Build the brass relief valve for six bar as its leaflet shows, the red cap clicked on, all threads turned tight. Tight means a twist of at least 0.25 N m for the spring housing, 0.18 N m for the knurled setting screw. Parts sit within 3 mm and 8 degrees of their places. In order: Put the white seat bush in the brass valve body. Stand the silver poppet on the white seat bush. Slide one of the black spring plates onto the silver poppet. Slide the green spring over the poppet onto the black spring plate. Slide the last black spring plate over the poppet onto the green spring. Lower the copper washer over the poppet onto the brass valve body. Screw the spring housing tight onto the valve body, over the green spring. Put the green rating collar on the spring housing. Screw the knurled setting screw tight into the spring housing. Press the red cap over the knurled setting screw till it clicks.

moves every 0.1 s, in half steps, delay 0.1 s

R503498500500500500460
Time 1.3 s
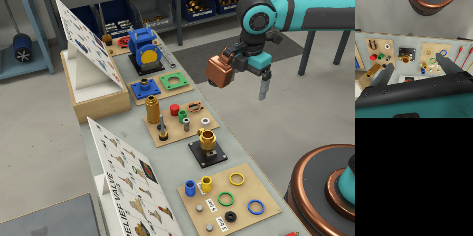C543 R542645436500600500563500422110

R497506506500502503460
R490520516499506504460
R479540533497514511468
R466562550496524516500
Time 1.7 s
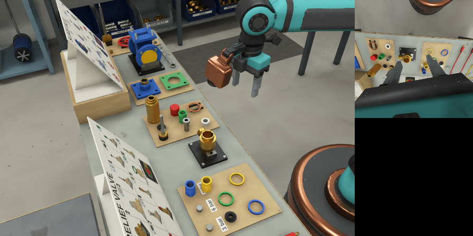C543 R541646437499600500562500421054

R457576562495530523500
R453580566495534526500
R453578566493536527500
R456574563495538528500
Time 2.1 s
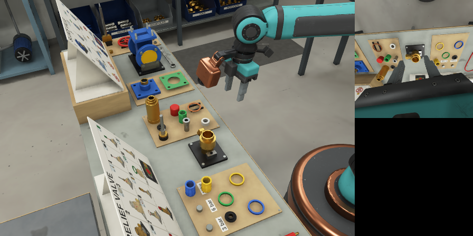C543 R534658446488599498548504412051

R456572560495538528500
R457570559495538528500
R459568557493538530500
R460568559493538530500
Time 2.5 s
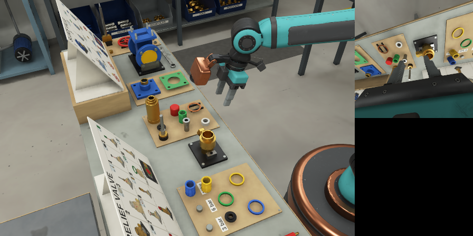C543 R527670455474596498529506404051

R460568559493538530500
R459568560495538528500
R457574559495538528500
R460582559495538528500
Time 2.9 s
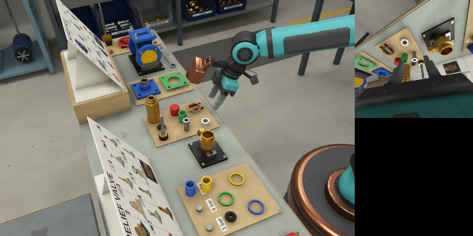C543 R520681464459591502508505400051

R467592549493536527500
R475596537495534526500
R485586524496526521500
R493566513497518514500
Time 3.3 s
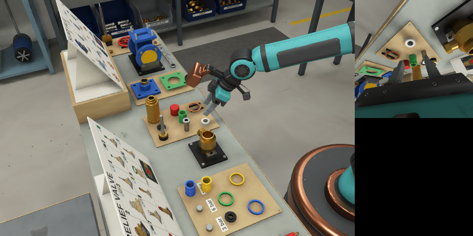C543 R514695472448585508488502401051

R497542506499512510500
hold
hold
R503500500500500500500
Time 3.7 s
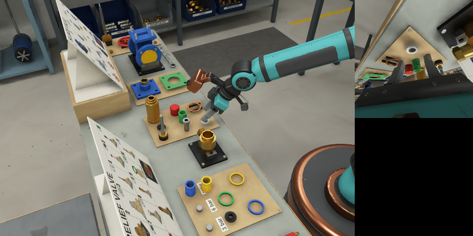C543 R514702473444582511481500402051

hold
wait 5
R506496500
hold
hold
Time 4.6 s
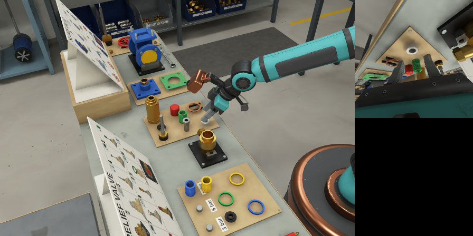C543 R514703473444582511481500402051

R503496500
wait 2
R501506499
R501514499
R501526499
R501532499
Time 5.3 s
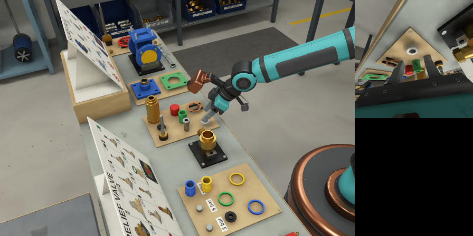C543 R514703473444582511481500402051

R503530500
R503524500
hold
hold
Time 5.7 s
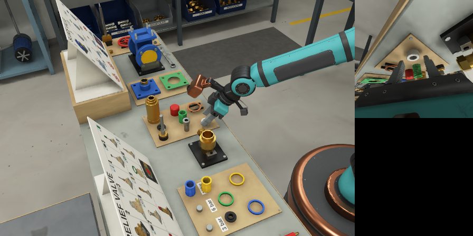C543 R514708473444582511481500402051

hold
R503498500500500500460
R503498500500500500460
R503498500500500500460
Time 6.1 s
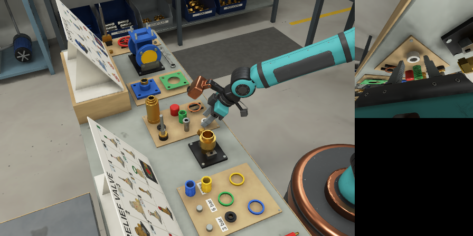C543 R514709473444582511481500402051

R501496499500500500467
hold
hold
hold
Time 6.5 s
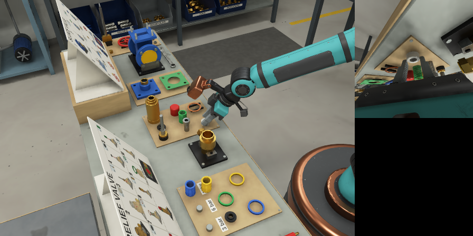C543 R514709473445583510481500402032

R503498500
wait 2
R503478500
R503456500501498501500
R503422497501494501500
R503398491500490500500
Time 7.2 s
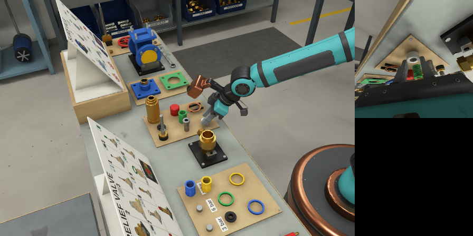C543 R514707473444582510481500402032

R501388470500488500500
R502394443500484500500
R500416411500482500500
R501440387499482501500
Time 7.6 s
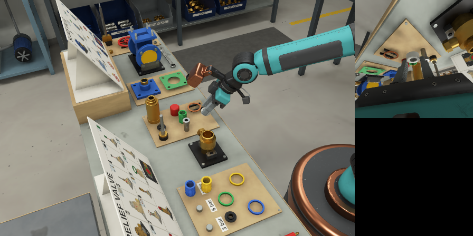C543 R514694471444582508486500401032

R499460371499482501500
R497470367499482501500
R499474377500484500500
R499482394500488500500
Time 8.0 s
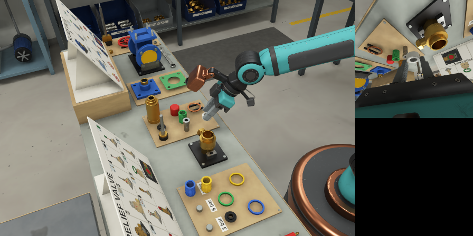C543 R513685454443582503495500400032

R500496425499492501500
R502510452497494500500
R502512477
hold
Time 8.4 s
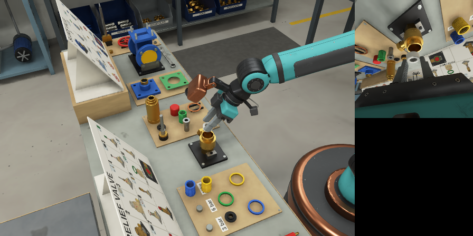C543 R513683437443582499502500400032

hold
hold
R503498500
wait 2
R503504500
R503510500
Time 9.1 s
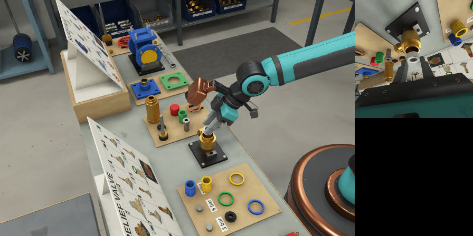C543 R513685436443582498503500400032

R503518500
R503520500
R503518500
R503516500
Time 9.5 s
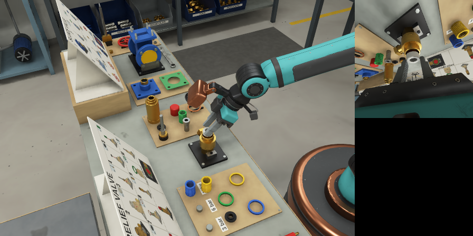C543 R513687436443582498503500400032

hold
hold
hold
hold
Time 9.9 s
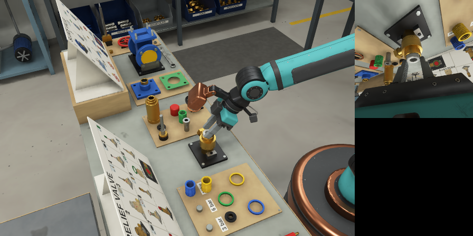C543 R513689436443582498503500400032

R501498499501500501515
hold
hold
R503496500500500500500
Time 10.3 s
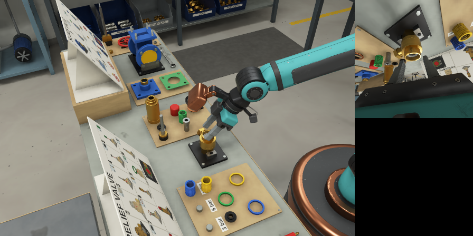C543 R513690436443582498503500400047

hold
hold
hold
R503480500
R500466503500500500482
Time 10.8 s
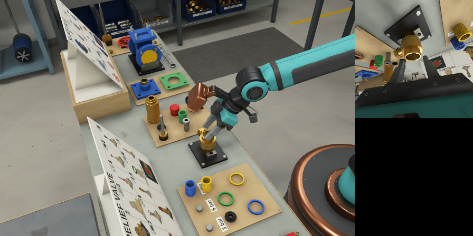C543 R513689436443582498503500400047

R486456509500502500500
R468458516
R437466531500506503500
R413474544500506503500
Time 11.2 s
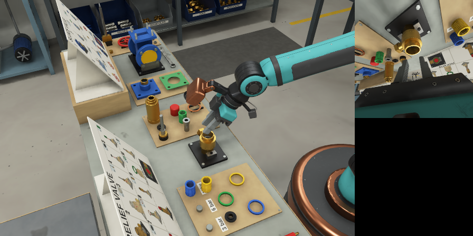C543 R512685437443582499503500400029

R395478554501508504500
R385480559501508504500
R384480560500510506500
R385480559500510506500
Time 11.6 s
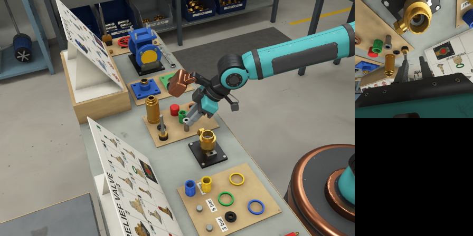C543 R496681445442582501499500400029

R395482554
R410488547500506503500
R437500534500504503500
R464510520
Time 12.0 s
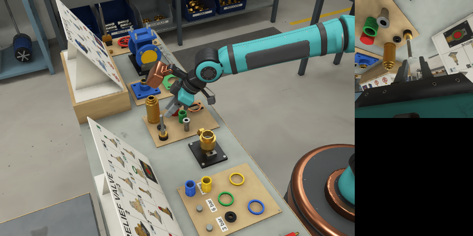C543 R479679453441581503495500400029

R485510510
hold
hold
hold
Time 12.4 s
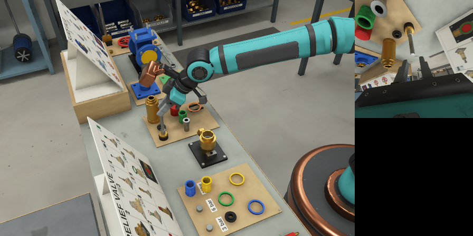C543 R474680456440580504493500400029

R501498499
hold
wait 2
R503512500
R503530500
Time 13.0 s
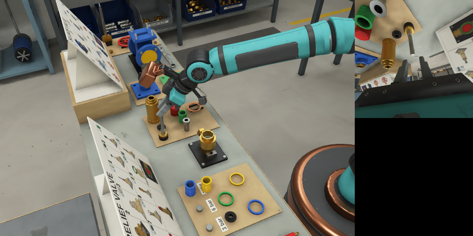C543 R474681456440580504493500400029

R503552500
R501564501
R503560500
R503546500
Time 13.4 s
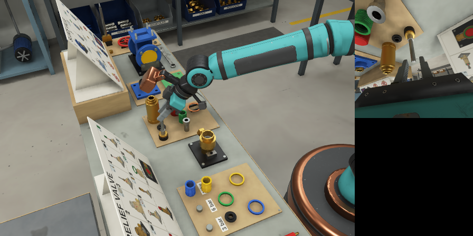C543 R474686456440580504493500400029

R501526499
hold
hold
R503498500500502500471
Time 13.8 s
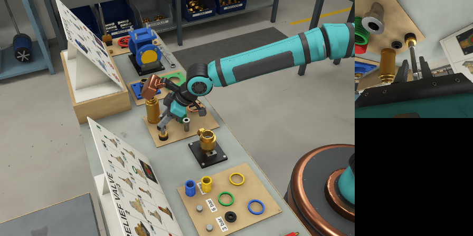C543 R474694456440580504493500400029

hold
hold
hold
hold
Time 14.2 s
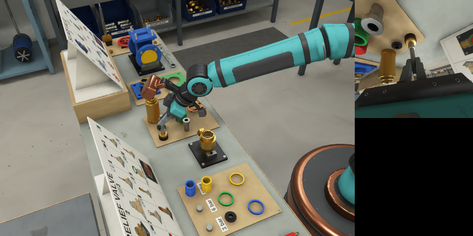C543 R474694456440580505492500400011

hold
R503474500
R504450499
R513432496501498501500
R525428488
R550430476501496501500
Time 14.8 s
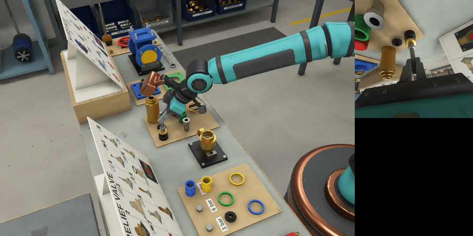C543 R474689455441580505493500400011

R574434463500494500500
R597438454500494500500
R607438450500492500500
R609440447500492500500
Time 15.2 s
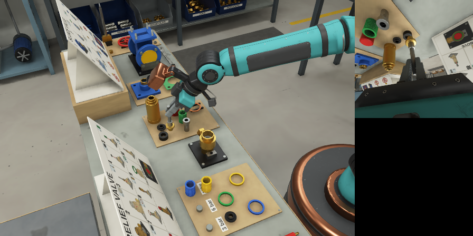C543 R483679451440580503495501400011

R609440447500492500500
R609440447500492500500
R605444449500492500500
R593462456
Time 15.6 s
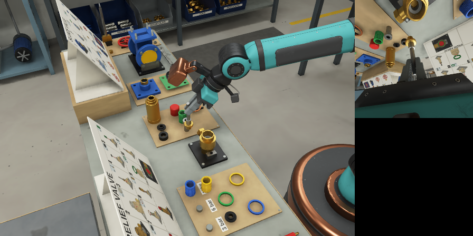C543 R500670443440580501499501400011

R574484466499496499500
R549508478499496499500
R529518487
R514518494
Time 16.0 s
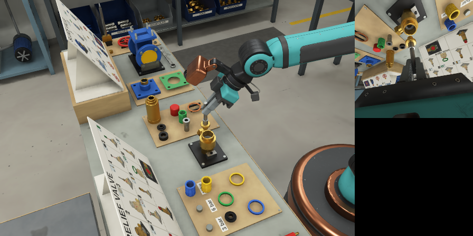C543 R511666437440580499502501400011

hold
hold
hold
hold
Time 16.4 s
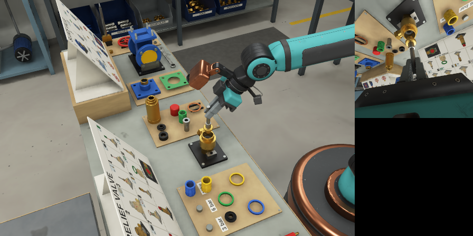C543 R513669436441580499503500400011

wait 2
R503510500
R503524500
R503536500
R503540500
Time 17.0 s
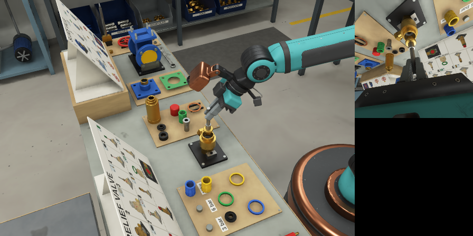C543 R513671436440580498503500400011

R503540500
R503540500
R503534500
R503528500
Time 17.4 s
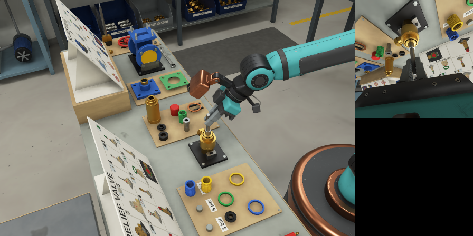C543 R513678436440580498503500400011

R503518500
hold
hold
hold
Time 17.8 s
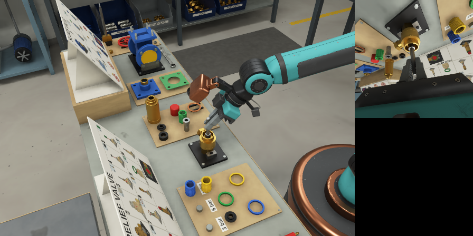C543 R513682436441580499503500400011

hold
R503498500500500500520
hold
hold
hold
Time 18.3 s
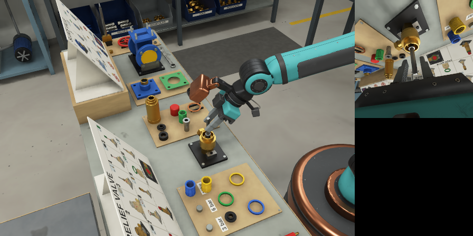C543 R513682436441580498503500400031

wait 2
R514478500501498501500
R530460498501496501521
R545444491500492500500
R553444476500488500500
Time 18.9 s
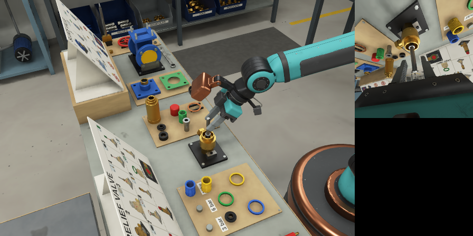C543 R515679436440580498504501400048

R543472444500482500500
R529508412500478500500
R516538382500472497500
R510556368500470497500
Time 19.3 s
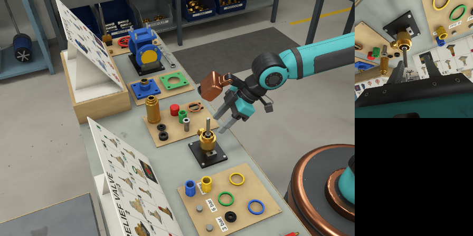C543 R522675427441580493513501401052

R510564360500466497500
R511566358500464497500
R510566357499462499500
R510568357499462499500
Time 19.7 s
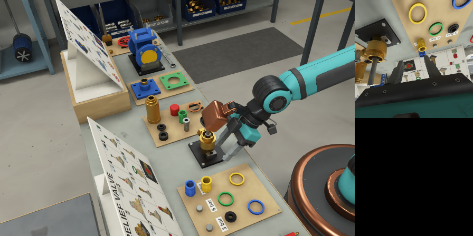C543 R523685406444581483531501405052

R509568356499464499500
R510566357500466497500
R509564364500470497500
R509562375499474499500
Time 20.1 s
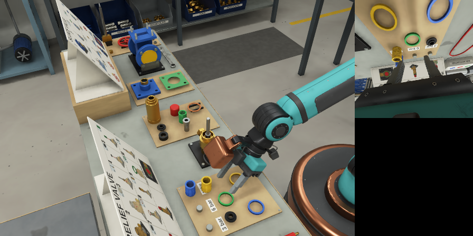C543 R524694387448582474546501411052

R508556408499480499500
R506548442
R504532473500492500500
R503516489
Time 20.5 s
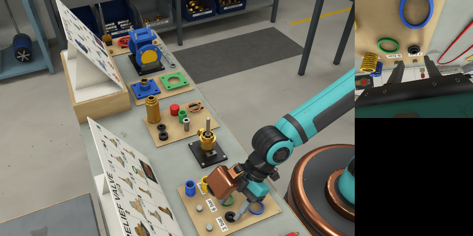C543 R525705370453582468557501418052

hold
hold
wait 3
R501508501
R503520500497500500500
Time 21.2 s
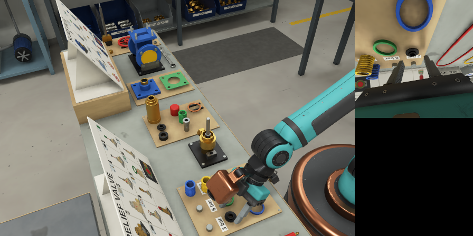C543 R525706369453582468558501418052

R503526500
R503524500
R501516501
hold
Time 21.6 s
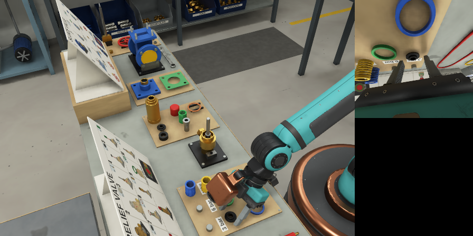C543 R525710369453582467558500418052

hold
R503498500500500500460
R503498500500500500460
R503496500500500500460
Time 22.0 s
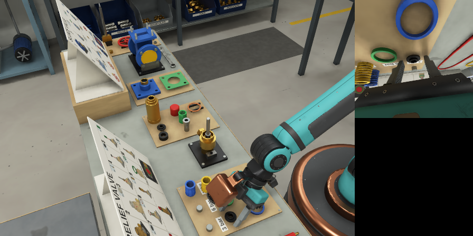C543 R525711369453582467558500418051

R503496500500500500466
hold
hold
R501480501500502500500
R500462506500504500500
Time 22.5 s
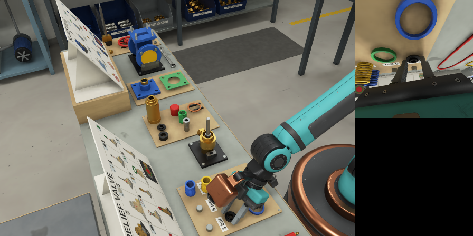C543 R525711369453582467558500418033

R496444530500508500500
R493434557500512500500
R486428584500518500500
R484422604500524500500
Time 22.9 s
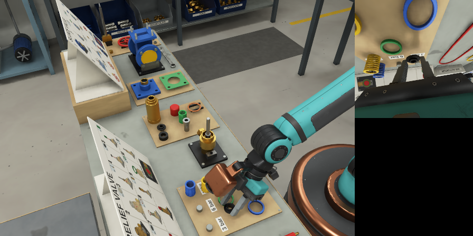C543 R524703374452582469554499416033

R482422613501528501500
R481420618501530501500
R480418619501532501500
R481420621501532501500
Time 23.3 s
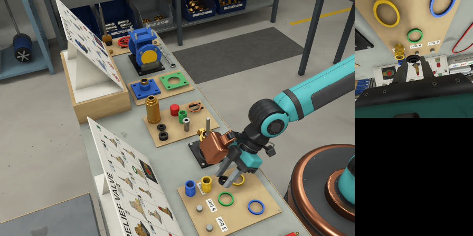C543 R521691391448582476542499409033

R481420621500532500500
R481418621500532500500
R481418621501532499500
R481420621503532500500
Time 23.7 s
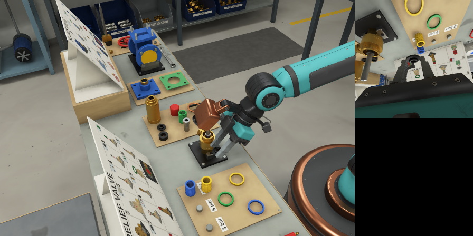C543 R518681407445582483528499404033

R482420619503530500500
R484426612501528501500
R486444598501522501500
R489468581501518501500
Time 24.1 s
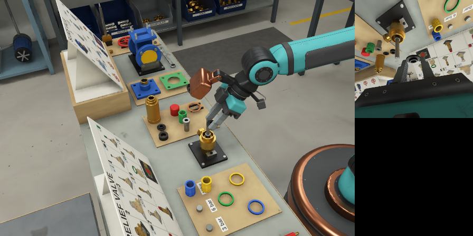C543 R514668428444582494510499401033

R493496554501512501500
R498514531
R500516514500504500500
hold
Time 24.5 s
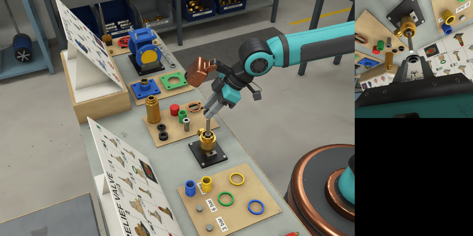C543 R513666436443582497504500400033

R501502501500502500500
R503500500
hold
hold
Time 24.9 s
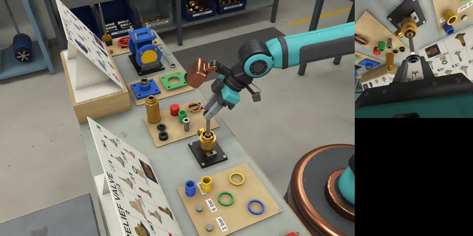C543 R513668436443582498503500400033

hold
R504504499
R503512497
R503520497
R501524499
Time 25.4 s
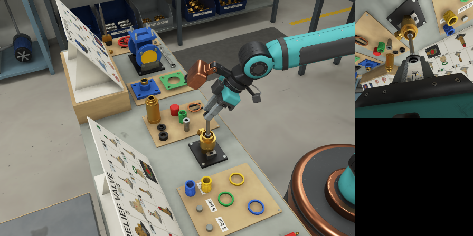C543 R513669436443582498503500400033

R503530500
R503538500
R503554500
R503564500
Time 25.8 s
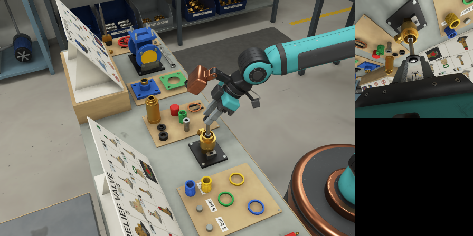C543 R513674436443582498503500400033

R503566500
R503560500
R503544500
R503532500
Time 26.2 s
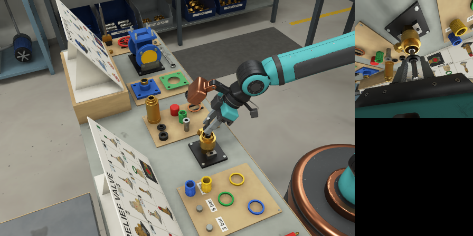C543 R513685436443582498503500400033

hold
hold
hold
R503498500
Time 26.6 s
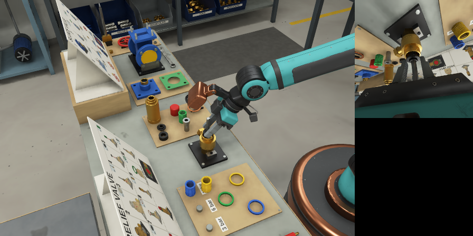C543 R513688436443582498503500400033

hold
hold
R503496500500500500515
hold
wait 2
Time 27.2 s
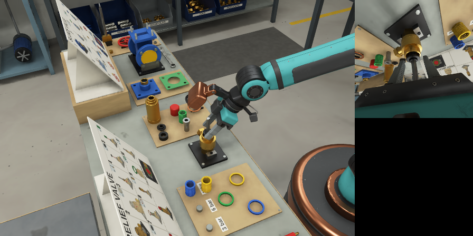C543 R513688436443582498503500400048

R503498500
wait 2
R503478500500502500500
R503456500499504499500
R503422503500510497500
R503400506497518494500
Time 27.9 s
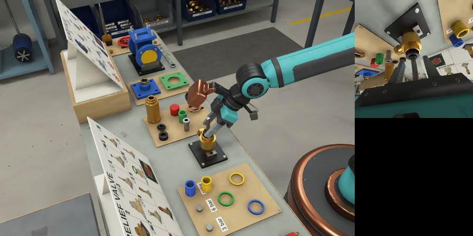C543 R513685436443582499502499400048

R495400520498522493500
R485420536497524492500
R470462563498528490500
R459502586497534489500
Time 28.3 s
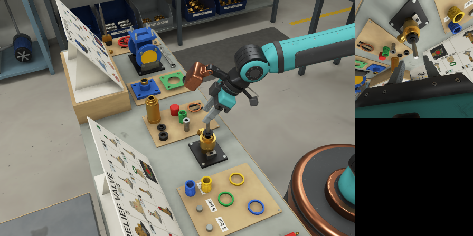C543 R512672439446584503492499400048

R451534603497538489500
R450550610497540489500
R447554613497540489500
R450558613498540487500
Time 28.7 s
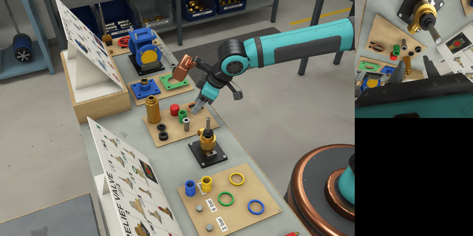C543 R504676455454588512471497404048

R448562611497540486500
R451566606498538487500
R461576587498534490500
R473582563498528493500
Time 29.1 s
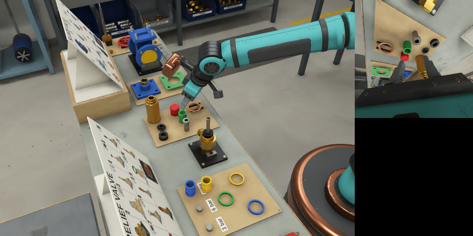C543 R495686472464591519451499413048

R485572538500520494500
R493554519499514496500
R499532507
hold
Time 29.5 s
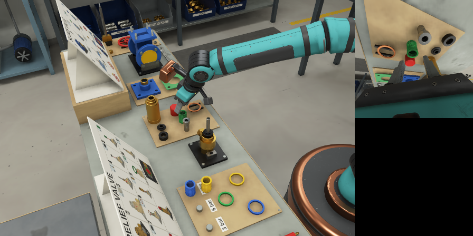C543 R493696478469593522442500418048

hold
hold
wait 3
R503508500
R504520499
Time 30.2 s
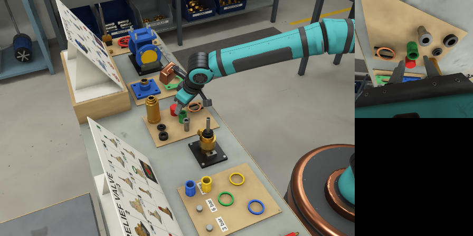C543 R492699478470593522441500419048

R504536499501500501500
R504544499
R501540499
R503532500
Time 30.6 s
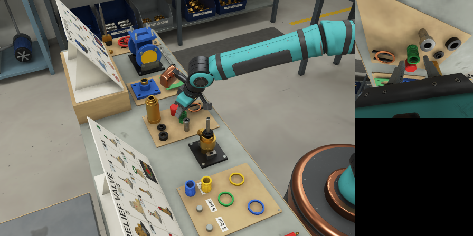C543 R493703478469593522441500419048

R503518500
hold
R503500500
R503498500500500500460
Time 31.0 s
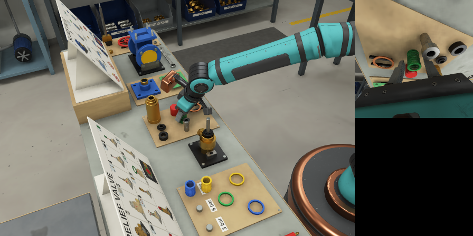C543 R493708478469593522441500419048

R501498499500500500460
R503496500500500500462
hold
hold
hold
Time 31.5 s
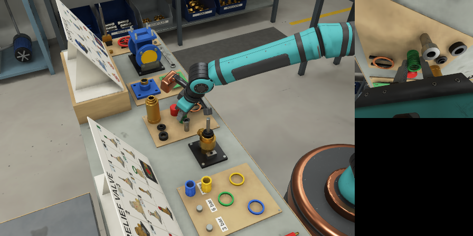C543 R493708478469593522441500419031

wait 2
R501478499
R501456499500498500500
R504428493500492500500
R510408484500486500500
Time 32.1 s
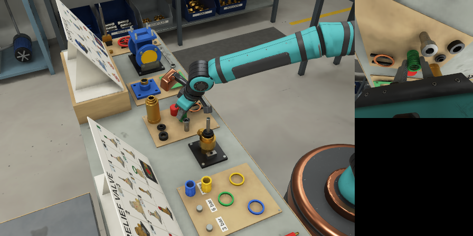C543 R493706478470593522441500419031

R520402461500476500500
R533402437500470500500
R544406417500464500500
R548410407500460500500
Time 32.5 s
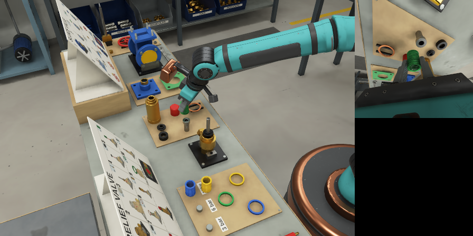C543 R496690472467593518452500412031

R551412404500458500500
R552412403500456500500
R552414403500456500500
R552412403499456501500
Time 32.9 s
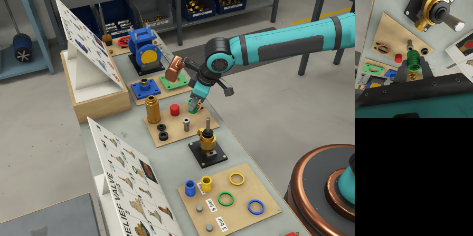C543 R503677457464593511473501404031

R549416406497460500500
R546422411497464500500
R541442423499470499500
R534468439500478500500
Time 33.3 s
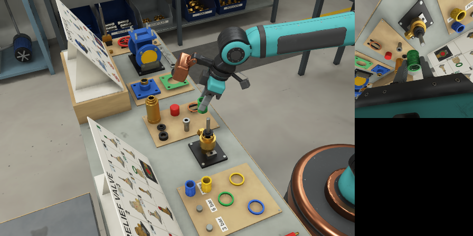C543 R510665443462593503494500400031

R525494460500484500500
R515512478
R507516490500494500500
hold
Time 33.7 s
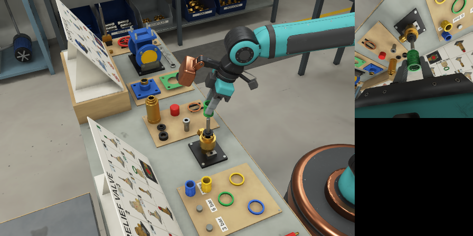C543 R514664436462593500502501400031

hold
hold
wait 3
R504510501
R504524501
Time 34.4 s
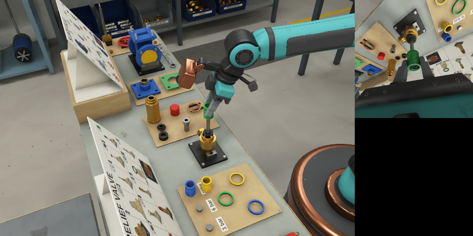C543 R514665436462593499504501400031

R504546501
R503560500
R503566500
R503562500
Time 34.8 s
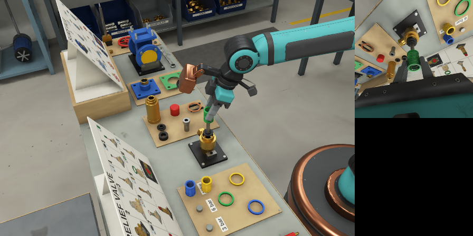C543 R514671436462593499503501400031

R503550500
R503538500
R503528500
R504522499
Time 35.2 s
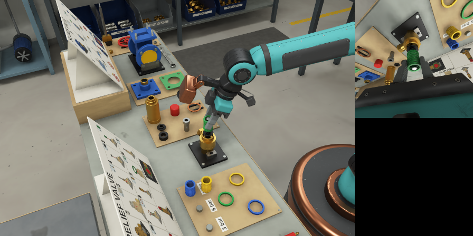C543 R514680436462593499503501400031

hold
hold
R503500500
hold
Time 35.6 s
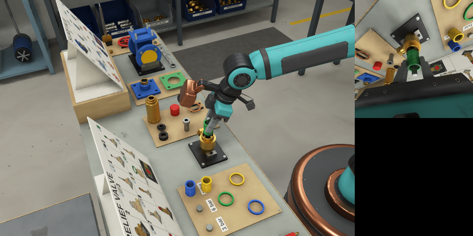C543 R514683436462593499503501400031

hold
R503498500500500500515
hold
hold
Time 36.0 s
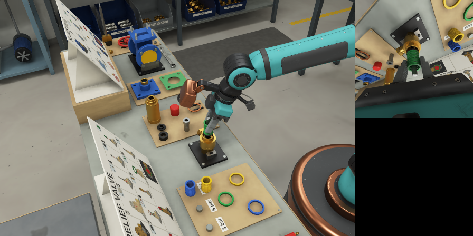C543 R514683436462593499504501400041

hold
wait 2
R503474500500502500500
R501452501499506501505
R494430506500512503500
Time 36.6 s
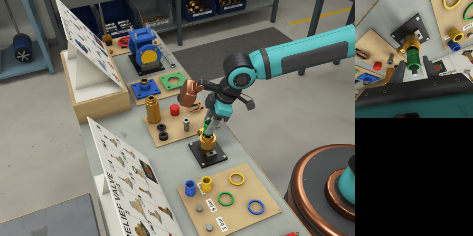C543 R514682436463593499503500400046

R485426513500518503500
R461454532501526504500
R434488551501534504500
R415522568503542506500
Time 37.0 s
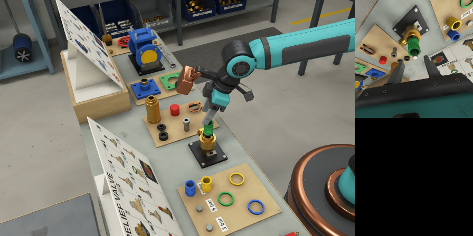C543 R510673439461592503493500400051

R404540577503546506500
R402546578503548506500
R402548578503550506500
R404548577503550506500
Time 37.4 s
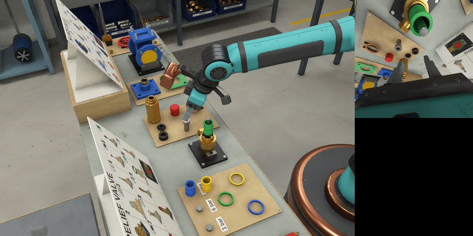C543 R495679450461591514469501405051

R404550577504550507500
R405560575503550508500
R411572572503550508500
R429590559503546506500
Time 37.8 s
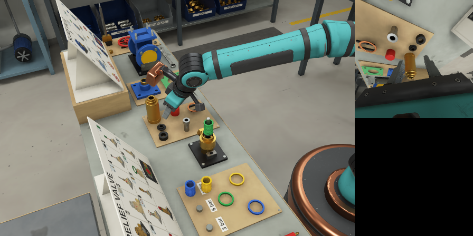C543 R480687462464590525444501417051

R450600543503538506500
R474588525504528504500
R489568512501518504500
R499538504501510501500
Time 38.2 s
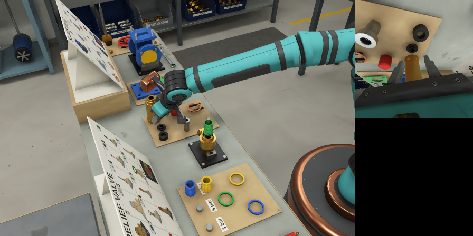C543 R472702469467589533429500430051

R501518501
hold
hold
hold
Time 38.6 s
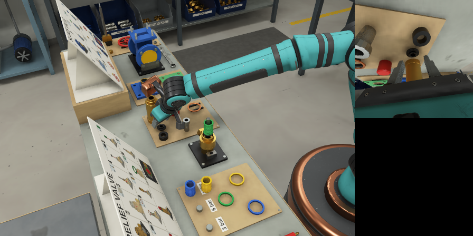C543 R472706469468588534427500432051

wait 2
R503508500
R503518500
R501526499
R501524499500500503500
R501516499
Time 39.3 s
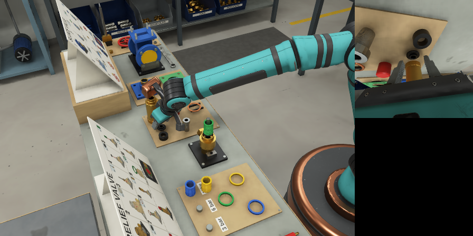C543 R472708469468588534427500432051

hold
R503500500
R503498500500500500460
R503496500500500500460
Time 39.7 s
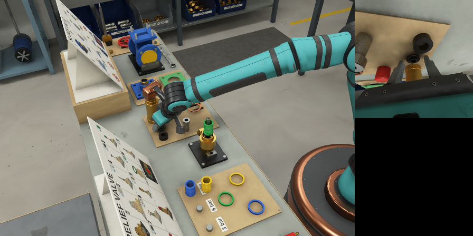C543 R471711469467588534427499432051

R503496500500500500460
R503496500500500500466
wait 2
R501476499500498500500
R501452499500494500500
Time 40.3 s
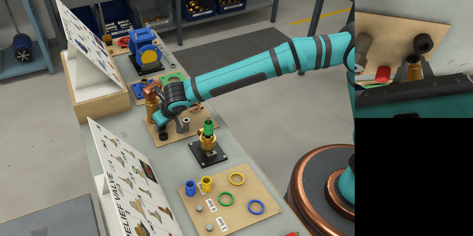C543 R472711469468588534427500432033

R503416497500484500500
R510388493500474500500
R525378480500464500500
R545378462501458501500
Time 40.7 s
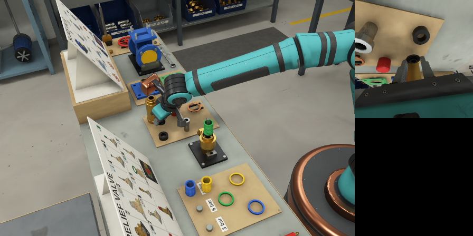C543 R472702469466588532431500427033

R565398446501454501500
R581418436500452500500
R589434430500450500500
R593440429500450500500
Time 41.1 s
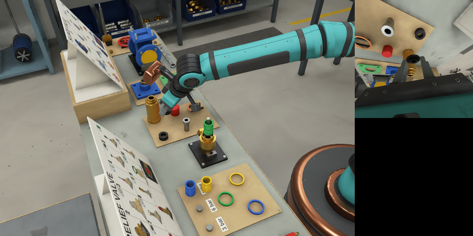C543 R480685462459588524450500413033

R596442426499452501500
R599440426499452501500
R602440423499454499500
R603440422499454499500
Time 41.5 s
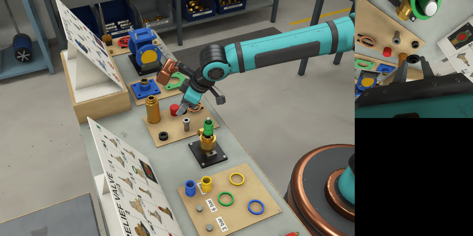C543 R494676451454588513474500403033

R595446427499460499500
R582454438500468500500
R560476455500478500500
R538498472500486500500
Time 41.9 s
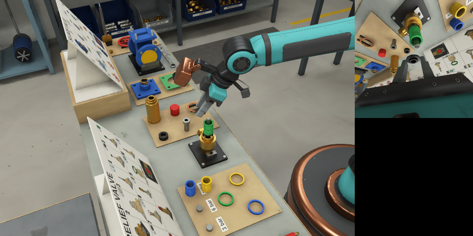C543 R509668440452588502497500400033

R521506487
hold
hold
hold
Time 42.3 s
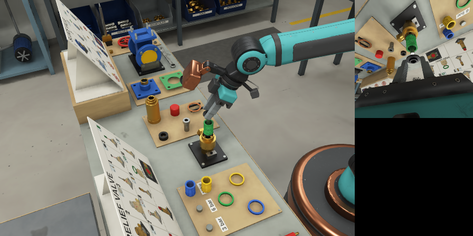C543 R513668436452588499503500400033

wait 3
R503506500
R503514500
R503522500
R503524500
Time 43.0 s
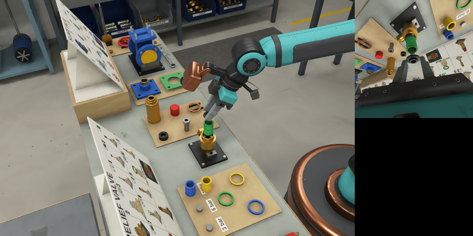C543 R513669436452588499503500400033

R503526500
R503526500
R503524500
R503520500
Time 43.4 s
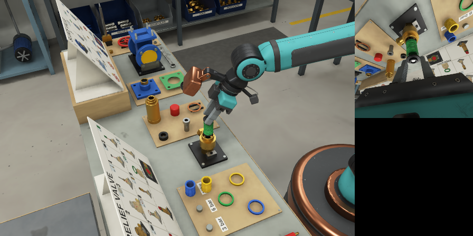C543 R513674436452588499503500400033

hold
R503506500
hold
hold
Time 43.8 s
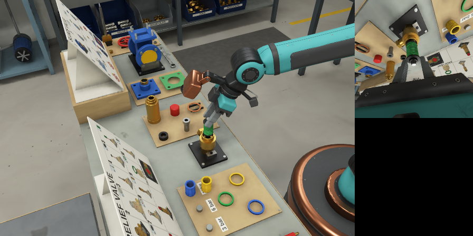C543 R513676436453588499503500400033

hold
R503498500500500500515
hold
hold
hold
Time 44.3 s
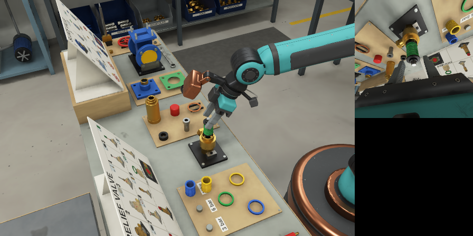C543 R513676436453588499503500400048

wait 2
R503478500
R503458500
R501434504500502503500
R502428513500504503524
R496452535500506503500
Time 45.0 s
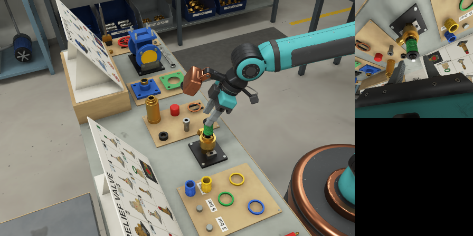C543 R513673436453588499503500400048

R493488560500508503500
R487526585501508504500
R485552602500510506500
R484564612502512507500
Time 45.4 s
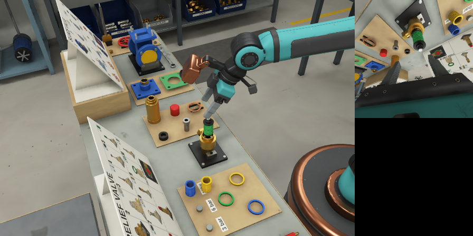C543 R512668444451587501499500400072

R484570618502514507500
R484572618502514507500
R484570618502514507500
R484572618502514507500
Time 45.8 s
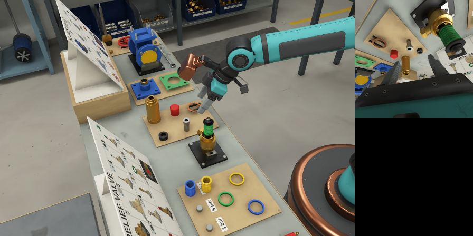C543 R509677459449586504493500400072

R484572618502514507500
R485572619502514507500
R485572616502514507500
R486574604502512507500
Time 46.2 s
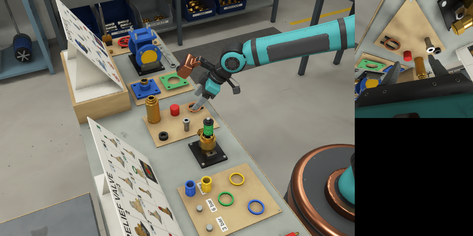C543 R506690480446584508485500401072

R490576585
R494566555501506504500
R498550531
R502530513501504501500
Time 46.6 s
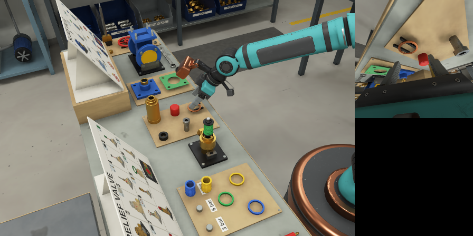C543 R503702494444582511480500402072

hold
hold
hold
hold
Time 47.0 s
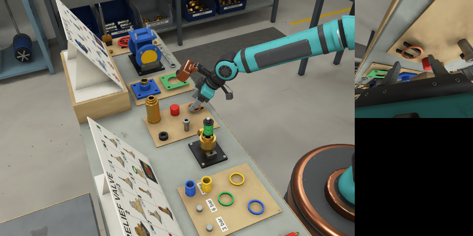C543 R503706496443582512479500402072

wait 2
R500506500
R497516500
R496522501
R496520501
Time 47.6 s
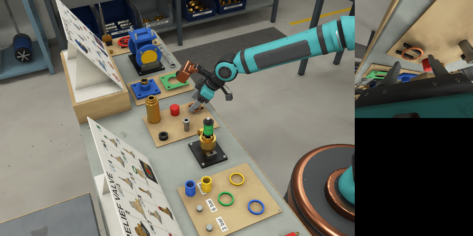C543 R503708496444582512479500402072

R499512501
hold
hold
R503498500500500500460
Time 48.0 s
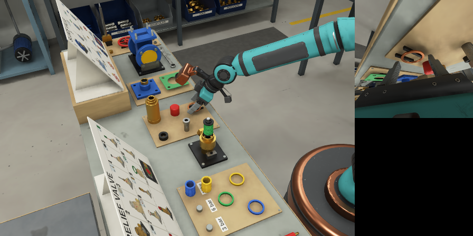C543 R502710496444582513479500402072

R503498500500500500460
R503498500500500500460
R503498500500500500490
R503498500500500500490
R503498500500500500490
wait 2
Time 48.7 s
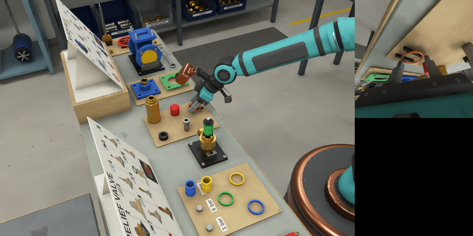C543 R502710496443582512478500402054

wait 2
R503476500
R503452497500502500500
R505418483500504500500
R509398464499508501500
R513394435501512501500
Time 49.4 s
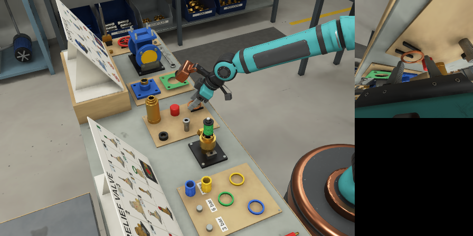C543 R502705495444582513478500403054

R519404408501514501500
R520414386500514500500
R523420378499516501500
R523420378499516501500
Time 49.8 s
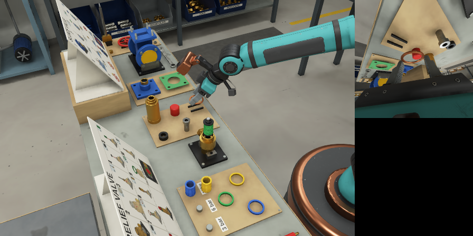C543 R505690483445581517471500404054

R525422376500516500500
R525420376500516500500
R523422375500516500500
R523422375500516500500
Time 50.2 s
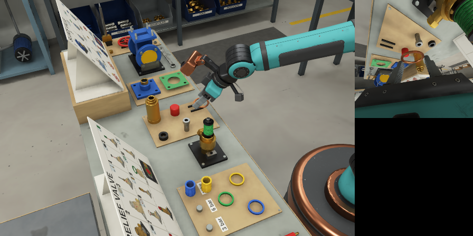C543 R508678464446581522463500407054

R522426379499514501500
R521442392499512501500
R520464411
R514494439499506499500
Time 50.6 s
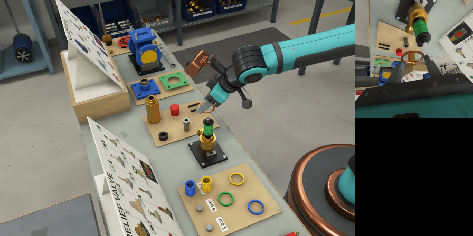C543 R511668447448581526456500410054

R509514464
R504518484
R503512494
hold
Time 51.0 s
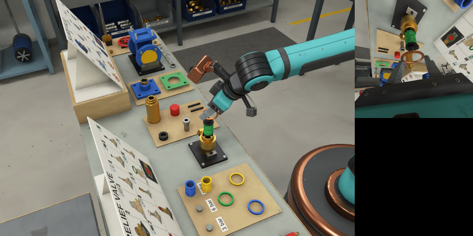C543 R513668438449582527453500412054

hold
hold
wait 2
R499512501
R494528503
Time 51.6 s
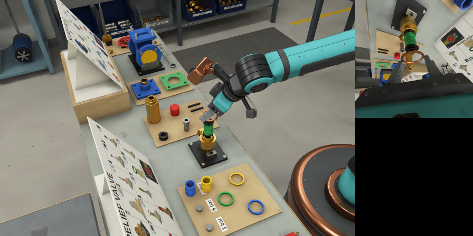C543 R513669437449582527453500412054

R494554503
R497574503
R501584501
R503584500
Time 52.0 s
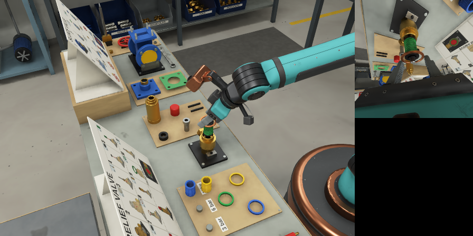C543 R512675438449582527453500412054

R503570500
R503554500
R503542500
R503534500
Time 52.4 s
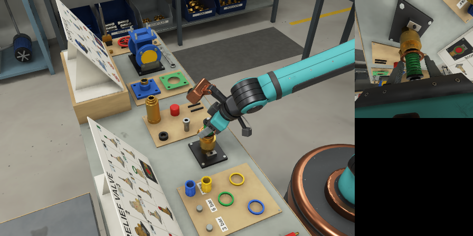C543 R511688438449582527453500412054

R503530500
R501522499
R503514500
R503506500
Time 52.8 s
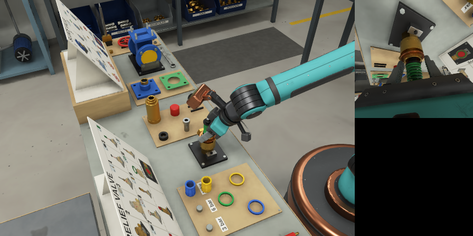C543 R511693438449582527453500412054

hold
hold
hold
R503498500501500501511
hold
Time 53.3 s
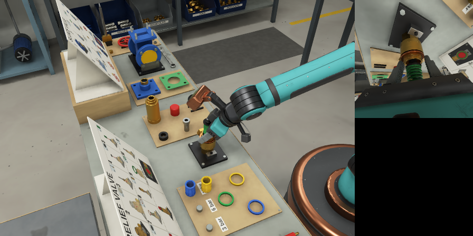C543 R512694438449582527453500412054

hold
R501496499
hold
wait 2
R503478500499500499500
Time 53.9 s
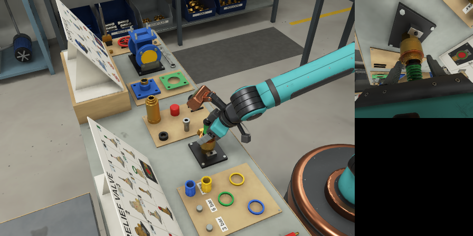C543 R511694438449581527453500412065

R500462503499498496504
R488454516498494493500
R469458532497488489500
R443468553495482482500
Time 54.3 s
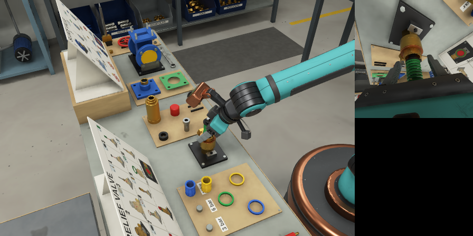C543 R511690438450582526454500411069

R422474572494476475500
R411478581494472469500
R410480585494470466500
R412480582492468465500
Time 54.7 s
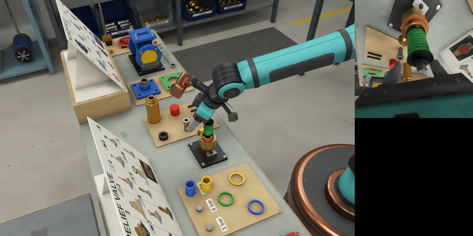C543 R502686446456588520462503407069

R415480582492468465500
R417480581492466465500
R415480582492466465500
R412480585492468465500
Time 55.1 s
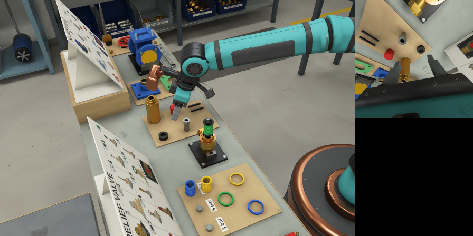C543 R487683461473596509482504402069

R413478588494470466500
R417480584494472469500
R426484576495476476500
R447498555497484483500
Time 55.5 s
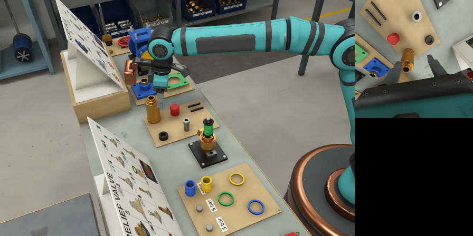C543 R472681474491600502499502400069

R468510533497490489500
R486512514
hold
hold
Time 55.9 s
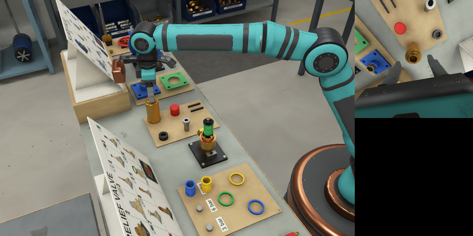C543 R466681481499600500507500400069

hold
hold
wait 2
R503514500
R503534500
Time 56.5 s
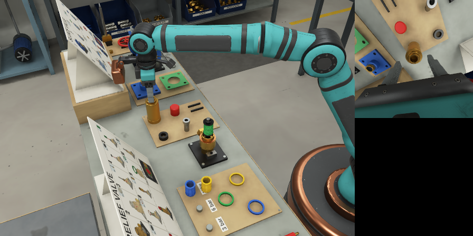C543 R465682481499600500507500400069

R501558501
R501572501
R501568501
R503552500501500499500
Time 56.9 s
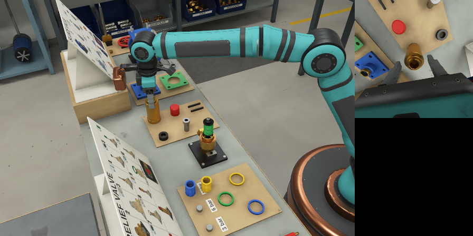C543 R465689481499600500507500400069

R503530500
hold
hold
R501498499500500500460
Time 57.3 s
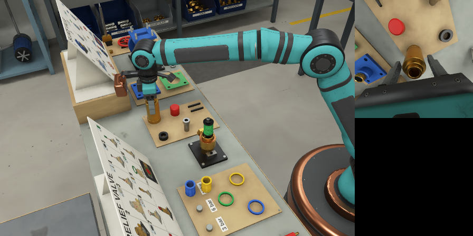C543 R465697481500600500507500400069

R501498499500500500460
R501496499500500500460
R503496500499500501490
R503496500499500501490
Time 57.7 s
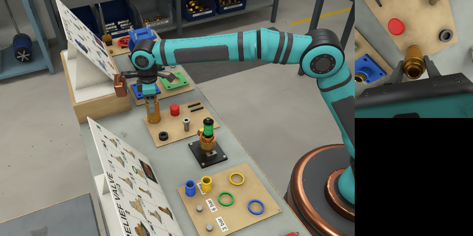C543 R465697481500600500507500400050

R503496500500500500490
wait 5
R503478500501498501500
R506456497501496501500
R517430486501492501500
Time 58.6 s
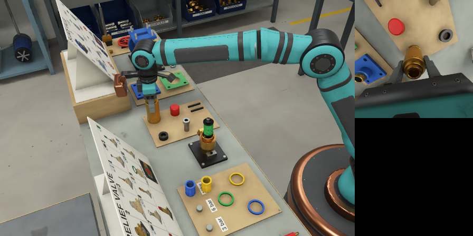C543 R465697481500600500508500400051

R532410473500486500500
R554404452500482500500
R572408436500478500500
R586414425500474500500
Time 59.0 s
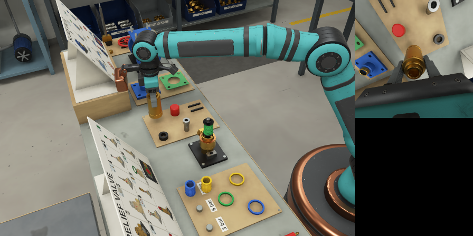C543 R468686478500600501514501401051

R592418419499472501500
R595420419500470500500
R593422418500470500500
R593420418500470500500
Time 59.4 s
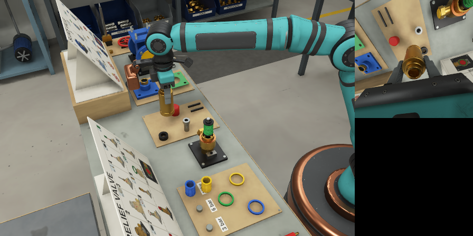C543 R481674466500600501528501404050

R593420418500470500500
R593420418499470499500
R593422418499470499500
R592422419500472500500
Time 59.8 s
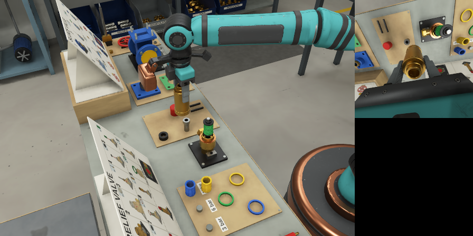C543 R496662453500600501543501410050

R590426420500474500500
R581442431500480500500
R567466442500484500500
R545496462499490499500
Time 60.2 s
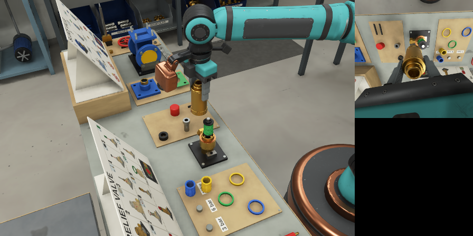C543 R509652441500600501556501417050

R526512478500492500500
R511516491
hold
hold
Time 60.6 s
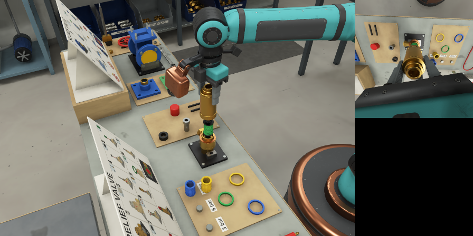C543 R515653436500600501560501420050

hold
hold
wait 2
R504508499
R504524499
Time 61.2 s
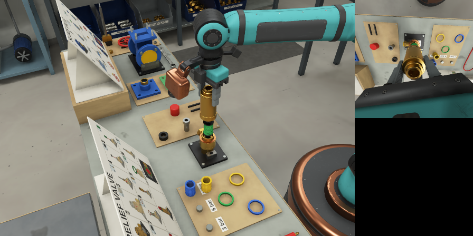C543 R515654436500600501560501420050

R504546499
R503560500
R503570500
R503572500
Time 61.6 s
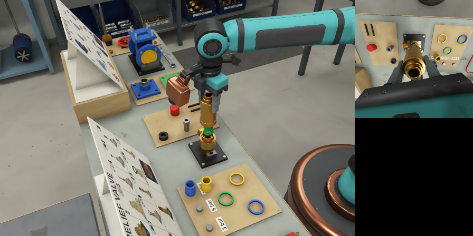C543 R515660436500600501560501420050

R503562500
R504550499
R504536499
R503528500
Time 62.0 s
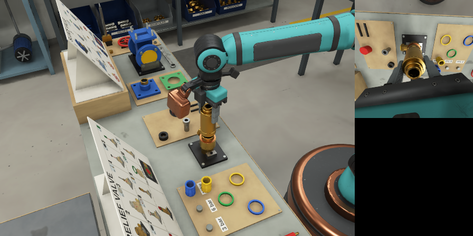C543 R515672436500600501560501420050

R503522500
R503518500
hold
hold
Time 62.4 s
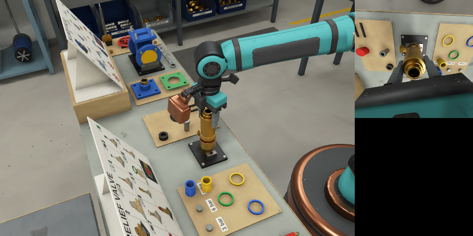C543 R515676436500600501560501420050

R503500500
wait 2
R503500500500544500500
R503500500500588500500
R504500499501624501500
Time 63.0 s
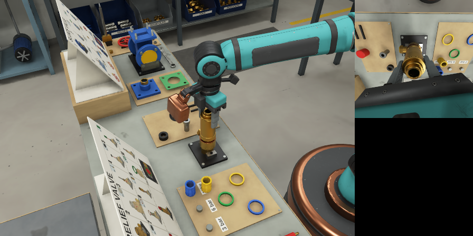C543 R515677436500600500552500415050

R504500499501640501500
R504500499501644501500
R504500499501646501500
R504500499501646501500
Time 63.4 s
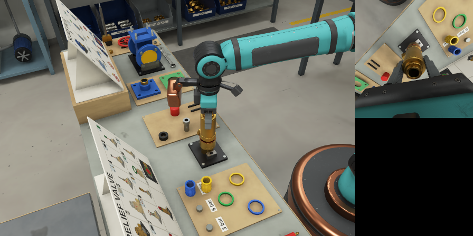C543 R515677436500600500492500400050

R504500499501646501500
R504498499500648500500
R504498499500648500500
R504498499499648501500
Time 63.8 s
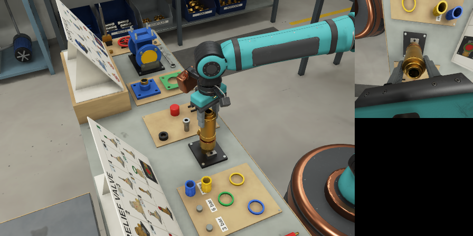C543 R515677436500600500418500443050

R504498499499646501500
R504498499499646501500
R503498497499646501500
R503498497499648501500
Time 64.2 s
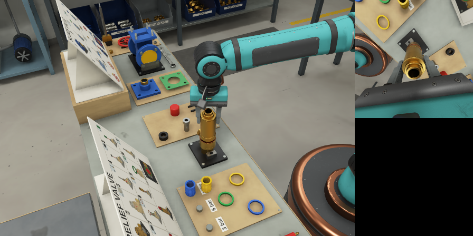C543 R515677436500600500400500508050

R503498497500648503500
R503498497500648503500
R501498499500640503500
R501498499500602503500
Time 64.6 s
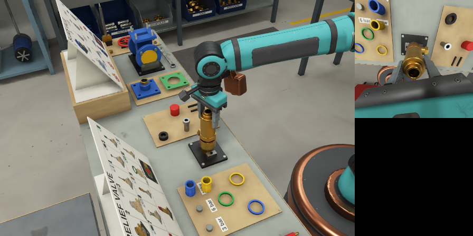C543 R515677436500600500444500583050

R501498499501560501500
hold
hold
hold
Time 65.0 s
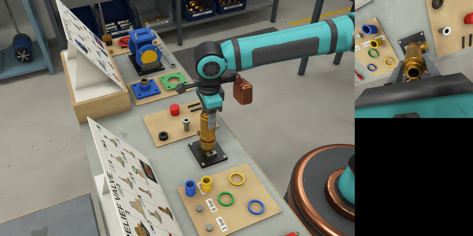C543 R515677436500600500475500597050

hold
R501500499501500501513
hold
hold
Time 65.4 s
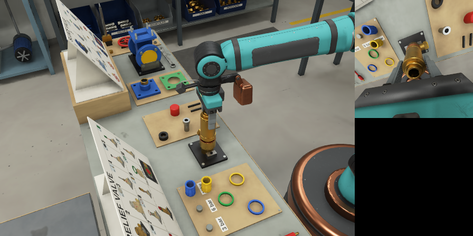C543 R515677436500600500476500597063

hold
R504498501500494500500
R504498501500454500500
R503498500500408500500
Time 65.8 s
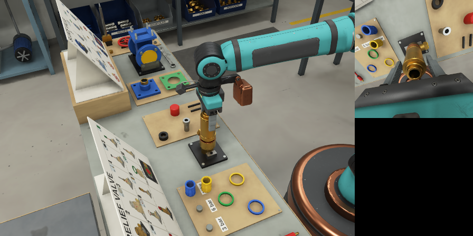C543 R515677436500600500474499597063

R503496500500372500500
R503496500500354500500
R503496500500348500500
R503498500500346500500
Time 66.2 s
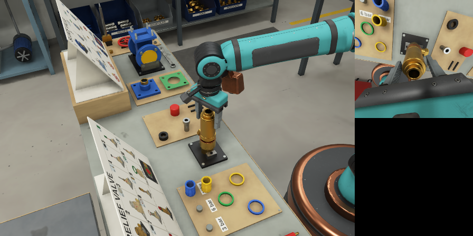C543 R515677436500600500427500569063

R503498500501346501500
R503498500501346501500
R504496499501344501500
R504496499501344499500
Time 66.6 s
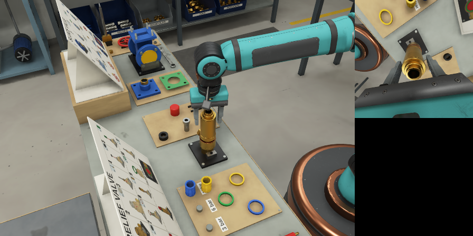C543 R515677436500600500402500482063

R503496500501344499500
R503496500500346500500
R503496500500346500500
R503496500500346500500
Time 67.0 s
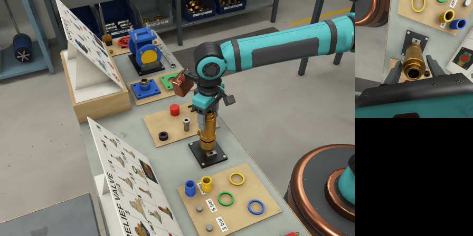C543 R515677436500600500447501415063

R503498500500344500500
R503498500500344500500
R503498500500344500500
R503496500500346500500
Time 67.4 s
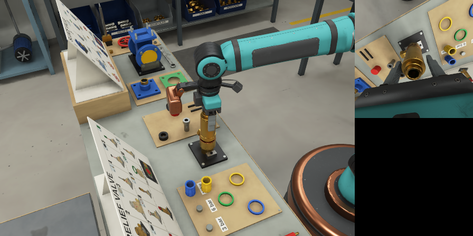C543 R515677436500600501528501404063

R503496500500346500500
R503496500500346500500
R503496500500344500500
R503498500500344500500
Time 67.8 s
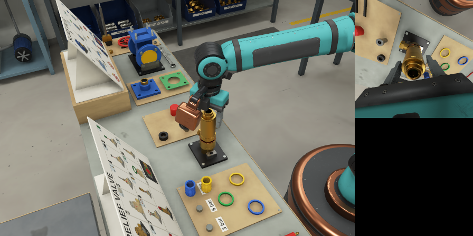C543 R515677436499600501590501456063

R503498500501344499500
R503498500501346499500
R503496500501346499500
R501496501501346499500
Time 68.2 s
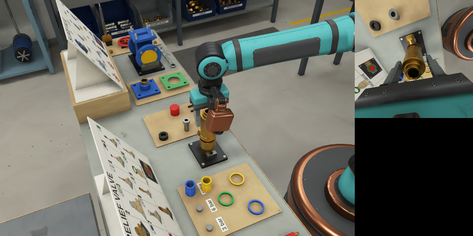C543 R515677436499600501593500538063

R501496501501346499500
R503498500501352499500
R503498500501392499500
R503498500500436500500
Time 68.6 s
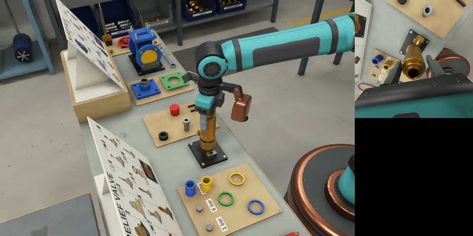C543 R515677436499600500536500593063

R503496500
R503496500500492500460
R503496500500498500460
R503496500500500500460
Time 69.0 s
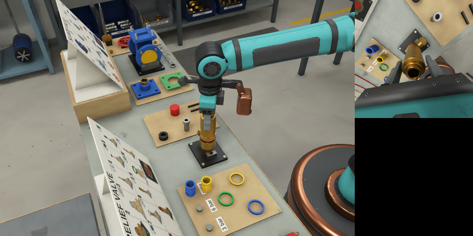C543 R515677436499600500518500598051

R503498500500500500490
R503498500500508500490
R503498500500546500490
R503498500500592500500
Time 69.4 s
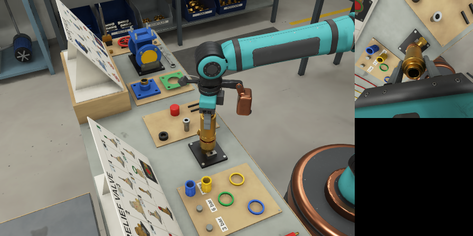C543 R515677436499600500520500598051

R503498500500628500500
R503498500500646500500
R503498500500652500500
R503498500499654501500
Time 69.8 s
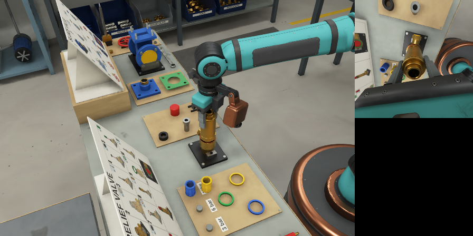C543 R515677436500600501575500566051

R503498500499656501500
R503498500499656501500
R503498500499656501500
R503498500499654501500
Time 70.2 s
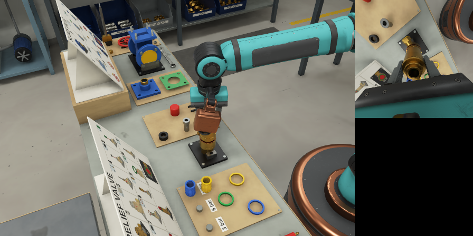C543 R515677436500600501600500499051

R503498500500654503500
R503498500500654503500
R503498500500656503500
R503498500500656503500
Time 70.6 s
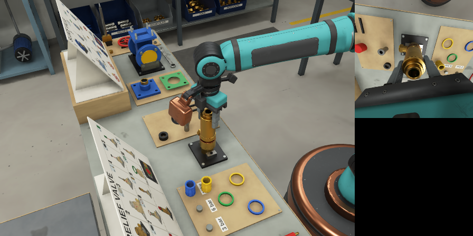C543 R515677436501600500558500419051

R503498500500656503500
R503498500500654503500
R503498500501654501500
R503498500501654501500
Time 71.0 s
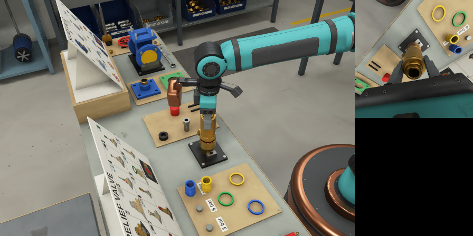C543 R515677436500600500478500402051

R503498500500656500500
R503498500500656500500
R504498499500656500500
R504498499500654500500
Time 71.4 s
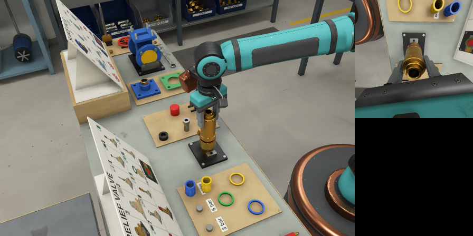C543 R515677436500600500418500442051

R504498499500654500500
R503498500500654500500
R503498500501656501500
R503498500501656501500
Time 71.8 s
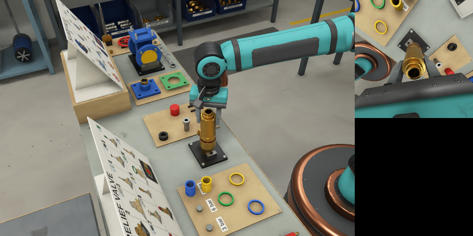C543 R515677436500600500405500532051

R503498500501656501500
R503498500501646501500
R503498500501608501500
hold
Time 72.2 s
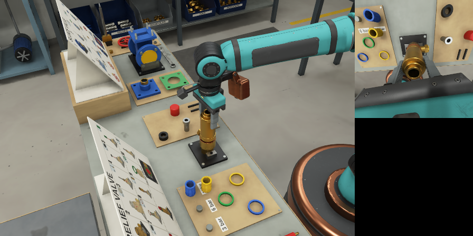C543 R515677436500600500458500591051

R503498500501526501500
hold
hold
hold
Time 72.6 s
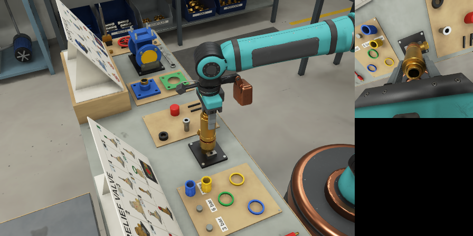C543 R515677436500600500476500597051

R503498500501500501513
hold
hold
R503496500
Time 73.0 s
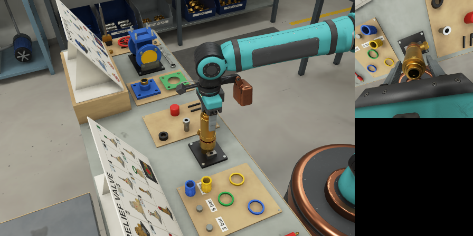C543 R515678436500600500476500597064

R503496500500494500500
R503496500500454500500
R503496500500408500500
R503498500500372500500
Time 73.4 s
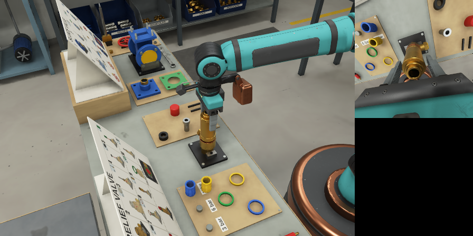C543 R515677436500600500471500596064

R503498500500354500500
R503498500500348500500
R503496500500346500500
R503496500501346501500
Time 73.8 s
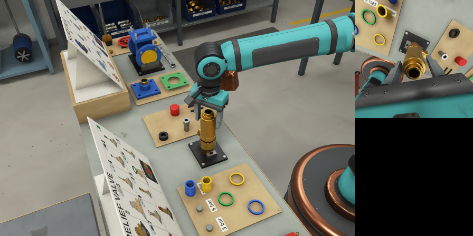C543 R515678436500600500410500543064

R501496499501346501500
R501496499501344501500
R503498500500344500500
R503498500500344500500
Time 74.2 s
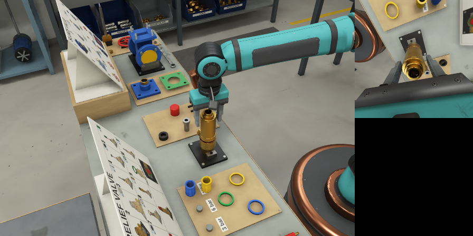C543 R515677436500600500407500462064

R503498500500346500500
R503496500500346500500
R503496500501346501500
R503496500500344500500
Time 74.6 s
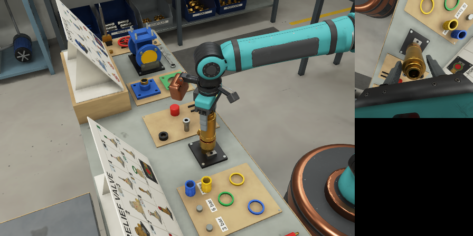C543 R515677436500600500466500406064

R503498500500344500500
R503498500500344500500
R503498500500346500500
R503496500500346500500
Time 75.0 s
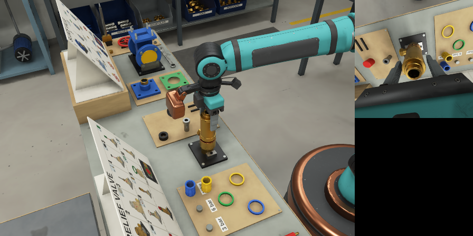C543 R515678436500600500538500408064

R503496500500346500500
R503496500500344500500
R503498500500344500500
R503498500501344499500
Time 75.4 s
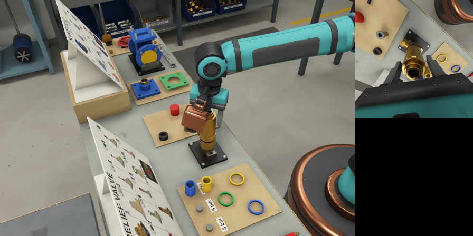C543 R515677436500600500597501476064

R503498500501346499500
R503496500501346499500
R503496500501346499500
R503496500500346500500
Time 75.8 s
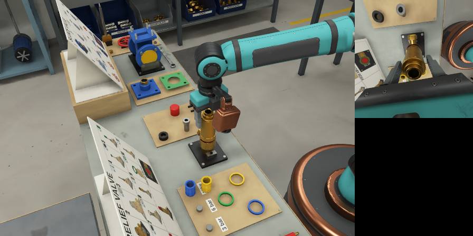C543 R515677436500600500583500556064

R503498500500352500500
R503498500500392500500
R503498500501436499500
hold
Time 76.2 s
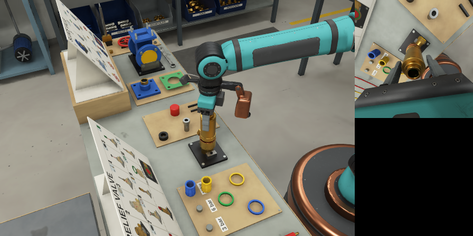C543 R515677436499600500525500597064

R501496499500492500460
R503496500500498500460
R503496500500500500460
R503496500500500500490
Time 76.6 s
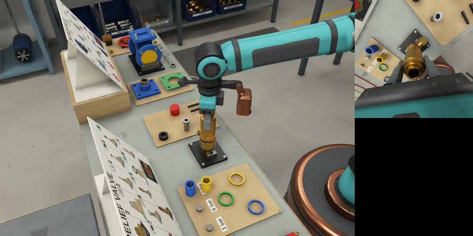C543 R515678436500600500518500598051

R503496500500508500490
R503496500500546500490
R503496500500592500500
R503496500500628500500
R503496500499646501500
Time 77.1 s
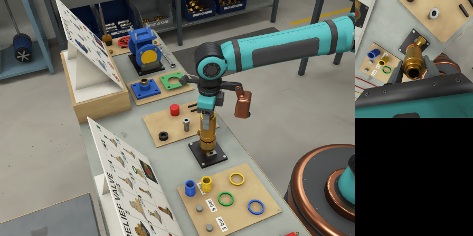C543 R515678436500600500529500596051

R503496500499652501500
R503496500499654501500
R503496500499656501500
R503496500500656503500
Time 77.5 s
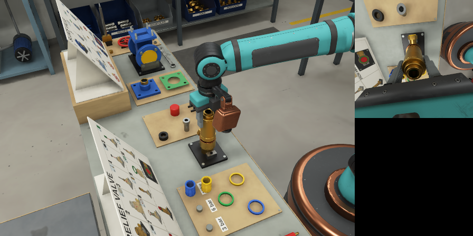C543 R515678436500600500592500540051

R503496500500656503500
R503496500500654503500
R503496500500654503500
R503496500500654503500
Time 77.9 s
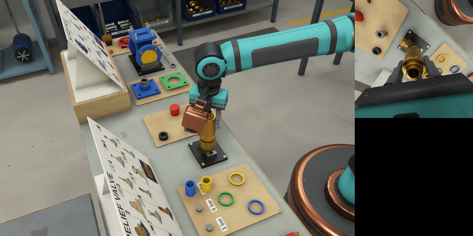C543 R515678436500600500591500458051

R503496500500656503500
R503496500501656501500
R503496500501656501500
R503496500501654501500
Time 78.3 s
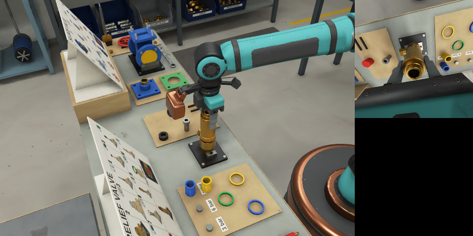C543 R515678436500600500530500404051

R503496500501654501500
R503496500501654501500
R503496500501654501500
R503496500501656501500
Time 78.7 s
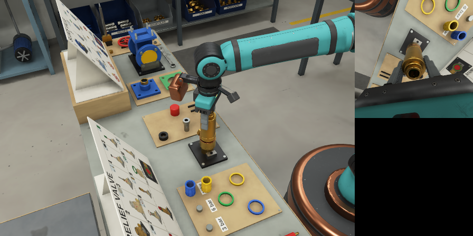C543 R515678436500600500449500414051

R503496500500656500500
R503496500500656500500
R503496500500654500500
R503496500500654500500
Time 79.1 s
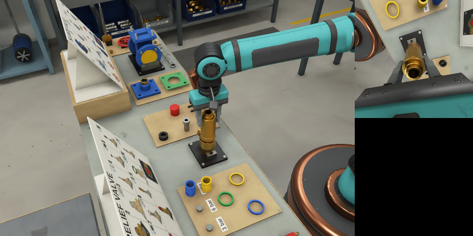C543 R515678436500600500402500480051

R503496500499654501500
R503496500500656503500
R503496500500656503500
R503496500500648503500
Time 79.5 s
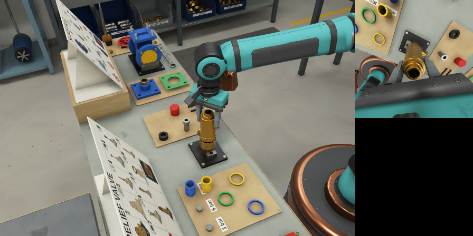C543 R515678436500600500420500559051

R503496500501608501500
R503496500501562501500
R503496500501526501500
hold
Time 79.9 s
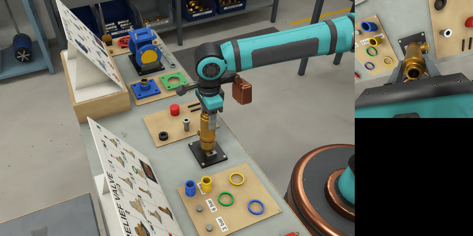C543 R515678436500600500469500595051

hold
hold
R503496500501500501513
hold
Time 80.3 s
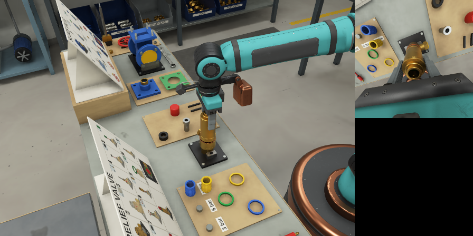C543 R515678436500600500476500597051

hold
hold
R503498500500492500500
R503498500500454500500
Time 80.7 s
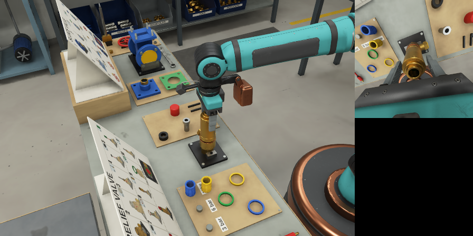C543 R515678436500600500476500597064

R503498500500408500500
R503498500500372500500
R503496500500354500500
R503496500500348500500
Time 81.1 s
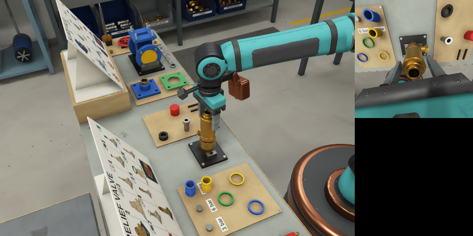C543 R515678436500600500442500582064

R503496500500346500500
R503498500501346501500
R501498499501346501500
R503498500501344501500
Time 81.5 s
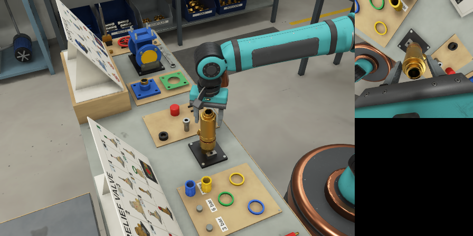C543 R515678436500600500401500513064

R503496500500344500500
R503496500500344500500
R503496500500346500500
R503498500500346500500
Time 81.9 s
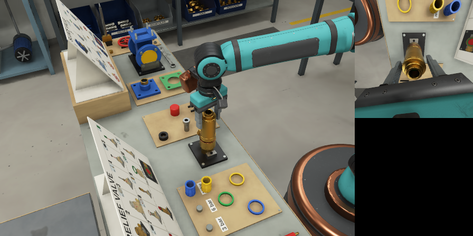C543 R515678436500600500424500435064

R503498500501346501500
R503498500500344500500
R503496500500344500500
R503496500500344500500
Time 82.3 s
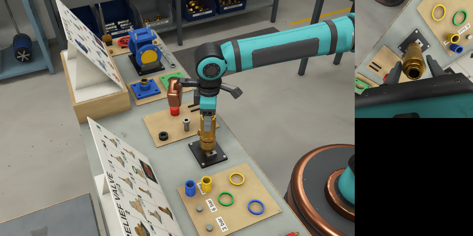C543 R515678436500600500497500400064

R503496500500346500500
R503496500500346500500
R503498500500346500500
R503498500500346500500
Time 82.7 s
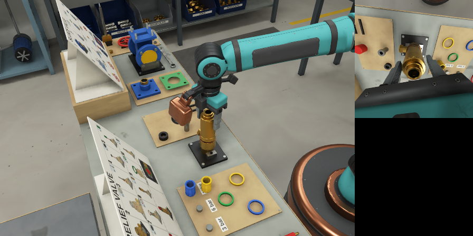C543 R515678436500600500572500431064

R503498500500344500500
R503496500501344499500
R503496500501344499500
R501498499501346499500
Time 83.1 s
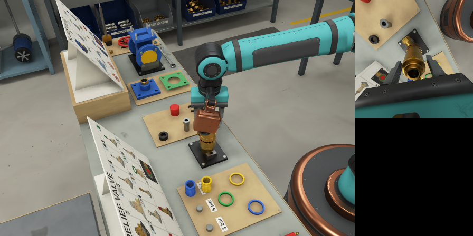C543 R515678436499600500600501507064

R503498500501346499500
R503498500500346500500
R503496500500352500500
R503496500500392500500
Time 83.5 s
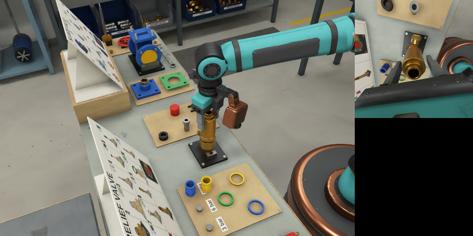C543 R515678436500600501569500572064

R501496499501436499500
hold
R503498500500492500460
R503498500500498500460
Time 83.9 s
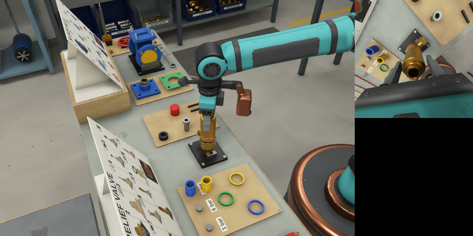C543 R515678436500600500519500598064

R503498500500500500460
R503498500500500500490
R503498500500508500490
R503498500500548500490
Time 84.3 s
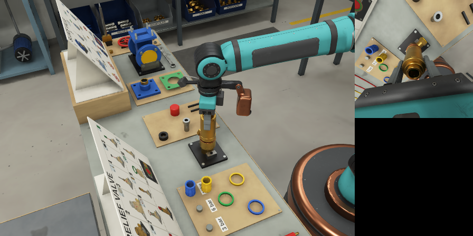C543 R515678436500600500518500598051

R503498500500592500500
R503498500500628500500
R503498500499646501500
R503498500499652501500
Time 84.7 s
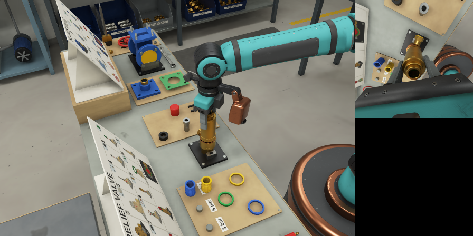C543 R515678436500600500560500580051

R503498500499654501500
R503498500499654501500
R503498500500654503500
R503498500500656503500
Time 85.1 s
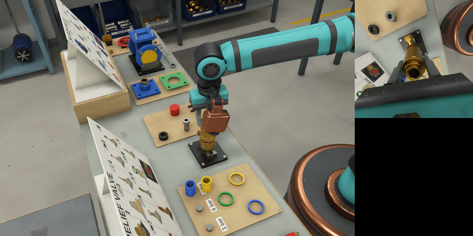C543 R515678436500600500598500520051

R503498500500656503500
R503498500500656503500
R503498500500654503500
R503498500500654503500
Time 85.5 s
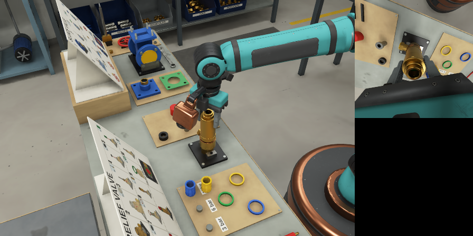C543 R515678436500600500573500432051

R503498500500654503500
R503498500501656501500
R503498500501656501500
R503498500501656501500
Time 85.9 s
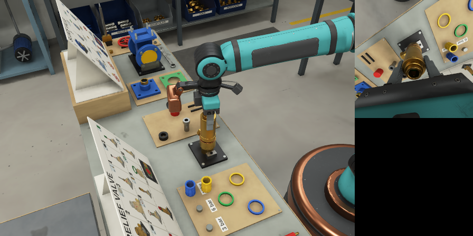C543 R515678436500600500510500400051

R503498500501654501500
R503498500501654501500
R503498500500654500500
R503498500500656500500
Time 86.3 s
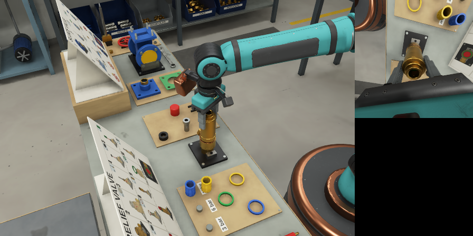C543 R515678436500600500432500426051

R503498500500656500500
R503498500500656500500
R503498500500654500500
R503498500501654501500
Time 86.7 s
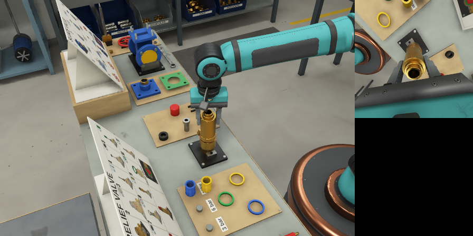C543 R515678436500600500401500512051

R503498500500654503500
R503498500500656503500
R503498500500648503500
R503498500501608501500
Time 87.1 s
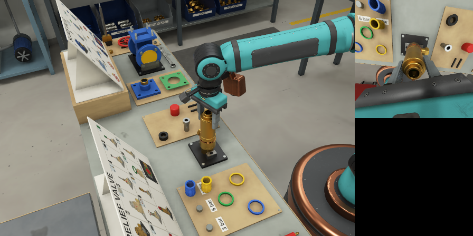C543 R515678436500600500442500581051

R503498500501564501500
hold
hold
hold
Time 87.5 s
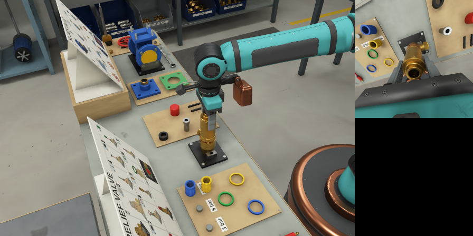C543 R515678436500600500476500597051

hold
R503498500501500501513
hold
hold
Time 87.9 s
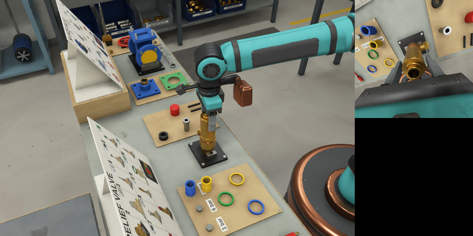C543 R515678436500600500476500597064

R503496500
R503496500500492500500
R503496500500454500500
R503496500500408500500
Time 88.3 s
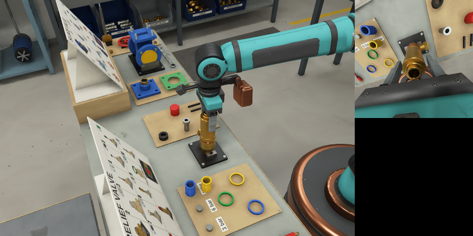C543 R515678436500600500474500597064

R503496500500372500500
R503496500500354500500
R503498500501348499500
R503498500501344499500
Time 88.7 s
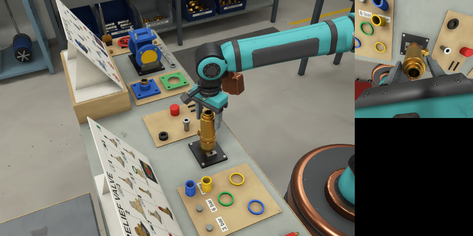C543 R515678436500600500421500561064

R503498500501344501500
R503496500500344500500
R503496500500346500500
R503496500500346500500
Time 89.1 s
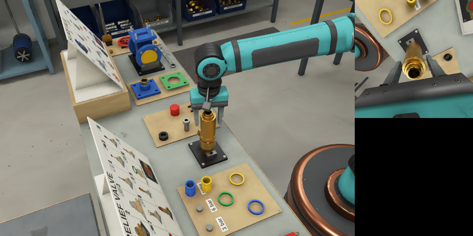C543 R515678436500600500400500492064

R503498500500346500500
R503498500500344500500
R503498500500344500500
R503498500500344500500
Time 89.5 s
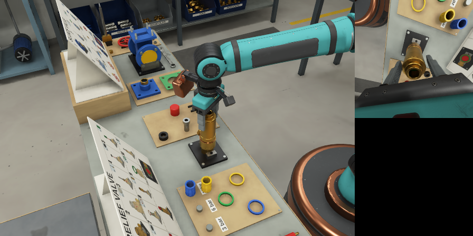C543 R515678436500600500447501415064

R503496500500346500500
R503496500500346500500
R503496500500346500500
R503498500500344500500
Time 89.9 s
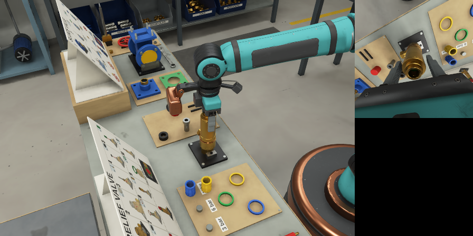C543 R515678436500600501528501404064

R503498500500344500500
R503498500500344500500
R503496500500346500500
R503496500500346500500
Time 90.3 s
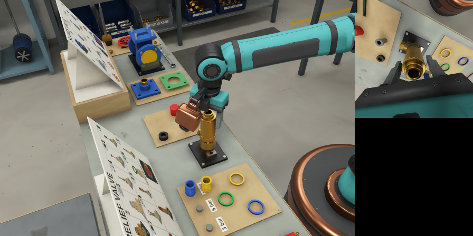C543 R515678436500600501585501448064

R503496500499346499500
R503498500501346499500
R503498500501344499500
R501498499501344499500
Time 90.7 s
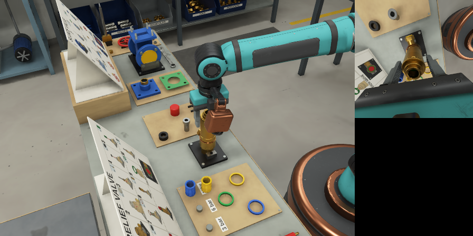C543 R515678436499600500593500537064

R503496500501344499500
R501496499501354499500
R503496500500392500500
hold
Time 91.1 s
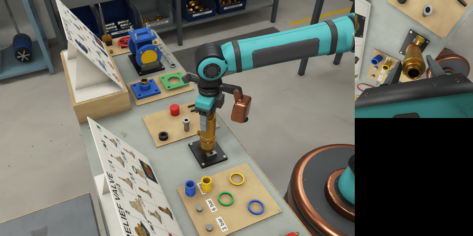C543 R515678436500600500536500593064

R503498500500474500500
R503498500500492500460
R503498500500498500460
R503498500500500500460
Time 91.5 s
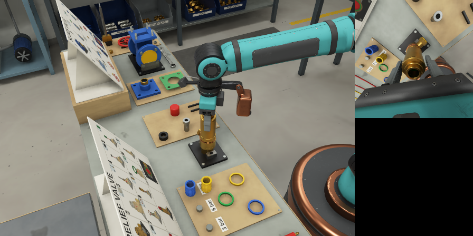C543 R515678436500600500518500598051

R503496500500500500490
R503496500500508500490
R503498500500544500490
R503498500500586500500
R503498500500618500500
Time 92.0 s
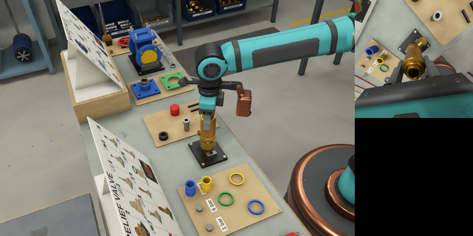C543 R515678436500600500523500597051

R503498500500634500500
R503498500500640500500
R503498500500644500500
R503498500499644501500
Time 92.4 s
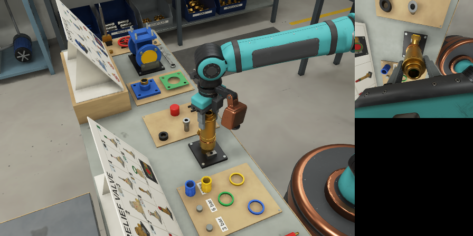C543 R515678436500600500578500562051

R503498500499644501500
R503498500499644501500
R503498500499644501500
R503498500500644503500
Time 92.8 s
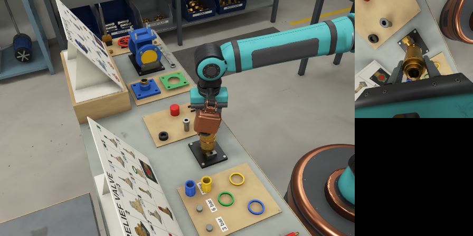C543 R515678436500600500599500489051

R503498500501644501500
R503498500501644501500
R503496500501644501500
R503496500501644501500
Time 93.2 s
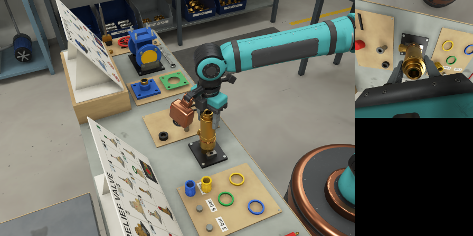C543 R515678436500600500563500423051

R503496500501644501500
R503496500501644501500
R503496500501644501500
R503496500501644501500
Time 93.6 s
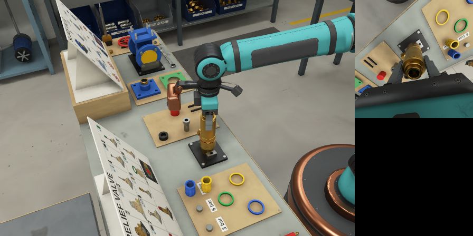C543 R515678436500600500500500400051

R503496500501644501500
R503496500501644501500
R503496500501642501500
R503496500500634500500
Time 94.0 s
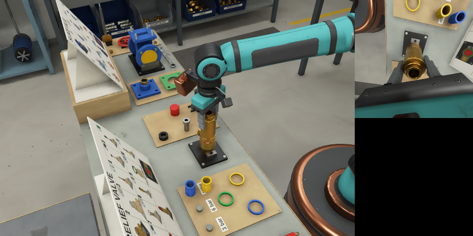C543 R515678436500600500430500429051

R503498500500622500500
R503498500499606501500
R503498500499590501500
R503498500499562501500
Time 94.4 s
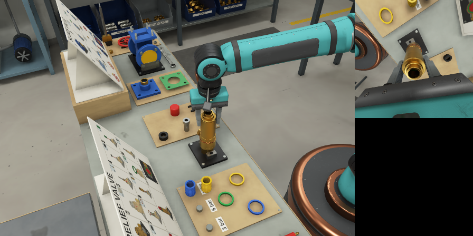C543 R515678436500600501400500497051

hold
hold
hold
R503498500501506501500
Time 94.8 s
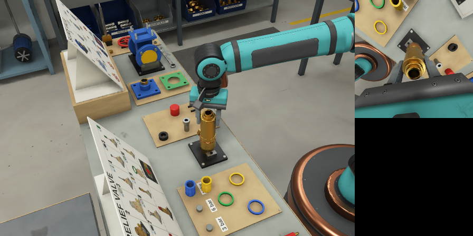C543 R515678436500600500402500522050

hold
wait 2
R503498500500504500515
hold
hold
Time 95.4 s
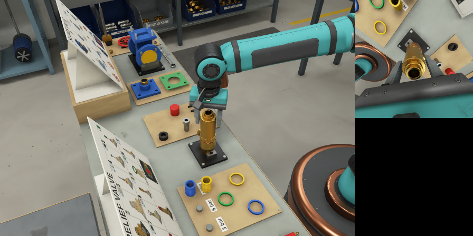C543 R515679436500600500403500523065

R503496500
hold
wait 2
R503478500501496501500
R501460499503492503500
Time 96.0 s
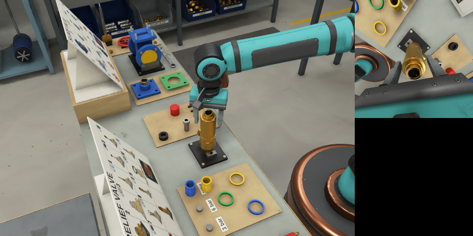C543 R515678436500600500403500524065

R504446493504482507500
R504446484507472510500
R511468463510456513500
R513494440513444515500
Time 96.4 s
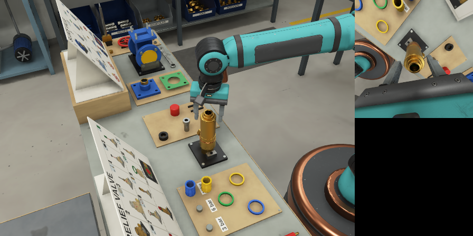C543 R515673436498600501402498519065

R517518419516428518500
R519530408520418522500
R519534402522410524500
R519536402523406525500
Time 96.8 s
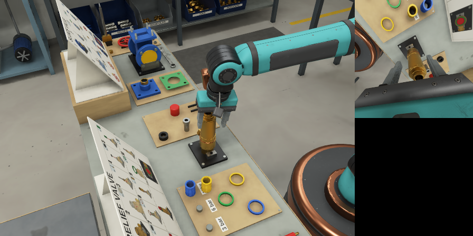C543 R517673425487599507402489481065

R518534403522404526500
R518534403522404526500
R518532403520404525500
R518534403520406525500
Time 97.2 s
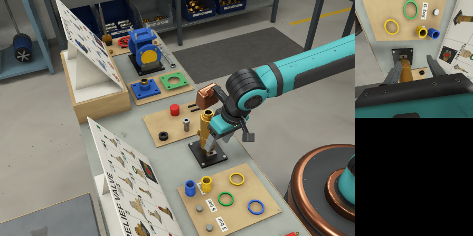C543 R519679410470595508426482435065

R518542406520406525500
R518552409522406526500
R517570419522404526500
R514586430520406525500
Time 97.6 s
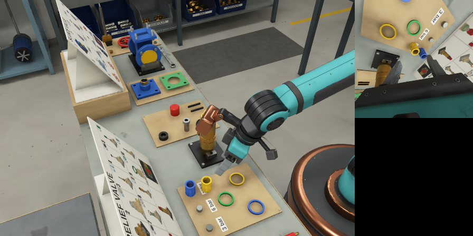C543 R522686395455590500470485406065

R510594452517416522500
R505594469515428520500
R503578486512448514500
R501556496507464510500
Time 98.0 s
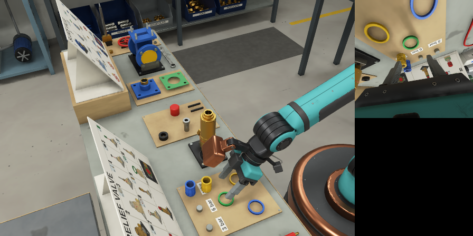C543 R523698387448585488514494401065

R501532499
hold
hold
hold
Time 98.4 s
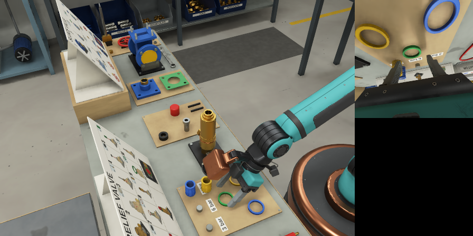C543 R523707385447583481533500406065

hold
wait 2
R503508500501498501500
R503516500
R503522500
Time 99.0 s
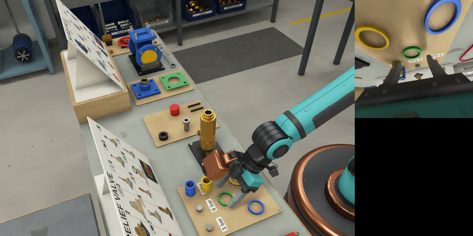C543 R523708385447583481534500406065

R501520501
R501514501
hold
hold
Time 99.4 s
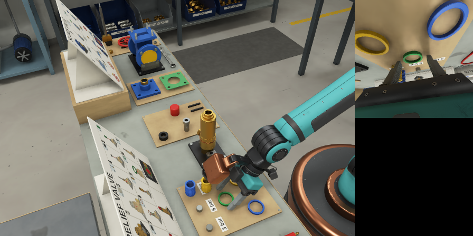C543 R523711385447582481535500406065

R503498500500500500460
R503498500500500500460
R503498500500500500460
R501498501500500500490
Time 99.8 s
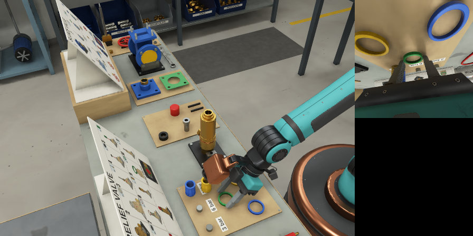C543 R523711385447582481535500406048

R501498501500500500490
R501498501500500500490
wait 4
R503478500500502500500
R503456500
R501420501500506500500
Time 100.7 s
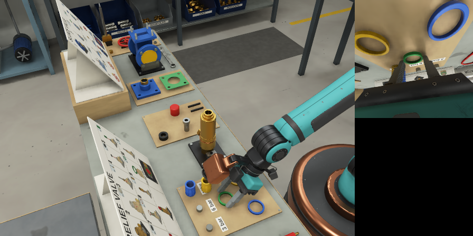C543 R523710385447583481534500406048

R501392504500508500500
R499372513500512500500
R498366528500512500500
R491374553500514500500
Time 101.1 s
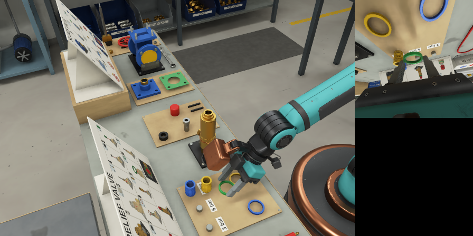C543 R523695386446583483530500405048

R486386575501516501500
R483400595501518501500
R481410606501518501500
R480418614500518500500
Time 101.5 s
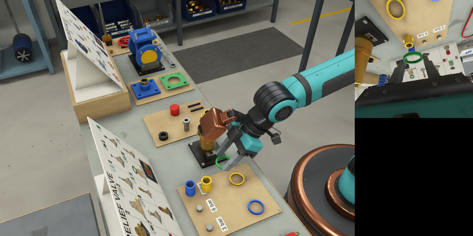C543 R521679396445583487523500403048

R478418618500518500500
R480420619500516500500
R480420619501516501500
R480424614501514501500
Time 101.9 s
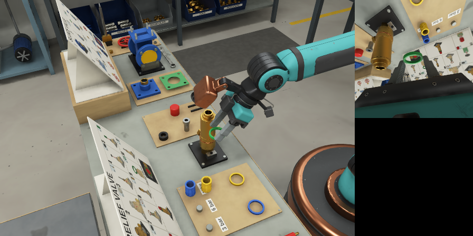C543 R518667413445583492514500401048

R481434609501514501500
R483466592501512501500
R489498572501510501500
R492524545
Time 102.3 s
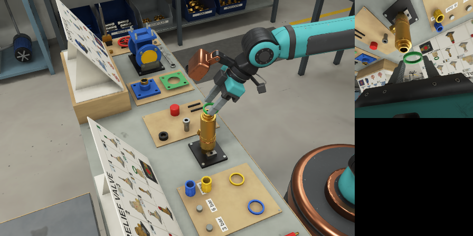C543 R514656430444583496507500400048

R499532524500504500500
R502526510
R503514503500502500500
hold
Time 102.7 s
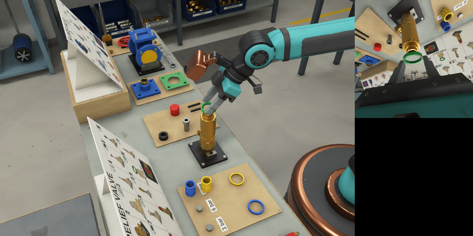C543 R513661436444582498504500400048

hold
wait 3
R503506500
R503516500
R503524500
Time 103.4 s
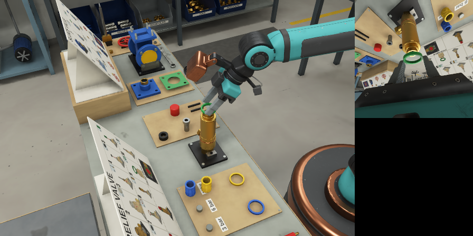C543 R513662436444583498503500400048

R503528500
R503526500
R503522500
R503514500
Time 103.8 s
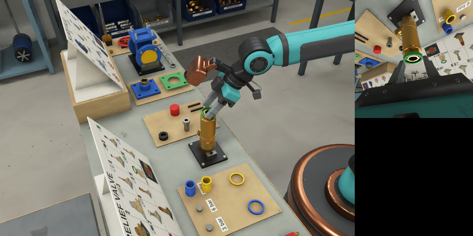C543 R513665436444582498503500400048

hold
hold
hold
hold
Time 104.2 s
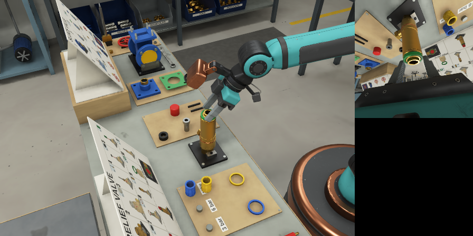C543 R513668436444582498503500400048

R503498500500500500515
hold
hold
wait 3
R503478500
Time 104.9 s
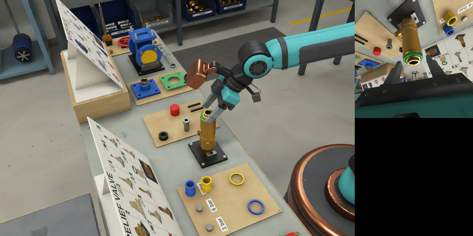C543 R513668436444583498503500400063

R501460501500500497482
R499446507501498493500
R493450516501498487500
R478480537501496482500
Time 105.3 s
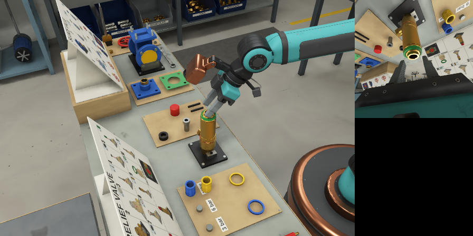C543 R513664436445583498503500400045

R466512559502496474500
R453540580504494467500
R447558593504494462500
R445568594503492456500
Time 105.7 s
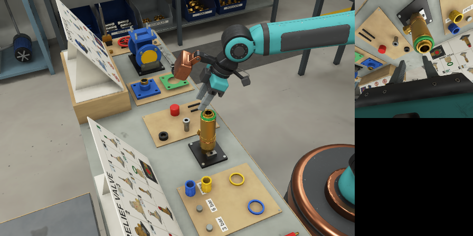C543 R507665446458591498506501400045

R449576593505492455500
R458590581505492455500
R467604566505494457500
R481610546504494462500
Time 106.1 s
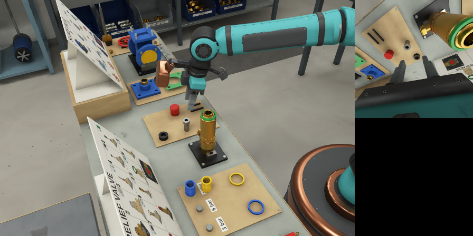C543 R499678460480598499511501401045

R491608527502496469500
R500586514502496477500
R506562506501498484500
R504534501
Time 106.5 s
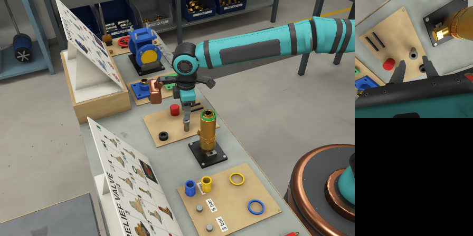C543 R497694464497600500513500401045

hold
hold
hold
R503498500
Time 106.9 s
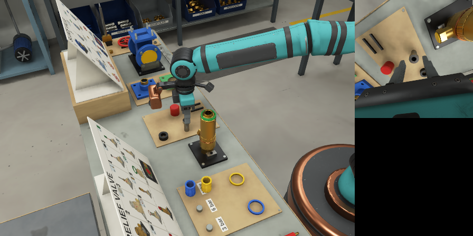C543 R497697464500600500514500401045

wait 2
R503510500
R503524500
R503532500
R503532500
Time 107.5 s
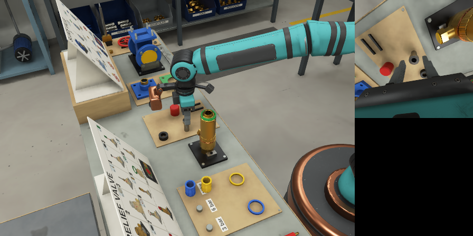C543 R497699464500600500514500401045

R503520500
hold
hold
R503498500500500500460
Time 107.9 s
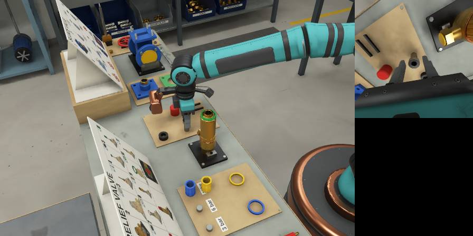C543 R497703464500600500514500401045

R503498500500500500460
R503498500500500500460
hold
R501496499501500501461
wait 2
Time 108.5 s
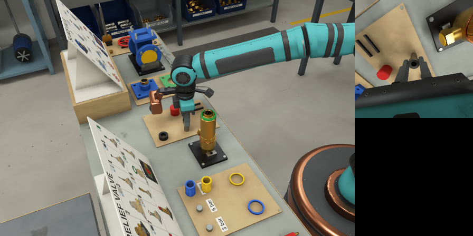C543 R497703464500600500514500401026

R503496500500500500500
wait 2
R503474500
R503450500500498500500
R503414500500494500500
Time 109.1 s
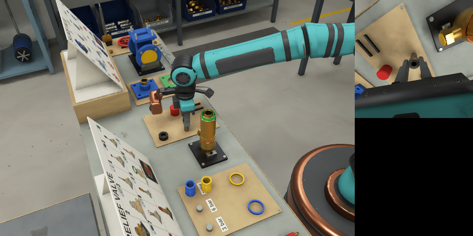C543 R497703464500600500514500401026

R504386499500486500500
R504364499500478500500
R504354496500472500500
R510352487500468500500
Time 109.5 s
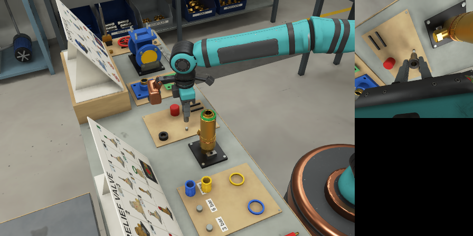C543 R497688464500600500519500402026

R519356474500466500500
R534368450500464500500
R551386427500464500500
R563410405500464500500
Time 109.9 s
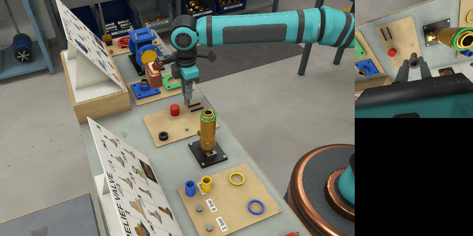C543 R498669462500600500534500406026

R572432394500466500500
R572448394500470500500
R565464404500476500500
R547484428499484499500
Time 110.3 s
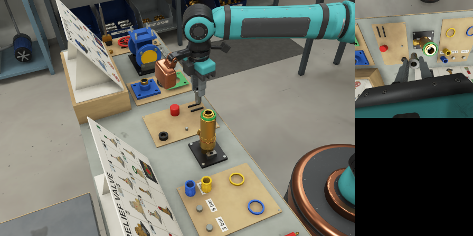C543 R507655448500600501552501414026

R530504454499490499500
R515510478
hold
R506500497
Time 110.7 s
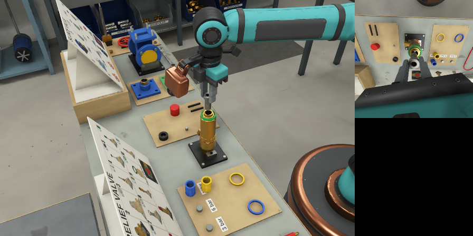C543 R514653437500600500560500420026

hold
hold
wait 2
R503506500
R503516500
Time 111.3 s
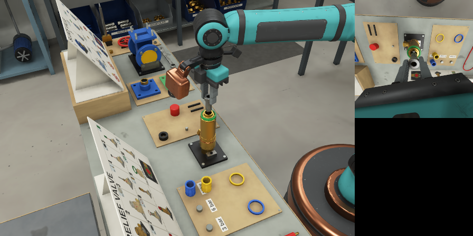C543 R515654436500600500560500420026

R503524500
R503528500
R503530500
R503534500
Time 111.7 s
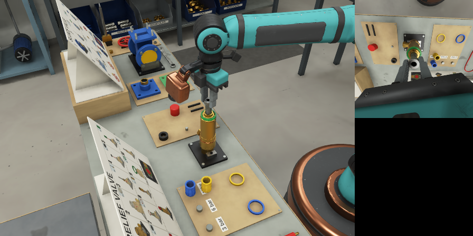C543 R515658436500600500560500420026

R501532499
R503530500
hold
R503508500
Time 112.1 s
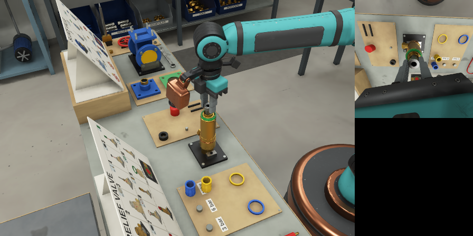C543 R515663436500600500560500420026

hold
hold
R503502500499542501500
R503502500499586501500
R503502500499624501500
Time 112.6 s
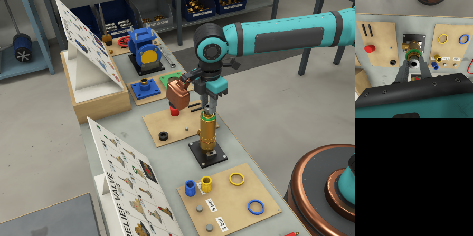C543 R515664436500600500559500420026

R503502500500640500500
R503502500500644500500
R503502500500646500500
R503500500500646500500
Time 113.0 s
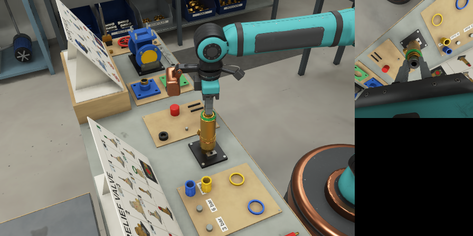C543 R515664436500600500502500400026

R503500500500646500500
R503500500499646501500
R503500500499648501500
R503500500499648501500
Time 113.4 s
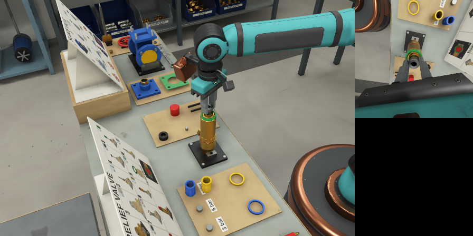C543 R515664436500600500424500435026

R503500500500648500500
R503500500500646500500
R503500500499646501500
R503500500499646501500
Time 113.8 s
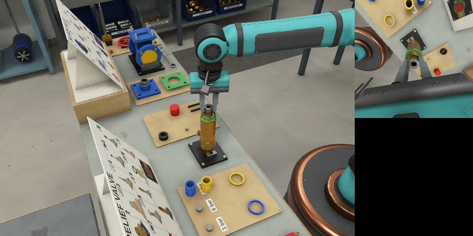C543 R515664436500600500400500508026

R503500500499648501500
R503500500499648501500
R503500500500640500500
R503500500500602500500
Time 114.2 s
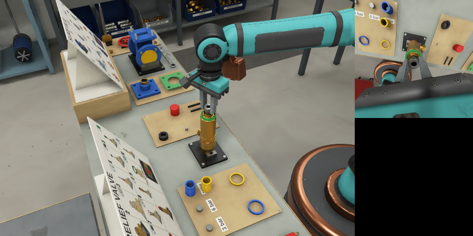C543 R515664436500600500435500576026

R503500500500560500500
hold
hold
hold
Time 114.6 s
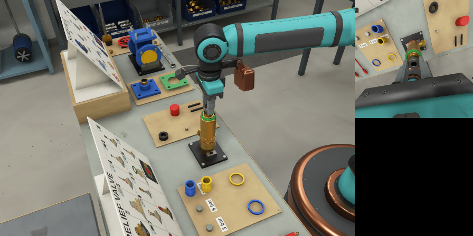C543 R515664436500600500474500597026

hold
R503500500500502500513
hold
hold
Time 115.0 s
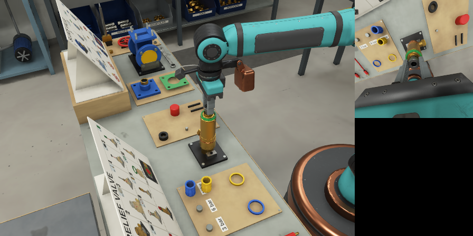C543 R515664436500600500475500597030

hold
R503496500500492500500
R503496500500454500500
R503496500500410500500
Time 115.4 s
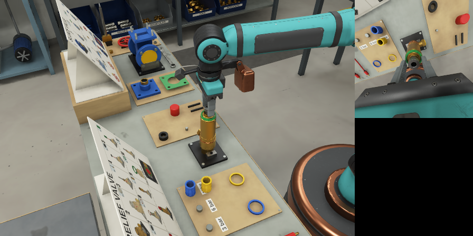C543 R515664436500600500475500597039

R503496500500374500500
R503496500500356500500
R503496500500350500500
R503498500501348501500
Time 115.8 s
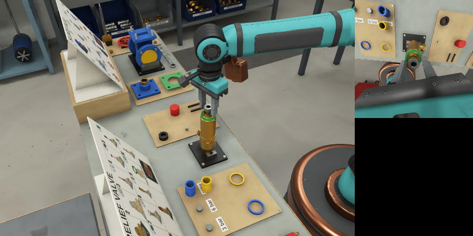C543 R515664436500600500428500569039

R504498499501348501500
R504496499501348501500
R504496499500348500500
R503496500500348500500
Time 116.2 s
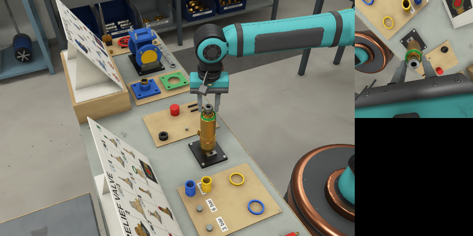C543 R515664436500600500400500495039

R503498500500348500500
R503496500501346501500
R503496500501346501500
R503496500500348500500
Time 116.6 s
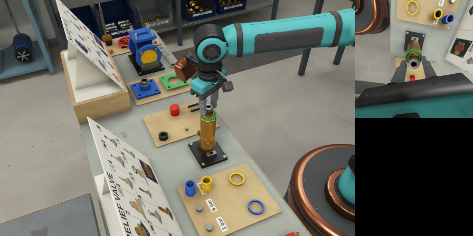C543 R515664436500600500436500423039

R503498500500348500500
R503498500500348500500
R503496500500348500500
R503496500500348500500
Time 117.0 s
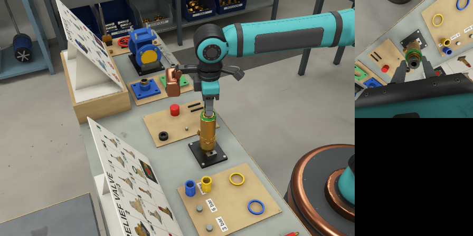C543 R515664436500600500513500401039

R503496500500348500500
R503498500500348500500
R503498500500348500500
R503496500500348500500
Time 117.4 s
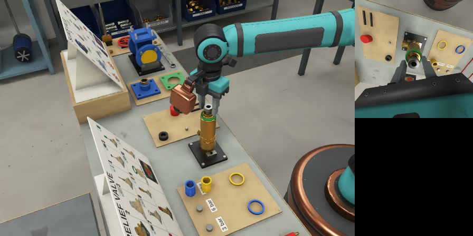C543 R515664436500600500575500434039

R503496500500348500500
R503496500501348499500
R503498500501348499500
R503498500501346499500
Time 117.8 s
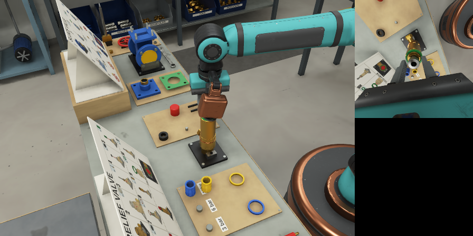C543 R515664436499600500599501510039

R503498500500346500500
R503496500500354500500
R503496500500394500500
R503496500501438499500
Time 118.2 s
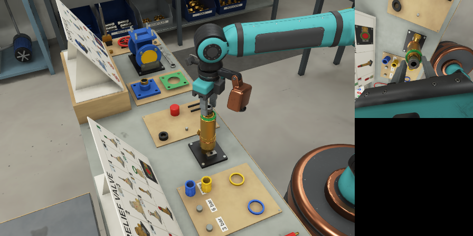C543 R515664436500600500560500580039

hold
R503498500500492500460
hold
hold
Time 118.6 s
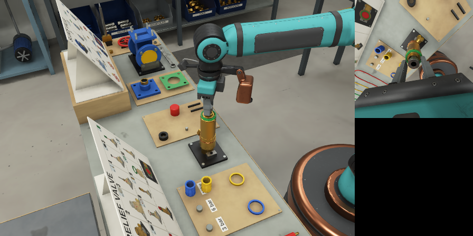C543 R515664436500600500527500596027

hold
R503498500500508500500
R503498500500546500500
R503498500500590500500
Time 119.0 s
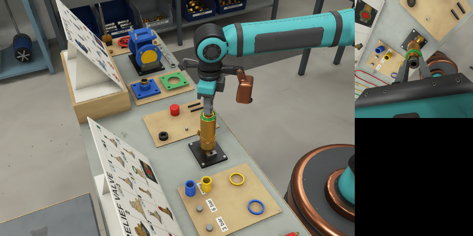C543 R515664436500600500529500596026

R503498500499626501500
R503498500499644501500
R503498500499650501500
R503498500499652501500
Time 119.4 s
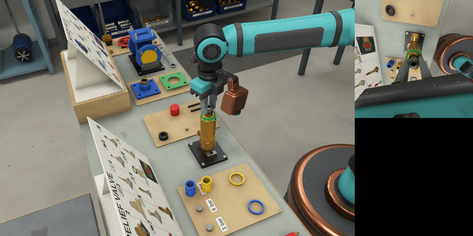C543 R515664436500600500581500559026

R503498500500652503500
R503498500500652503500
R503498500500652503500
R503498500500652503500
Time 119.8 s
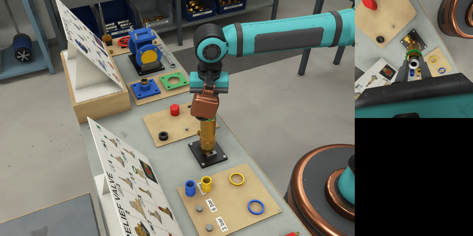C543 R515664436500600500598500482026

R503498500501652501500
R503498500501652501500
R503498500501652501500
R503498500501652501500
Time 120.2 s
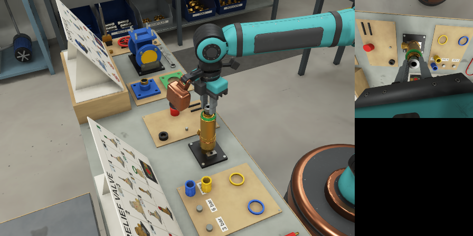C543 R515664436500600500554500416026

R503498500501654501500
R503498500501654501500
R503498500501652501500
R503498500501652501500
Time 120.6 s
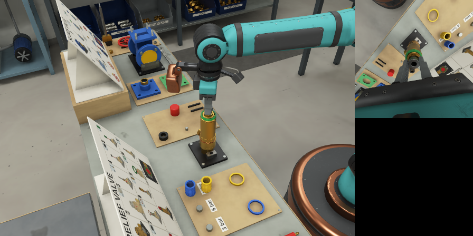C543 R515664436500600500474500403026

R503498500501652501500
R503498500500652500500
R503498500500652500500
R503498500500652500500
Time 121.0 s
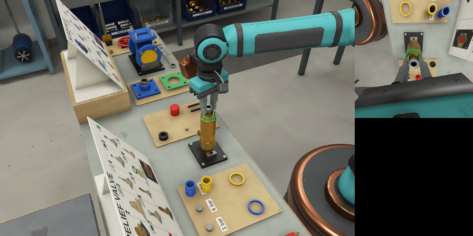C543 R515664436500600500417500444026

R503498500500654500500
R503498500500654500500
R503498500500652500500
R503498500500652500500
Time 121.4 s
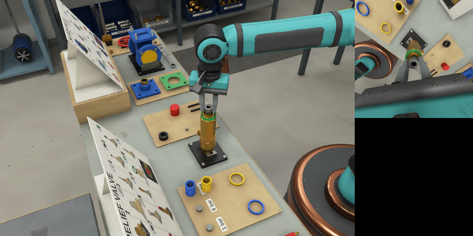C543 R515664436500600500406500533026

R503498500499652501500
R503498500499646501500
R503498500499608501500
hold
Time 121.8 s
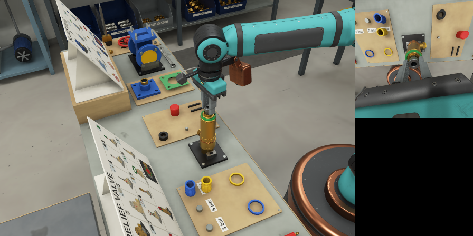C543 R515664436500600500458500591026

R503498500500526500500
hold
hold
hold
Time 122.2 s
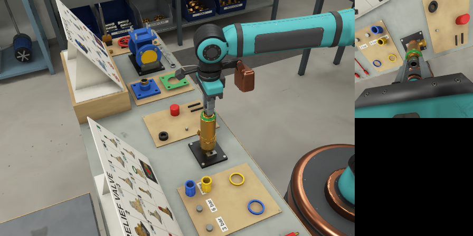C543 R515664436500600500475500597026

R503498500500500500513
hold
hold
hold
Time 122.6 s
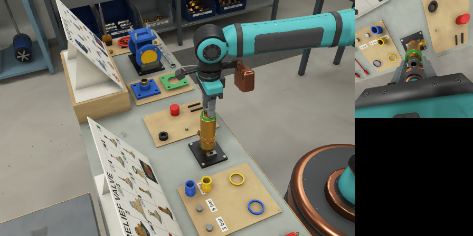C543 R515664436500600500476500597039

R503496500500492500500
R503496500500454500500
R503496500500410500500
R503496500501374501500
R504496499501356501500
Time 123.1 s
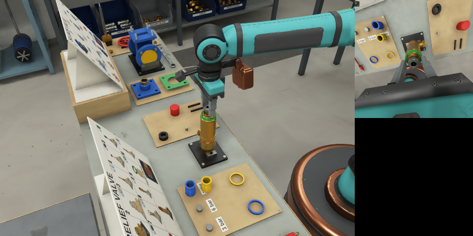C543 R515664436500600500458500591039

R504496499501350501500
R504498499500348500500
R503498500500348500500
R503498500500348500500
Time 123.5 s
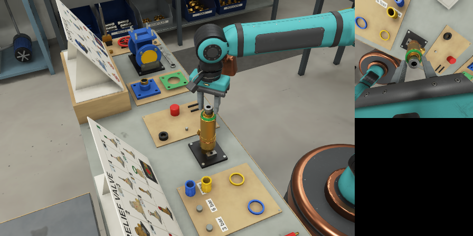C543 R515664436500600500406500535039

R503496500501348501500
R503496500501348501500
R503496500501348501500
R503498500500348500500
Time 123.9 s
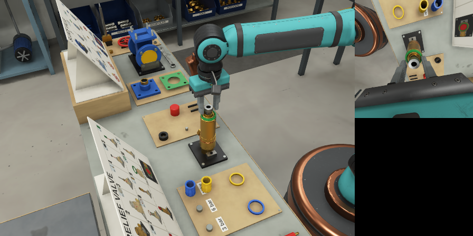C543 R515664436500600500411500455039

R503498500500348500500
R503498500500348500500
R503496500500348500500
R503496500500348500500
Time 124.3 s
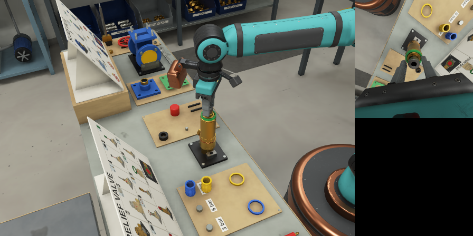C543 R515664436500600500462500407039

R503496500500348500500
R503498500500348500500
R503498500500346500500
R503498500500346500500
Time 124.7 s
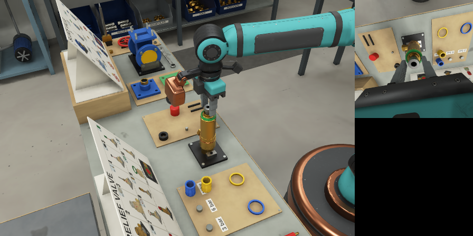C543 R515664436500600500551500414039

R503496500500348500500
R503496500500348500500
R503496500500348500500
R503498500500348500500
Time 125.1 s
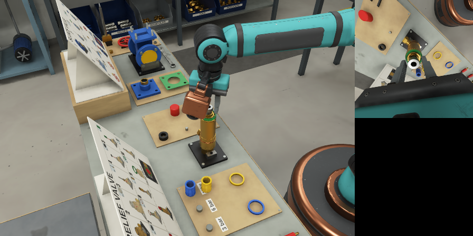C543 R515664436500600500598500480039

R503498500500348500500
R503498500501348499500
R503496500501348499500
R501496499501354499500
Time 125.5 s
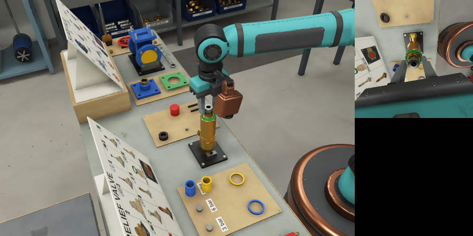C543 R515664436499600500587501549039

R501498499500392500500
hold
R503498500
R503496500500492500460
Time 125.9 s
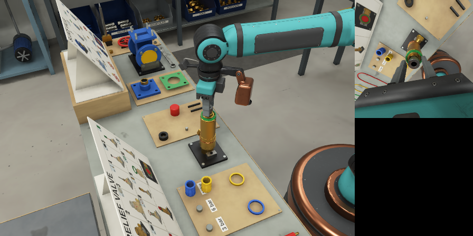C543 R515664436500600500530500595039

hold
hold
hold
R503496500501508501500
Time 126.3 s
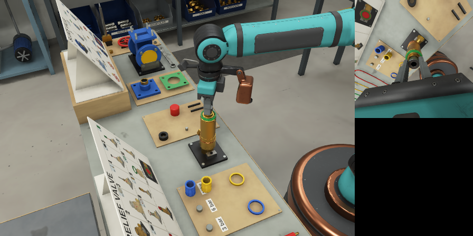C543 R515664436500600500527500596026

R503496500500546500500
R503498500500590500500
R503498500500626500500
R503498500500644500500
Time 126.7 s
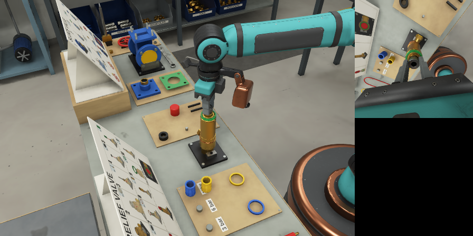C543 R515664436500600500552500586026

R503498500500650500500
R503498500500652500500
R503498500500652500500
R503498500500652500500
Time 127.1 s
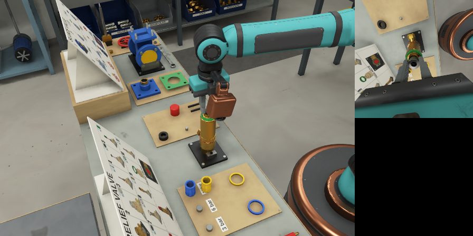C543 R515664436500600500597500522026

R503498500499652501500
R503498500499652501500
R503498500499652501500
R503498500499652501500
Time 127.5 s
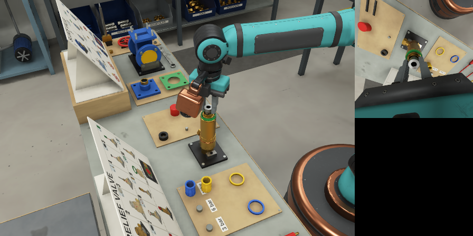C543 R515664436500600500583500444026

R503498500499654501500
R503498500500654500500
R503498500500654500500
R503498500500652500500
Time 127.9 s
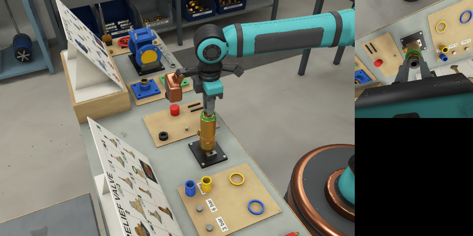C543 R515664436500600500515500401026

R503498500500652500500
R503498500500652500500
R503498500500652500500
R503498500500652500500
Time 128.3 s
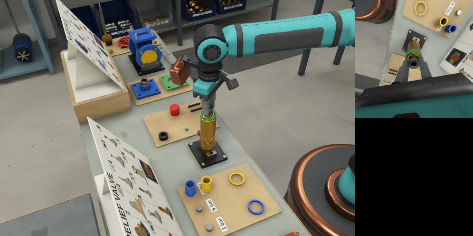C543 R515665436500600500438500422026

R503498500500652500500
R503498500501652501500
R503498500501652501500
R503498500500652500500
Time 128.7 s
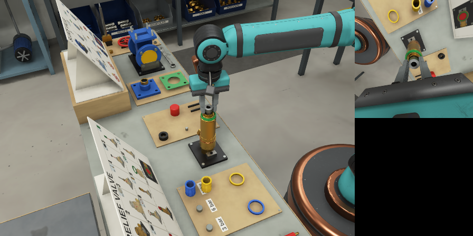C543 R515665436500600500400500492026

R503498500499654501500
R503498500499654501500
R503498500499652501500
R503498500500644500500
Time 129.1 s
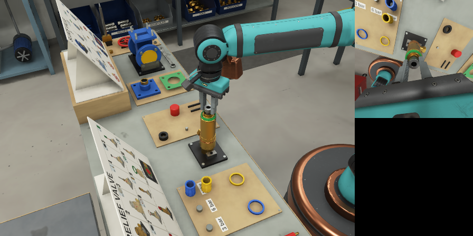C543 R515665436500600500427500568026

R503498500500606500500
R503496500500562500500
hold
hold
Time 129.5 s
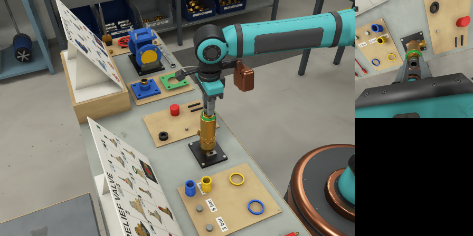C543 R515665436500600500473500596026

hold
hold
R503496500500502500513
hold
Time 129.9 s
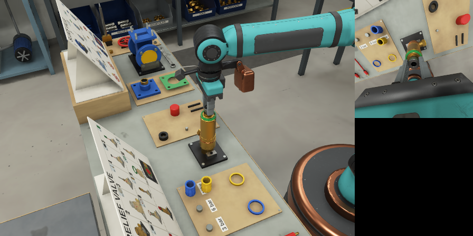C543 R515665436500600500475500597026

hold
hold
R503498500501492501500
R503498500501454501500
R504498499500410500500
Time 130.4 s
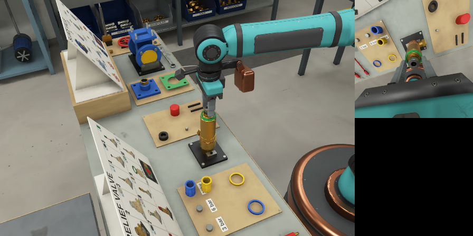C543 R515665436500600500475500597039

R504498499500374500500
R503498500500356500500
R503496500500350500500
R503496500500348500500
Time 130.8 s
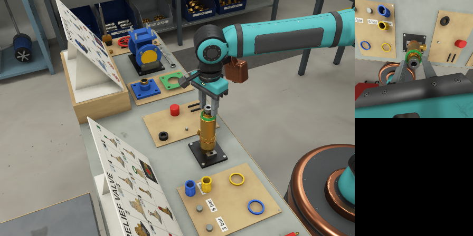C543 R515665436500600500428500569039

R503496500501348501500
R503498500501348501500
R503498500501348501500
R503498500500348500500
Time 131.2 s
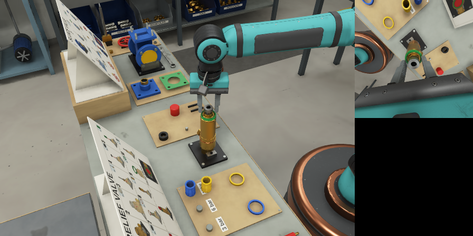C543 R515665436500600500400500495039

R503498500500346500500
R503496500500346500500
R503496500501348501500
R503496500501348501500
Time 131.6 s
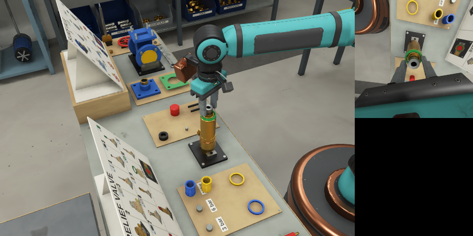C543 R515665436500600500436500423039

R503496500500348500500
R503498500500348500500
R503498500500348500500
R503498500500348500500
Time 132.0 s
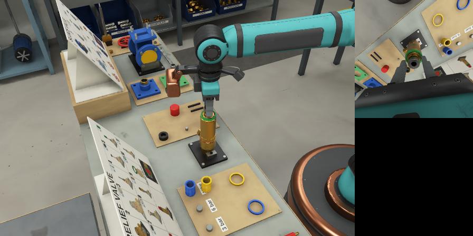C543 R515665436500600500513500401039

R504496499500348500500
R503496500500348500500
R503496500500348500500
R503498500500348500500
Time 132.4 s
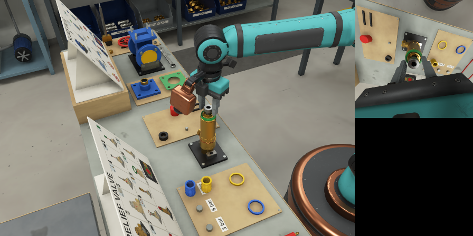C543 R515665436500600500581500442039

R503498500501348499500
R503498500501346499500
R503496500501346499500
R503496500500348500500
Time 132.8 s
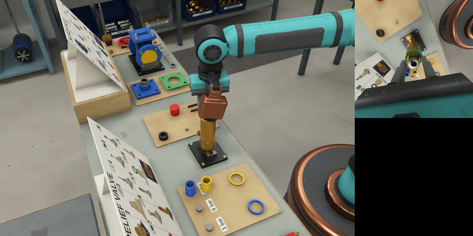C543 R515665436500600500598500520039

R503496500500348500500
R503498500500356500500
R503498500501394499500
R503498500501438499500
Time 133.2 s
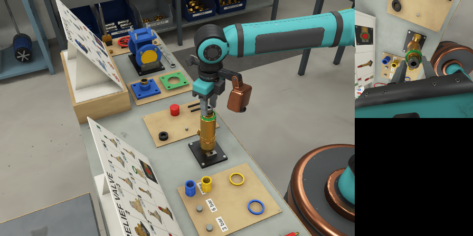C543 R515665436499600500552500585039

hold
R503496500500492500460
hold
hold
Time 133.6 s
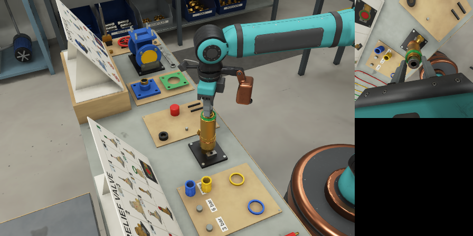C543 R515665436500600500527500596038

hold
R503496500500508500500
R503498500500546500500
R503498500500590500500
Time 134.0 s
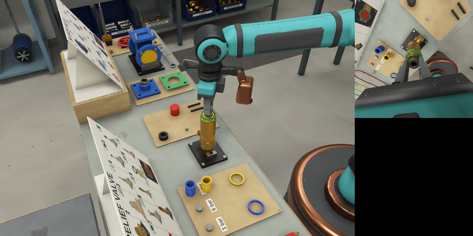C543 R515665436500600500528500596026

R503498500500626500500
R503498500499642501500
R503498500499648501500
R503498500499652501500
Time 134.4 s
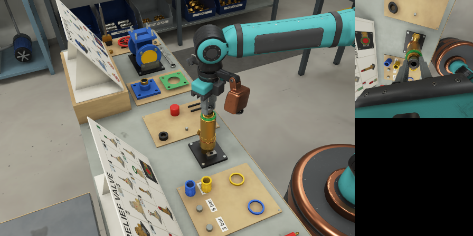C543 R515665436500600500574500567026

R503498500499652501500
R503498500499652501500
R503498500500652503500
R503498500500652503500
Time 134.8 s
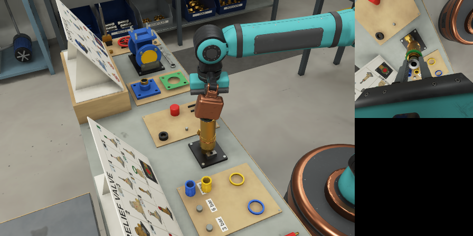C543 R515665436500600500600500502026

R503498500500654503500
R503498500500654503500
R503498500500652503500
R503498500501652501500
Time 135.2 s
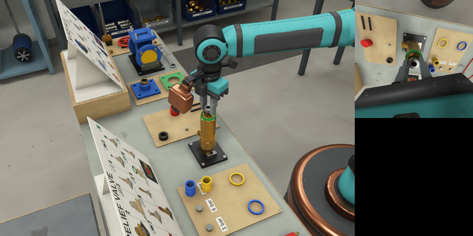C543 R515665436500600500570500428026

R503498500501652501500
R503498500500652500500
R503498500500652500500
R503498500500652500500
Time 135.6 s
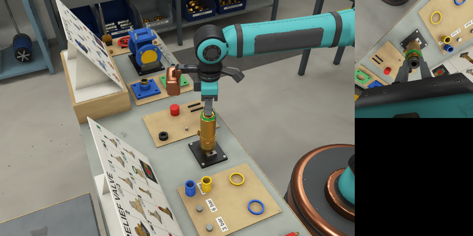C543 R515665436500600500484500401026

R503498500500654500500
R503498500500654500500
R503498500500652500500
R503498500500652500500
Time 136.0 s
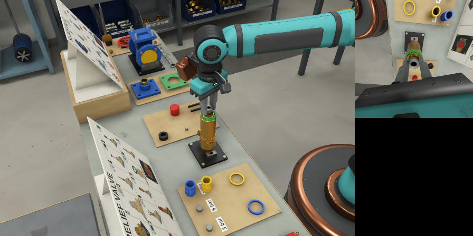C543 R515665436500600500417500444026

R503498500500652500500
R503498500500652500500
R503498500499652501500
R503498500499652501500
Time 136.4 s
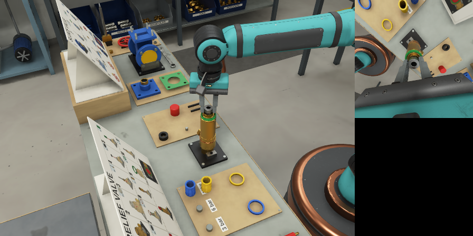C543 R515665436500600500401500513026

R503498500499654501500
R503498500500646500500
R503498500500608500500
hold
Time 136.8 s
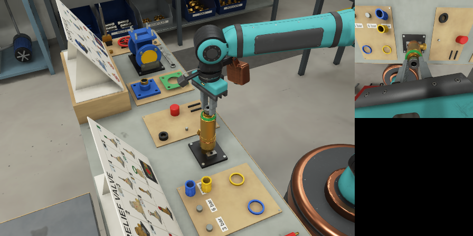C543 R515665436500600500442500581026

hold
hold
hold
hold
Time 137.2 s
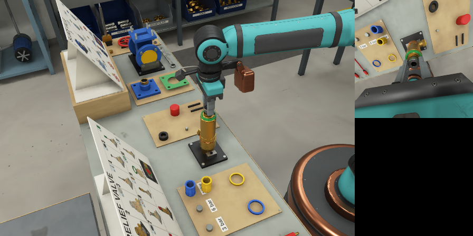C543 R515665436500600500475500597026

R503498500500500500513
hold
hold
hold
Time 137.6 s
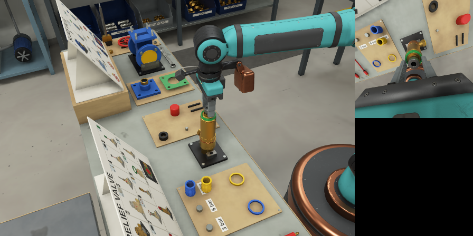C543 R515665436500600500475500597039

R503496500500494500500
R503496500501456501500
R503496500501410501500
R504496499500374500500
R504496499500356500500
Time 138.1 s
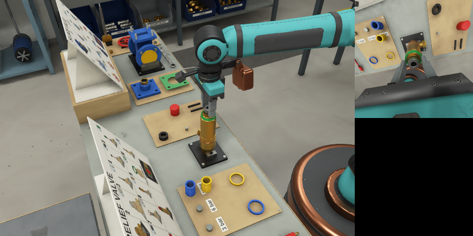C543 R515665436500600500458500591039

R503498500500350500500
R503498500500348500500
R503498500501348501500
R503496500501348501500
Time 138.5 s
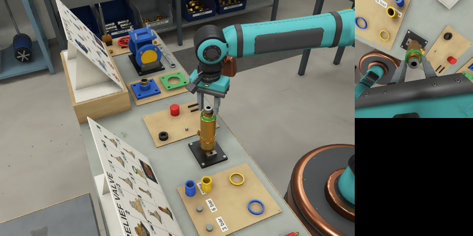C543 R515665436500600500406500535039

R503496500501348501500
R503496500500348500500
R503498500500348500500
R503498500500348500500
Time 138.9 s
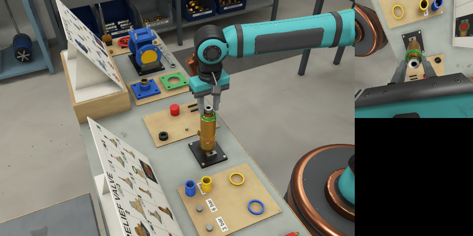C543 R515665436500600500411500455039

R503496500501348501500
R503496500501348501500
R503496500500348500500
R503498500500348500500
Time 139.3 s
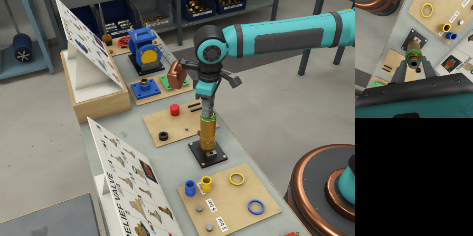C543 R515665436500600500462500407039

R503498500500346500500
R503498500500346500500
R503496500500348500500
R503496500500348500500
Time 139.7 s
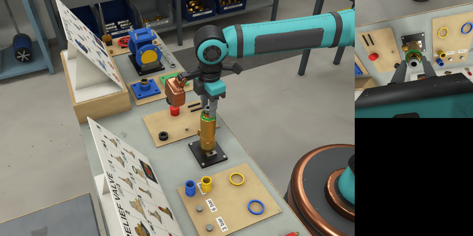C543 R515665436500600500552500414039

R503496500500348500500
R503498500500348500500
R503498500500348500500
R503498500501348499500
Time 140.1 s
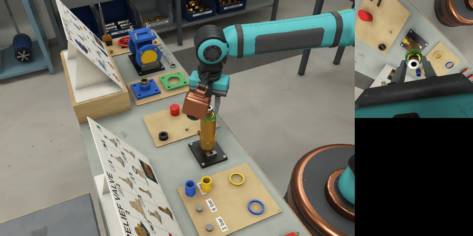C543 R515665436499600500598501480039

R503496500501348499500
R501496499501348499500
R501498499500348500500
R503498500500354500500
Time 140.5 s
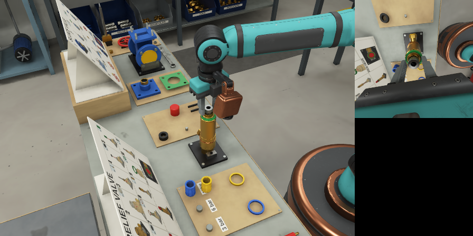C543 R515665436500600500582500558039

R503498500500392500500
hold
hold
R503496500500492500460
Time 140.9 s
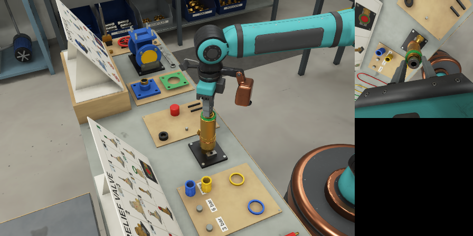C543 R515665436500600500533500594039

hold
hold
hold
R504496499500508500500
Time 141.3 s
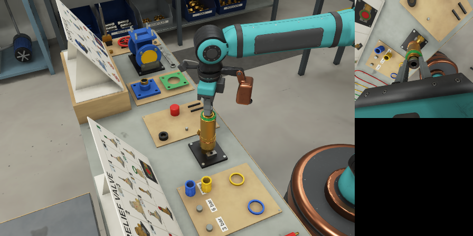C543 R515665436500600500527500596026

R504496499500546500500
R504498499500590500500
R504498499500626500500
R503498500500642500500
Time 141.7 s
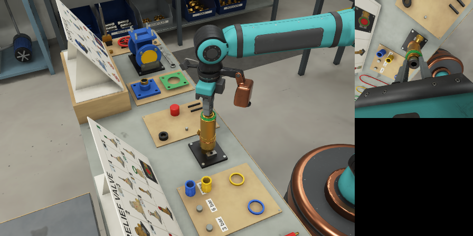C543 R515665436500600500537500593026

R503498500500648500500
R503498500500650500500
R503498500500650500500
R503498500500652500500
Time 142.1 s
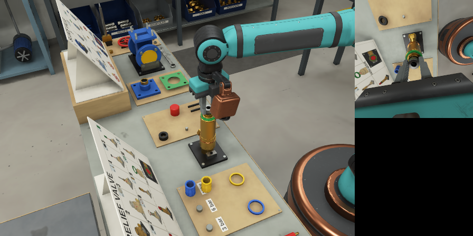C543 R515665436500600500594500533026

R504498499499652501500
R503498500499652501500
R503498500499650501500
R503498500499650501500
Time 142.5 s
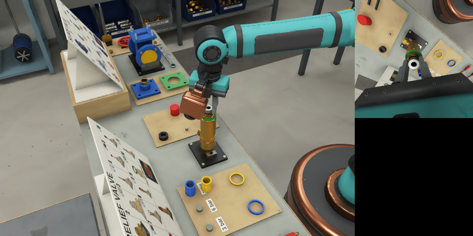C543 R515665436500600500589500454026

R503498500499650501500
R501498499499652501500
R501498499499652501500
R503498500500652500500
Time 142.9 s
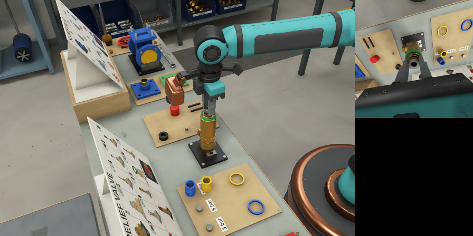C543 R515665436500600500528500404026

R503498500500652500500
R503498500500650500500
R503498500500650500500
R503498500500650500500
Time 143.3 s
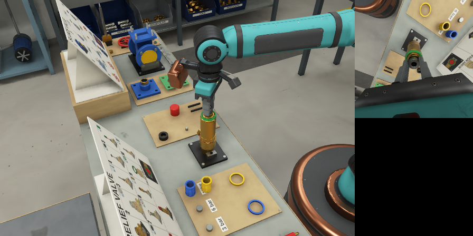C543 R515665436500600500458500409026

R503498500501652501500
R503498500501650501500
R503498500501640501500
R503498500499626501500
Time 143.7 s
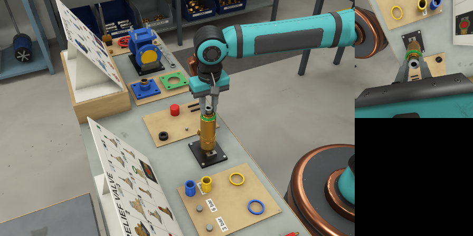C543 R515665436500600500402500478026

R503498500499608501500
R503496500499590501500
R503496500500562500500
hold
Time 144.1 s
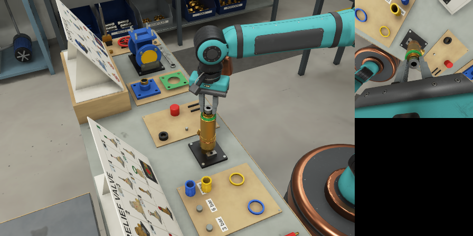C543 R515665436500600500408500538028

hold
hold
hold
hold
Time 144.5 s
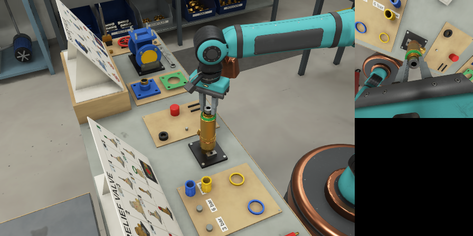C543 R515665436500600500414500551026

R503496500500502500515
hold
hold
hold
hold
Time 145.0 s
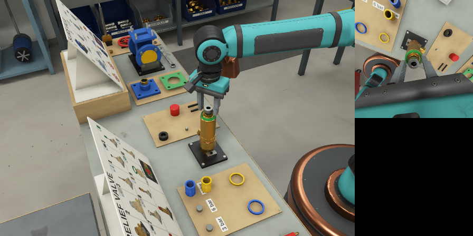C543 R515665436500600500414500552041

hold
R503478500501496501500
R501460501503492503513
R499446507506484503500
R495450517509478505500
R482476541514466505500
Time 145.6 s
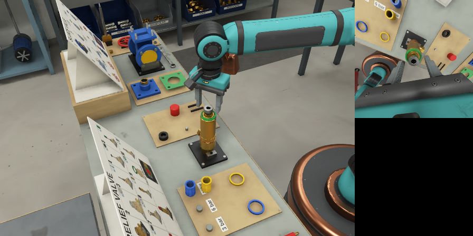C543 R515661437499600501413499549054

R470506566519454507500
R458532587524438509500
R451548597527428512500
R448552600531420514500
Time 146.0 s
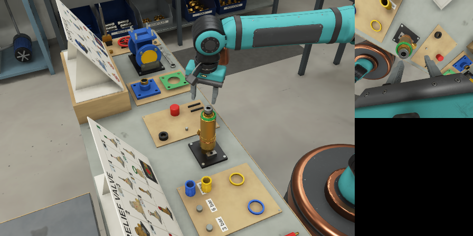C543 R510660445495599509404493528054

R448552600531418514500
R448550597533416515500
R449550596533416515500
R449548593533416515500
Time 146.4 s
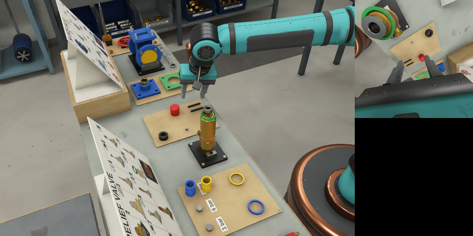C543 R502668460482596519403485484054

R449548593534418513500
R448550592533418515500
R448554592533418515500
R451568586533416515500
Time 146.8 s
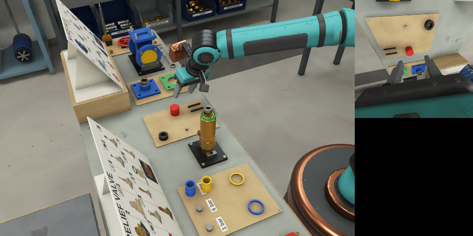C543 R493676475465591523421485440054

R455580579533418515500
R464592560529426514500
R477592541524438512500
R488578521519456510500
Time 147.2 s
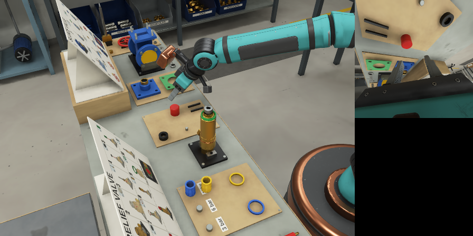C543 R486688487450584519455493411054

R496558510513470507500
R500534503
hold
hold
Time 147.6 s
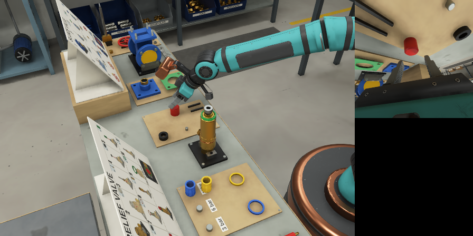C543 R484698490443581515474500403054

hold
hold
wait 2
R501508499
R501522499
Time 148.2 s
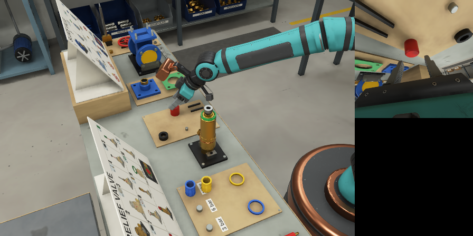C543 R484700490442580514476500403054

R503538500
R503546500
R503542500
R503532500
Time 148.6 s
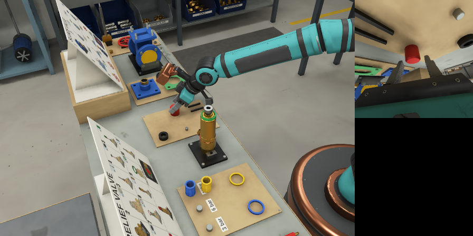C543 R484706490442580514476500403054

R503518500
hold
hold
R503498500500500500460
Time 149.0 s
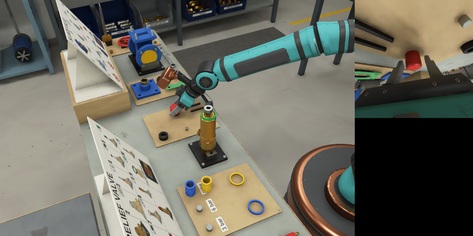C543 R484709490442580514476500403054

R503498500500500500460
R503498500500500500460
R503498500500500500490
R503498500500500500490
R501498499500500500490
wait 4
R503476500500498500500
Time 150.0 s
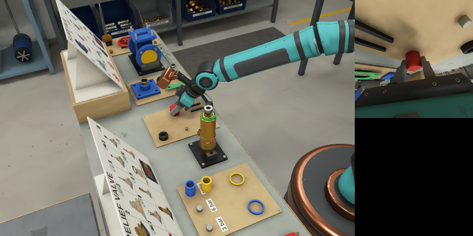C543 R484709490442580514476500403037

R503452500
R504414499500496500500
R507384493500494500500
R515370476500490500500
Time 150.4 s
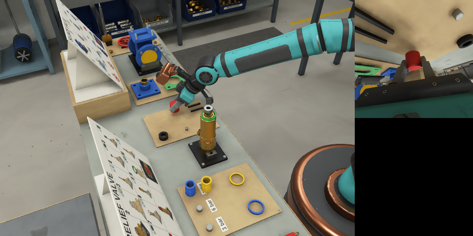C543 R484702489442581514477500403037

R527370454499488501500
R541384429499486501500
R551396410499486501500
R557410397500486500500
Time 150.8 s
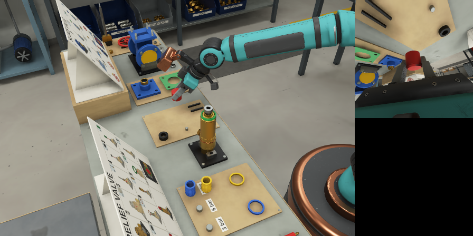C543 R488683482441580510483500401037

R560416391500486500500
R562418390500484500500
R562418390500484500500
R563418391500484500500
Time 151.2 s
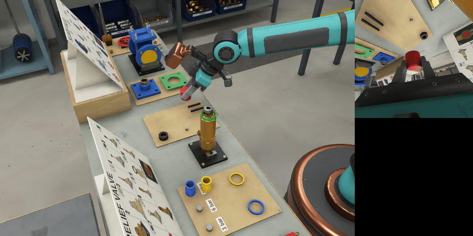C543 R497670466441580506491500400037

R562416390500486500500
R562418393499486501500
R559422396497488500500
R553440407497490500500
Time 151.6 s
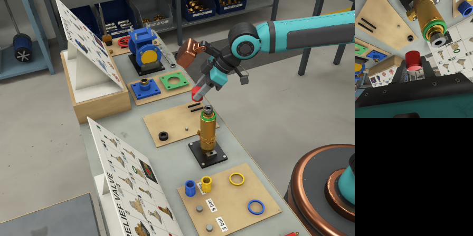C543 R505659451441580502498501400037

R544462423499492499500
R532492447500494500500
R518514470500496500500
R511518486
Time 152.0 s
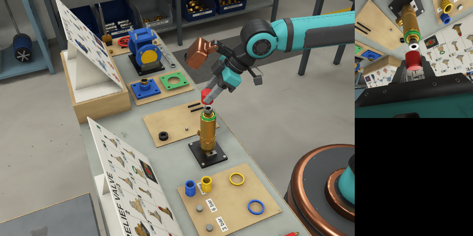C543 R512653437441580499503500400037

hold
R504502499
hold
hold
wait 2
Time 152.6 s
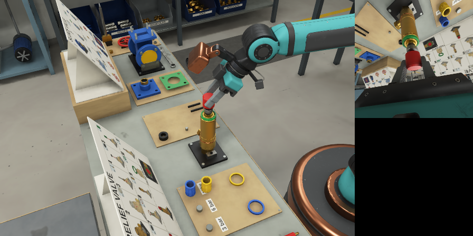C543 R513655436441580498503500400037

R503508500
R501520501
R501530501
R501534501
R503532500
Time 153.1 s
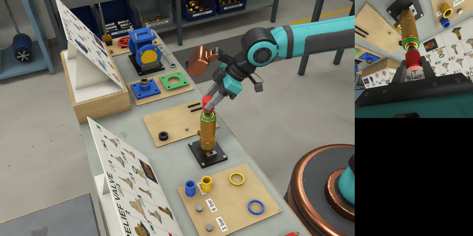C543 R513658436441580498503500400037

R503530500
R503528500
R503526500
R503524500
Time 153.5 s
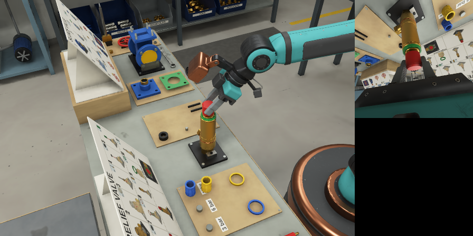C543 R513663436441580498503500400037

R503522500
hold
R501522499
hold
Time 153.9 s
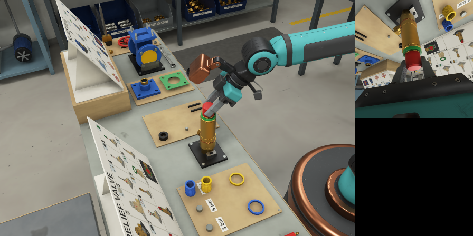C543 R513664436439579498503500400037

hold
R501512501
R501506501
R501500501
R503494500
R503492500
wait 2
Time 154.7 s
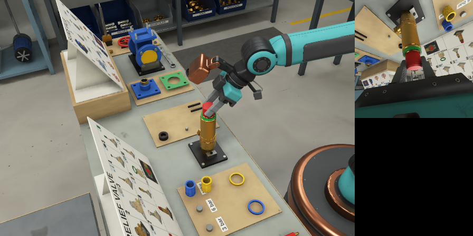C543 R513664436440580498503500400037

hold
R503492500501500499515
hold
hold
hold
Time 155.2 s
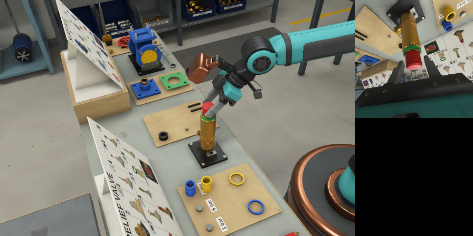C543 R513664436440580498503500400052

hold
hold
R510484501500500500540
R518468501500500500540
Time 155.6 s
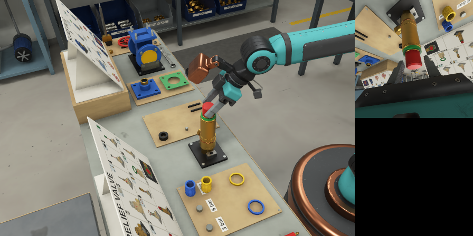C543 R513664436441580498503500400053

R535440501499500501540
R551420502499500501525
R566408500
R576408501
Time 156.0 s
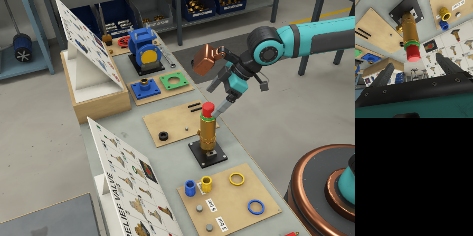C543 R518655436440580498503500400110

R578416503
R572426503
R557442502
R541458501
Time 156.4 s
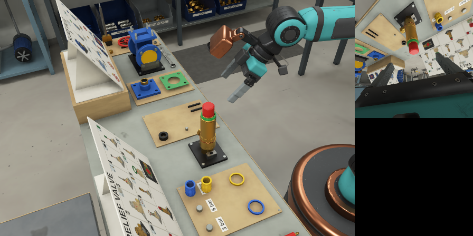C543 R529642437440580498503500400110

hold
R513488501
hold
hold
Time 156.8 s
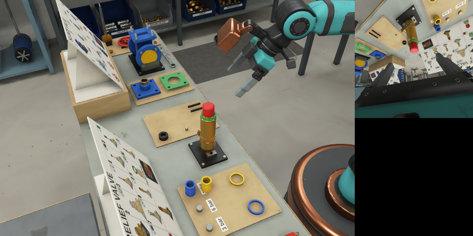C543 R533639437440580498503500400110

hold
hold
hold
hold
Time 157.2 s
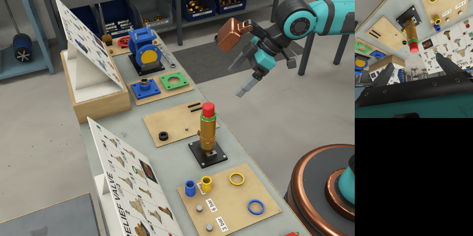C543 R533639437440580498503500400110

hold
hold
hold
hold
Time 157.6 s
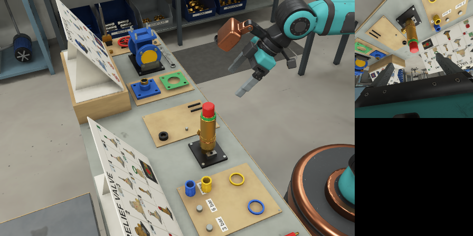C543 R533639437440580498503500400110

done
